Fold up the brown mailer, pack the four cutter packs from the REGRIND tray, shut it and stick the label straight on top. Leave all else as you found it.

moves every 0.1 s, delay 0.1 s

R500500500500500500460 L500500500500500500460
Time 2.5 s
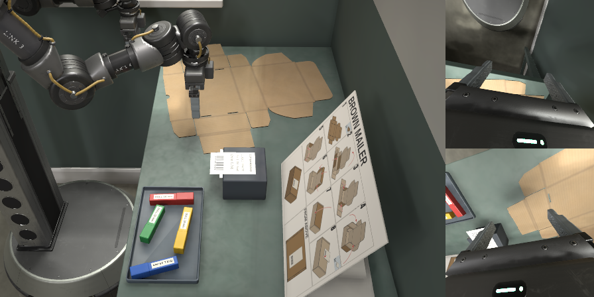C545 R483703496500600500503500600110e412665469 L427718585500600500503500600110e351673590

R511503501500499496460 L510502500500499498460
R527509502501496489460 L525505500500498494460
R546515503502494481460 L542508500501498490500
R560519504502492476460 L555508501501497486460
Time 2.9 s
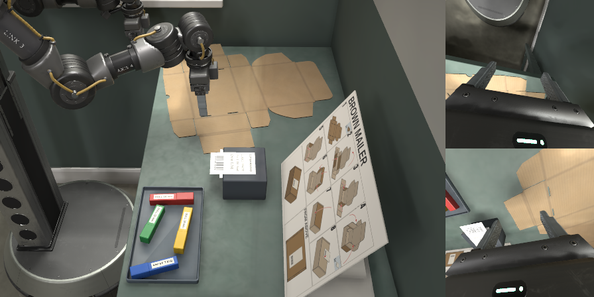C545 R492706497513599501498499600068e414665468 L436720585507600500500500600081e355674590

R568520506502491473460 L562507504502496484460
R570520506503491471460 L564505506503495484460
R561524505503492474461 L564502510504495484460
R549531505502493479500 L563498513505495483463
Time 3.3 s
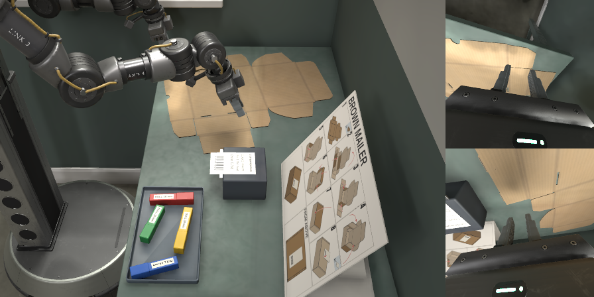C545 R518715499546589507486499599010e421661466 L461722587527596505494496600023e369675594

R531536503501495486500 L562495516507495483500
R515537501 L562491518508495483500
R503528500 L559491522508496484500
R500514500 L555494525508496486500
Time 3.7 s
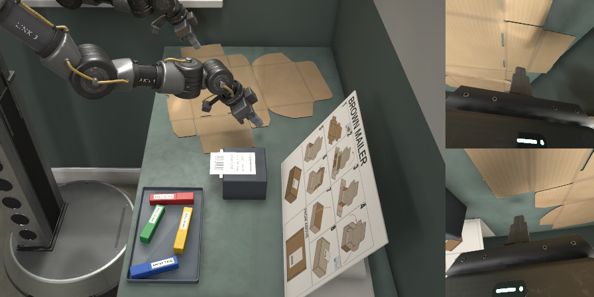C545 R527729500556582510482500598000e427656469 L485720594547587516486489598000e385673606

R499503500 L548504529508497490500
L542517532507498495500
L534525532505500499500
L526523527503500500500
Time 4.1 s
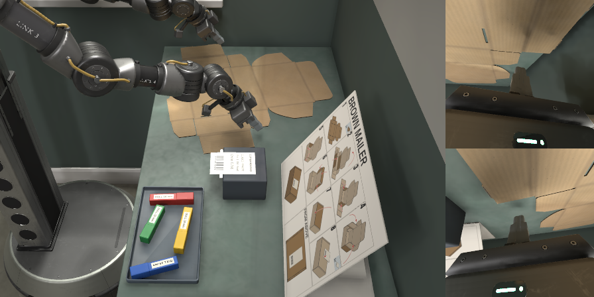C545 R526729500556582510482500598000e427656469 L502725605553581525482481597000e398670606

L516516517502500500500
L506507507
hold
L499499500
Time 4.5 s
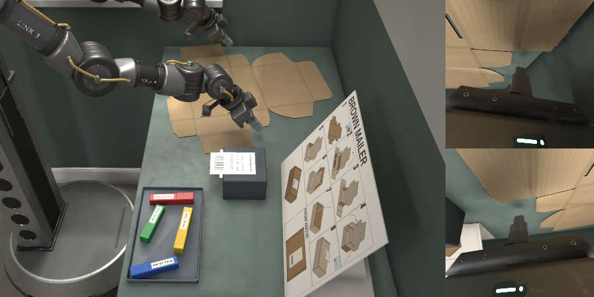C545 R526729500556582510482500598000e427656469 L506729610553580527482479596000e402669606

R500500500
hold
hold
R502510502 L501510503
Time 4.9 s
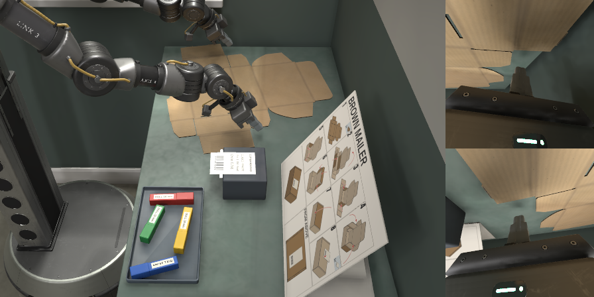C545 R526729500556582510482500598000e428656469 L507729610553580527482479596000e402669606

R503519503 L501519506
R503521503 L500521505
R501517501 L499517502
R499512501 L499512500
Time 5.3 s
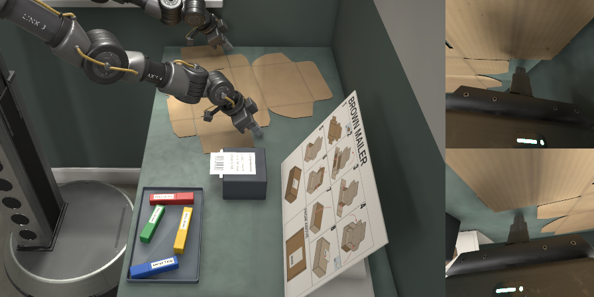C545 R528737501556582510482500598000e435649474 L507736611553580527482480596000e404669604

R498508499 L499509500
R498507499500500500500
L500507500
hold
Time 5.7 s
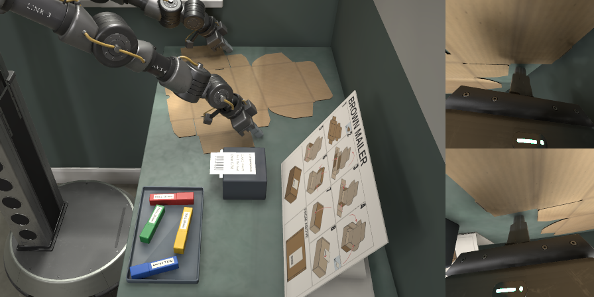C545 R527737501558581510482500598000e440643477 L507737611555579527482480596000e404669604

hold
R496505499 L496505498
R491503497e468539476 L491502497
R486501495e465538475 L487501494500502502500
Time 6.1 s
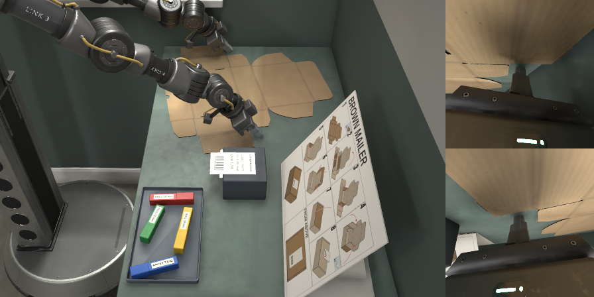C545 R527737501557581510482500598000e433651473 L506737611555579527482480596000e403670604

R480500492500502501500 L483500487500507502500
R473500490500504501500 L482500481500512501500
R468500489500506501500 L482500479500515501500
R466500489500507500500 L486500481500514501500
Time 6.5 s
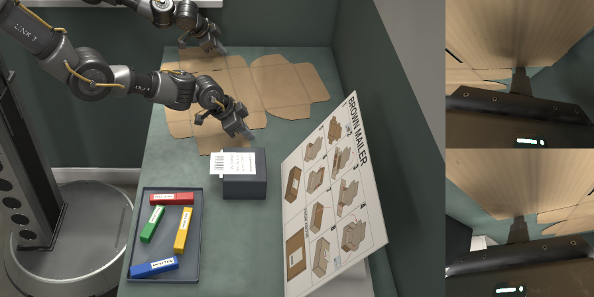C545 R518737497557582508487500599000e420662466 L500737605557580520495479598000e395671607

R465500488500507500500 L493500488
R464501487500507500500 L498501495
R464501487500507500500
R466501487500507500500
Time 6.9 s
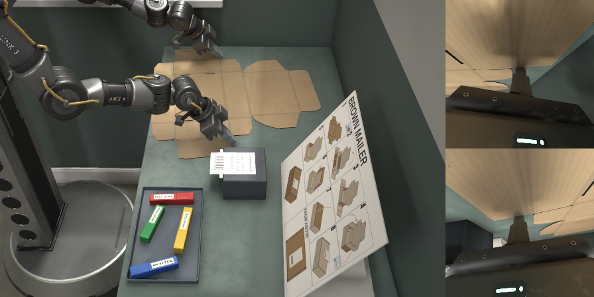C545 R504737493558582502496500600000e405670461 L498737602558580516502479598000e393671608

R471501490500506500500
R479501493500504501500
R489501496
R496500498500501500500
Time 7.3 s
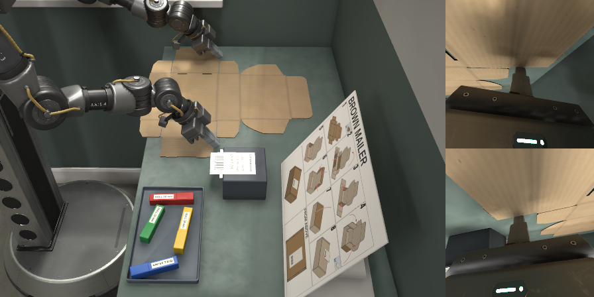C545 R495737490557582499502500600000e396673459 L498737602558580516502479598000e393671608

hold
R500500500
hold
hold
R504497507 L503497500494500500500
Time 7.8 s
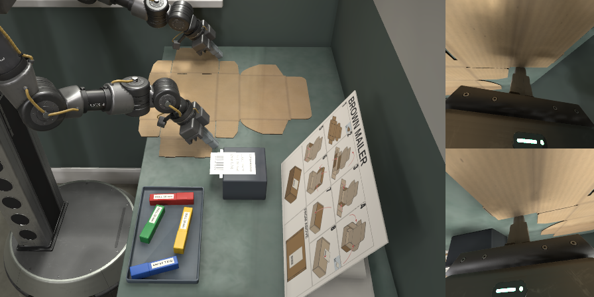C545 R495737490557582499502500600000e396673459 L498737602558580516502479598000e393671608

R508494513 L507495500489500500500
R514495514 L513496498491500500500
R517499510 L516500495
R512503506 L512503493499501500500
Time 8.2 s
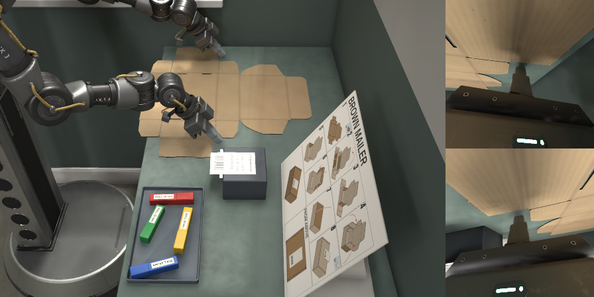C545 R500736494557582499503500600000e401671463 L502736601558581508502489599000e396671606

R505505504 L504505494
R499504502 L499503495
L498501494
R499500495 L499500490499500500500
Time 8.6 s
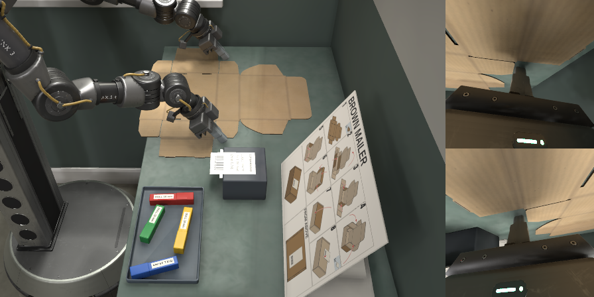C545 R501737495558582499502500600000e403670464 L503737599558581507503490599000e397671605

R500500486 L500501484497500500500
R500500477 L500500477496500500500
R499500473 L499500472496500500500
R498501471 L499500470496500500500
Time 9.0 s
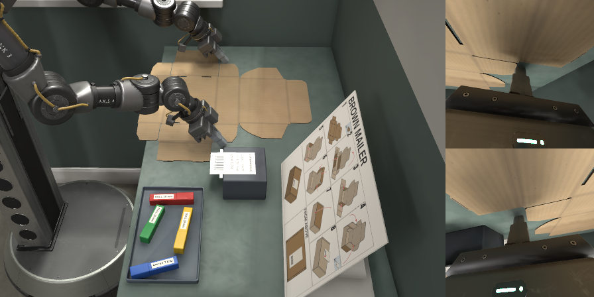C545 R501737488557582499502500600000e401671460 L503737591558582503503494600000e397672601

R499500471 L499500471495500500500
R500500476 L500500476496500500500
R500500482 L500500482497500500500
R500500490 L500500490498500500500
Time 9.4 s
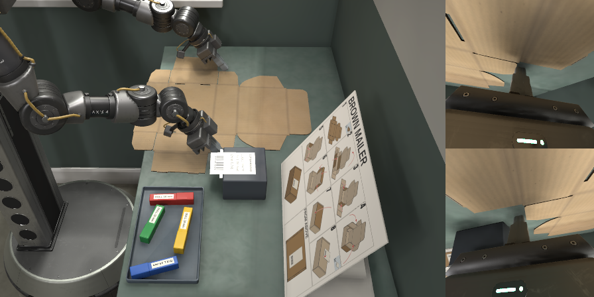C545 R500737478557582499502500600000e398672454 L503737582557582499503499600000e397673596

hold
hold
hold
R493500501499502500500
R487500502499504500500 L500500500
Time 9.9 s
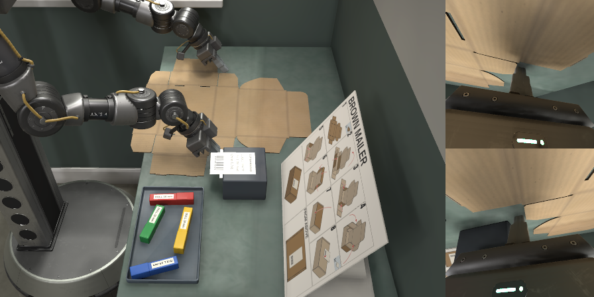C545 R500737477557582499503500600000e397672453 L503737581557582498503500600000e397673596

R488501503 L500501499
R495499504 L500500498
R500495503 L500495498500502500500
R501490502 L501490498500504500500
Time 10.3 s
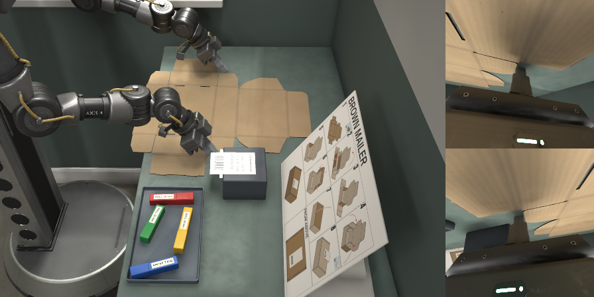C545 R496737479557582496506501600000e395673454 L503737580557582498503500600000e397673596

R501485503 L501485497
R500483505501500500500e500500495 L500483496
R500482506 L500482494
R500484506 L500484494
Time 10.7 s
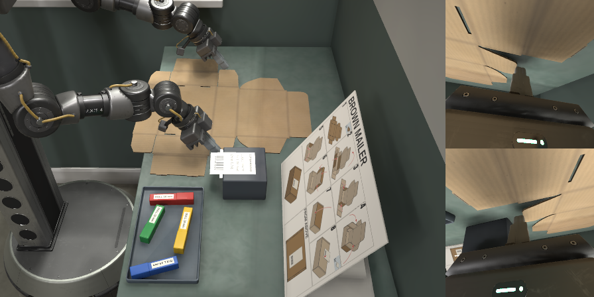C545 R497731480557582496506500600000e395673452 L503731579557582497506500600000e396673596

R500494498 L500494502
R500506490 L501506511
R499519489 L501519511
R500525496 L500526504
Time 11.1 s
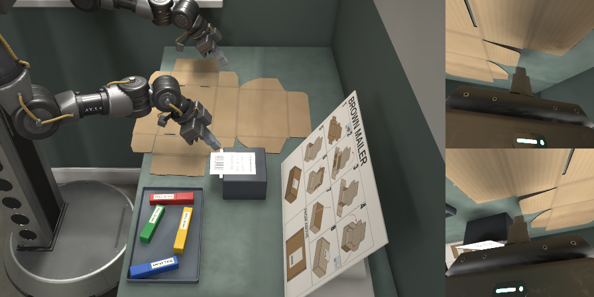C545 R497730478557582497506500600000e395673452 L503730581557582497506500600000e396673597

R500520502 L499520498
R501507505 L500507496
R500493505 L500493495
R500485505 L499485494
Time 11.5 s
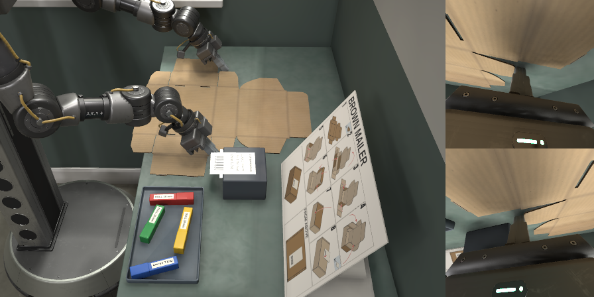C545 R497736479557582497506500600000e395673453 L503736580557582497506500600000e397673596

R500480508 L499480492
R500479511 L499479489
R501480514 L500480486
R501482517 L500482483
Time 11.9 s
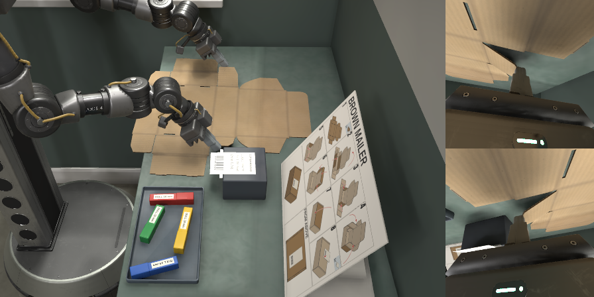C545 R497729481557582496506500600000e396673453 L503729578558582497506500600000e396673596

R501486521 L499486479
R501490525 L499490474
R502497531 L499498468
R503502533 L500502467
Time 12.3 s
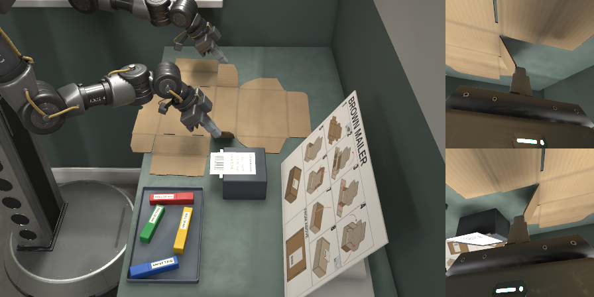C545 R497723489557582496506500600000e399672457 L502723569558582497506500600000e396673593

R502505532 L499505469
R502506530 L498506471499500500500
R501510526504500500500 L497510474496500500500
R501514523507500500500 L498514477493500501500
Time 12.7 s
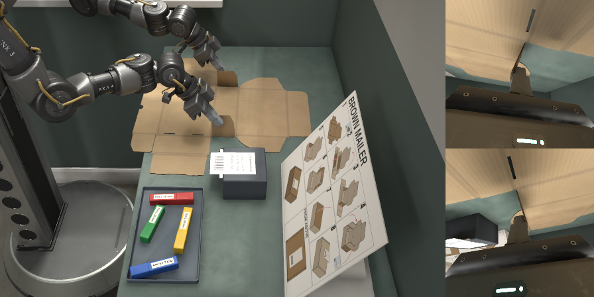C545 R498725502557582497506500600000e402670466 L502725557557582496506501600000e398673587

R500517518509500500500 L499517481491500501500
R500517515508500499500 L499517483492500501500
R500516511506500499500 L499515488494500500500
R500512508504500500500 L499512493496500500500
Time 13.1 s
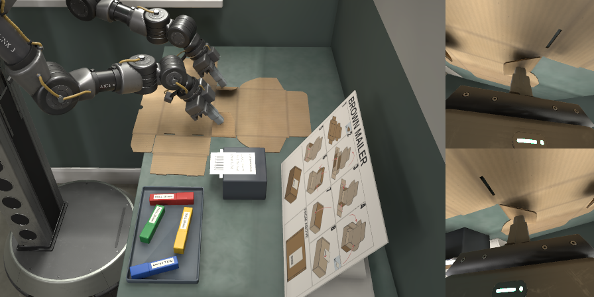C545 R499732509558581505507489599000e401670471 L501732550557582487506511599000e398673582

R499507504 L499507497
hold
hold
R500499499 L500499501
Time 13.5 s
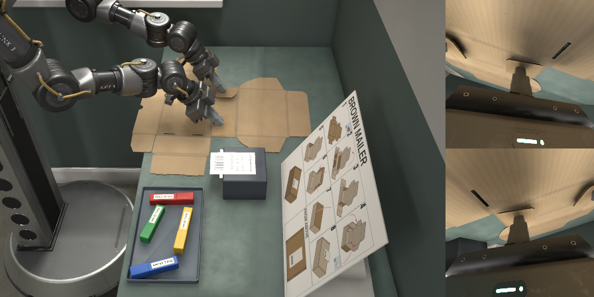C545 R499734510558581507506486599000e401670472 L501734549557581485506514599000e398673581

R500492495497500500500 L500492504503501500500
R500484490494500500500 L501484509506500500500
R500478483491499500500 L501479517509500499500
R499478477490500501500 L502479524510500499500
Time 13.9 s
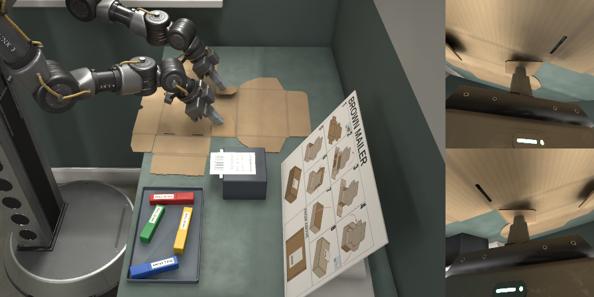C545 R498730508558582503506491599000e401670469 L501730551557582489506509599000e398673584

R499484469492500501500 L502484532508500500500
R499491467 L502490534
R499497475 L501496524
hold
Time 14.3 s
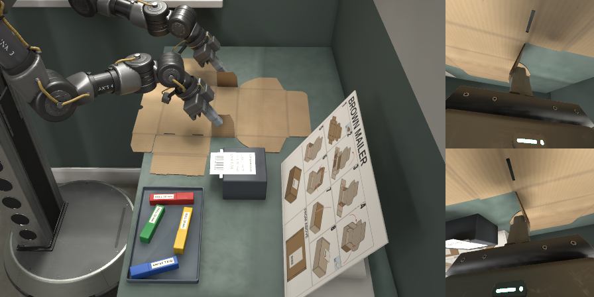C545 R498724496557582496506500600000e400671461 L502725563557582496506500600000e397673591

hold
hold
hold
R485498500500500499500e490503489 L486500502500500503500
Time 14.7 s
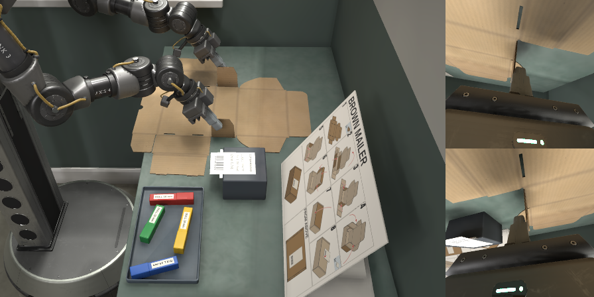C545 R498724495557582497506500600000e400671461 L502724564557582496506500600000e397673591

R468497501500500497500 L470500502500500507540
R451498506500497495500 L459501495501500511540
R444500513501494493500 L458502483501500513540
R442503519501491491500 L466506466501500514540
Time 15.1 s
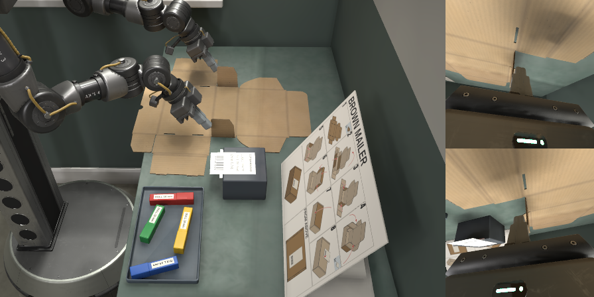C545 R485723497561579498503500600000e388674453 L491725563548588497506500600006e390674591

R444506523501488490500 L476510454501500513540
R445507525502487490500 L482513448501500513540
R445507525502487490500e461500484 L482515451501500512540
R443506526502487490500e464499486 L486518462500500508540
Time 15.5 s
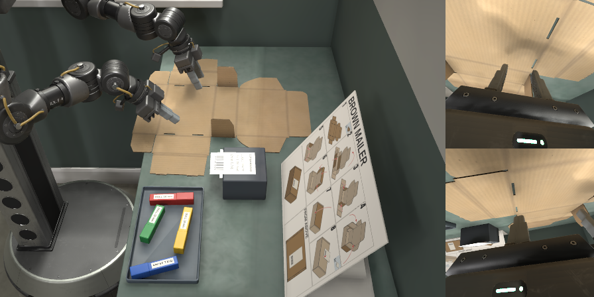C545 R462726506570571510488498599000e371676447 L481729546532595498506500600064e396674583

R442506526501487490500e466498488 L491521477500500503533
R443506527501486490500 L495515491
R445508526501487491500 L498506497
R454518517501492494500
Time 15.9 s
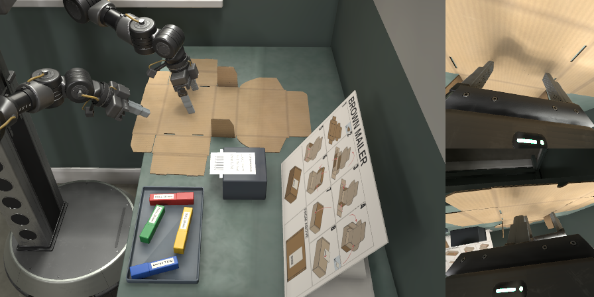C545 R440728516576560524470500595000e359675444 L477735538528596499506500600104e397673579

R468529507
R483538502
R496539500 L501501500
R510532499 L501505501
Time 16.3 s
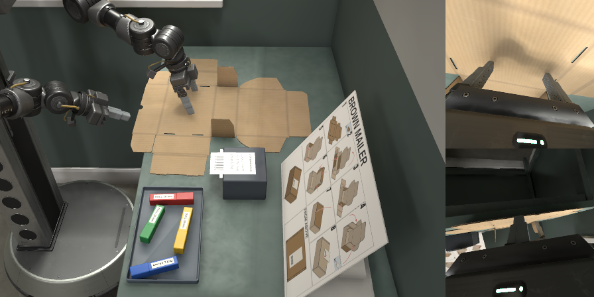C545 R428739519577557528465500594000e355674448 L477735538528596498506500600104e397673579

R520522499 L501508501
R526510499 L500509500
R526501498e521502498 L499509499
R517498499e515501496 L499509499
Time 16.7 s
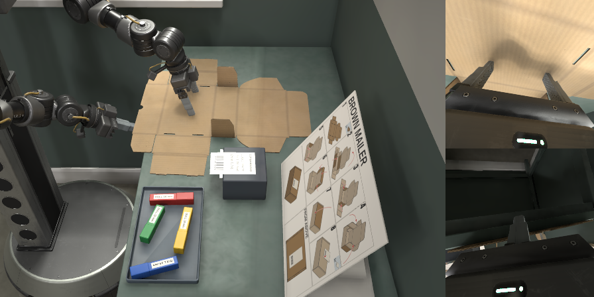C545 R436747519577557528465500594000e362675450 L477737538528596498506500600104e397673578

R509499499500499500500e507500497
hold
hold
hold
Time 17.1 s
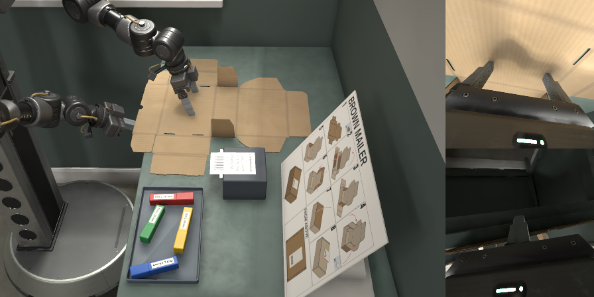C545 R439746519577557529465500594000e364675450 L477737538528596498506500600104e397673578

hold
hold
R502500500
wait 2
R499492499
R497484499
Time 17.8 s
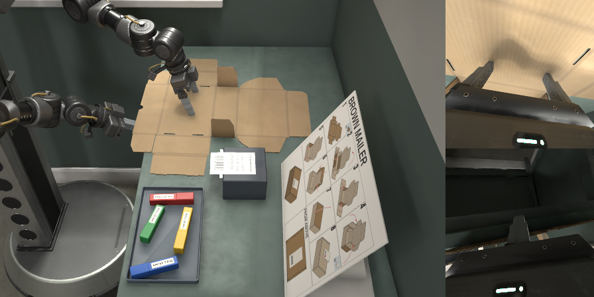C545 R439746519577557529465500594000e363675449 L477737538528596498506500600104e397673578

R497477499
R500474500
R506472500
R511470500
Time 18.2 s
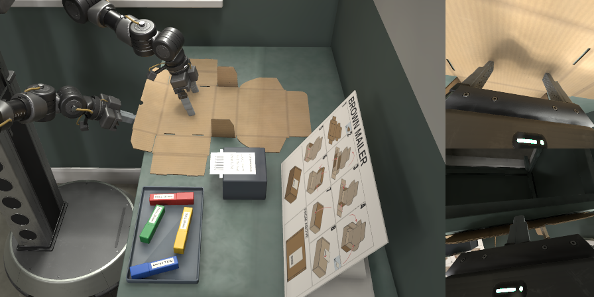C545 R438736519576558529465500593000e361675445 L477737538528596498506500600104e397673578

R518470499 L499509500500500501500
R522472499e513501493
R528476499500500500500e519501495
R532482499499500501500 L499510500
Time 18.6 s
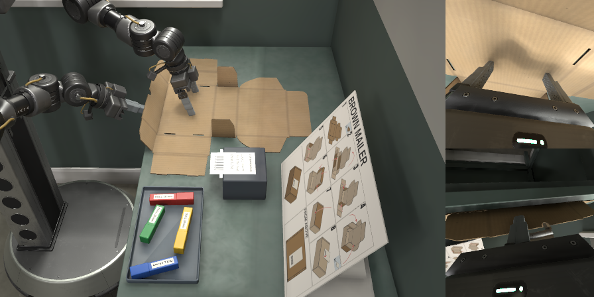C545 R446726518576558529465500593000e365675442 L477737538528596498505500600104e397673578

R536490499499500503500
R536499499498500505500
R534507498497500508500
R530514497496500509500
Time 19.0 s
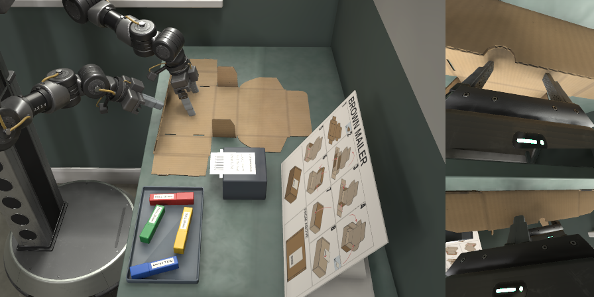C545 R458724518572564527464500593000e375675443 L478737538528596498505500600104e397673578

R523518497496500509500
R517521498496500509500
R512520498497501509500
R509520498497501508500
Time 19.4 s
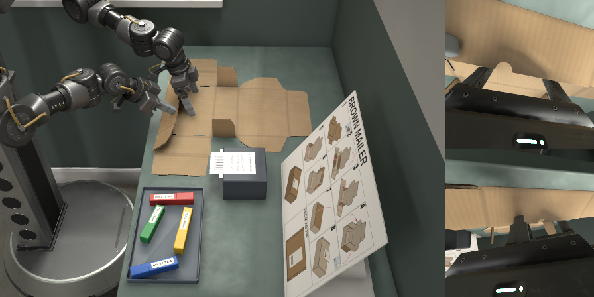C545 R464729517564573525464500593000e382675446 L478737538529596498505500600104e397673578

R508520498497500506500
R507519498
hold
hold
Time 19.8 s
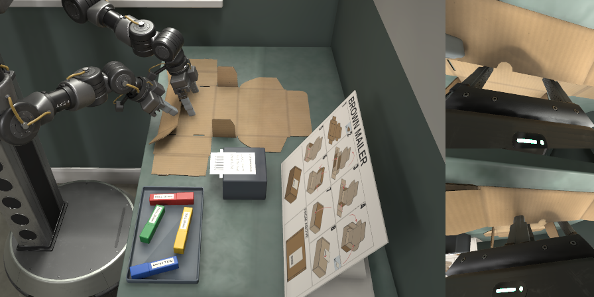C545 R465730517561575523465500594000e383675447 L477737538529596498505500600104e397673578

hold
hold
hold
R500508498498500504500
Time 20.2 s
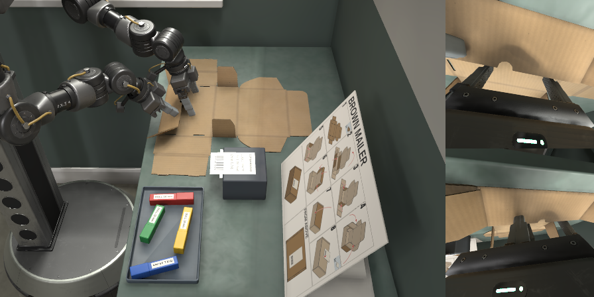C545 R465730517561576523465500594000e383675447 L477737538529596498505500600104e397673578

R494500499498500506500e502500498
R481490499497500508500
R467485500496500509500 L499508501
R453490502495500512500 L499501501
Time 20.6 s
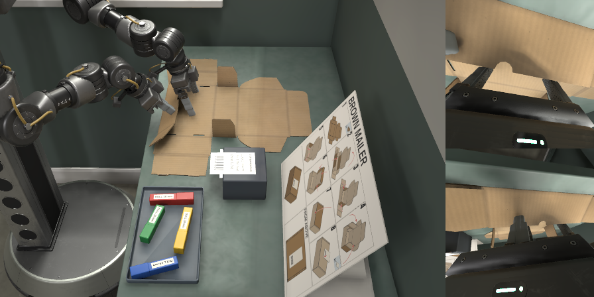C545 R459726517555581521465500594000e383675446 L478737538528596498505500600104e397673578

R447498501495501515536 L499493502500500501460
R458497493494504517500 L499485508499496502460
R473489483494509520500 L499478514497491503460
R482482474493514525500 L497474522496486504460
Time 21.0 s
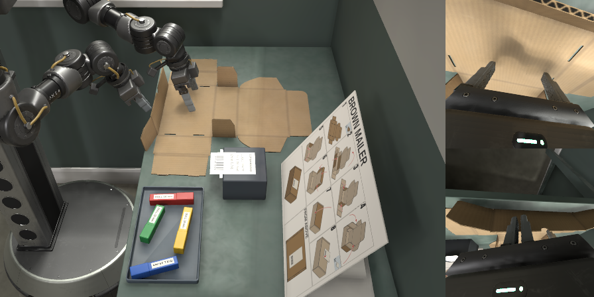C545 R443723515537592512470499595022e385675445 L477732540526597498500502600083e396674580

R482479471494519528500 L496471527496483505460
R486481472497528523500 L494473532496482504468
R492487476501539515500 L491478534496482503500
R497495480503548508500 L486484537497482501500
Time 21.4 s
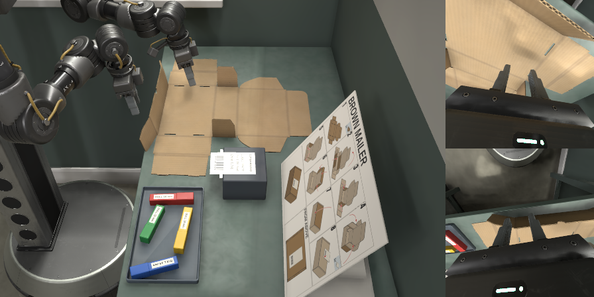C545 R438715505511599502506497600036e395672443 L475722552521598498476507597036e392674584

R500500483504554503500 L483487538497483501500
R503502485504556501500 L480490538497483500500
R505503485505556500500 L480492536496481501500
R505503485505556499500 L478495529496473502500
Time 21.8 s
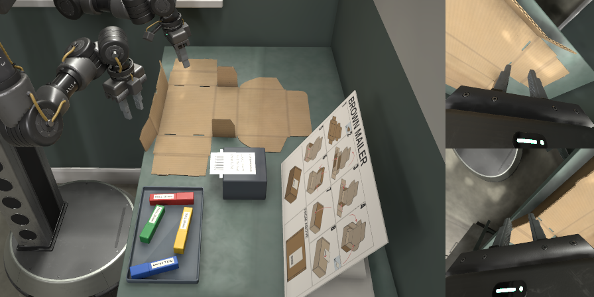C545 R439715499509600502572492569036e398671439 L468717567521598498454511588037e384675590

R505503485505556499500 L476497522494463502500
R505502485505555499500e503497490 L473499515493454503500
R504502486505553499500e498498491 L471500510492449504500
R503502488504546499500e496499493 L470501506491447504500
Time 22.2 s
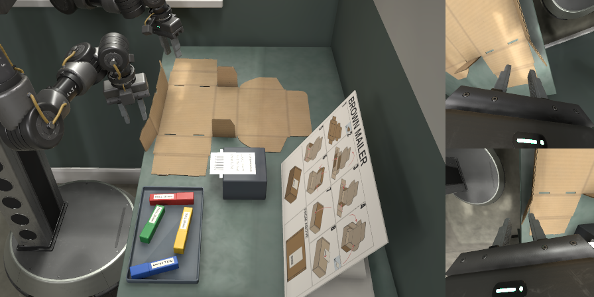C545 R441716493512599500599488501036e399670435 L457716574517598500413515547037e379675600

R502502491503536500500e498499495 L470502505491447504500
R502501494502521500500 L474502503493455504500
L481502503495465503500
L490501502497480502500
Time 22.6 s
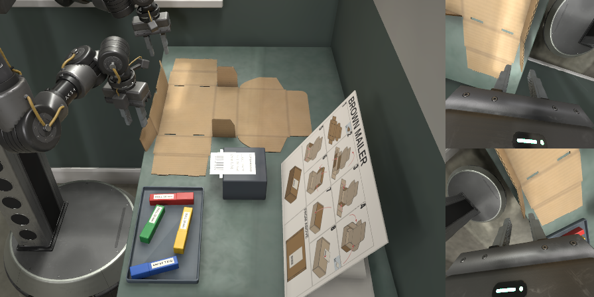C545 R442717490512599500594489467036e398669433 L447717576513599500402513486037e376673608

hold
hold
L500500499
hold
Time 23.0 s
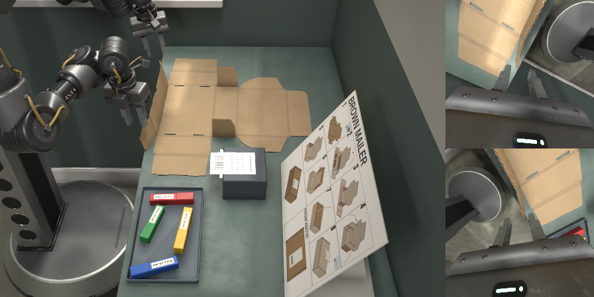C545 R442717490512599500594488468036e398669433 L446717576512599499403511479037e376673608

hold
hold
R499500500
R498500501
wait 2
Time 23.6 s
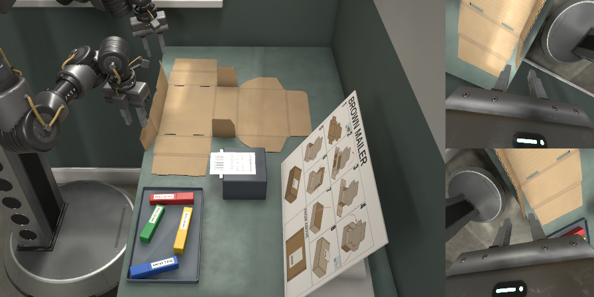C545 R441717490512599500594488468036e398669433 L446717576512599499403511479037e376673608

hold
R503511498500501503500e487507513 L502511502500499503500
R505521497500502506500e474512527 L504522503500498506500
R505528495500503509500e472513536 L505528502500498509500
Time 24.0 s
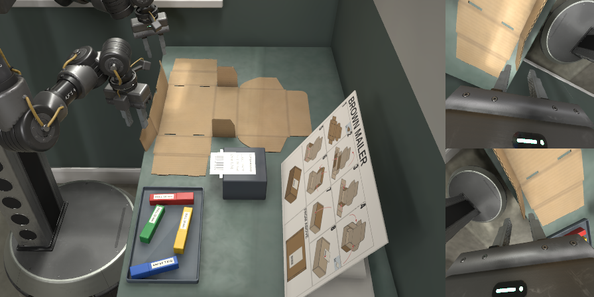C545 R442720490508600500594492467036e394672438 L447721576508600499403508478037e376674604

R505527495500503509464e479509536 L505527502500498509464
R503519497e489505524 L503518501
R501508499500501502500e496502510
R500501499500500500500e500501501 L500500500501500500500
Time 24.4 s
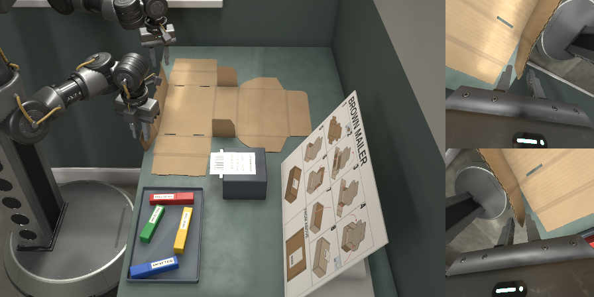C545 R444728489500600500593500464009e388674448 L449728577500600499403500476017e378675596

hold
hold
hold
hold
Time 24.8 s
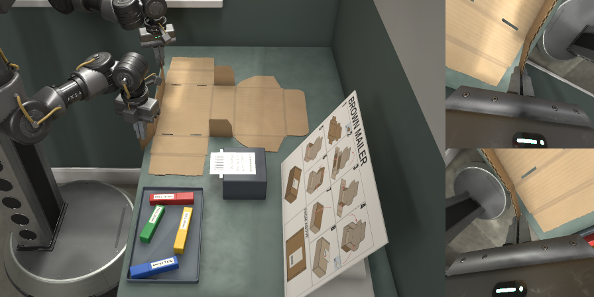C545 R444727488501600499593499464002e389674447 L448728577501600501403501476003e379675597

R499503500501497501500 L501501499499503501500
R506503499501483501500 L507501500499514501500
R515503498501467501500 L514500501499528501500
R521503499501458501500 L520500499499536501500
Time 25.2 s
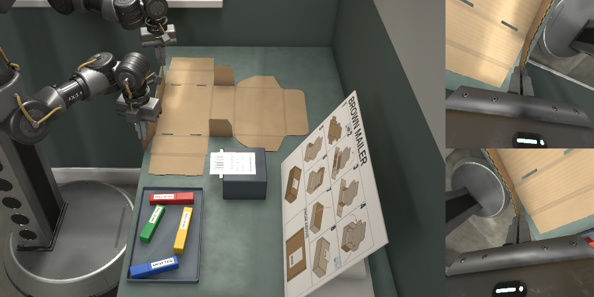C545 R447727487500600499599500484002e389674449 L451728577501600501400501494002e380675595

R524503502501456500500 L522500497499538501500
R527504506501452500500 L523501494499537501500
R528504510501450500500 L522500492499536500500
R528503515501448500500 L522500489499537499500
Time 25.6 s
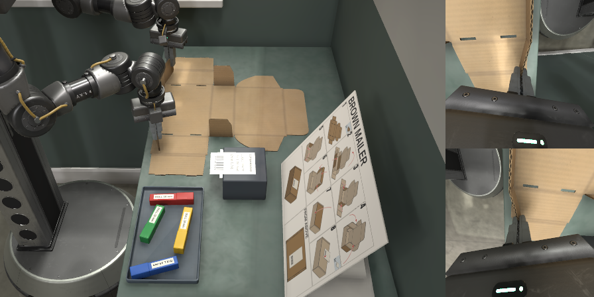C545 R457727489499600499589501546002e392674457 L459728576499600500409499542002e386675590

R527503519501447499500 L522500487499538499500
R522503522501447500500 L521500485499538499500
R517503525500447500500 L519500483499539498500
R510503527500447500500 L515499482499538498500
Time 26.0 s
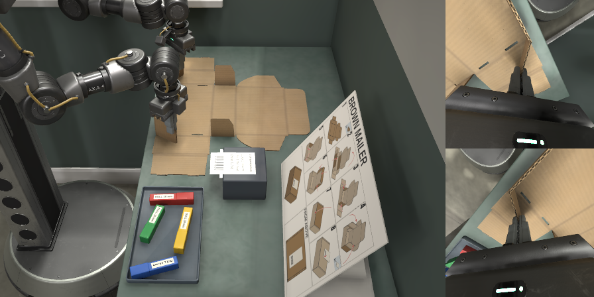C545 R466727497500600500536500593002e396672465 L466728571498600500443499582002e392674585

R504503528500447500500 L512499481499538498500
R499503528500446500500 L509499481499537498500
R494503527500446500500 L506499481499536498500
R489503525500446500500 L503499482499534498500
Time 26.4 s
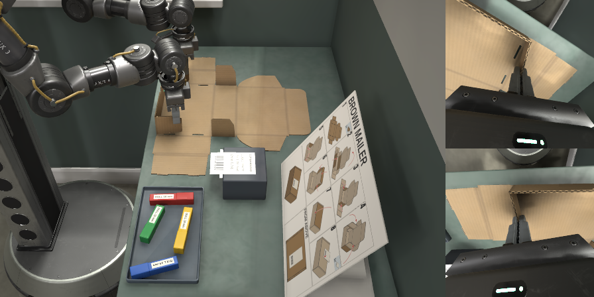C545 R466727507500600500464500593002e398671470 L470728564499600501491499600002e395674581

R484503523499447500500 L501499483499531499500
R482503519499451500500 L499498484499528499500
R482504514498457501500 L497498486499526499500
R485504508498467501500 L495498486499527500500
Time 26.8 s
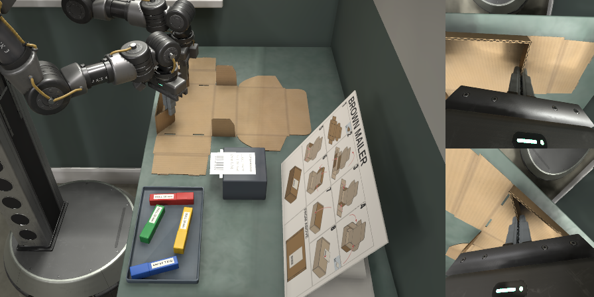C545 R460727515501600501415500552002e395671472 L469728558500600500531500595002e394674579

R488504505498476500500 L493498485500530500500
R493505502499487500500 L490498483500538500500
R497505500 L485499482500544501500
L483499484500546501500
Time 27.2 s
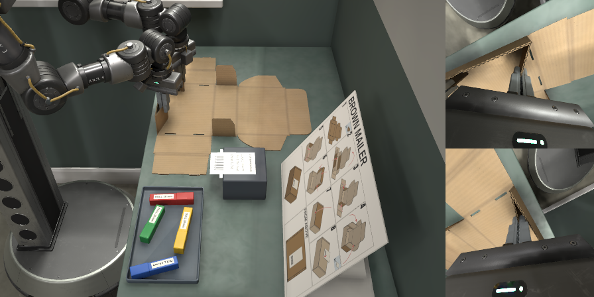C545 R457727517500600501405500532002e394672472 L465728551501600500573500568002e392674578

R501505498499502500500 L482499488500543501500
R507505495499515500500 L485499492500533501500
R513505491499531500500 L489499496500522500500
R518505485498545501500 L494499498500512500500
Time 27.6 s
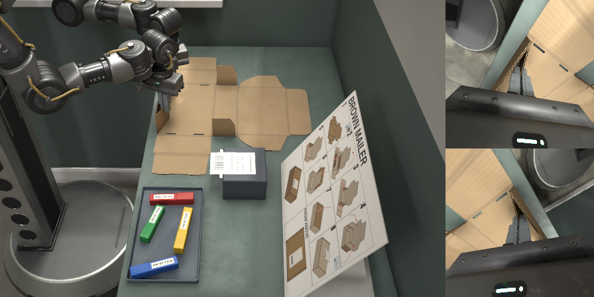C545 R460727516500600501413500550002e395671472 L459728548500600500596500527002e388675576

R519505480499552501500
R517505476499554500500
R512504475498550500500 L501499500500499500500
R508504478498542499500 L508499503500484499500
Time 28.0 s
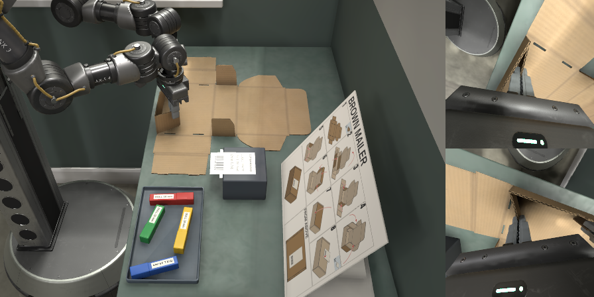C545 R466727508499600501466499594002e398671471 L459728548499600500597501525002e388675576

R504504483499531499500 L516499507500467499500
R502504490499518499500 L522499514500451499500
R501504495 L523500520500443500500
L520500524500441499500
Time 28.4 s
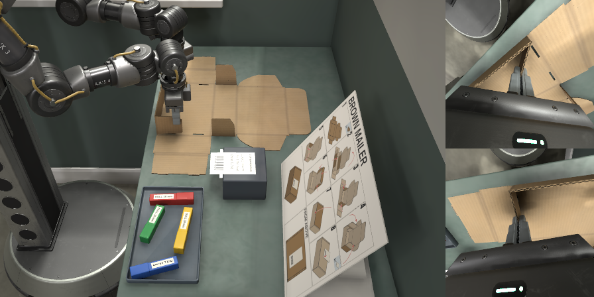C545 R467727503499600501494499600002e398671469 L466728552499600500567500574002e393674578

R500503498499500499520 L515499525500445499520
R500503497499503499500 L509499519500459499500
R501502496499506499500 L504499513500473500500
R501498496500507499500 L501498508500485500500
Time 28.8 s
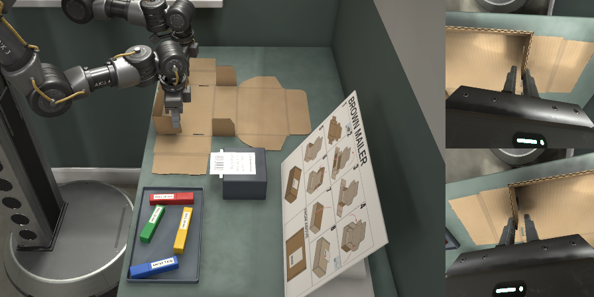C545 R467728503499600500498500600022e398671469 L470728560500600500513500599022e395674580

R500496496500507499500 L500496505500491500500
L499497503500495500500
hold
hold
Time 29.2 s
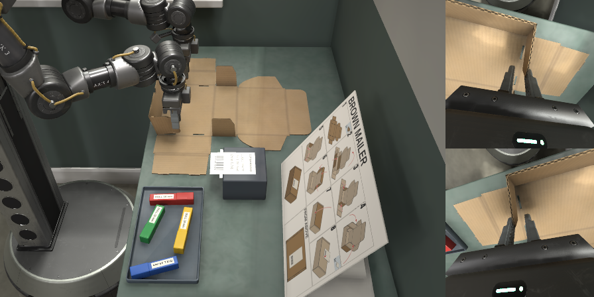C545 R467727502500600500504500600022e398671468 L470727561500600500504500600022e395674580

hold
R501484501500500493500 L500484500500500494500
R502469504499500487538 L503469501500499488508
R504467518499499484500 L518467501500499486500
R508477535500499485500 L538478500499499488500
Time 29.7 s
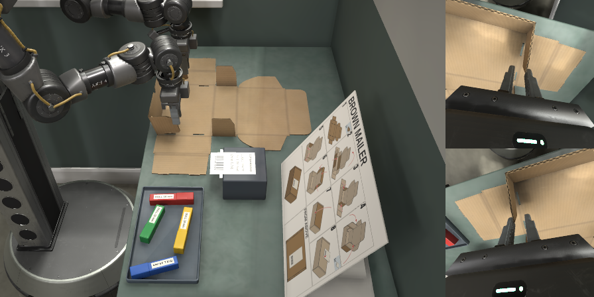C545 R468720503511599499504500600022e398672461 L471719562510600500504500600022e392674584

R515492548500499488500 L558490499499500490500
R518503551500500491500 L564498499500500492500
R512506535500500495500 L544500499
R504502515 L518499499500500498500
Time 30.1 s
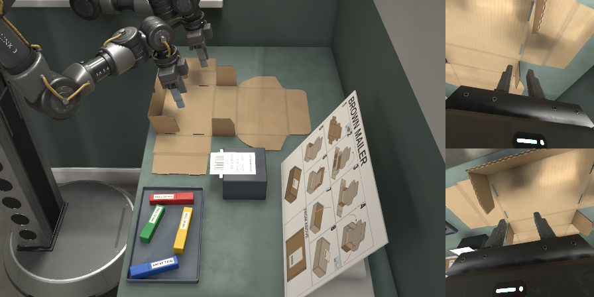C545 R473717521526596499504501600060e406669466 L492716561522598499503500600030e406670581

R498501502501500499540 L502499499
R499516501501500500540e497501503 L509499498500500498500
R503538504500500500530 L524500499500500497500
R506548505 L526501500
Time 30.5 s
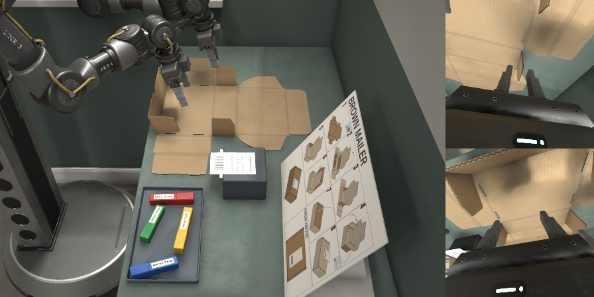C545 R473721522528596499504500600095e405669468 L496715561524597499503500600030e410669580

R505543504 L515502501500500499500
R501529501
R498517499e502499500
R498510499e504499497
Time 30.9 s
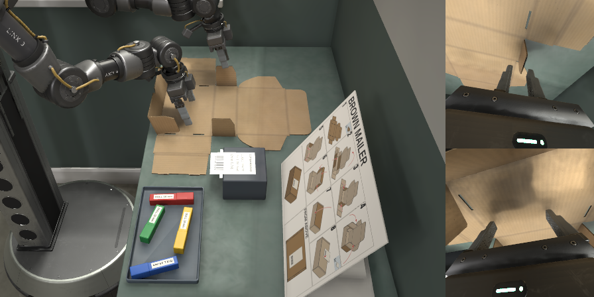C545 R475736524527596498504501600104e405668472 L502716561525597499503500600030e412668580

R500509500e504499498
R501508500e502499500
hold
L501501501
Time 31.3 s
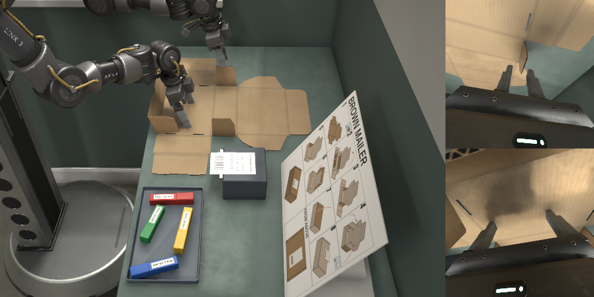C545 R475737524528596499504500600103e406668471 L501715560526597499503500600030e412668580

hold
hold
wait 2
L503501501
L503502501
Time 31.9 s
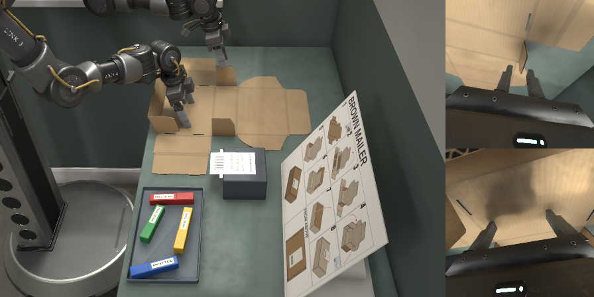C545 R475737524528596499504500600103e406668471 L501715561526597499503500600030e412668580

hold
hold
hold
L502512501
L502523501500500500486
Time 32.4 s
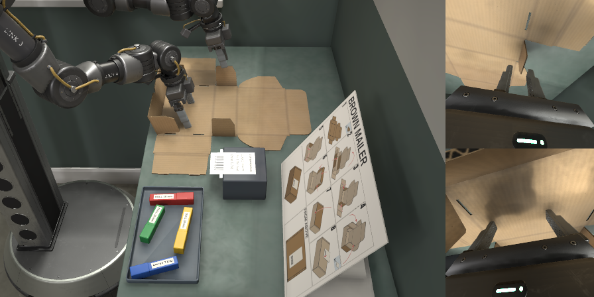C545 R475737524528596499504500600103e406668471 L502716561526597499503500600030e413668580

L502526500
L501521500500500500470
L501513500
L501507501
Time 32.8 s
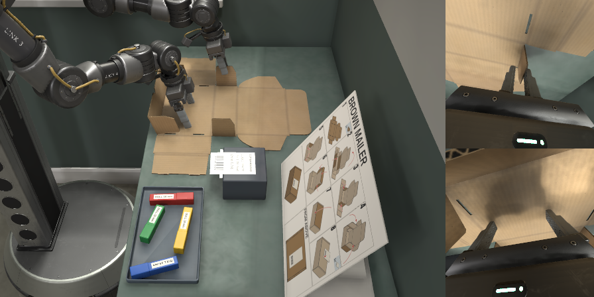C545 R475737524528596499504500600103e406668471 L502725561526597499503500600005e412668579

hold
hold
hold
L501503501500500500506
L500503501
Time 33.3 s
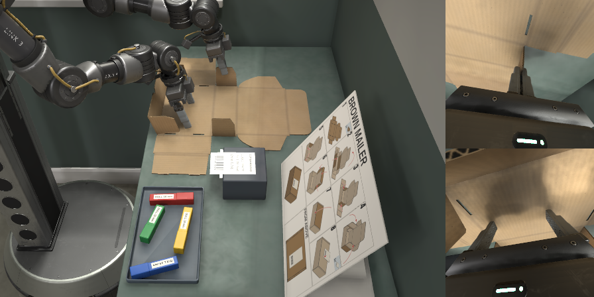C545 R475737524528596499504500600103e406668471 L502725561526597499504500600002e412668579

L497502501
L493501501
L488499501499500500500
L483499501499500500500
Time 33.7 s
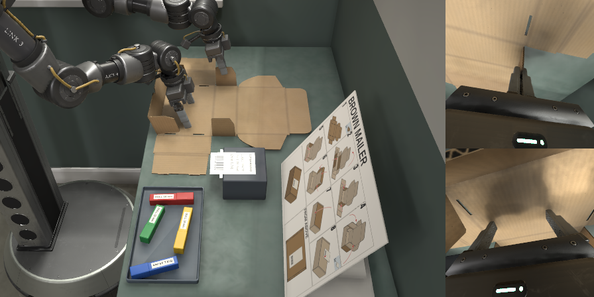C545 R475737524527596499504500600103e406668471 L501725561528596499504500600003e409669580

L480500500500500500506
R501508499 L477501500
L476504500500500501500
R501508499 L476507500499501501500
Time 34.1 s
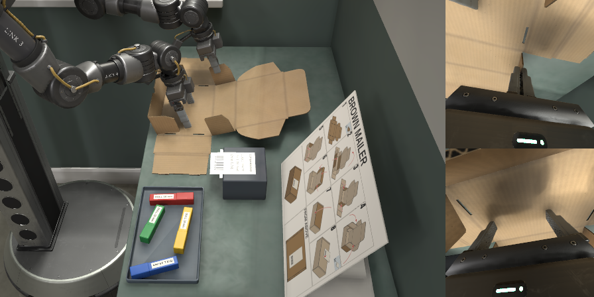C545 R475737524527596499503500600104e406668471 L494723561530595500503500600003e402672583

L477510500500501500500
L478513500
L480516500500501501500
L482518500499501501500
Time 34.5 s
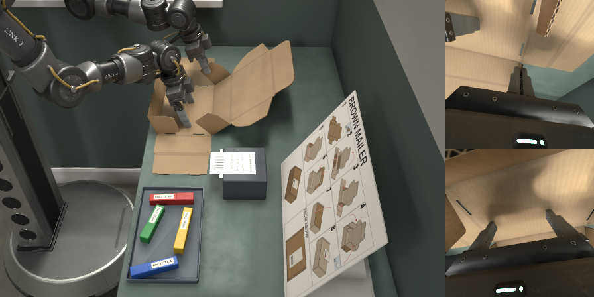C545 R475737524528596499503500600104e406668471 L486726562532595499503500600003e394674586

L485519500
L488519499500501501500
L490519499500501501500
L492517500
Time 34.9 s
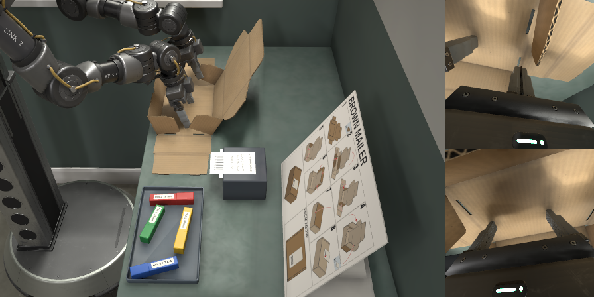C545 R475737524528596499503500600104e406668471 L481731562534594499503500600003e389675587

L495512500500501501500
hold
hold
hold
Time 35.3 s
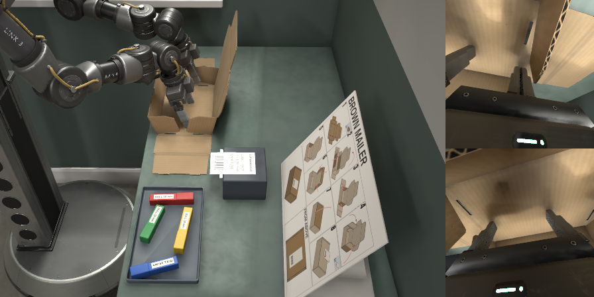C545 R475737524528596499503500600104e406668471 L479734562535594499503500600003e388675587

R501500499
R501490498500500499460
R499473492500500492460
R496458486500500485460
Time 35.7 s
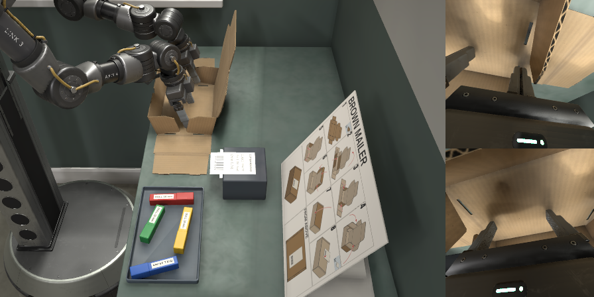C545 R475735524529596499503500600104e406669467 L479734562534594499504500600003e387675587

R491454480500499482460
R490457475500499482460
R489468466499500485460
R489478459499500488472
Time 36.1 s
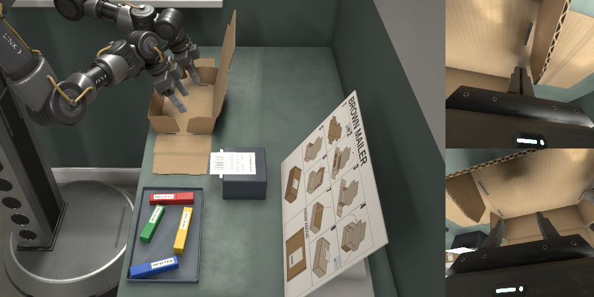C545 R472717515551586499502500600051e414665444 L479734562534594499503500600003e388675587

R491491460500500491500
R495502467500500493500
R502518480500500494500
R508530492500500495500e501500501
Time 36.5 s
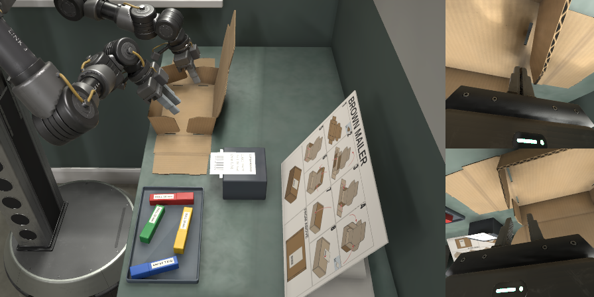C545 R469715501561579499502500600030e423657430 L479734562534594499503500600003e388675587

R511533498500500497500e492508507
R513529500
R511523500500500500500
R508517502500500500470
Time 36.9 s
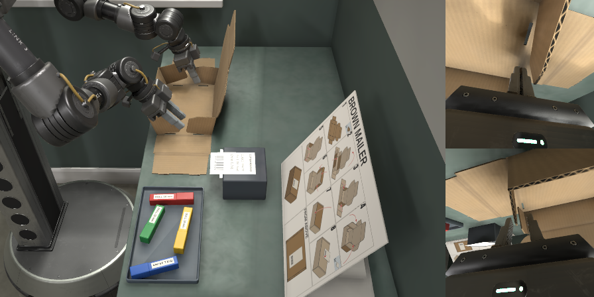C545 R473727500564577499502500600030e419660432 L479734562534594499504500600003e387675587

R505510504
R502505505
R501502504
hold
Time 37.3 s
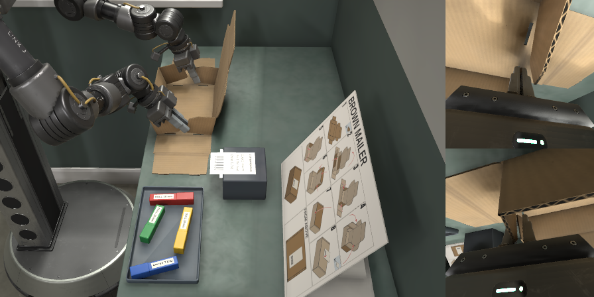C545 R475731502564577499502500600003e418661435 L479734562534594499504500600003e387675587

hold
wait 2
R501502499500500501504 L499505499500500501504
R501503498500500503500 L498506498
R502505497500500506500 L497509496
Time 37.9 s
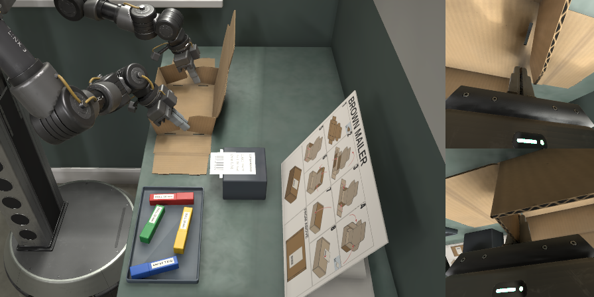C545 R475731502564577498503500600002e417662435 L479734562534594499503500600003e388675587

R502508495500500508500 L496511495500501501516
R503510495500500510500
R502512495500500510504 L497508496
R502513496500500510500 L502500498
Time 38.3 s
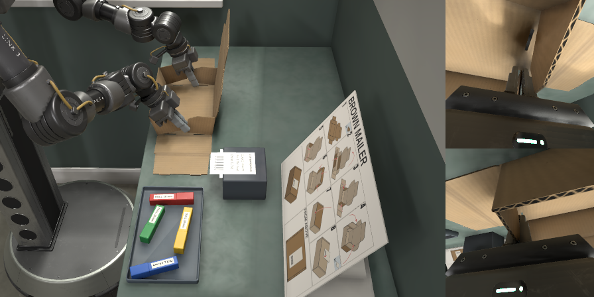C545 R475732501556583499503500600003e411665436 L478737560535594499503500600019e387675587

R501513496500500509500 L501495499
R501511497500500506500 L501483499
R501508497 L501470500
L501462500500500498500
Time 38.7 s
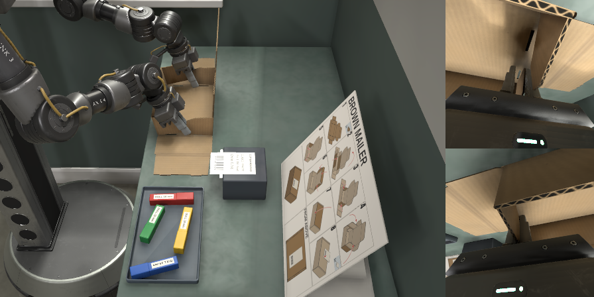C545 R475734501547588499503499600003e408667438 L478732560534594499504500600019e387675588

L501460503500500495496
L500467517500499491500
L501477533499499489500
L502493550499500490500
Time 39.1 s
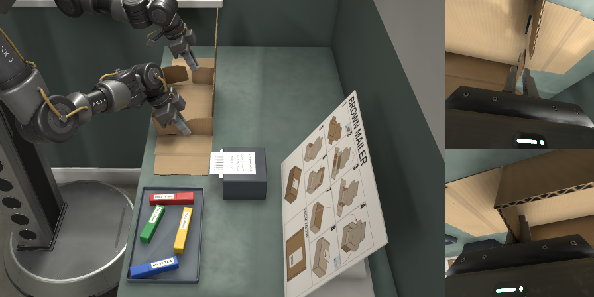C545 R475734501547588499503499600003e408667438 L478718564542591499503500600015e382675594

L502507557500500492500e469502485
L501519561e481501487
L501525560e495500494
L501529559e504500502
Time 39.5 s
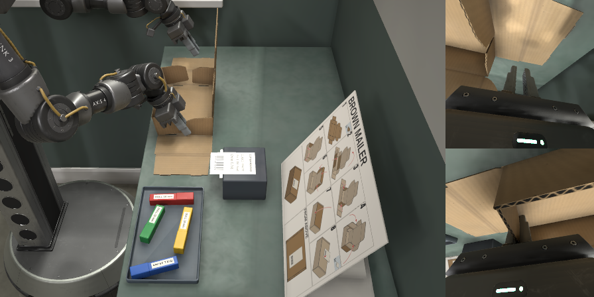C545 R475734501547588499503499600003e408667438 L479721586550587498503500600015e374676589

L501530553
L501531535
L501530516
L501520503
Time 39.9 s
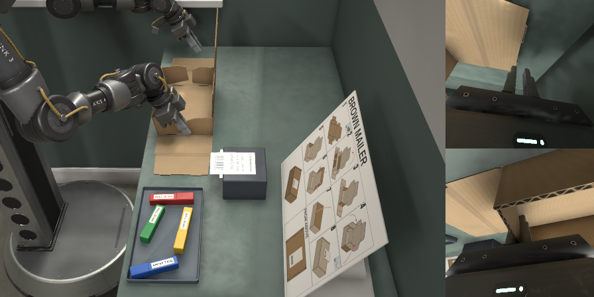C545 R475734501547588499503500600003e408667438 L479733604550587498503500600015e377676593

L500508499
hold
hold
hold
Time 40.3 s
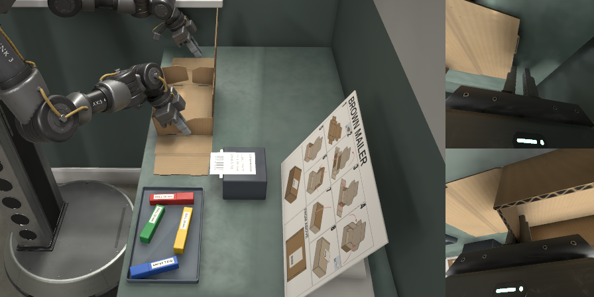C545 R475734501547588499503499600003e408667438 L479737604550587499503500600015e377676593

hold
hold
L500500498
hold
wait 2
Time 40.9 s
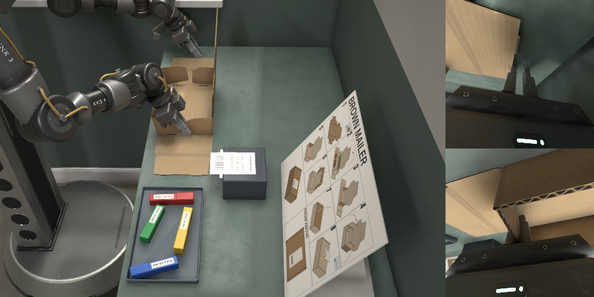C545 R475734501547588499503500600003e408667438 L479737604550587499503500600014e377676593

R501506499 L501503500
R501506501 L501505501
hold
hold
R501505500
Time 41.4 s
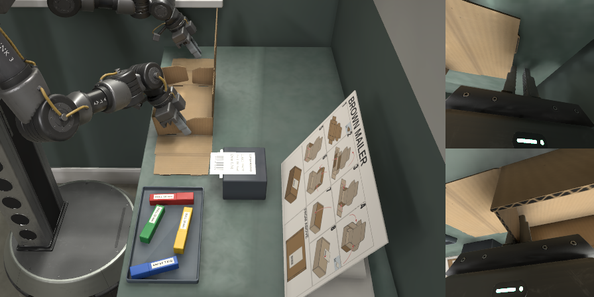C545 R475735501547588499503500600003e408667439 L479737604550587499503500600015e377676594

hold
hold
L501503498500499500500
L500503495
hold
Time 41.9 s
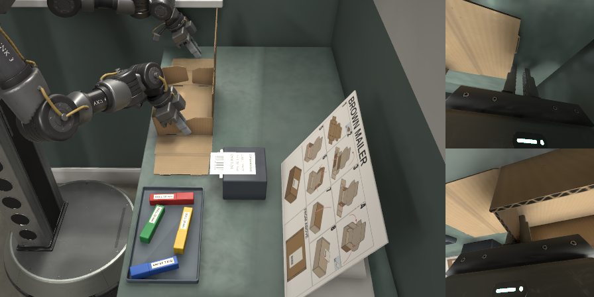C545 R475735501547588499502500600003e408667439 L479737604550586499502500600014e377676593

L500502495
L500497495
L500491495
L500483495
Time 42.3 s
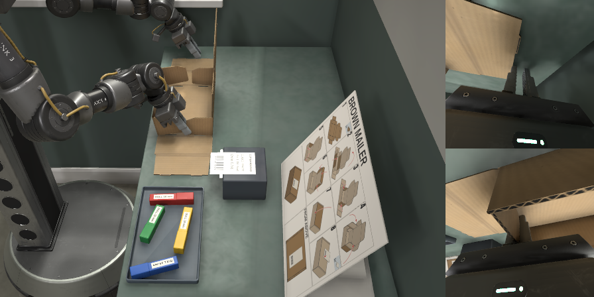C545 R475735501547588499502500600003e408667439 L479736604550586500502499600014e376676593

L500480494
L501476492
L501474490499500500506
L501471488
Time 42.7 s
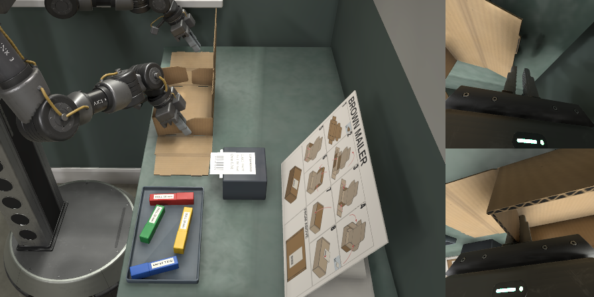C545 R475735501547589499502500600003e408667439 L479727602550587500502500600014e375676591

L501470485
L501470480
L501471476
L501473471
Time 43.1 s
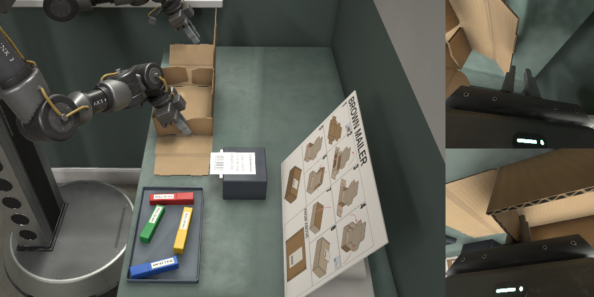C545 R475735501547589499502500600003e408667439 L478715595550587499502500600019e375676586

R500504500 L501475467
L501478465
L501482467
L500489478
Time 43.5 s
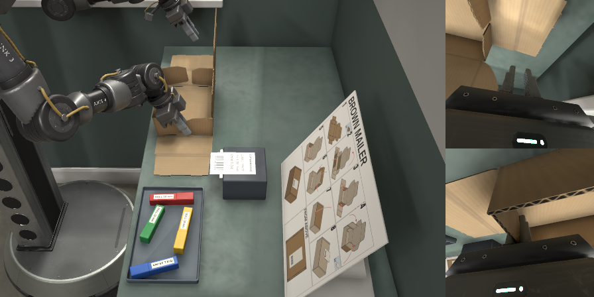C545 R475735501547588499502500600003e408667439 L478706582550587499502500600020e376676591

hold
L501500498
hold
hold
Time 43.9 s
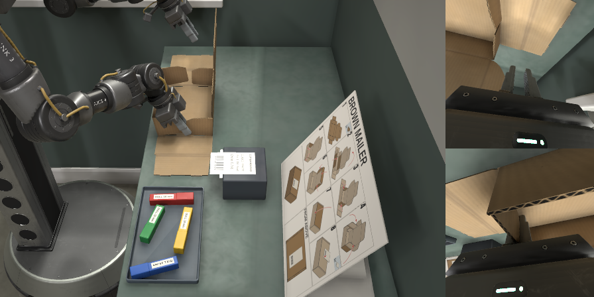C545 R475735501547588499502500600003e408667439 L478705580550587499502500600020e377676593

L501509512500500500494
L500518526
L500527539
L500530545
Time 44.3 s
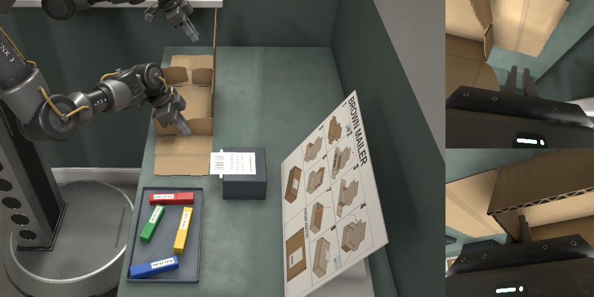C545 R475735501547589499502500600003e408667439 L478711588550587499502500600014e375676587

L500535544
L500537537
L500537525
L500536515
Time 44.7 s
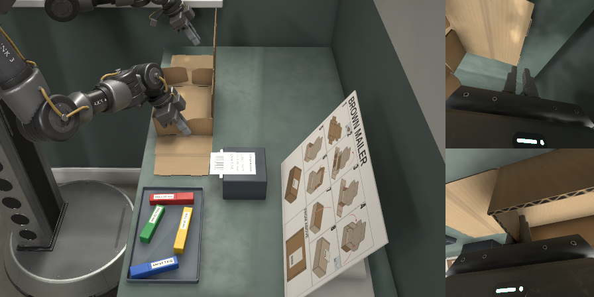C545 R475735501547589499502500600003e408667439 L479725603550586499502500600014e376676589

L500535506
L500530500
L500519495
L500507492
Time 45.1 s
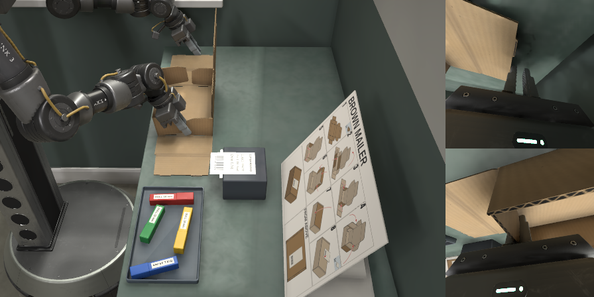C545 R475735501547589499502500600003e408667439 L479737603550586499502500600014e376676592

L500496493
L500488493
L500482492
L500479490
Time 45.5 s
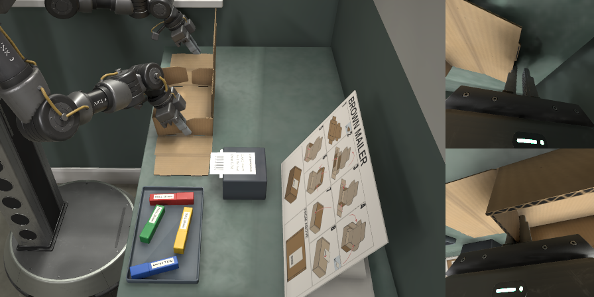C545 R475735501547589499502500600003e408667439 L478733602550586500501500600013e375676591

L501474487
L501470483
L501468478
L500468475
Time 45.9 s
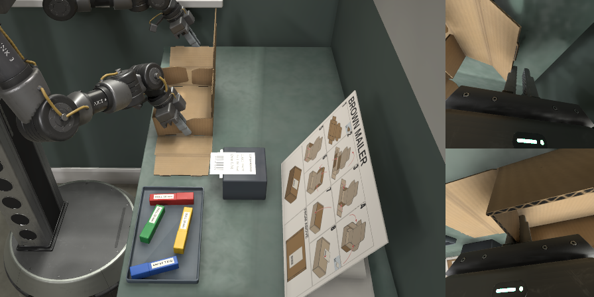C545 R475735501547589499502500600003e408667439 L478722597550586499502500600013e375676588

L500469470
L501469465
L501471460
L500474460
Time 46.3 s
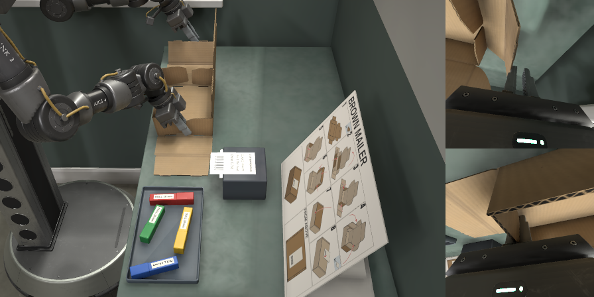C545 R475735501547588499503500600003e408667439 L478709584550587499501500600014e375676590

L500484473
L500494488
hold
hold
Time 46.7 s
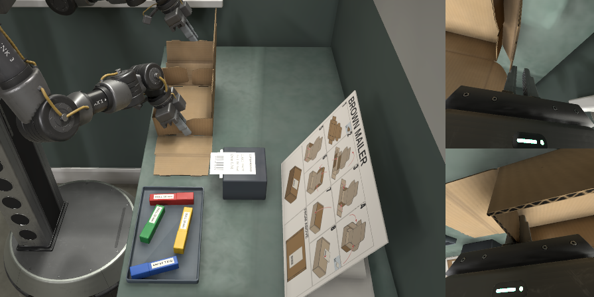C545 R475735501547588499502500600003e408667439 L478705577550586499501500600014e377675596

hold
L501495490500500500523
L501491480500500500540
L501493472500501500540
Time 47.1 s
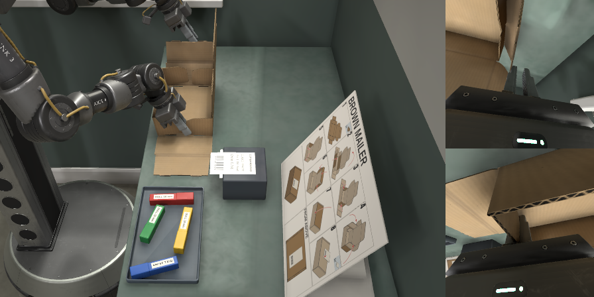C545 R475735501547588499502500600003e408667439 L478704573550586499501500600020e380675600

L501499469500501500540
L500507470500500500536
L500514473500500500527
L500521478
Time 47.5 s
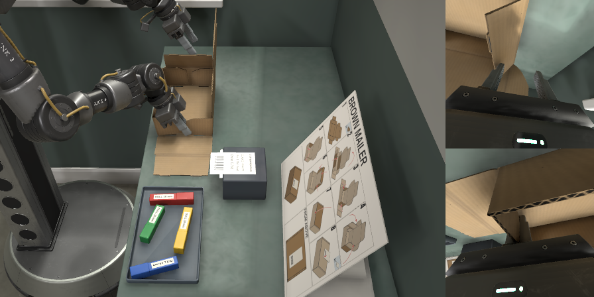C545 R475735501547588499502500600003e408667439 L478706563550586500501499600076e390671610

L500525481
L499528486
L499529490499500501488
L500528493
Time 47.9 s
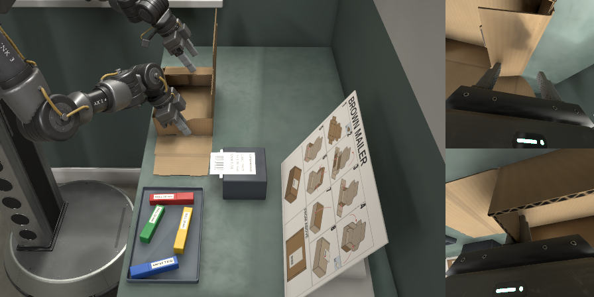C545 R475735501547588499503500600003e408667439 L478716557551586499501500600076e393671610

L500526495500501501473
L500524498
L500524502500500500475
L499521504
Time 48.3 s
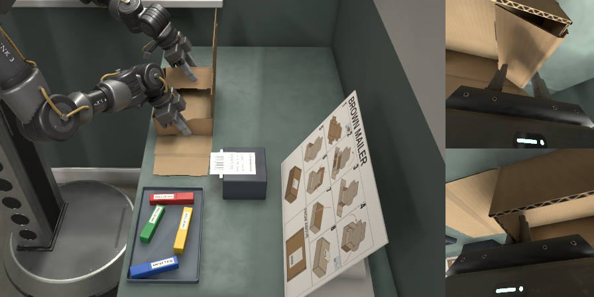C545 R475735501547588499503500600003e408667439 L478725557550586500501500600038e392671608

L499520503
L500520502
L501520501
L501517501
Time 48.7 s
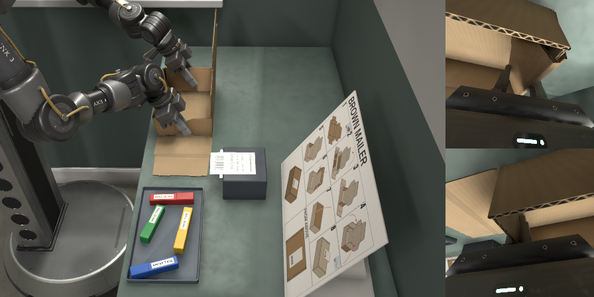C545 R475735501547588499503500600003e408667439 L478732557550586499502500600036e391672606

L500511501e502499500
L500506503
L501502505500500500490
L501501507500500500490
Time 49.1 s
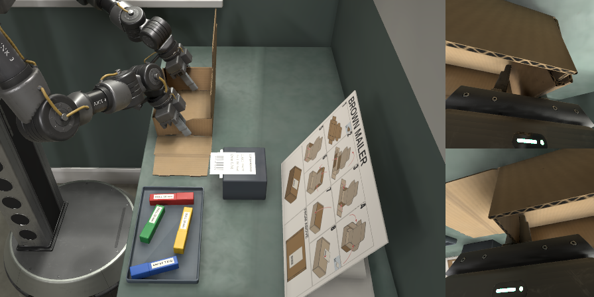C545 R475735501547588499503500600003e408667439 L478735558550586499502500600036e391672606

L501500507500500500490
L501499507500500500465
L501498504
L501496501
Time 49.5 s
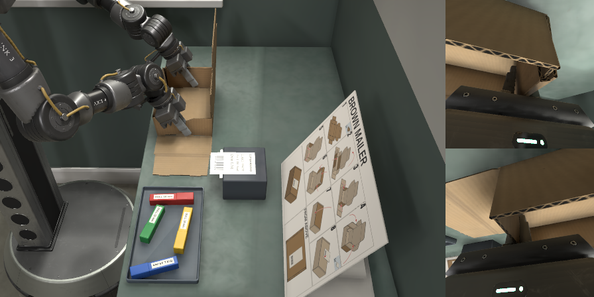C545 R475735501547588499502500600003e408667439 L478734560550587498502501600009e390672608

L501495499
L501495499
hold
hold
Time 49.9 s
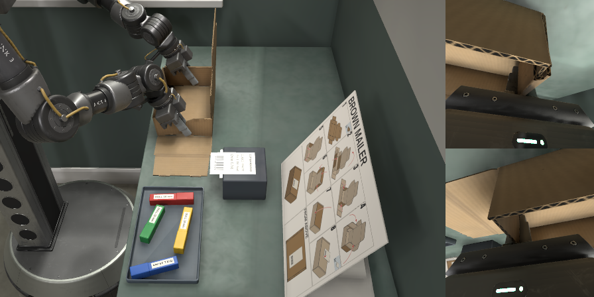C545 R475735501547588500502499600003e407667439 L478733560550587500502499600009e391672608

hold
R500502500499500500507 L501504499499500500507
L500509499
L500513499
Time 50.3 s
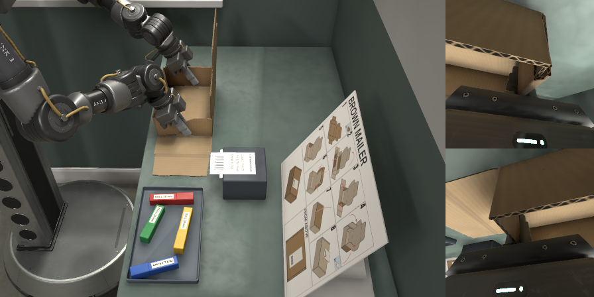C545 R475735501547588499503500600003e408667439 L478734560550587498503500600010e391672608

R500502501 L499515499500499500500
L499517499
L499519499
hold
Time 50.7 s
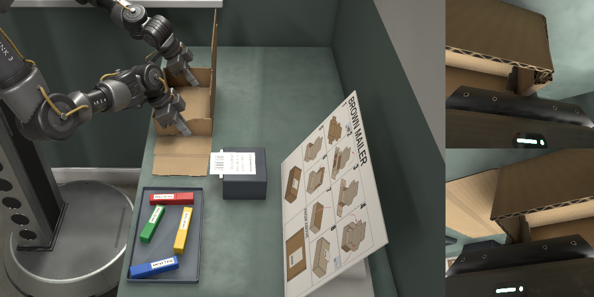C545 R475735501547588499503500600003e408667439 L478735560549587499502500600010e391672607

R501502501500500500500
hold
hold
R501500501500500500513 L500516499500500498510
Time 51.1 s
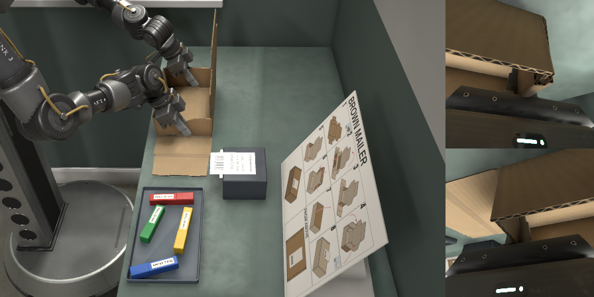C545 R475735501547588499503500600003e408667439 L478736560549587499502500600010e391672606

R501498501 L500517499500500498506
R501496502
R502494501
R503489500
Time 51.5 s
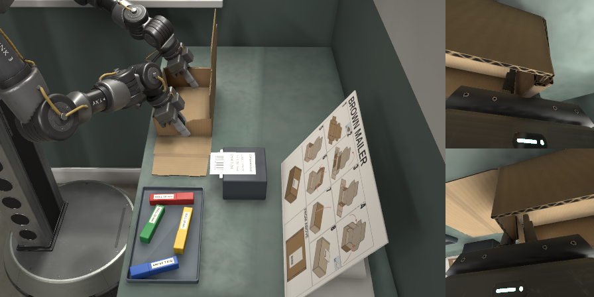C545 R475734501547588499503500600016e408667439 L478736560548588498502501600016e391672606

R502482500 L501515500
R500471500500500503500 L501509500
R499464497500499504497 L501505500501499497492
R501464484500499503497 L501504500
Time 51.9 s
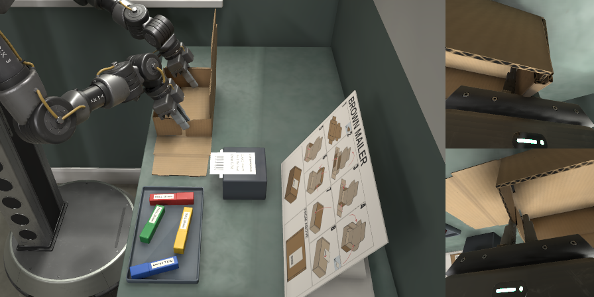C545 R474723501545589499502500600016e405668438 L478736560547588498502500600010e391672606

R503472469500500499497
R505488451500500496500
R506505441499500494500e487489450
R505519437499500495500e486487450 L502504499
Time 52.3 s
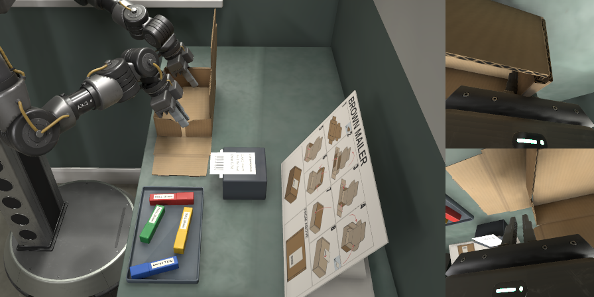C545 R475717484548588499502500600013e398668427 L478736560548588499502500600010e391672606

R503525437e482489457
R500529439e479491466
R500530445e484491472 L501504500
R500532464
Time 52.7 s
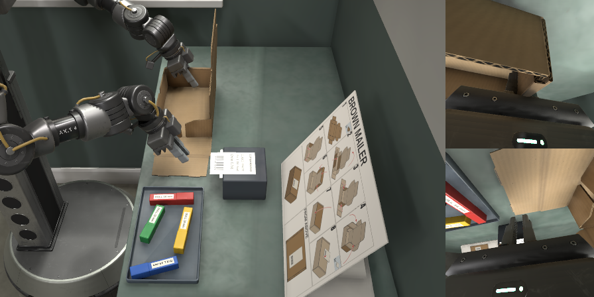C545 R476728461550586499502500600013e391663412 L478736560548588499503500600010e391672606

R500532483
R501521497
hold
hold
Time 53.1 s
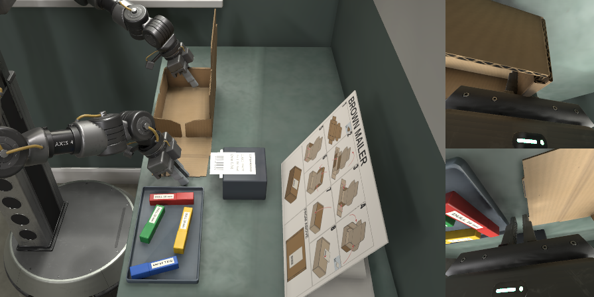C545 R476736456550587499502500600013e391663412 L478736560548588499503500600010e391672606

hold
R500501500
R499502500
R497505501500501500500
R497505503500502500500
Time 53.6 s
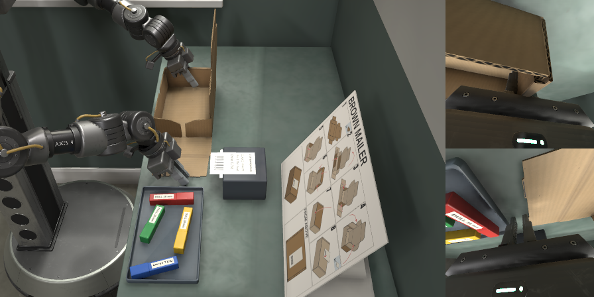C545 R475736456550587499502500600013e390663412 L478736560548588499503500600010e391672606

R498504506
R499502507
R500502506501500501503
R500498504501500501503
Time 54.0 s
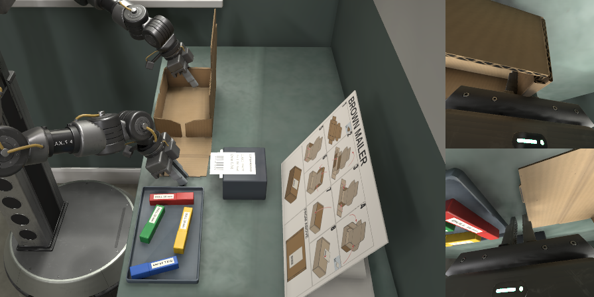C545 R475737458550586497504501600012e390664413 L478736560548588499503500600010e391672606

R500493504501499500503
R500486505
R500482505
R500478507
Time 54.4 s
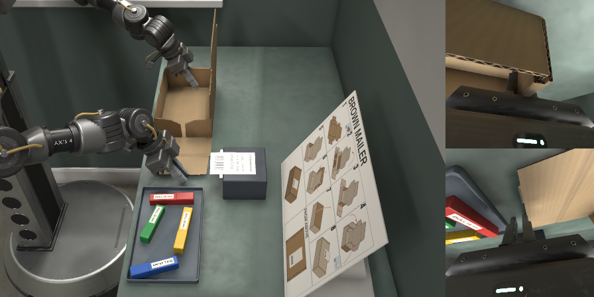C545 R475734458550586497504501600014e390664412 L478736560548588499503500600010e391672606

R501475510
R501473514
R501472517
R500471521
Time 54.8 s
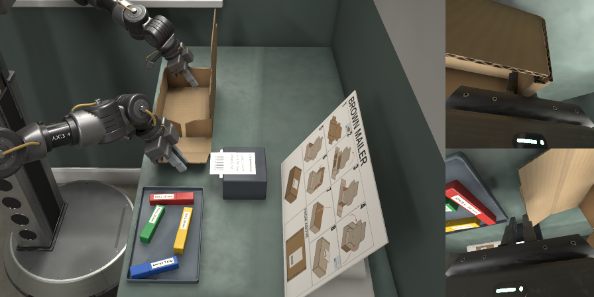C545 R475724461550586498504500600014e389664413 L478736560548588499502500600010e391672606

R500472524
R501473528
R501475530
R502477533
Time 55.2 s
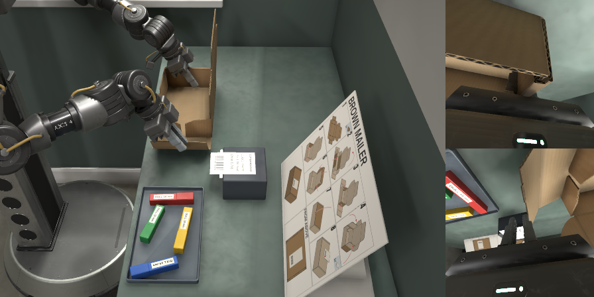C545 R475713470550586498504500600015e391668421 L478736560548588499503500600010e391672606

R502480535
R502485529
R501492517
hold
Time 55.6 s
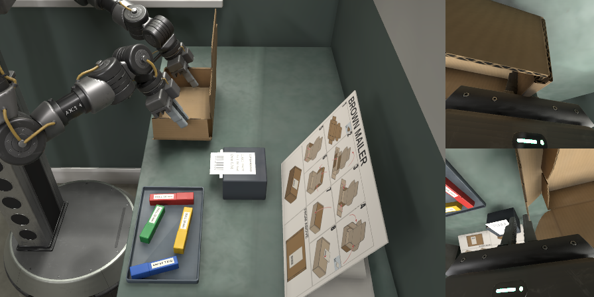C545 R476706482550586498504500600015e396669428 L478736560547588499502500600010e391672606

hold
hold
R501500511500500500515
R502499523500500500539
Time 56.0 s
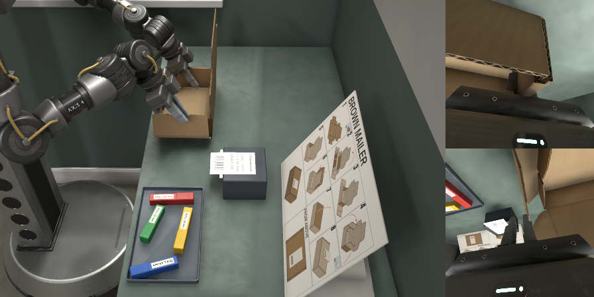C545 R476705482550586498504500600015e397668428 L478736560548588499502500600010e391672606

R502499530
R502501531500500501540
R502505529500500501539
R501510527500500500530
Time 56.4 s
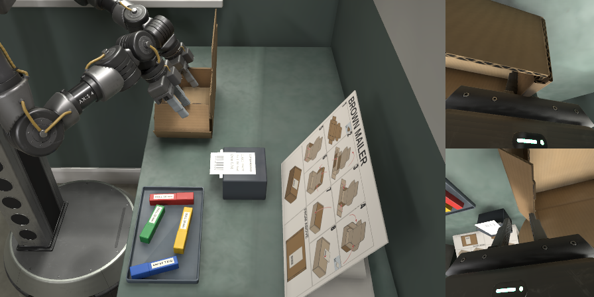C545 R476705494550587498504500600053e405667433 L478736560547588499502500600010e391672606

R501516523
R501522519
R501526514
R501528509500500501487
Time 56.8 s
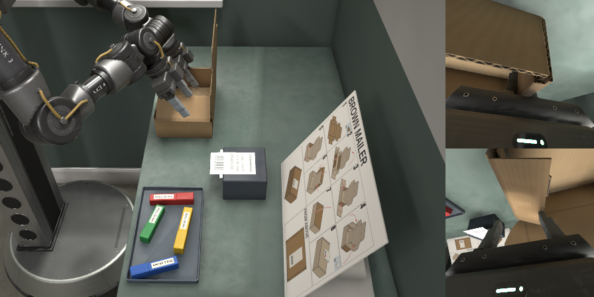C545 R477712502551586498504500600076e413664436 L478736560547588499502500600010e391672606

R501527506e510495504
R501526504500500501473e509496504
R501524501e507497502
R500524498500500500472e502499501
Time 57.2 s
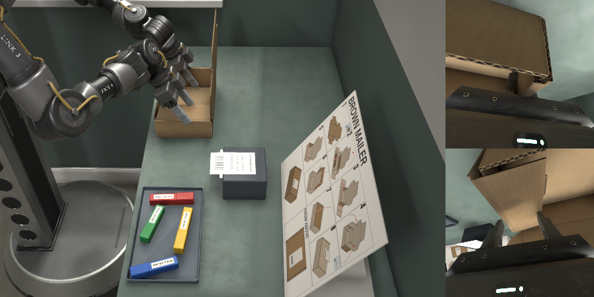C545 R477722505550586498504500600056e416663437 L478736560547588499502500600010e391672606

R500521495500500500500e501499499
R499520496
R501520497
R501519499
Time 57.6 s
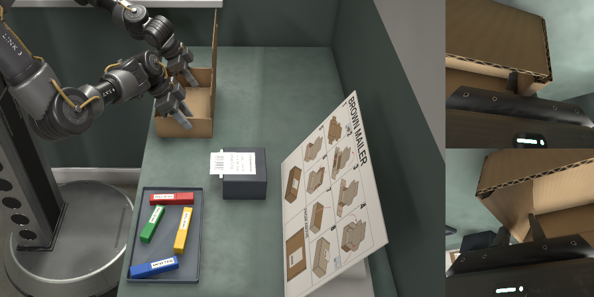C545 R477729503550586498504500600036e417662437 L478736560547588499502500600010e391672606

R501515499
R500510498
R500505497
R500502495500500500487
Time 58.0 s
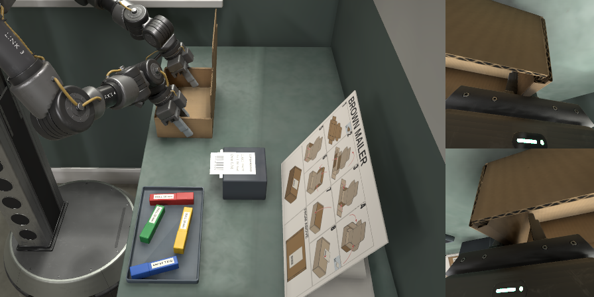C545 R477734503550586498504500600036e417662438 L478736560547588499502500600010e391672606

R500500494
R501499494500500500464
R501498493
R501498495
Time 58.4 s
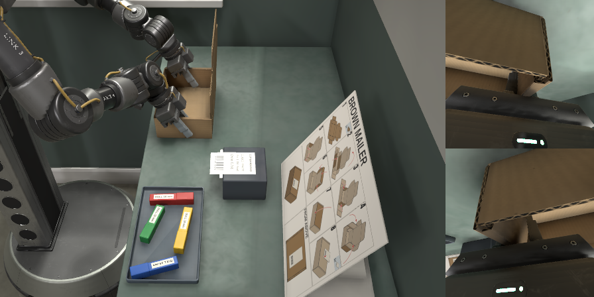C545 R477734501550586499504499600018e416662435 L478736560548588499502500600010e391672606

R500497501
R501495501
hold
R501497501
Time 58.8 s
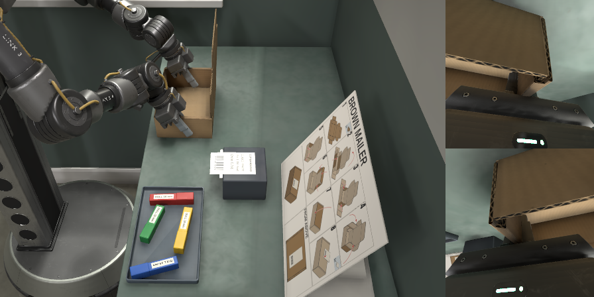C545 R477733500550586497504501600009e417662435 L478736560548588498503501600010e390672606

hold
hold
R500505501501500501507
R500510501
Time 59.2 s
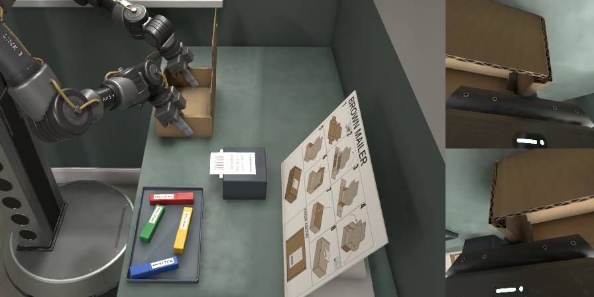C545 R477733500551586497504501600009e417662435 L478736560548588498502501600010e390672606

R499514500
R499515501
R499517500
R500517500
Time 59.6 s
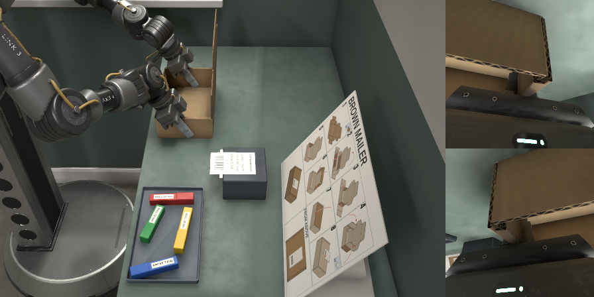C545 R477735500549587498504500600010e416662436 L478736560548588499502500600010e391672606

R500516500
hold
hold
R500515500500501498510
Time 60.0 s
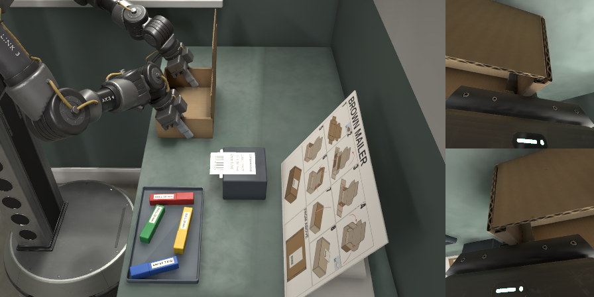C545 R477736500549587498504500600010e416663437 L478736560548588499502500600010e391672606

R500516500500501498506
hold
hold
hold
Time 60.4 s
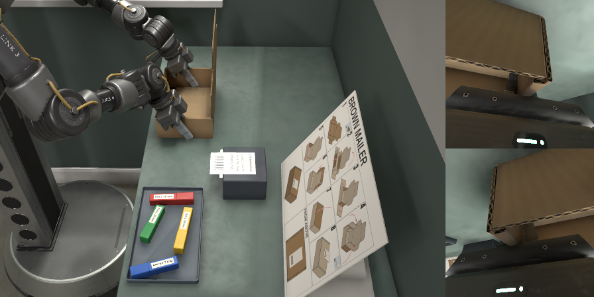C545 R477736500548588499504499600016e415663437 L478736560548588499502500600010e391672606

hold
R501514500498500497528 L501504501500500497535
L503504500500501497500
R501512500 L505503499500502497500
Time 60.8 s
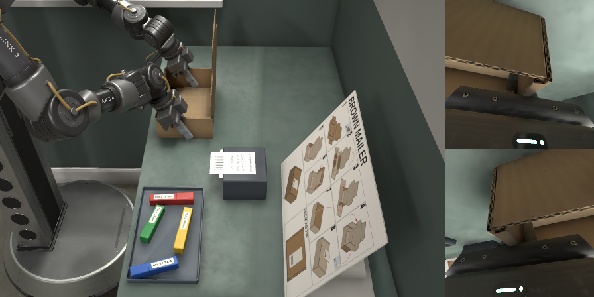C545 R476736500547588499503499600018e415663437 L478736560548588499502500600013e391672606

R501506500 L505502498
R501500502 L505500498500501498500
R501496506 L504498495
R501495508 L502498493
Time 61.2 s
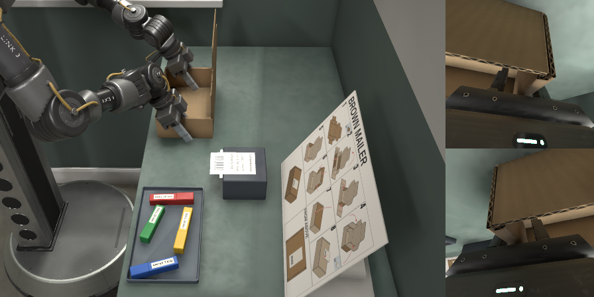C545 R477735501548588499503500600044e415663437 L479735559549587498504500600045e391672606

R501496505 L500498494
hold
hold
R500500500 L500500500
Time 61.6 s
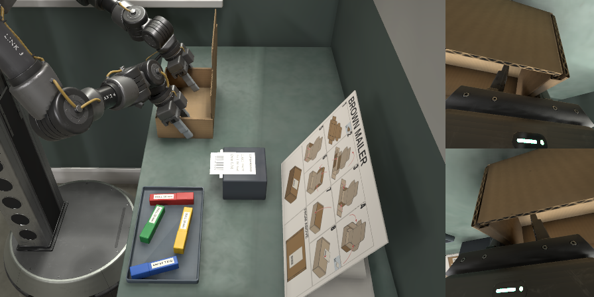C545 R477734502550587498504500600044e416663438 L479734557550587498504500600045e392672606

hold
hold
hold
L499500501
hold
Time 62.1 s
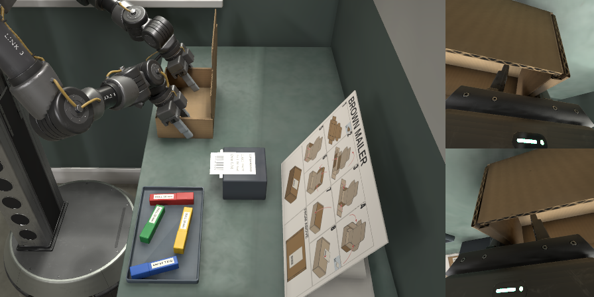C545 R477734502550587498504500600044e416663438 L479734557550587498504500600045e392672606

hold
hold
R501503496500500500478 L500503502500500500478
R502504493500499500464e502497494 L500504504500499500463
R501505492 L500505505
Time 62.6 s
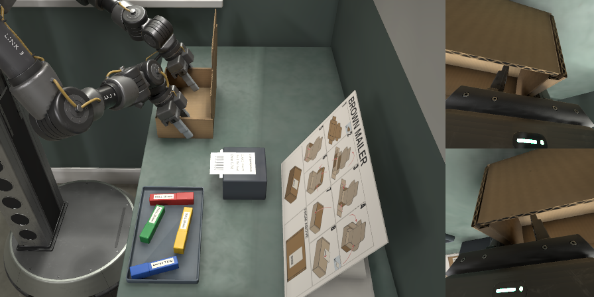C545 R477735502550587498504500600034e416662437 L479735558550587498504500600045e392672606

R501504494 L500504505
R500503497
R501503498500500500500 L501504500
R510503495 L510504495
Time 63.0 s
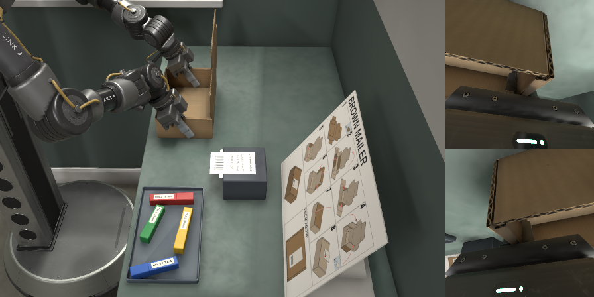C545 R477735500550587498503500600010e417662435 L479735560550587498503500600010e391672606

R520503491 L520504490
R532503486 L532504485
R538503484 L538504484
R542503483 L541504483
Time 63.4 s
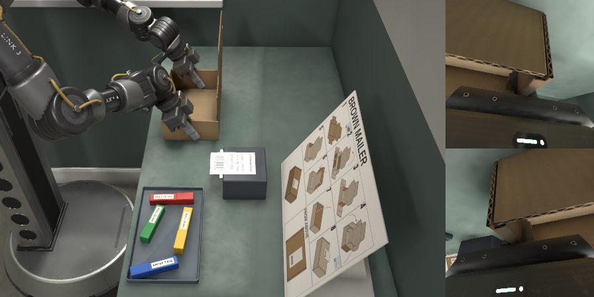C545 R485735496550587499503500600009e419661436 L487735556550587498503500600010e400671599

R541503483e518490505 L540504483
R542503483 L540504482
R540503483 L539504482
R535503485 L534504484
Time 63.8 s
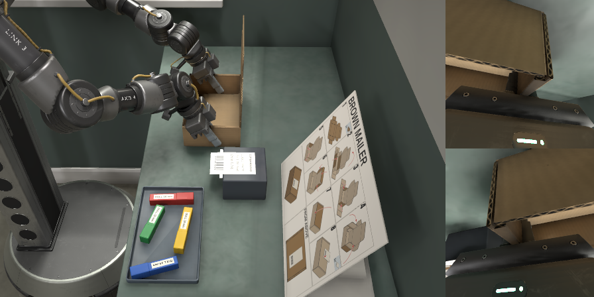C545 R501735489550587499503500600009e426657439 L503735549550587498503500600010e413668588

R527503489 L525504488
R516503494 L514504493500499500500
L506504497
hold
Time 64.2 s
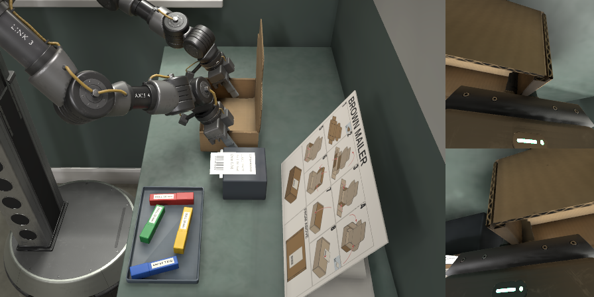C545 R510735485550587499503500600009e430655441 L511735545550587499502500600010e419665583

hold
L501503499500500500513
L501499499
L499488499
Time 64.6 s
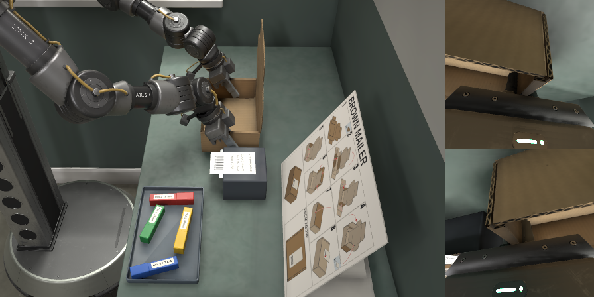C545 R510735485550587499503500600009e430655441 L511735545550587499502500600023e419665583

L496474500500500499500e493504514
L493460500500500498500e490505519
L492453499501502497540e492503520
L497451496508510494540
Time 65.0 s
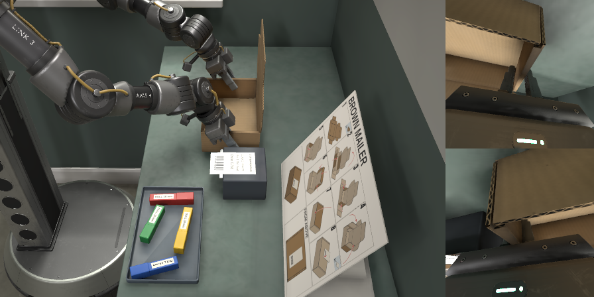C545 R510735485550587499503500600009e430655441 L509721545552585499503500600036e416666589

L502452492516521491532
L508454488524532488500
L511457486529538487500
L513457484532541485500
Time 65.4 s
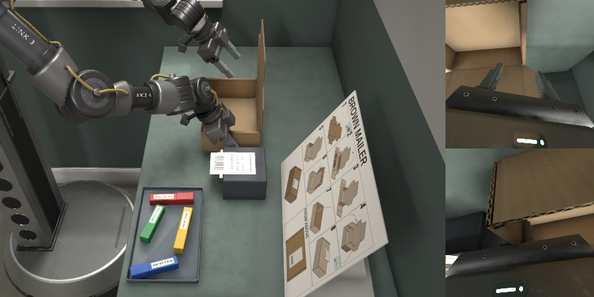C545 R510735485550587499503500600009e430655441 L510702541565576500537469587068e426659601

L512458483532541485500
L513457481532542485500
L513457480532541486500
L516457478530539486500
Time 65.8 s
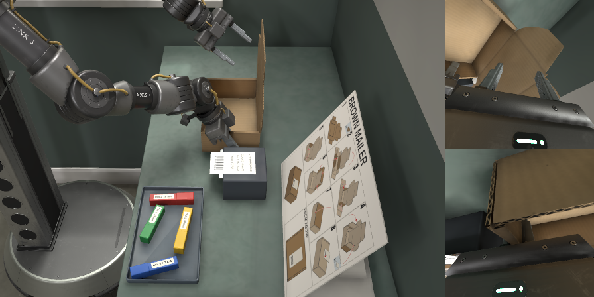C545 R510735485550587499503500600009e430655441 L515685534577563490562430535068e441644610

L518458477526535488500
L518465479520527491500
L514473483514520493500
L509485490508511496500
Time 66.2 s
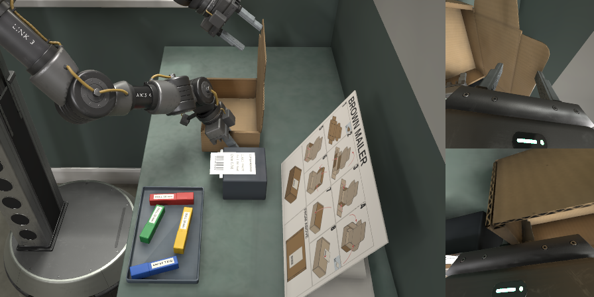C545 R510735485550587499503500600009e430655441 L521671526579556477555417488068e451632610

L504494497
hold
hold
hold
L512509496
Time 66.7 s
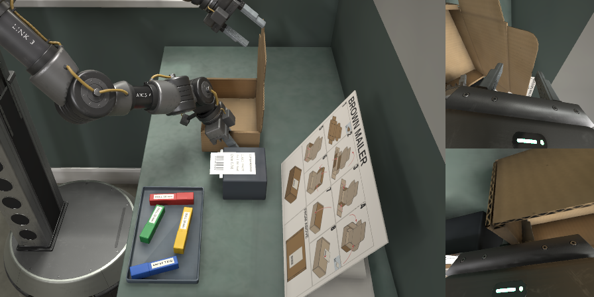C545 R510735485550587499503500600009e430655441 L522669525579556476553417483068e452630610

L522516493e507496485
L523518493499500498500
L515513495498500495500
L506508498497500491500
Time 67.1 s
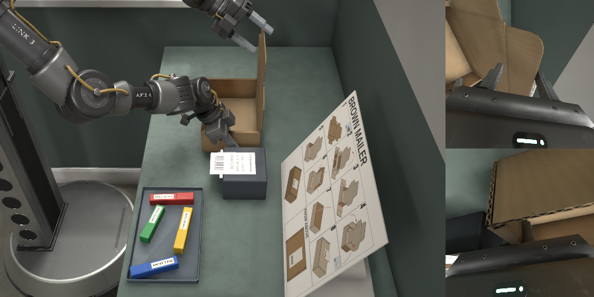C545 R510735485550587499503500600009e430655441 L529675523580555475552416484068e454629605

L500502500496500486500
L496500502494500481500
L494500503493500477500
L494501504493500474500
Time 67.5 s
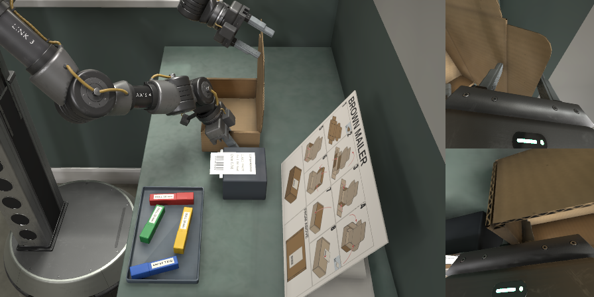C545 R510735485550587499503500600009e430654441 L529675522589535472534406490069e453630604

L493502505492499472500
L492502505492499471500
L490504505492499473500
L486510503495499481500e469538470
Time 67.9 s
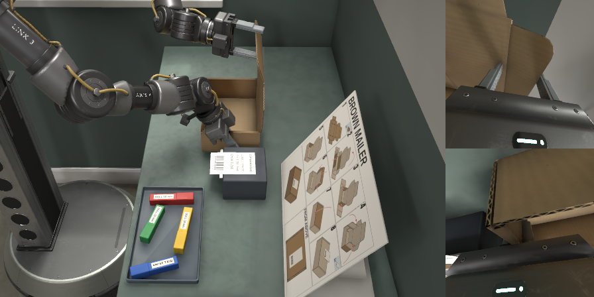C545 R510735485550587499503500600009e430655441 L525674523595497470497400501070e446643591

L483517501496499490500e469533479
L482527501498499497500e470529486
L483533501
L488534501
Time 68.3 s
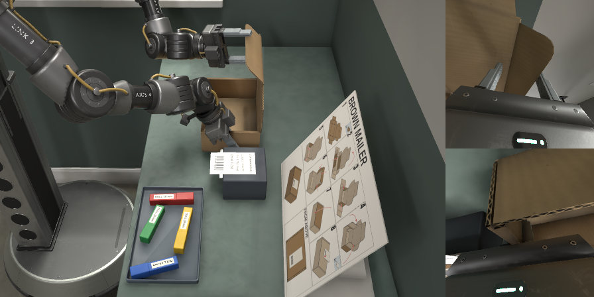C545 R510735485550587499503500600009e430655441 L519680523594482471482402505069e435654585

L493533501
L498529501500500503500
L502525501501500505500
L505520501501499506500
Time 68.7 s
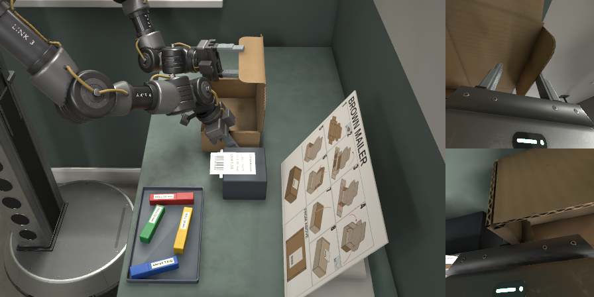C545 R510735485550587499503500600009e430655441 L516691523594483470484401505069e429659578

L507517502501499506500
L505512501
L503506501501500503500
L499496501501500503500
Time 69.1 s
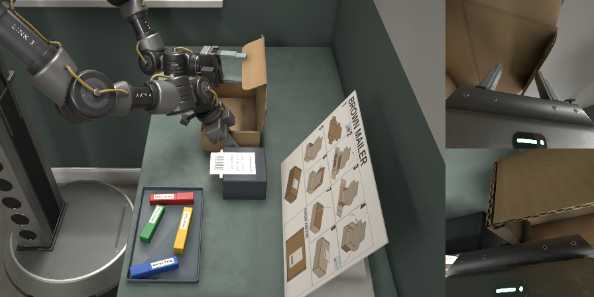C545 R510735485550587499503500600009e430655441 L518695523595488471489401503069e428659577

L496486501501500506500
L497476501502500510500e529477545
L499470502504500514500e534468549
L498468504505500518500e532463548
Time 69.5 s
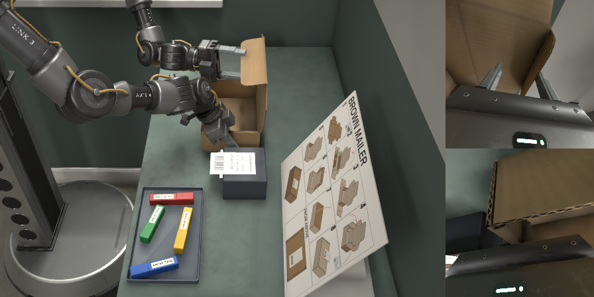C545 R510735485550587499503500600009e430655441 L516689524596498471498400501068e438651592

L492470506506500521500
L481472508507501523500
L471476509507501523500
L477484507505501516500
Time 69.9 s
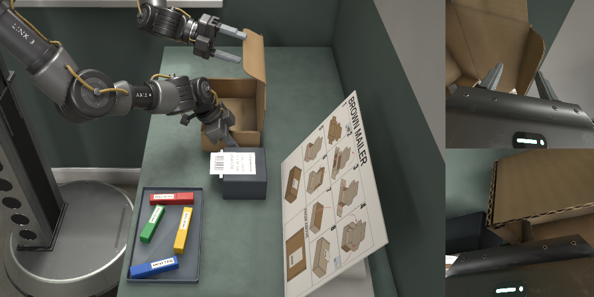C545 R510735486550587499503500600009e430654441 L511678526592527472526404492068e446639609

L489493503
hold
L500500499500500501500
hold
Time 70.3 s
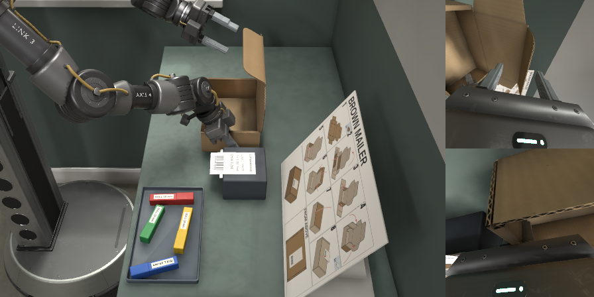C545 R510735486550587499503500600009e430654441 L507675528589537472535407489068e446637612

hold
L501500500
R500502500500499500513 L501502505496496504476
R500501500 L499506515489487514500
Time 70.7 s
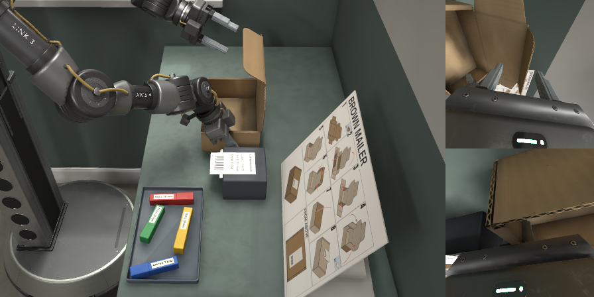C545 R510735486550587499503500600009e430654441 L507675528588538473536407489068e446637613

R500500499 L497510524483480522500
R498487499 L499513529482479523500e466527519
R495469500500501500509 L503517533483482520500e455537514
R491453496499502499500 L512520537481486517500e454536510
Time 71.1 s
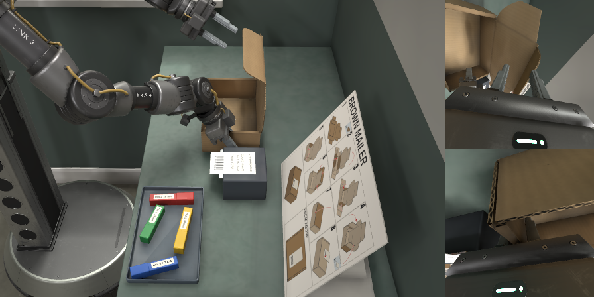C545 R510732485550587499502500600029e429654438 L506679537581556484559421520044e434647619

R487446487497504498500 L523523542476488515500e461527508
R483453470496507499500 L533524542470492515500e477514506
R480469454495509501500 L536525537466496518500e495501503
R475479447495507501500 L531522531466501523500
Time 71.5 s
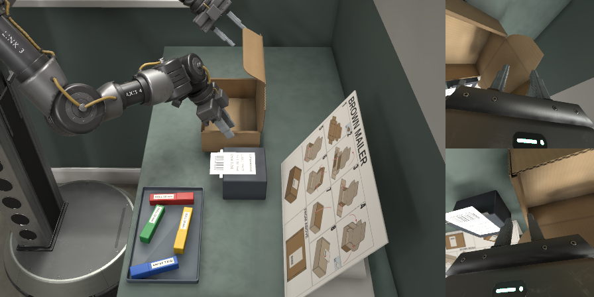C545 R504713478551586493509503600031e422657428 L516688552571566473568448551044e424654621

R469476455495500499500 L519514521469506527500
R464471464496495496500 L508507513472510528500e544463501
R459470470497490494500 L501501507482508520500e535468502
R457474472498488495500e455506469 L499499505492504510500
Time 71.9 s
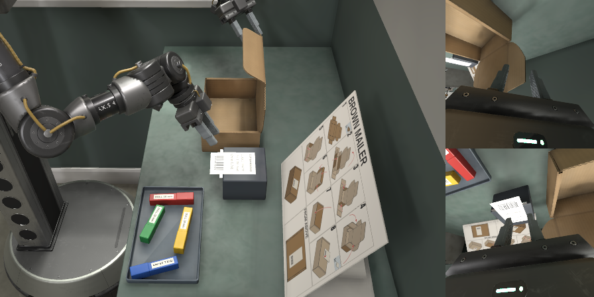C545 R491703462553584489508508599031e406661417 L524694560543569441582498557044e437643621

R463501474503491501500e462499470 L498500501
R472533474508497508500e470494472
R478556471509500511500e474492473
R479560468507501510500
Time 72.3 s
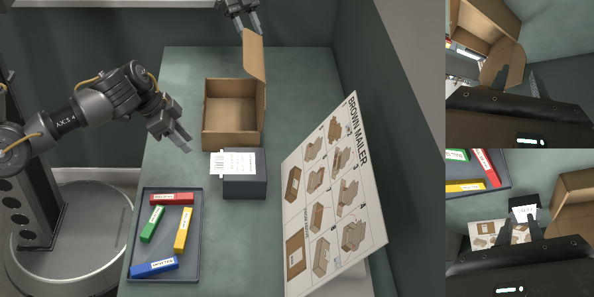C545 R478707452551586499498503600031e393659406 L523693561538568438583504555044e438641621

R478547468503499505500
R478529470499498500500
R484513480498498497500
L499499500
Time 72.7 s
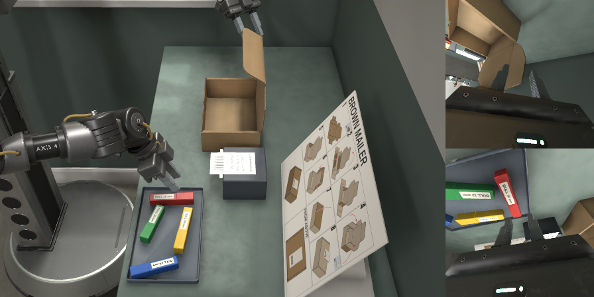C545 R470724439546589502497500600031e383656397 L523694561538569438583503555044e438641621

hold
R501500500
hold
R500504500500500500503
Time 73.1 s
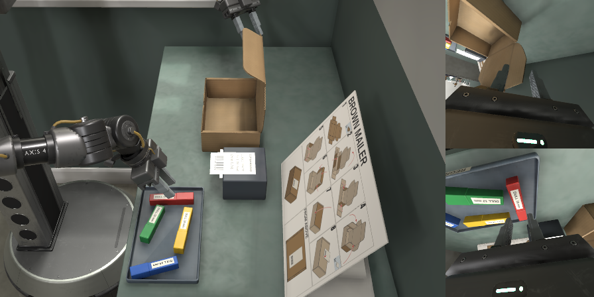C545 R469725438547588502497500600031e382655397 L523694561538569438583503555044e438641621

R499512502
R499519503
R500520502
R501517501500500500485
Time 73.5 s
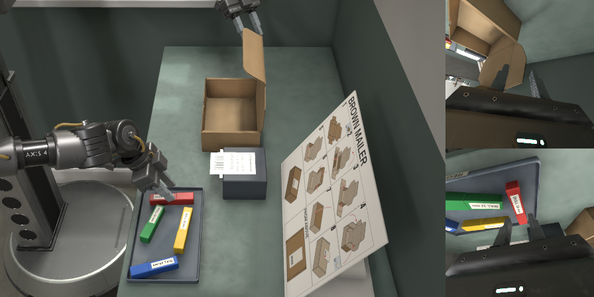C545 R469730439547588502497500600034e382657399 L523693561538569438583503555044e438641621

R500512500
R500507500
hold
hold
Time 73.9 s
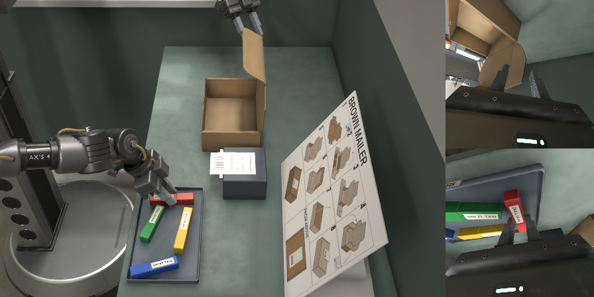C545 R469734439547588502497500600023e382658400 L523693561538569438583503555044e438641621

hold
R499500500
R499497500
R499488500
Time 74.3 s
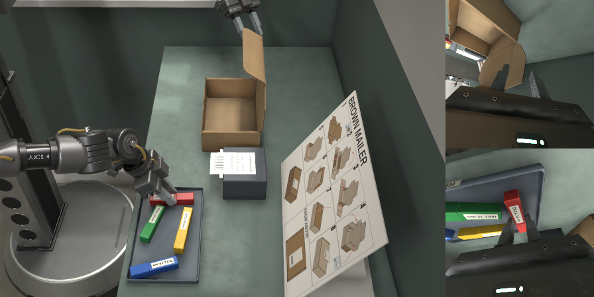C545 R469734439547588502497500600023e382658400 L523694561538569438583503555044e438641621

R500474500
R500471500
R500481499
hold
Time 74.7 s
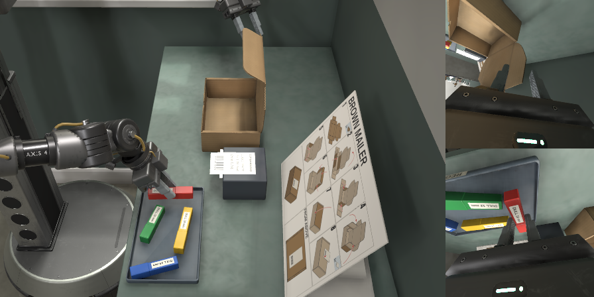C545 R469725439547588502497500600023e382656398 L523693561538569438583503555044e438641621

hold
hold
Re503498498
R500499501e507494494
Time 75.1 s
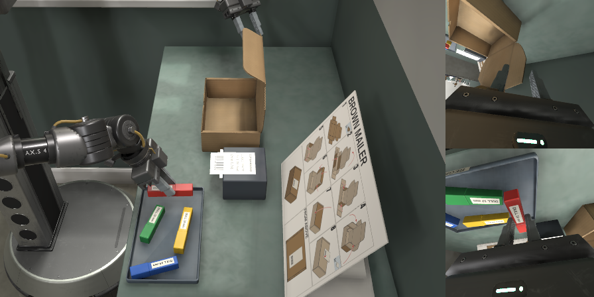C545 R469725439547588502497500600023e382656397 L523694561538569438583503555044e438641621

R500499501e510491491
Re511489490
R500494507499500500500
R501481518497501499500
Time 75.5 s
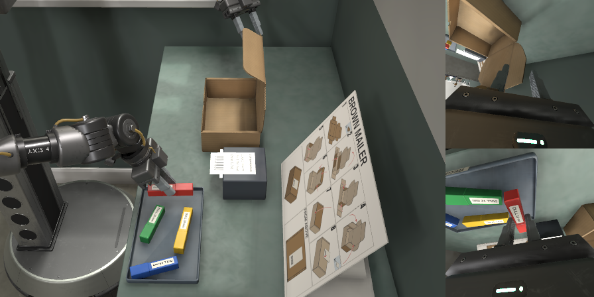C545 R469724439547588501497500600023e386653394 L523693561538569438583503555044e438641621

R504468533497501497500
R509459543497499494500
R521464544498500493500
R539478538500503495500
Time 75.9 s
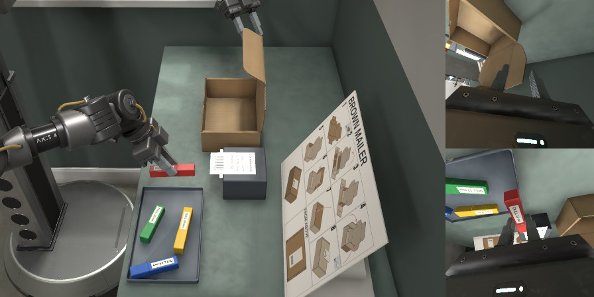C545 R471712452552586498497504600023e391657402 L523693561538569438583503555044e438641621

R554491531501506497500
R562499528502507498500
R555502534501505498500
R540502547501501498500
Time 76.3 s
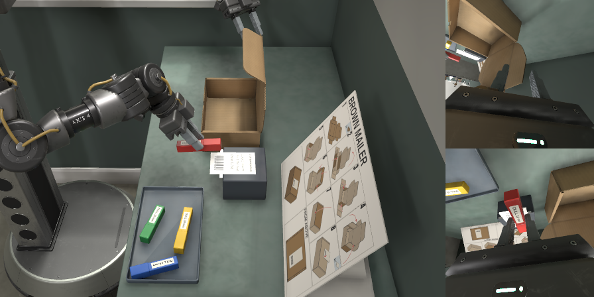C545 R493709465555584495505503600023e409660418 L523694561538569438583503555044e438641621

R523501560501498498500e538495537
R512501568501497498500e533495540
R507501573502497499500e530495545
R506502574502498499500
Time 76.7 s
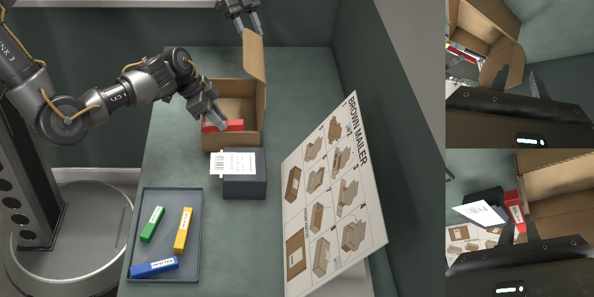C545 R502710488557582497503502600023e423658434 L523693561538569438583503555044e438641621

R506502573
R505502573501499500500
R505506568500500502500
R504515559499500504500
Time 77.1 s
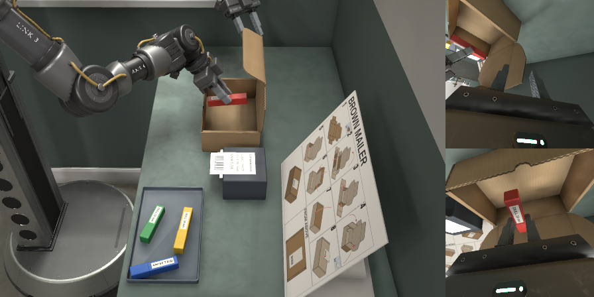C545 R505711517557582499502500600023e431654458 L523694561538569438583503555044e438641621

R504529542499500506500
R503544521501500507500
R503551506502500507500
R501541499502500505500
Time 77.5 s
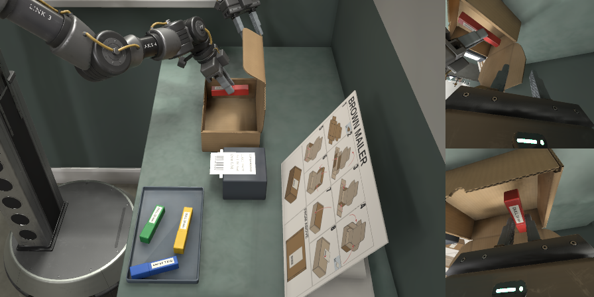C545 R507724532550587498502501600023e433649479 L523694561538569438583503555044e438641621

R500524498
R499512498e502493511
R499506499e503494506
Re502497503
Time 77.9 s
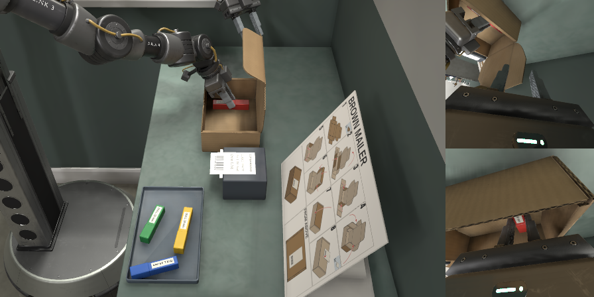C545 R507733532547588499502500600023e433646485 L523693561538569438583503555044e438641621

R499501499
hold
hold
hold
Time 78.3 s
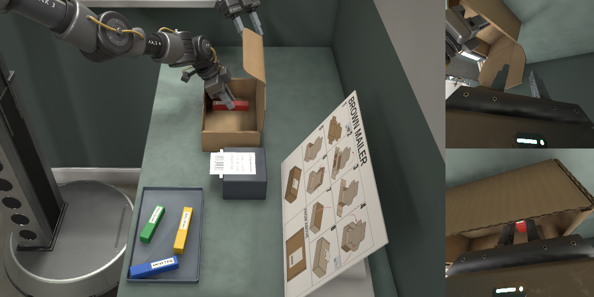C545 R507734531547588499502500600023e433646485 L523694561538569438583503555044e438641621

R500500500500500500510
R500500500500500500508
hold
hold
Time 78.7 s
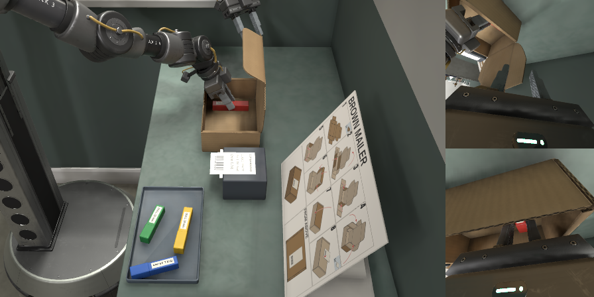C545 R507734532547588499502500600031e433646485 L523694561538569438583503555044e438641621

hold
hold
R500497500
R500491500
R500480500
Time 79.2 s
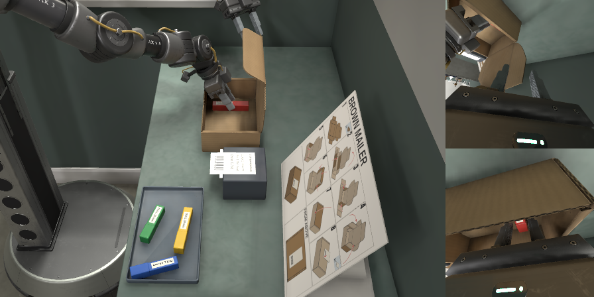C545 R507733532547588499502500600031e433647484 L523694561538569438583503555044e438641621

R500465500
R500456493500501500511
R499453482500504499500
R496463463500508500500
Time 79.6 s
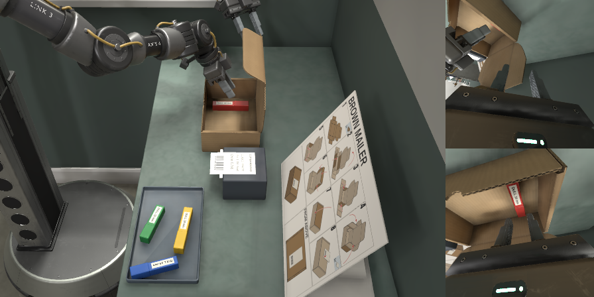C545 R507717529547588498504500600041e434650471 L523694561538569438583503555044e438641621

R494479443500513501500e489517455
R493493428500516502500e484518452
R493499421500518501500
R492501421500519501500
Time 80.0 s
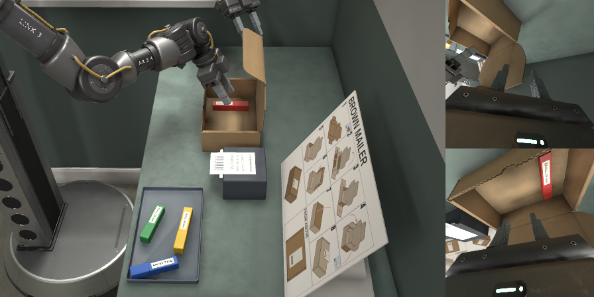C545 R504711504545589490523499597042e428657453 L523694561538569438583503555044e438641621

R491501421499520500500
R489499424499521500500
R484498426499523501500
R472495436499525502500
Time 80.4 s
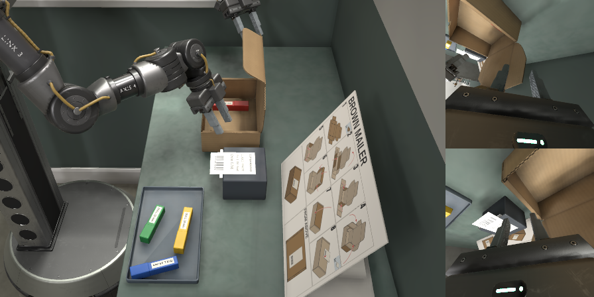C545 R500711474540589477550500587042e417662438 L523693561538569438583503555044e438641621

R454492446497527503500
R446492454497530504500
R450496455499534504500
R467507449501538502500
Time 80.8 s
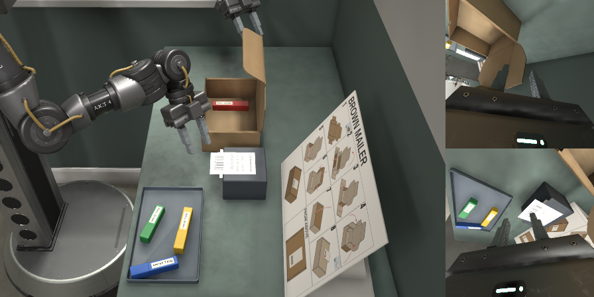C545 R481708454524590463580504560042e405666430 L523693561538569438583503555044e438641621

R489520441503540499500
R503529435504541496500
R506532434503538495500
R501529440501533497500
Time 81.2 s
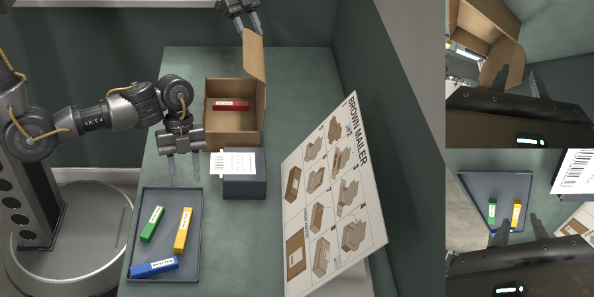C545 R479718429505591460599499511042e402666426 L523694561538569438583503555044e438641621

R495523451500526500500
R493515468500516502500
R495508485500507501500
hold
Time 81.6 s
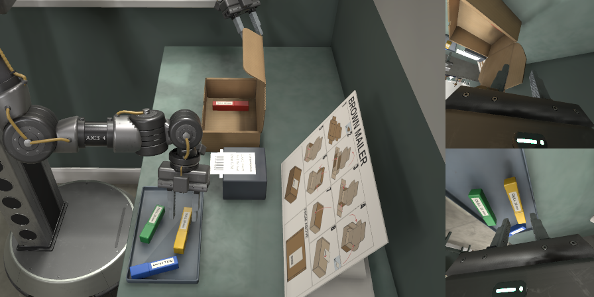C545 R477725415494592460599500485042e404665426 L523693561538569438583503555044e438641621

R500500500
hold
hold
hold
R500509501
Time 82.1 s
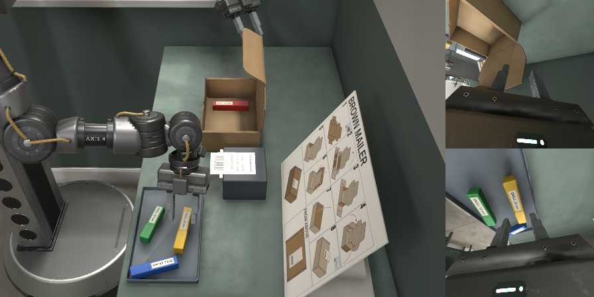C545 R477725415494591460599500485042e404665426 L523694561538569438583503555044e438641621

R499517501500499500500
R499521501
R500519500500500500477
R500514500500500500500
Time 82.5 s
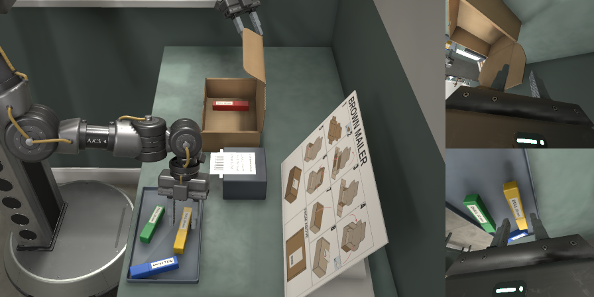C545 R477732415494591460599500485042e404666427 L523694561538569438583503555044e438641621

R500509501
R500504501
hold
hold
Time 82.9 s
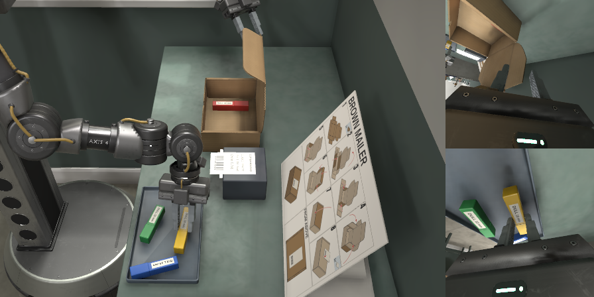C545 R477733415494591459599500485023e405665428 L523693561538569438583503555044e438641621

hold
R500499501
R500494501
R500481500
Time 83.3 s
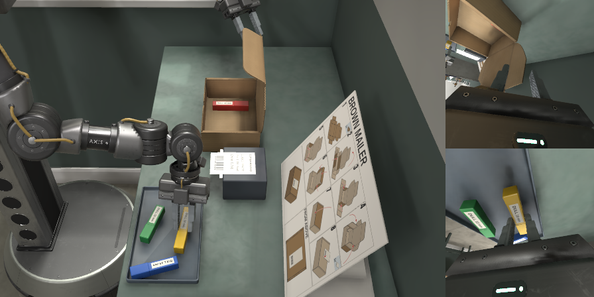C545 R477733415494591460599500486023e405666428 L523694561538569438583503555044e438641621

R500470500
R499475500
R499488500
hold
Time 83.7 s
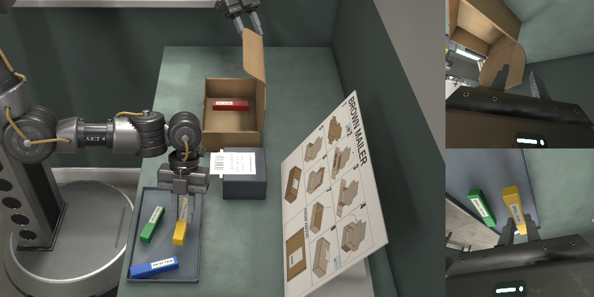C545 R476725415494591460599500486023e403665426 L523693561538569438583503555044e438641621

hold
hold
R502492516499487500500
R505484533498474500500
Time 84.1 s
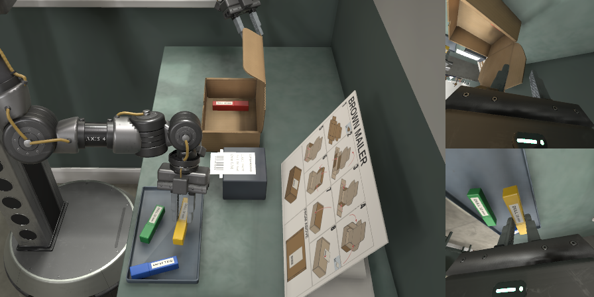C545 R477724417496591459600500490023e403665425 L523694561538569438583503555044e438641621

R506477551497464500500
R508474559497461500500
R509473564497459500500e502501504
R512473564496458500500e507500508
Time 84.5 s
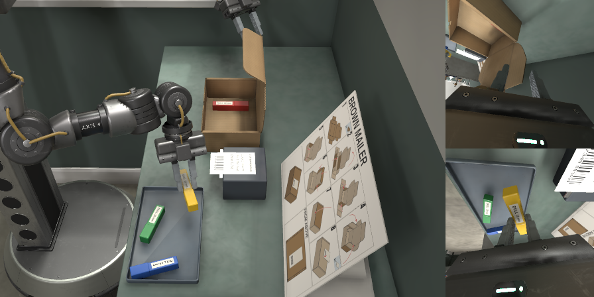C545 R480714439518589459591501542023e402666424 L523694561538569438583503555044e438641621

R522479560496460498500
R534486557497463496500
R542495554499468495500
R543500556500471496500
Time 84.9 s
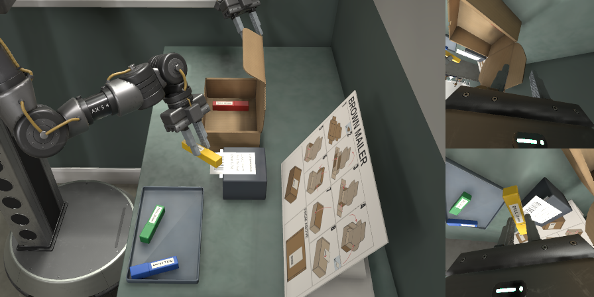C545 R492709461540586470560501580023e411663428 L523693561538569438583503555044e438641621

R534502561501473497500
R522502568501475498500
R512502572500478499500
R509501573500481499500
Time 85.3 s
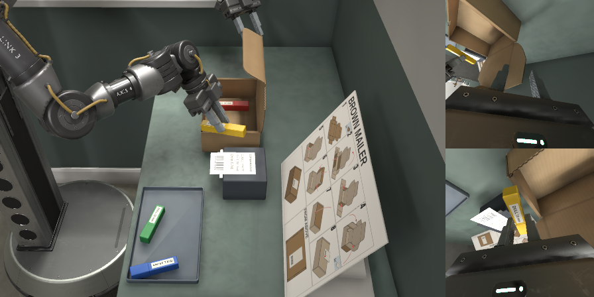C545 R502710486550585485529499596023e422659438 L523694561538569438583503555044e438641621

R508501573500483500500e526488542
R508503570500484501500
R508512561499487504500
R506524548499489506500
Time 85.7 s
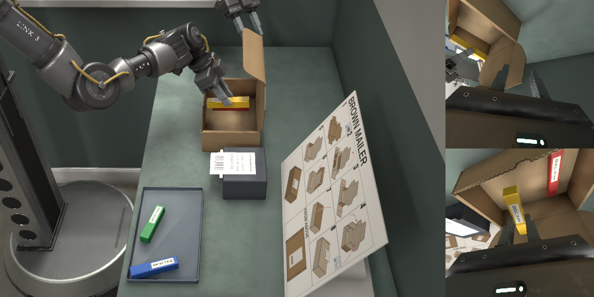C545 R506713513550586495508501600023e432654455 L523694561538569438583503555044e438641621

R504542529500494508500
R503555512501497509500
R502546501
R501527498501500503500
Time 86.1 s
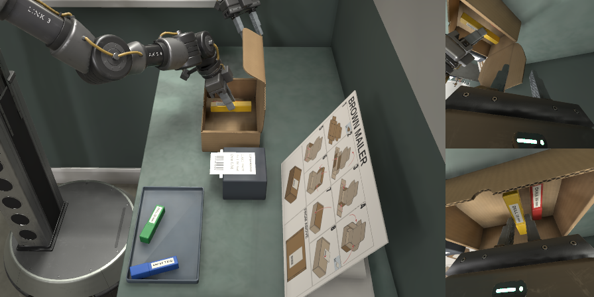C545 R507730521541591499502501600023e435650472 L523694561538569438583503555044e438641621

R500512498
R499505499
hold
hold
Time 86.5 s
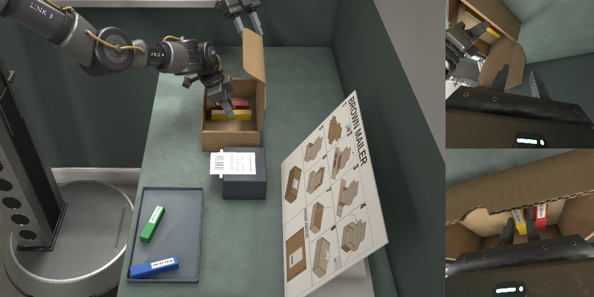C545 R507734521540591499502500600023e435649474 L523694561538569438583503555044e438641621

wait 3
R500501500500500500510
R500501500500500500508
hold
hold
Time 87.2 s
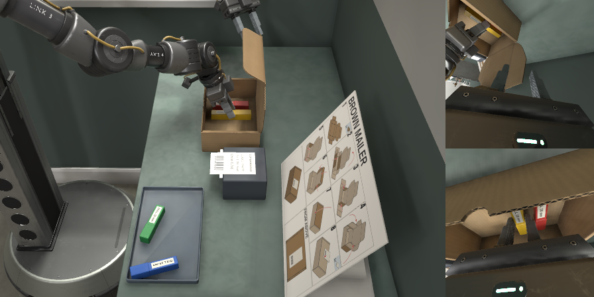C545 R507734521540591499502500600033e434649474 L523693561538569438583503555044e438641621

R500497500
R500491500
R500479499
R500465499
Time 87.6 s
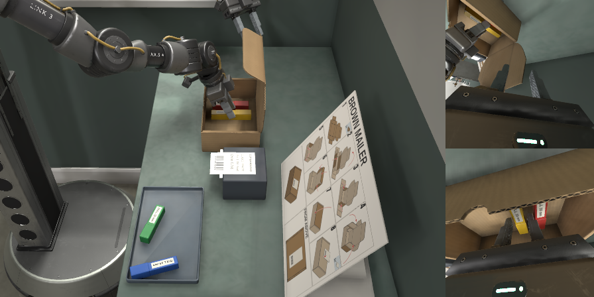C545 R507732521540591499502500600031e434650472 L523694561538569438583503555044e438641621

R499456494500502499511
R498454483500505499500
R496462465500511499500
R494478444499517500500
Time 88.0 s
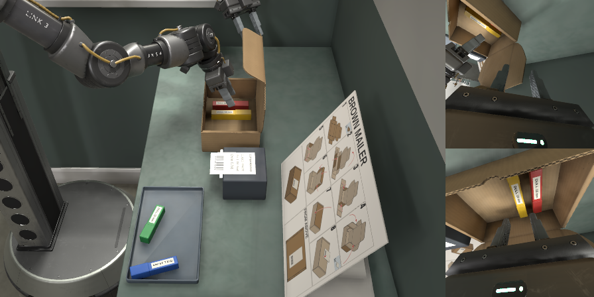C545 R507715517541591498506500600042e432654462 L523694561538569438583503555044e438641621

R491493429499521501500
R490499423500523501500
R489500422500526500500
R488500423500529500500
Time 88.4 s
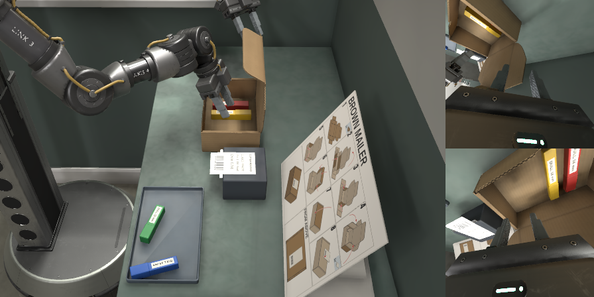C545 R503711490538591486534500594042e422661447 L523694561538569438583503555044e438641621

R480500428501532500500
R468501434501535501500
R456503441501538502500
R448507445501542503500
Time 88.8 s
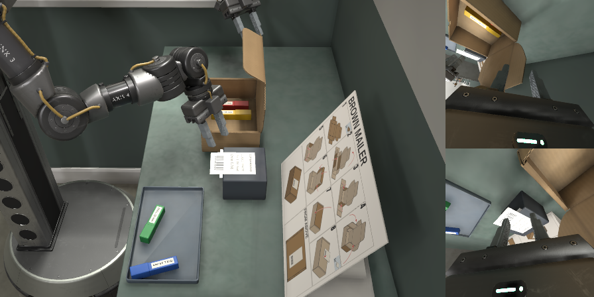C545 R493711462528592473571499570042e410666437 L523694561538569438583503555044e438641621

R445511445502545503500e463511485
R447515444502548502500e464509487
R450518442502547502500
R454521442500544502500
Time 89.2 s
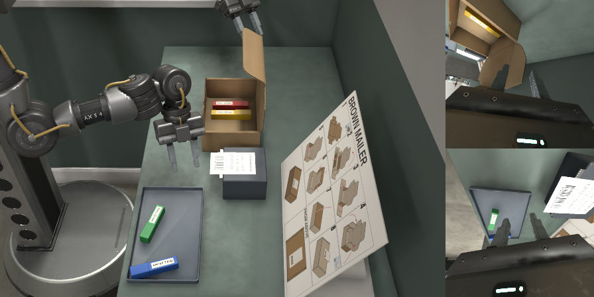C545 R473716441506594465599500517042e396670432 L523693561538569438583503555044e438641621

R461521447500536501500
R472520456500526499500
R483515470500516498500
R492508486
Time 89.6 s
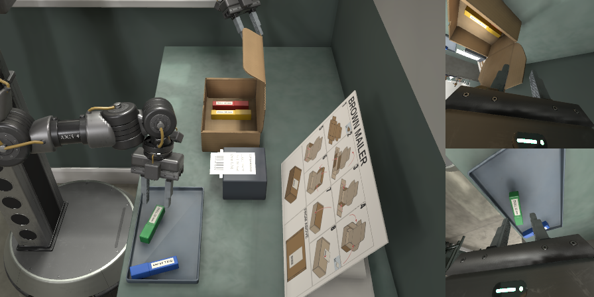C545 R459724421490594467596501472042e387671428 L523693561538569438583503555044e438641621

R498502497
R500500500500500500500
hold
hold
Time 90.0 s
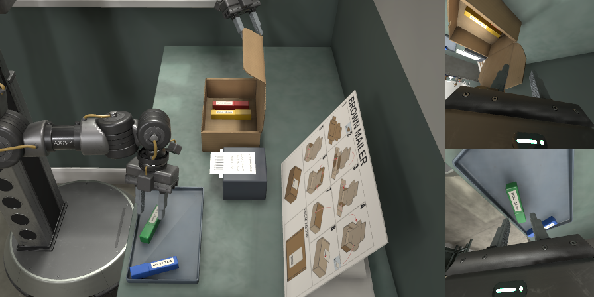C545 R458725419490594467595500469042e386671428 L523694561538569438583503555044e438641621

R499509501500500500496
R499517502
R499521502
R500518501500500500481
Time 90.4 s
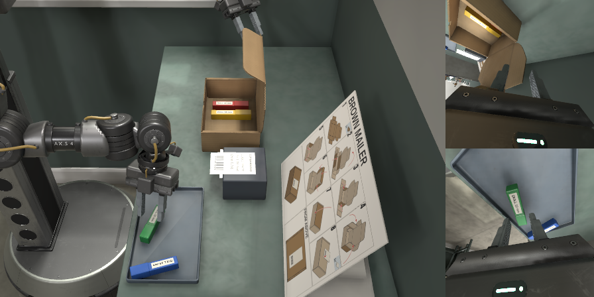C545 R457729420489594468595500469038e386671428 L523693561538569438583503555044e438641621

R500514500
R500509500
hold
hold
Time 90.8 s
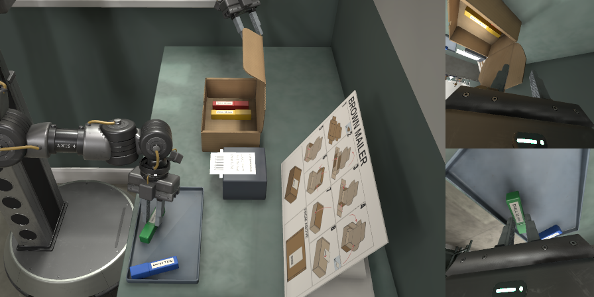C545 R458733420489594467595500469022e387671428 L523693561538568438583503555044e438641621

hold
hold
R499500499
R499495499
R500482500
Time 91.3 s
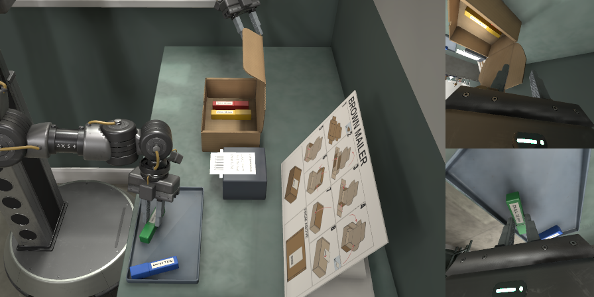C545 R457733420489594467595500469022e387671428 L523694561538569438583503555044e438641621

R500471500
R500476500
R499488500
hold
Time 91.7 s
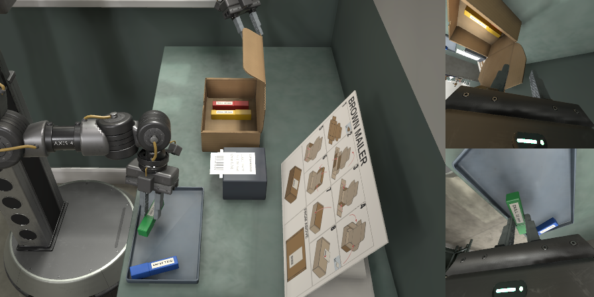C545 R457725420490594468595500469022e386671427 L523693561538569438583503555044e438641621

hold
hold
R510494514499486500500
R522487530499472500500
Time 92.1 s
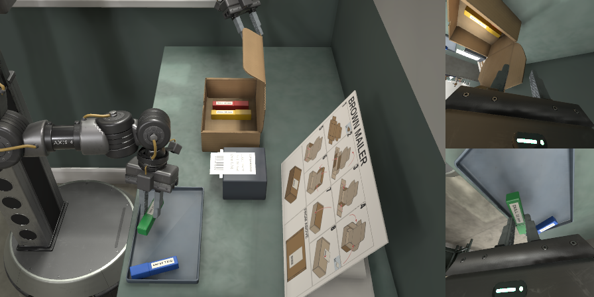C545 R458725420490594467595500470022e387670427 L523694561538569438583503555044e438641621

R533480545499461499500
R538477553498456499500
R541476558497453498500
R543476559497453497500
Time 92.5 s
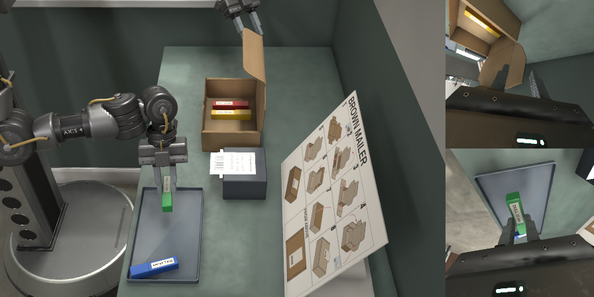C545 R471717438509593464597499524022e395669429 L523694561538569438583503555044e438641621

R546480556497456496500
R550485553497459496500
R551491553497462496500
R548495556498465497500
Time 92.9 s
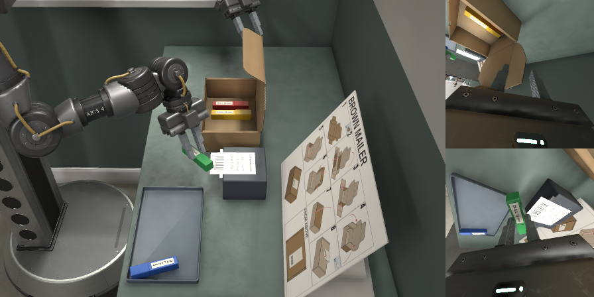C545 R489710459533590473567498574022e409665434 L523693561538569438583503555044e438641621

R535500563499468498500
R521502570499471499500e532488525
R512503575499473500500e530487530
R510505573500475501500e528486535
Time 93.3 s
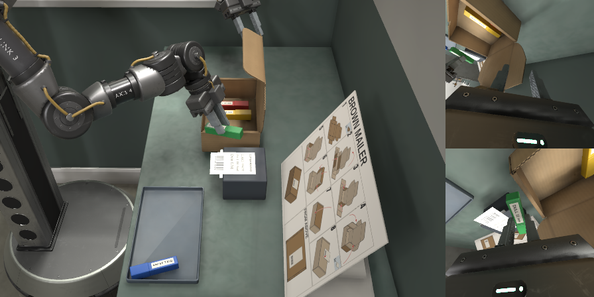C545 R502710484544589487530499595022e422660443 L523694561538569438583503555044e438641621

R509514565500479504500
R508525553499484506500
R506542533500490508500
R504555514502496509500
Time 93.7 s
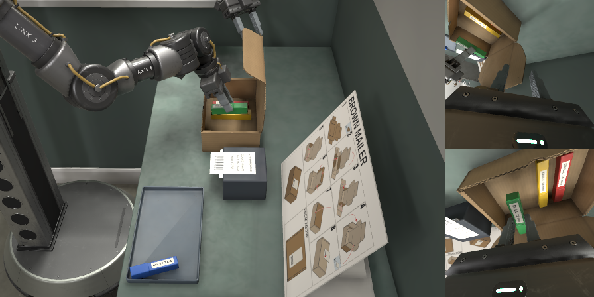C545 R506717509541591497503502600022e431654459 L523694561538569438583503555044e438641621

R502548502
R500530499
R500514499
R499507499
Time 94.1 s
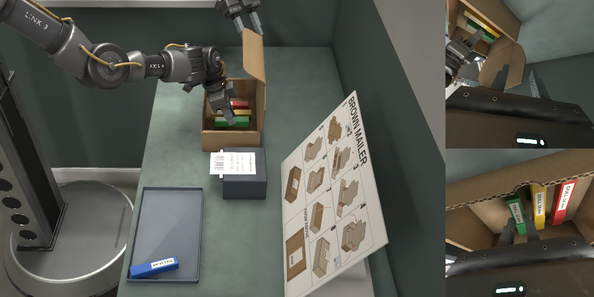C545 R507733510534594499502500600022e434652466 L523694561538569438583503555044e438641621

hold
hold
R499502499500500501509
hold
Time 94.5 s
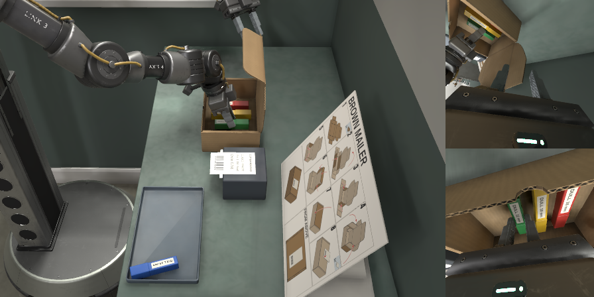C545 R507734510535594500502500600022e434652466 L523694561538569438583503555044e438641621

hold
hold
R500499500
R500494501
R500487500
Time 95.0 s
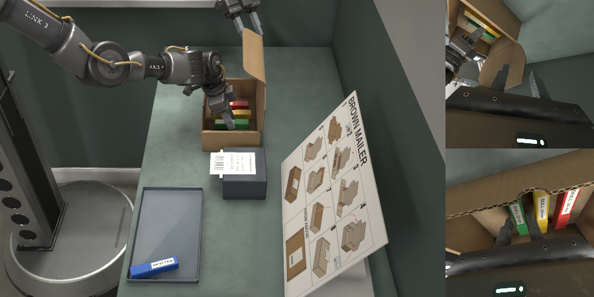C545 R507734510534594499502500600031e434652466 L523694561538569438583503555044e438641621

R500474500
R500462498e499503485
R499454490500499499500e496505480
R497454478
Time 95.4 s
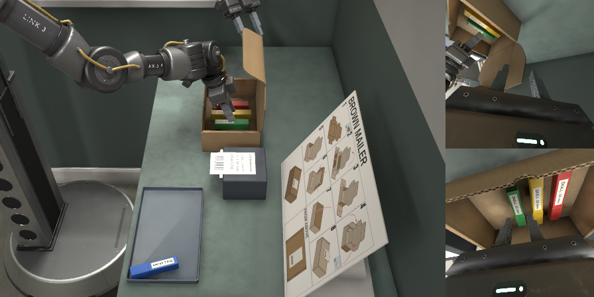C545 R507723510534594500502500600031e433653460 L523694561538569438583503555044e438641621

R493468457499498500500
R490485439499498501500
R489497428500497500500
R488500425501497499500e474514458
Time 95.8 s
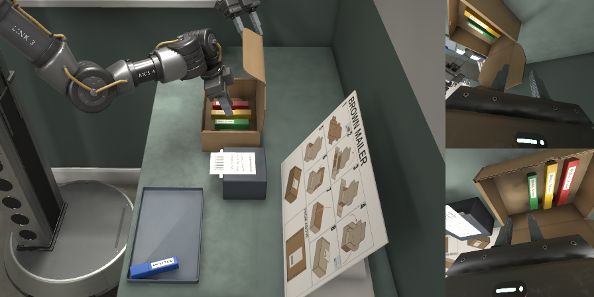C545 R504712492534594500499500600031e424659448 L523694561538568438583503555044e438641621

R484500427501496498500e472511457
R479499430501495498500
R471500434501493497500
R466501437501491497500
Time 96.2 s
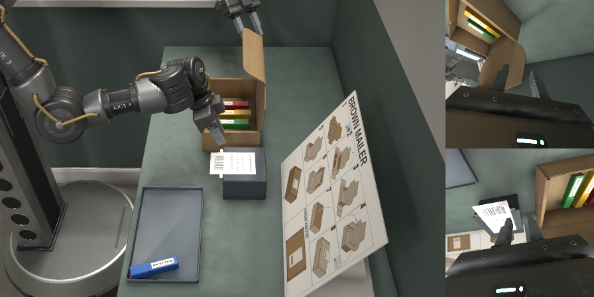C545 R497711464537593504492499600031e411664431 L523694561538569438583503555044e438641621

R465505436501493498500
R468508434502495500500
R470510433502496500500
R473510433502496500500
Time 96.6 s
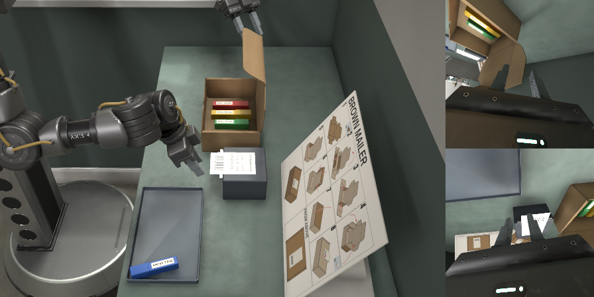C545 R483713439539592510483497599031e395662412 L523693561538569438583503555044e438641621

R473511432501496499500
R473511432500496498500
R473513432498496498500
R475515434497497498500
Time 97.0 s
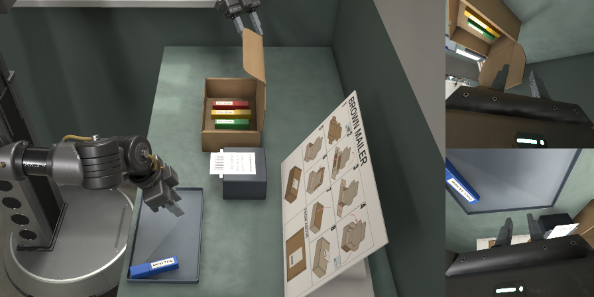C545 R472718412540591513477496597031e381656397 L523694561538569438583503555044e438641621

R480517444498497496500
R486517458499497494500
R492511476500498495500
R497504490
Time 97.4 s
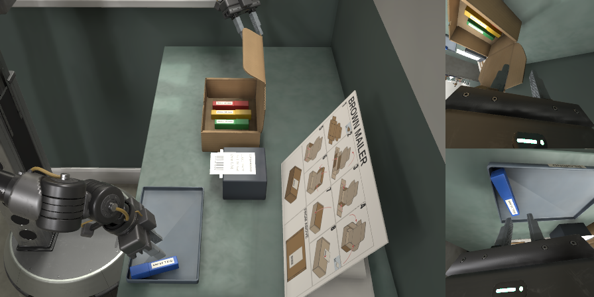C545 R465724392544589513473500596031e373652392 L523693561538569438583503555044e438641621

hold
hold
R500500501
hold
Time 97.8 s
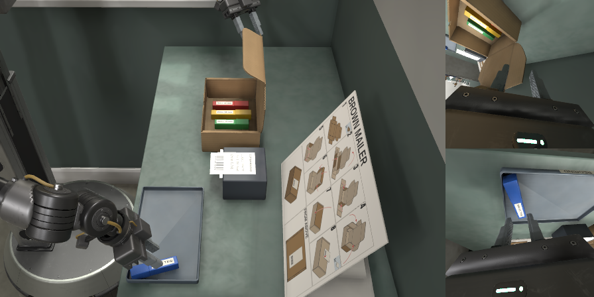C545 R465724390545588513473500596031e373652392 L523694561538569438583503555044e438641621

R500501501500500500503
R500508501500498500500
R500516501500497500500
R500520501500497500500
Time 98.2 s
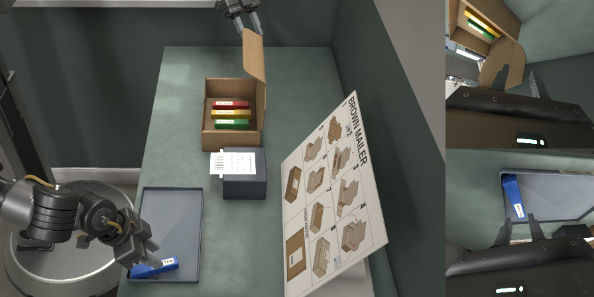C545 R465726391545588514471500596034e374652392 L523693561538569438583503555044e438641621

R500520501500499500485
R501514500
R500509500
R500504500
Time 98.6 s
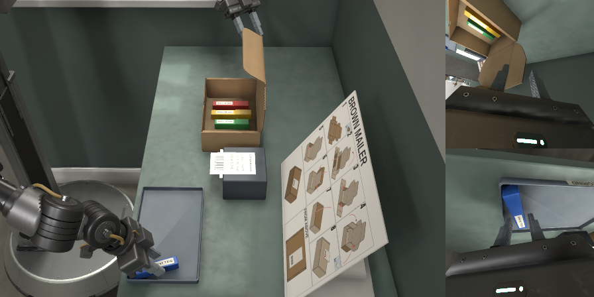C545 R465733391545588515470500595022e376654394 L523694561538569438583503555044e438641621

R499503500
hold
hold
R499500500
R499495500
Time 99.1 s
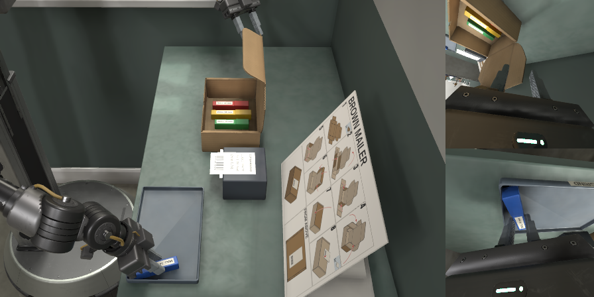C545 R465733391545588514470500595022e376654394 L523694561538569438583503555044e438641621

R499483500
R500470500
R500474500
R500487500
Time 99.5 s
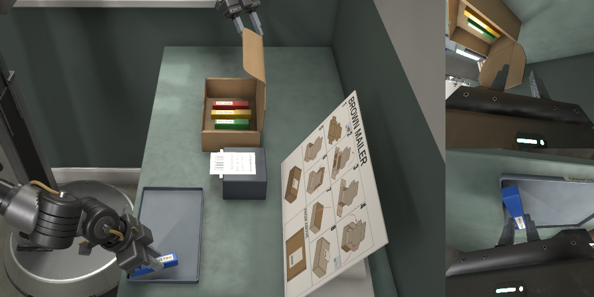C545 R465726391545588514470500595022e374651391 L523694561538569438583503555044e438641621

hold
R500500500
hold
R501497507499501500500
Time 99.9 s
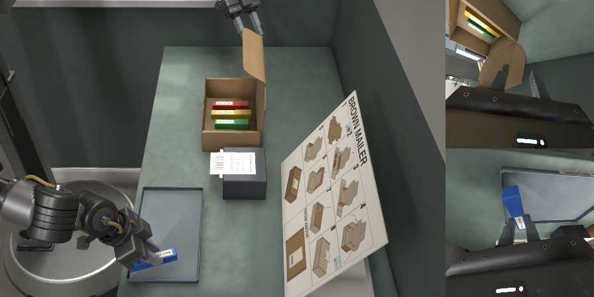C545 R465725391545588514470500595022e374651391 L523694561538569438583503555044e438641621

R505493521497503499500
R510488538496505498500
R514485553497506496500
R516482560498505495500
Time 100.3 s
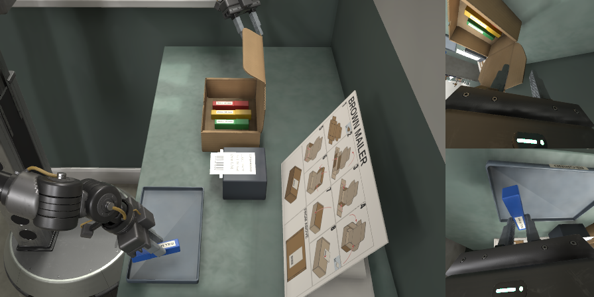C545 R467721401547588509474504597022e372656397 L523693561538569438583503555044e438641621

R516481563499505494500
R517480563500504494500
R516481563500504495500
R517482562501503495500
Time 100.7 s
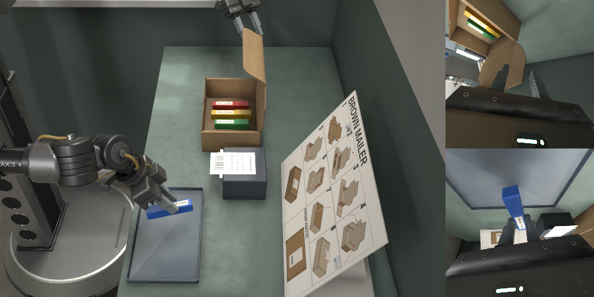C545 R474714425554584504481507598022e374664409 L523694561538569438583503555044e438641621

R519483563502503496500
R525486560503503496500
R533492555504504498500
R539498551505506499500
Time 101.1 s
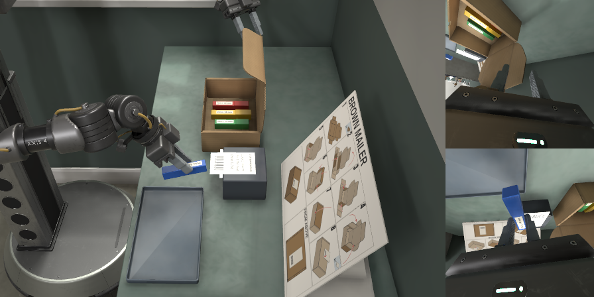C545 R483708449558581504486505599022e382670423 L523693561538569438583503555044e438641621

R543501550505507500500
R540503552504506500500
R531503556503504501500
R521504561503503502500
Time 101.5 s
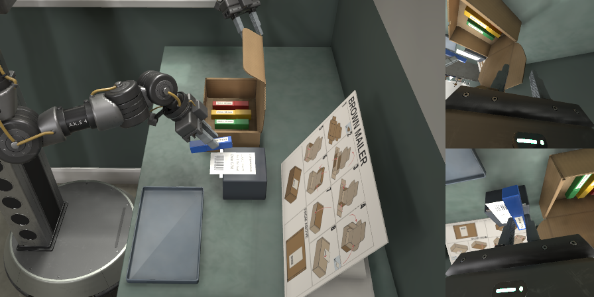C545 R499709469558581504495499600022e399669434 L523694561538569438583503555044e438641621

R516504565503502502500
R513508560502502502500
R511518550500502504500
R509534535498503506500
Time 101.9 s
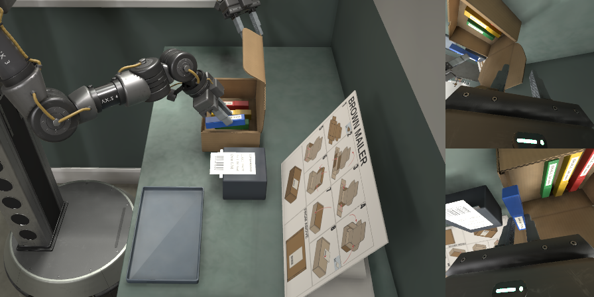C545 R506712493556583505498496600022e412666448 L523694561538569438583503555044e438641621

R507550517497503508500
R503553504497502508500
R500537499498501505500
R499519498
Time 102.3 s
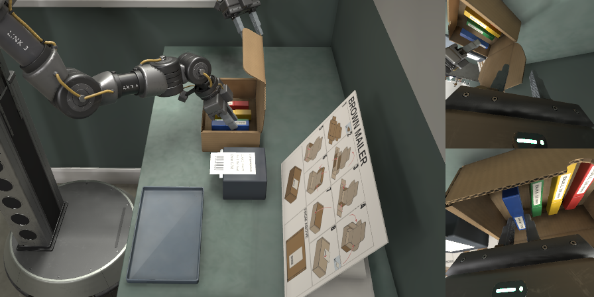C545 R508730500547588499502500600022e419663460 L523694561538569438583503555044e438641621

R499508499
R499505499
hold
hold
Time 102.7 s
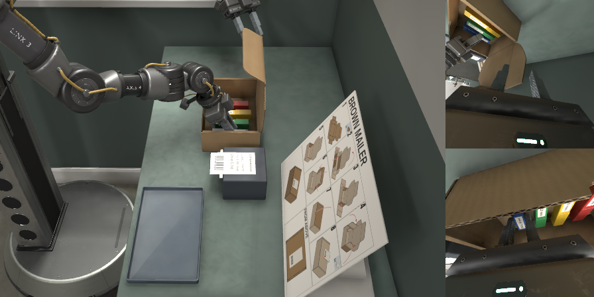C545 R508733500547588499502500600022e419663461 L523693561538569438583503555044e438641621

R499501500500500500509
hold
hold
hold
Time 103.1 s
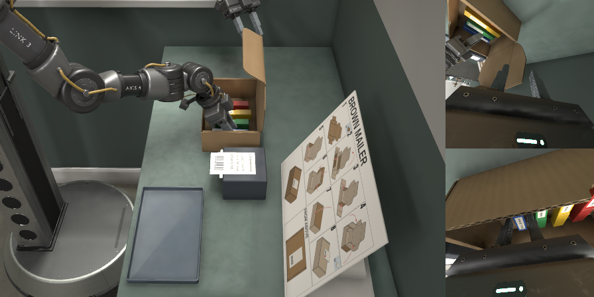C545 R508734500547588499502500600031e419663461 L523694561538569438583503555044e438641621

R500499500
R500494499
R500488499
R500478499
R500469500
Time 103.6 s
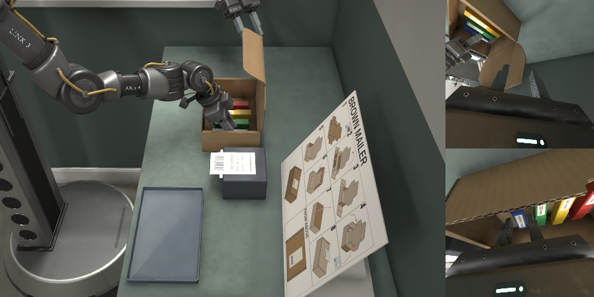C545 R508731499547588499502500600031e418663459 L523694561538569438583503555044e438641621

R500459499503497500500e495503487
R499455494506493500513
R500457481507486496500
R499465469505480492500
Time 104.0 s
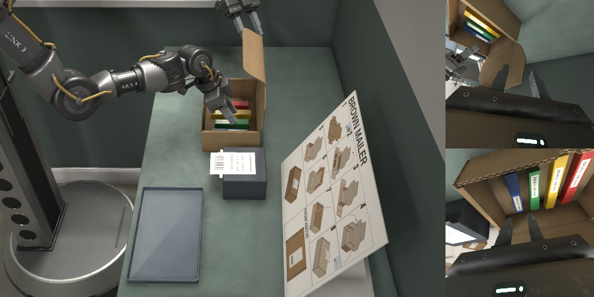C545 R508715498547588507495495600040e414666454 L523694561538569438583503555044e438641621

R499472457503475487500
R499476451502473483500
R501479453502473483500e489501464
R505481458503473485500e505492457
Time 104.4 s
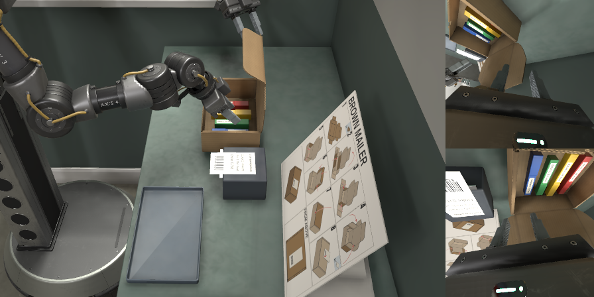C545 R508704482557578527462496592044e405669444 L523693561538569438583503555044e438641621

R518484471503473489500 L501503498
R531487484503474493500 L501506496500500499500
R536491496503475498500 L502508494
R531494501502476501500 L502508495500499499500
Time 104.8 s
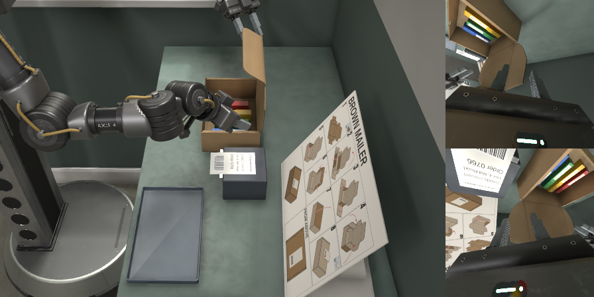C545 R516698472553568550432500573044e421658431 L523695560539568438583503555044e438642620

R518496502501484502500 L501505497
hold
hold
R498499499500500500500
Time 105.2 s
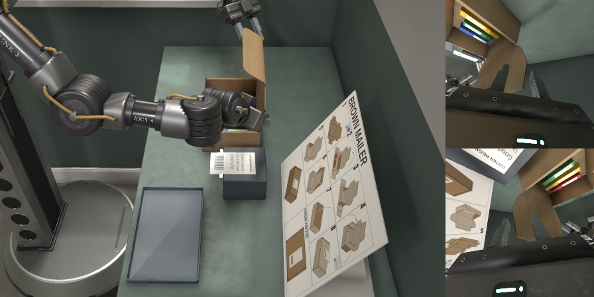C545 R522696472542568560419498559044e432650429 L524697558540568438583502556044e438643619

hold
hold
hold
R506508507500500499500 L507507493500500499500
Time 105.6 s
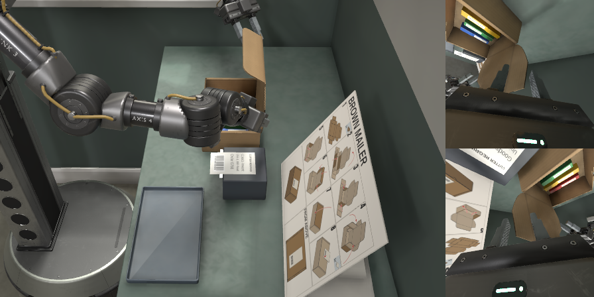C545 R522696472542568560419498559044e432649429 L524697558540568438583502556044e438643619

R511514513500501497496 L512514486500501498496
R513518517 L514518482500501498500
R512517514500500499484 L512517485500500499484
R508511510 L508511490
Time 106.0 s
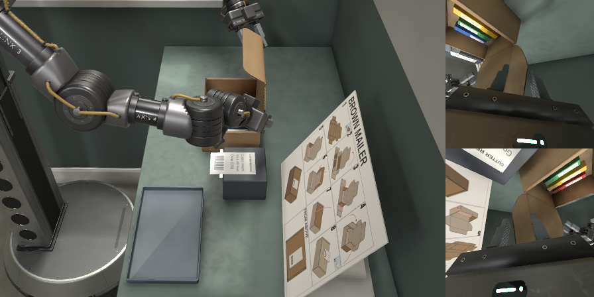C545 R526702477544567560420500559033e435648434 L528702553541567438583501555035e442642611

R503506506500502500500 L502506495500498500497
R496502503499510500500 L496502498501490500500
R492501502499519500493 L492501498501481500496
R489500503500524500500 L489501497500476499500
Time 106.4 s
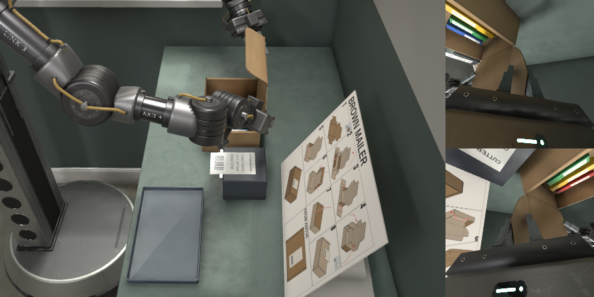C545 R527704479548567556424500565024e429654436 L529704552545567442579501562023e437647611

R489500505500526499494 L489500495500474499494
R490499508500527499500 L490500493500473499500
R491500508500529500493 L491500492500471500492
R491499511500530500500 L491500489500470500500
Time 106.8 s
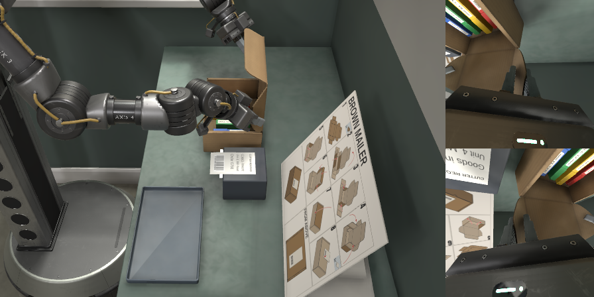C545 R523704481565567536451500587013e412666445 L524704550563567461553500585015e423659608

R493500511500531500496 L492500489500469500496
R494500513500530500500 L494500487500469500500
R496500511500528500500 L495500489500471500500
R497500510499522500495 L497500490500478500495
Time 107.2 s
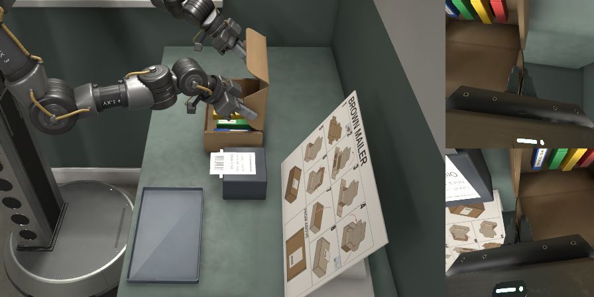C545 R520704485573567508489499599006e407669455 L522704545573567488515501599007e420664597

R499500508499515500500 L499500493501485500493
R500500502500508500500 L500500498
R500500501500503500500 L500500500500497500500
L500500500
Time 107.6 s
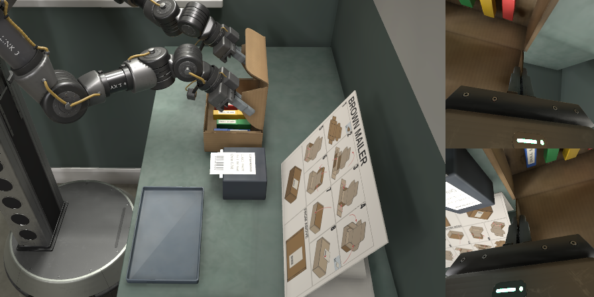C545 R520704487574567495507500600002e410668459 L521704543574567502498500600002e422663591

hold
hold
R496502500500500494500 L497502500500500495500
R493503500500500488500 L494504500500500489500e495502509
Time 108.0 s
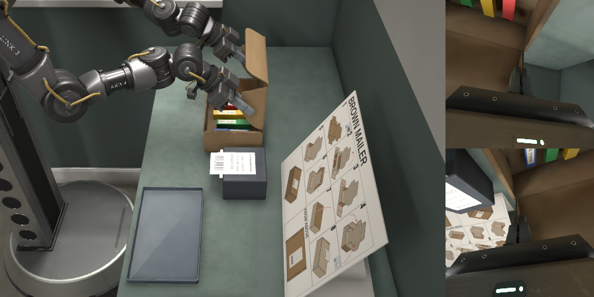C545 R519704487575566495507500600002e409668459 L521704543576565502497500600002e422663592

R490506500500500483500 L490506500499500483500e491504508
R489508500500501480500 L489508500499499480500e488506500
R489509500500501477500 L489509500499499478500
R490510500500500477500 L490511500500500477500
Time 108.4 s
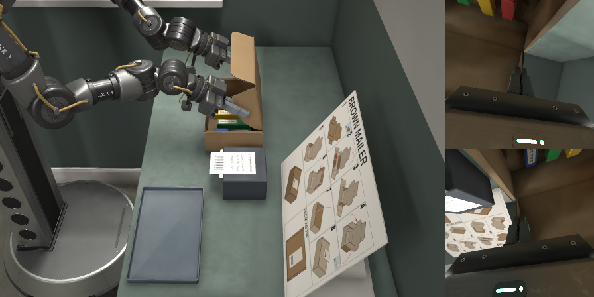C545 R515707488590543494507498600002e400671457 L517707543590543502497502600002e417665593

R491511500499500478500 L491511501500500478500
R492511500500501478500 L491511501500499478500
R493511500500501480500 L493511501499499479500
R494510500500501483500 L494510500499499482500
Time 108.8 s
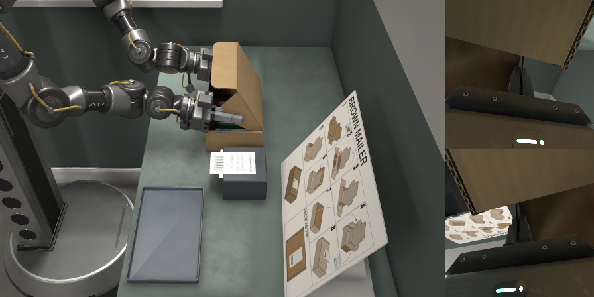C545 R512711488599513494507497600002e397672462 L514711543599514501498503600002e412668582

R496506500500500489500 L495506500500500489500
hold
R499500500
hold
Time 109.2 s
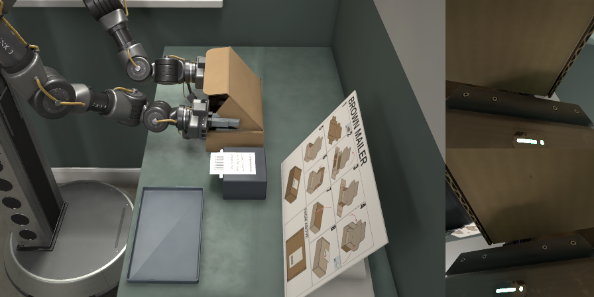C545 R511712488600504494506497600002e399671467 L513713543600504501499503600002e411668573

hold
hold
R499500500500500500511
R497500500
R492500500
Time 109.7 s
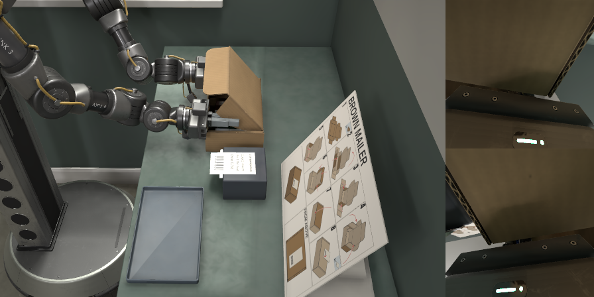C545 R511712488600504494506497600013e398671467 L512713543600504501499503600002e411668573

R486499501
R474499502
R464498502
R458499500
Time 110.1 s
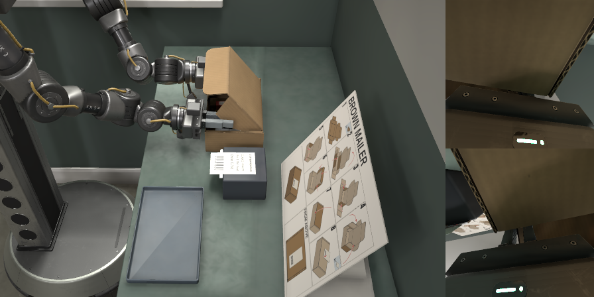C545 R504712488600504494506497600013e390674463 L513713543600504501499503600002e411668573

R460497495
R471492485
R483486477500500500487
R497470480500497502500
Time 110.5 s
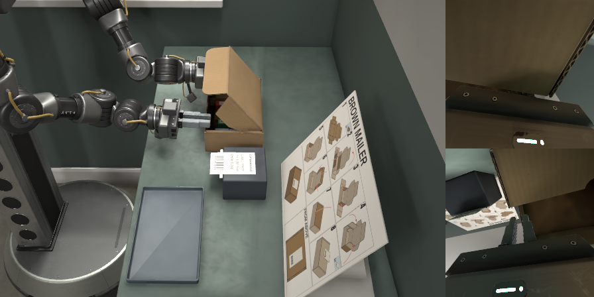C545 R490710485600504494506497600013e377676454 L512712543600504501499503600002e411668573

R505455490499494505500e496497454
R508447497498492507500e503495455
R510447502498491508500e510494462
R517454512498489509500
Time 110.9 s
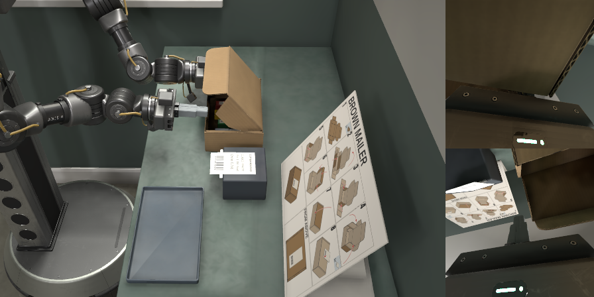C545 R491693481599512502499499600000e377674438 L512713543600504501499503600002e411668573

R524463524498487510500
R529480535498489509500
R530493542499492506500
R529506547499496503500
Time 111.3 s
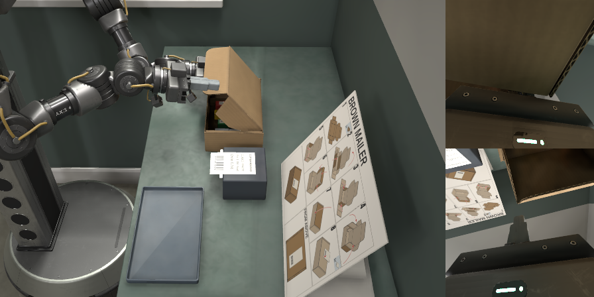C545 R501681491596524516484500599000e391672438 L512712543600504501499503600002e411668573

R525512545
R514516530
R502517512 L500500500500499500511
R494514500 L499500500
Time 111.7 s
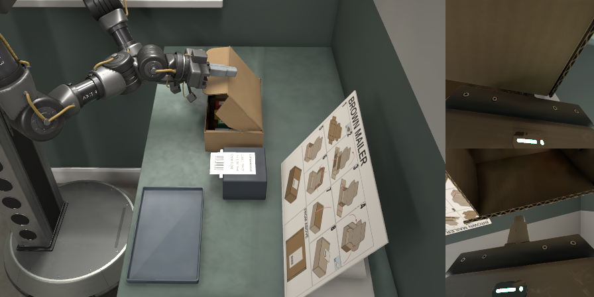C545 R509686506595526518482500598000e397672450 L512713543600504501499503600002e411668573

R493508498 L497500500
R496505498 L493500499
L487500500
L475499499
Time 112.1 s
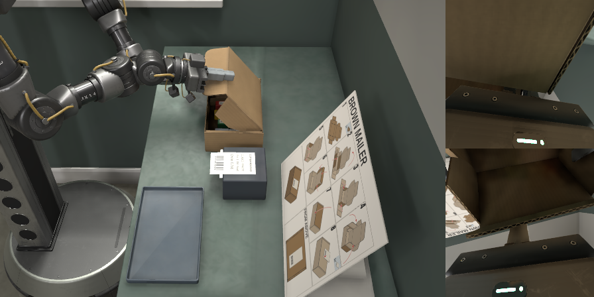C545 R507688506595525518481500598000e395673449 L511713543600504502498503600014e409669574

L464499499
L458498501e476509524
R499502499 L460497506
R494506499e498500496 L471493515
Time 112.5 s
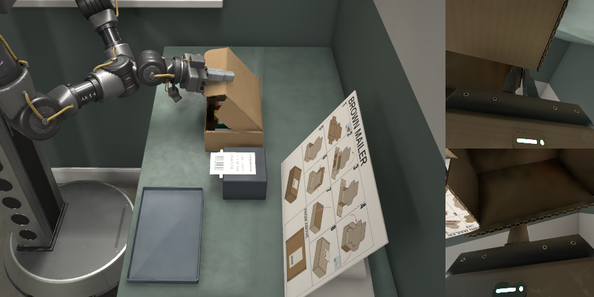C545 R507689506595525518481500598000e395673449 L497712543600505502498503600013e400672584

R489511499e493501496 L485487523500501501500
R488514499 L502480521501502509500
R490513499 L513475512501505518500
R491513499 L518471505502506524540
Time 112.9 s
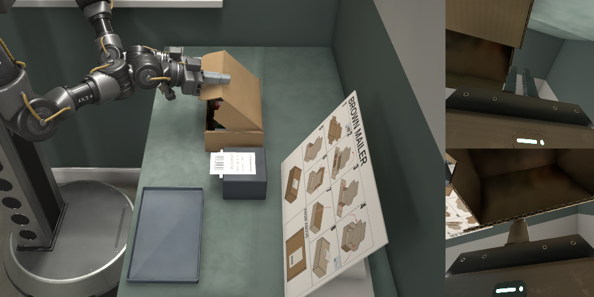C545 R503692506595525518481500598000e392673449 L492706551599512500499503600013e401670602

R492513499 L521470501503508529540e533476546
R492513499 L523469496503509533540e544470541
R494510499 L525476484502504535540e546475514
R496507501 L526486468502498534533e533495465
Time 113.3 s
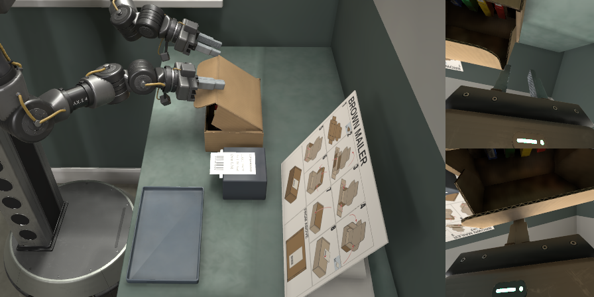C545 R501696505595525517482500598000e390674448 L500695551586551492509500600051e416661616

L527499455501494531500
L526514455501494528500
L525528457501497522500
L525537462500499515500
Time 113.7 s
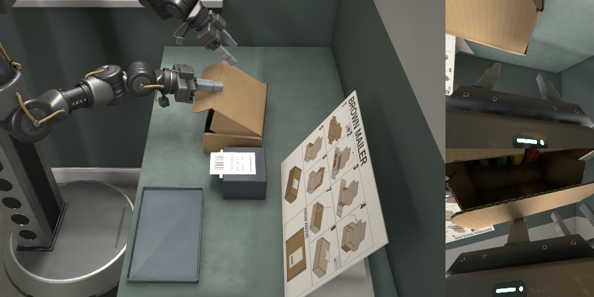C545 R500697505595526518482500598000e390674449 L511696535559581499502500600077e424662586

L517535474500500509500
L505523488
L497512497
L495508501
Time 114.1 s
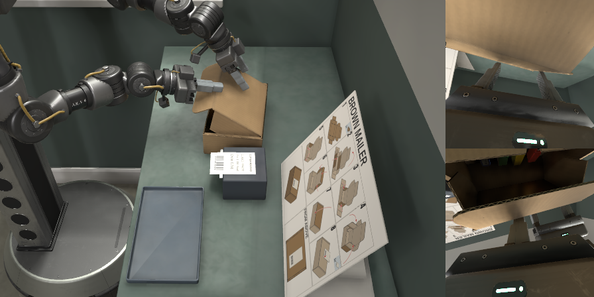C545 R500698505595526518482500598000e389674449 L517707526550587499502500600077e427659574

R497495499
R492490498
R479494497501501496500 L499503500
R463502498502503489500
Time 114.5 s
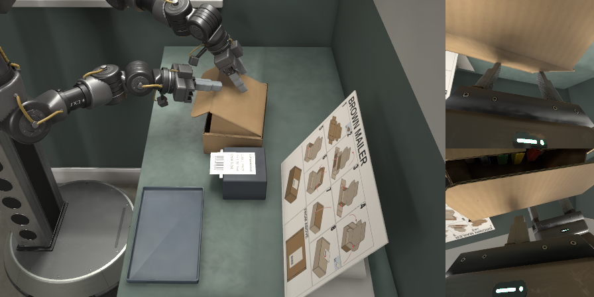C545 R498695505595525518482500598000e386674448 L516708527550586499502500600077e427660575

R459511499502503489500
R465515501501502493500
R481512501
R493507500
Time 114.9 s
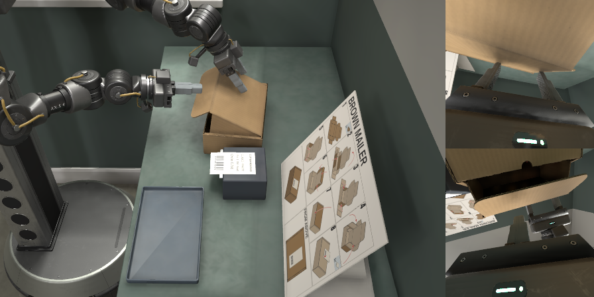C545 R483699505598514515485500599000e375676449 L515708526550586499502500600077e427660575

hold
R500500500
hold
hold
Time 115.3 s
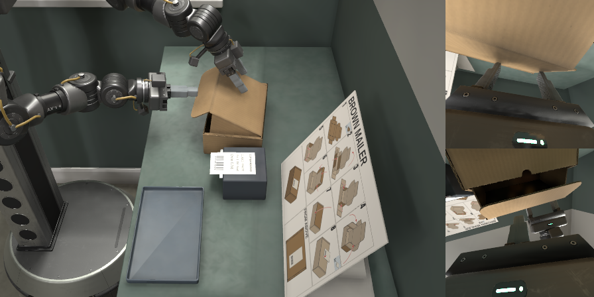C545 R483700505598514515485500599000e375676449 L516709526550587499502500600077e427660575

R503510497500506500500 L498501501499505500500
R505520494500511500500 L498500500499510500500
R508523495500509500500 L498500501500509500500
R509518497 L499500501
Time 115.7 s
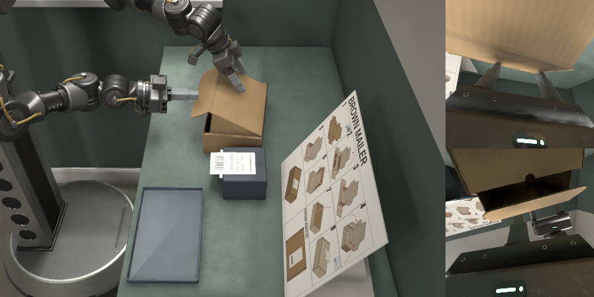C545 R484705503599514506493500600000e375676457 L515708526550586495511500599077e425661576

R512514497
R513512497
R513509497
R513507497
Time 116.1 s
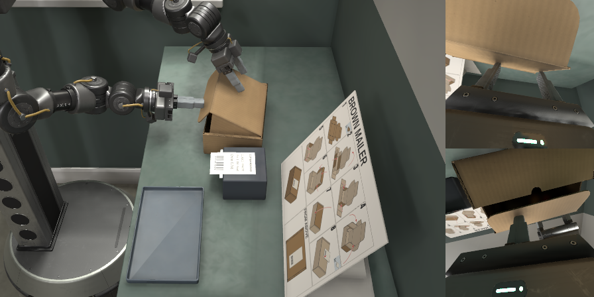C545 R488710503599513505495500600000e380675460 L515708526550586494513500599077e425661576

R512506498
R511505499 L500501500
R507506500 L499503500
R504508500 L499504499
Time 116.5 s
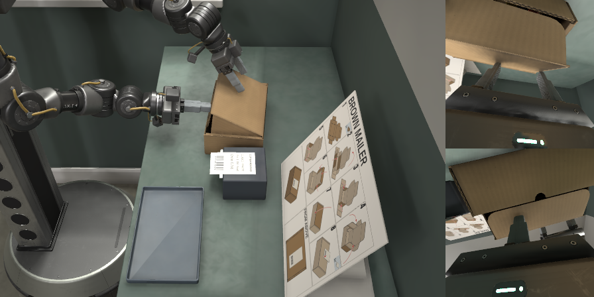C545 R492712502599514505495500600000e383675461 L515708527550586494512500599077e425661576

R500510501 L498506500
R497510501 L497507501
R497509501 L497506501
R497506501
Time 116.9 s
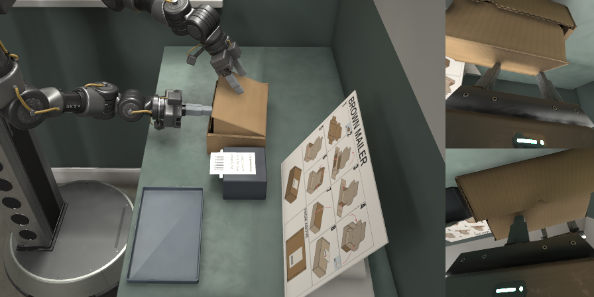C545 R492716502599514505495500600000e383675463 L514710526550586494512500599077e424662576

R493501501 L499503500
R485497502e490501494
R475493503e481502491
R469491504e476502491
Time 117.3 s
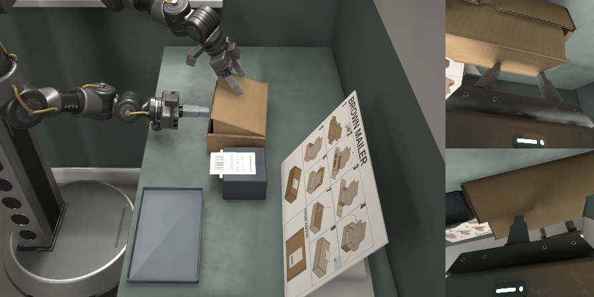C545 R488716503599514505495500600000e379675461 L514711526550586494512500599077e424662576

R476494502e480502494 L499502501
Re492501498
R499499500
hold
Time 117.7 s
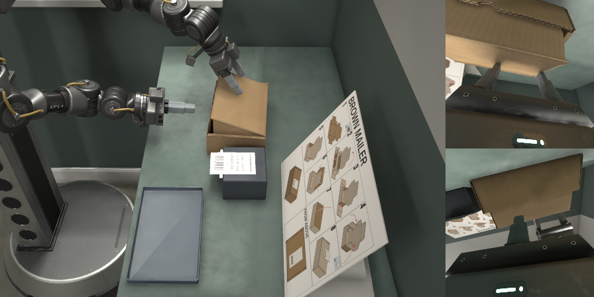C545 R480714503599514505495500600000e374676460 L514711527550586494512500599077e424662576

hold
R499492488505501501500 L499504500500499501490
R497483476510501501526 L498506500500498501500
R495479461518502502500 L497508500
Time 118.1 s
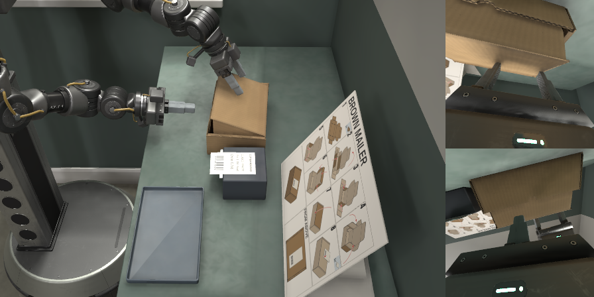C545 R480712501599514505496496600000e372676455 L514711527550587494511501599076e424662576

R493480454527503503500 L497509500
R489486449538504505500e475494451 L498511500
R486493448547504506500e474490451 L498511500500499500500
R488500447552505507500e476488454 L498511500
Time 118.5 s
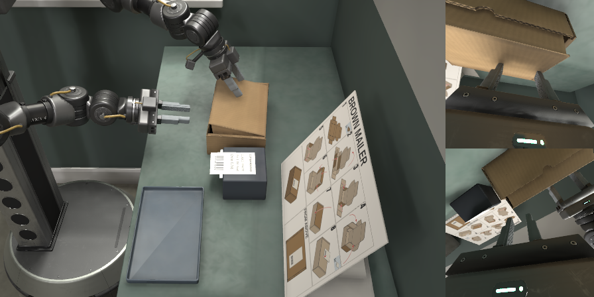C545 R477705483598517507501456590026e362674437 L513715527550587495510500599067e423662576

R494505448552505507500 L499509500
R502513450553505507500 L499509500
R510520454552505506500 L499507500
R519525464544504503500 L500506500
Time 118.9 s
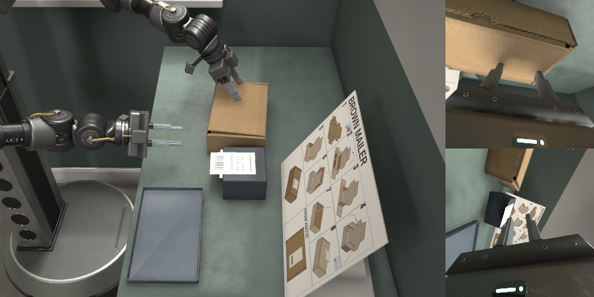C545 R475709463597518514512409539026e358670424 L513718527550586495510500600067e423662576

R527525475533503499500 L500506500
R530522489519501496500
R528516499507500494500 L500502500500500501460
R517509503 L500493500500500500460
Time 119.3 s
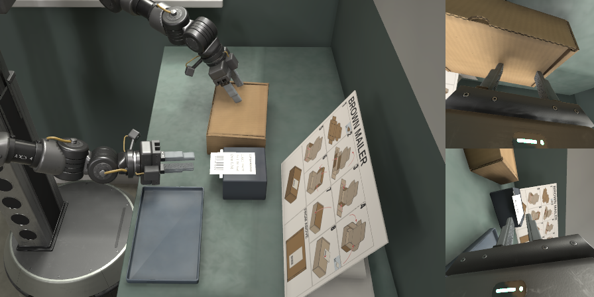C545 R485718454598510517510400500026e369672429 L513719527550586495510500600067e423662575

R507503502 L501485501501503500460
R500500500500500500500 L505483503505515498500
L511486505511530497460
L515490507514539497463
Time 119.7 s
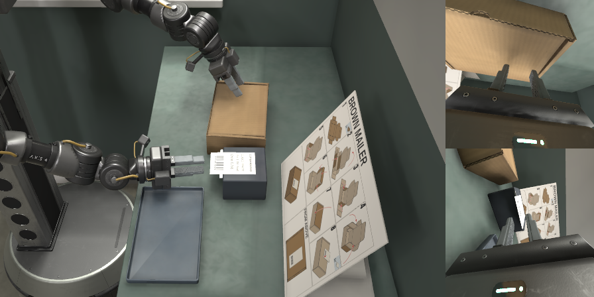C545 R488719454598507517507400500026e371673431 L514714527550586493522495597030e425661579

L517491507515541497500
L515492506515541496500
L514491507515540496500
L513491506515540496500
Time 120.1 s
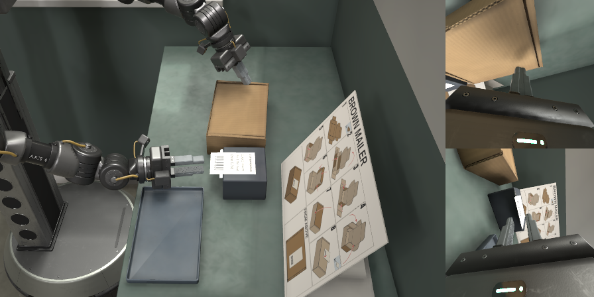C545 R488719455598507517507400500026e371673431 L520711530548586483569475568000e433656585

L513491507514539497500
L511493506512534498500
L509494505509526498500
L505497502505515499500
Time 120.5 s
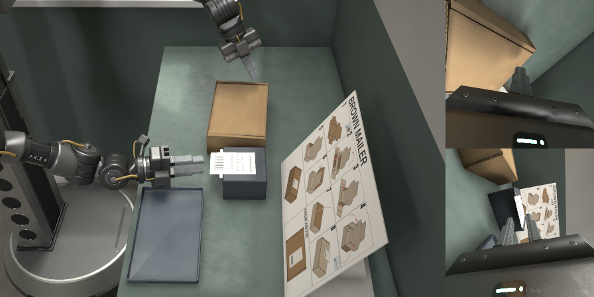C545 R488719454598507517507400500026e371673431 L525708532542588477590463521000e443647588

hold
L500499500
hold
hold
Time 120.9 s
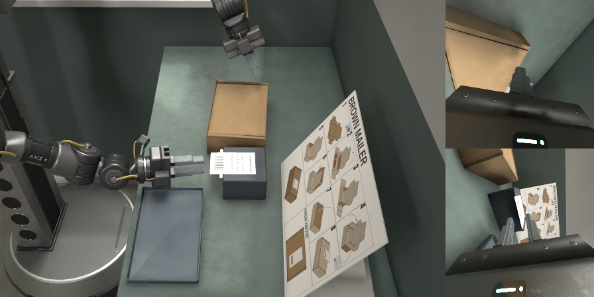C545 R488719454598507517507400500026e371673431 L526707532540588475592462512000e444646588

R508501502500501500500
R515502504
R519502504
R517501504500500500474
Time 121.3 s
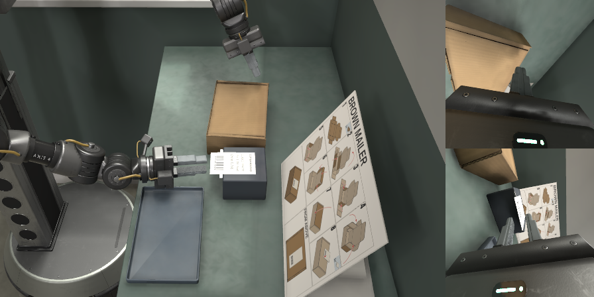C545 R492720455598507516507400500026e375673433 L526707533540588475592462512000e444646588

R513500502
R508500501
hold
hold
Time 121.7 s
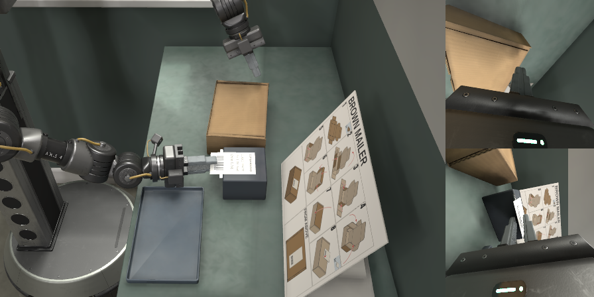C545 R496720456598507516507400500002e379673434 L526707533540588475592462512000e444646588

hold
hold
R499500500
R499497500
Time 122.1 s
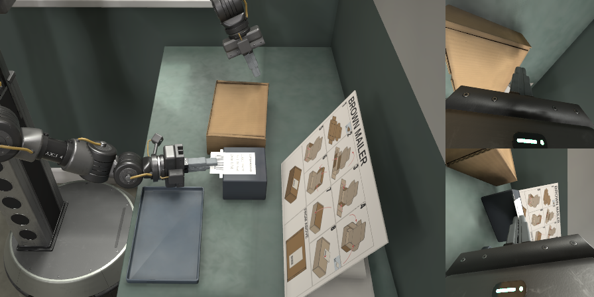C545 R496719456598506516506400500000e379673434 L526707533540588475592462512000e444646588

R498493500
R496488500e493498490
R492480499
R489471498
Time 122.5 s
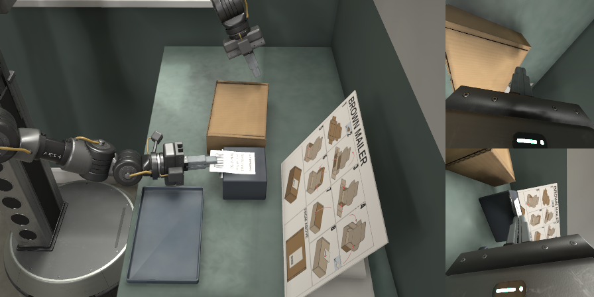C545 R495716456598507516507400500000e376673431 L526707533540588475592462512000e444646588

R482468497
R477471496
R482481497
hold
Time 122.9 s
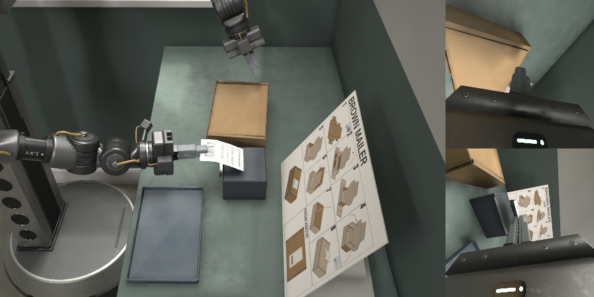C545 R488705455598507516508400500000e366671424 L526707533540588475592462512000e444646588

hold
hold
hold
hold
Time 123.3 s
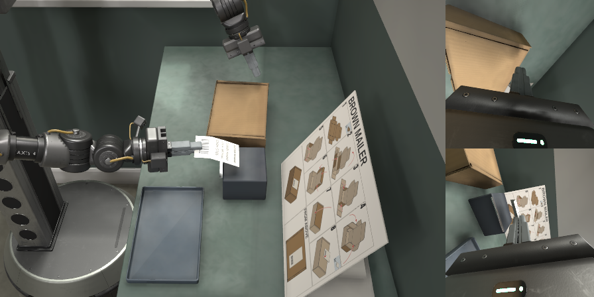C545 R487704455598507516507400500000e365671424 L526707533540588475592462512000e444646588

R503500513500501500500
R508500527500501501500
R513500542500502502500
R515501550500502502500e516510537
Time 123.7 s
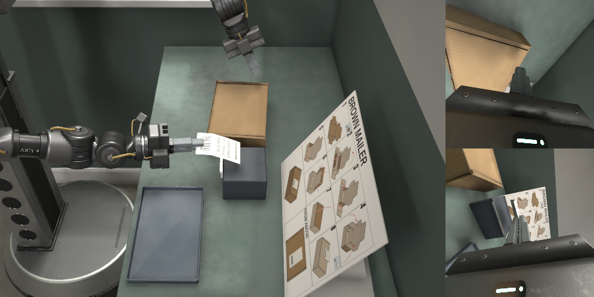C545 R489704461599508515508400500000e368673431 L525707532540588476592462512000e444646588

R516500554500502502500e519509542
R516500553500502502500e519506544 L500500499
R516500553500503502500e519504547 L499500494
R515500553500503502500 L498501489
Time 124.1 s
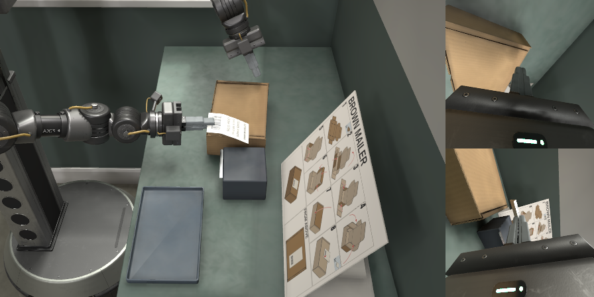C545 R496704482599510512510401499000e376676449 L526707532540588475592462512000e444646587

R516500553500502502500 L497502485
R515500550500502503500 L497502483500499500500
R512505539 L496502484
R507508526 L497501487
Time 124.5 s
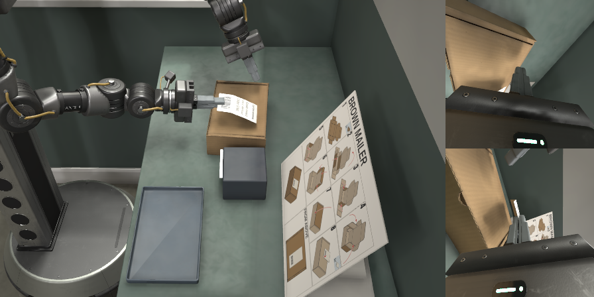C545 R502704502599513509513401499000e383675467 L525708526540588476591462513000e444646583

R503507511500501500500 L498501493
R500504504
hold
hold
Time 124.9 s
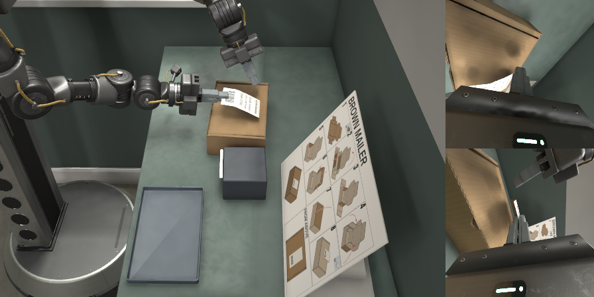C545 R504707507599513508513401499000e385674470 L524708524540588476591462513000e444646582

R500499500
R500502500
R500508501
R500512501500500501500 L499500495
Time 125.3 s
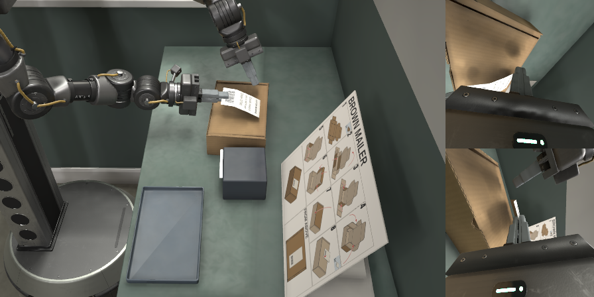C545 R504707507599513508514401499000e386674471 L524708524540588476591462513000e444646582

R500513501500501502500 L499501487
R499512500500501503500 L498503478
R497513500501500504500 L497504472
R495513499501500504500 L496508470
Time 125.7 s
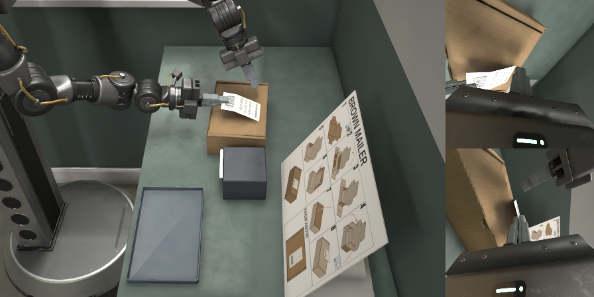C545 R504712507598516507516401499000e387673473 L523709518540588476592462513000e444645576

R494511500500500504500 L496512471
R495507501 L496515476
L496515482
R499501501 L497514489
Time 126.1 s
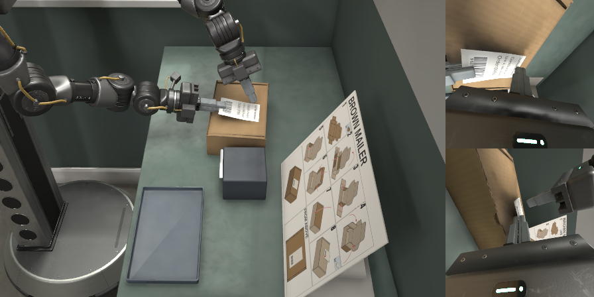C545 R502716507598520507520402498000e386673473 L522714508540588476592462513000e444643567

R500500500 L498513495
L499510498
hold
hold
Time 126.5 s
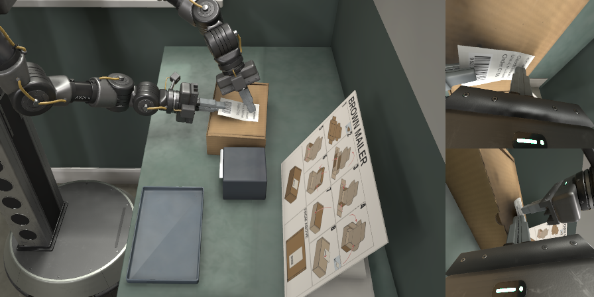C545 R501716507598520507520402498000e386673473 L521718505540588476591462513000e444642564

L499501501501501500500
hold
hold
R500499500500500500514
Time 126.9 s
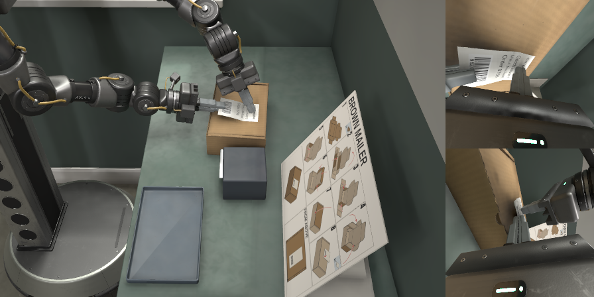C545 R501716507598520507520402498000e386673473 L521718505541588476591461512000e444642564

hold
R500498500
R498498500
R494498500
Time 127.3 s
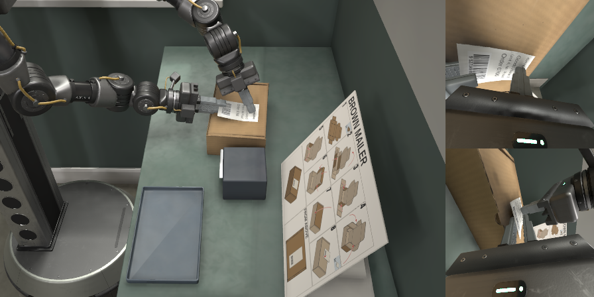C545 R502716507598520507520402498014e385673473 L521718505541588476591461512000e444642564

R487499501e489502494
R477497502
R469495503500500501540
R464490501501500502540 L495497501
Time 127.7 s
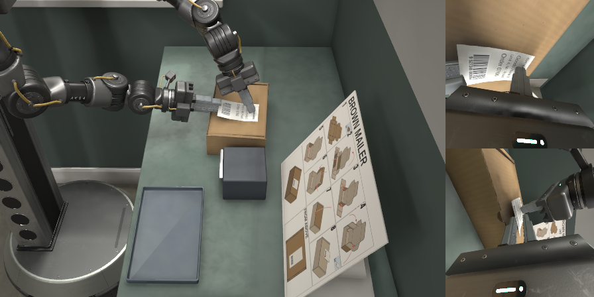C545 R495715508598521507521402498014e378674471 L521718505540588476591461512000e444642564

R465485496501500504540 L489493501
R472484482500500504540 L481494502
R480487469500500504536 L477498501
R486490459500500504500e480501462 L481506502
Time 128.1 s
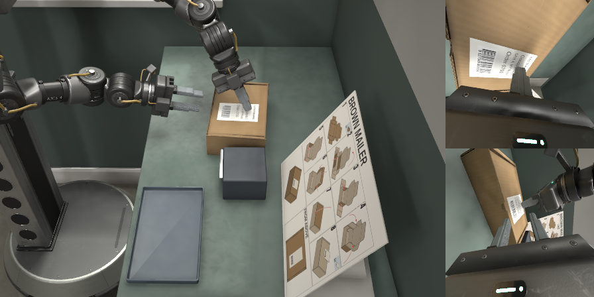C545 R483709504596526508526403498054e364675463 L516717506540588476591461512000e440649571

R488490456501500504500e483499459 L490509500
R488490455501500504500 L497508500
R489490457501500503500 L498503499
R490492463500500503500 L494497500
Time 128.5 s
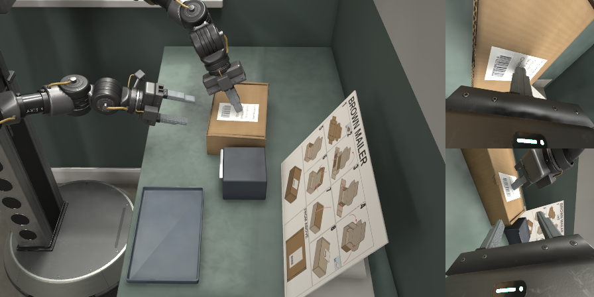C545 R477705487595531508532405497070e357674448 L512719507541588476591461512000e438650572

R493494472500500502500 L489493500
R496496485 L482494501
R498498494 L478498502
L481505502
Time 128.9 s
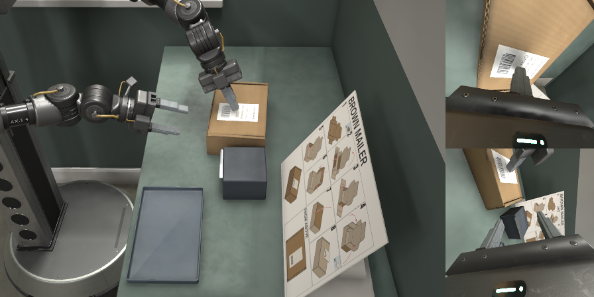C545 R475703477594533508534406496070e354673441 L507717507540588476591461512000e434654576

L490509502
L497508501
hold
hold
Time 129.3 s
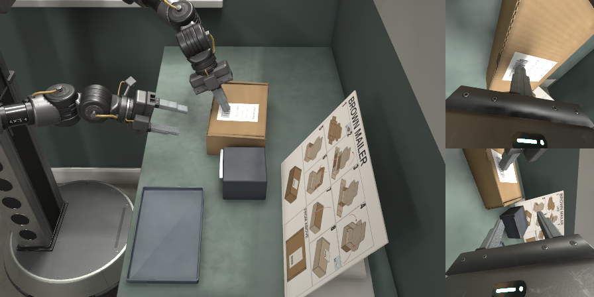C545 R475703477594533508534406497070e354673441 L503719507541588476591461512000e432656577

L499489505499500500540
L500476512499499500540e500502513
L505468527499493498540
L511469541499486497540
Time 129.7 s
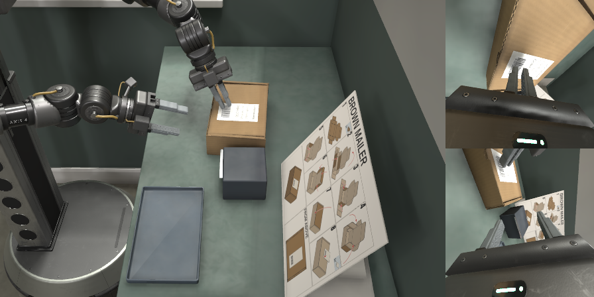C545 R475703477594533508534406496070e354674441 L503713510541588476591461513023e432657582

L514471550499483496540
L516471553499482495500
L515473553499482495500
L515474552498482495500
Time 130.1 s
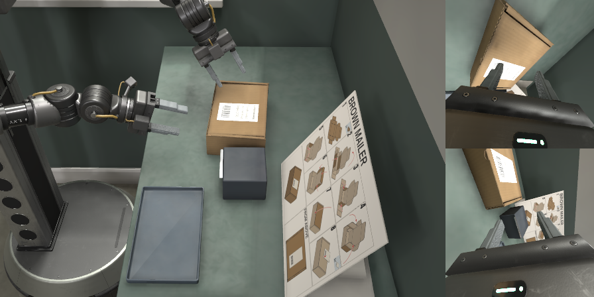C545 R475703477594533508534406496070e354673441 L508702530551585485583456534071e428659593

L512478544499485496500
L509482534499489497500
L505490519500494499500
hold
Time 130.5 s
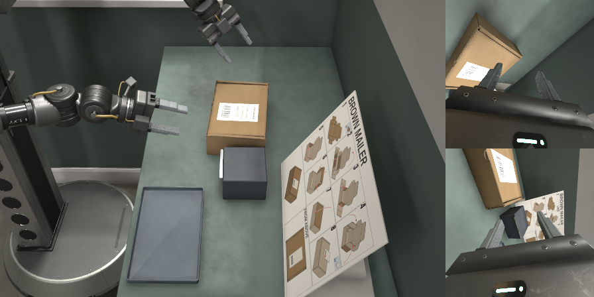C545 R475703477594533508534406497070e354673441 L513693546557582493573453550071e426660599

hold
hold
hold
hold
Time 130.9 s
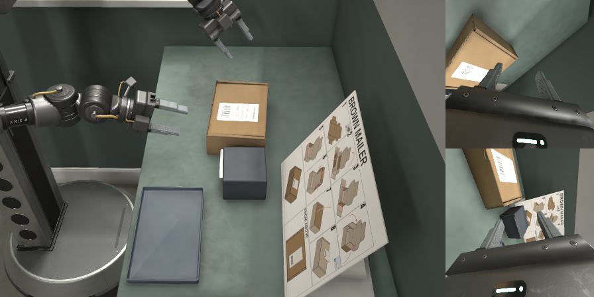C545 R475703477594533508534406496070e354673441 L513693546557582494573453550071e426660598

hold
hold
hold
hold
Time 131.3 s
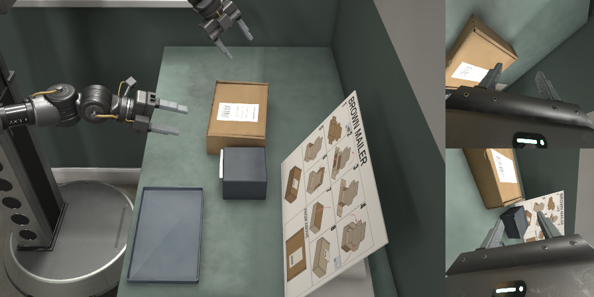C545 R475703477594533508534406496070e354673441 L513693546557582494573453550071e426660598

hold
hold
hold
hold
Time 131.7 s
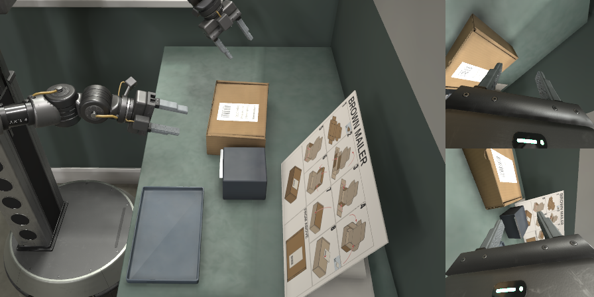C545 R475703477594533508534406496070e354673441 L513693546557582494573453550071e426660599

done
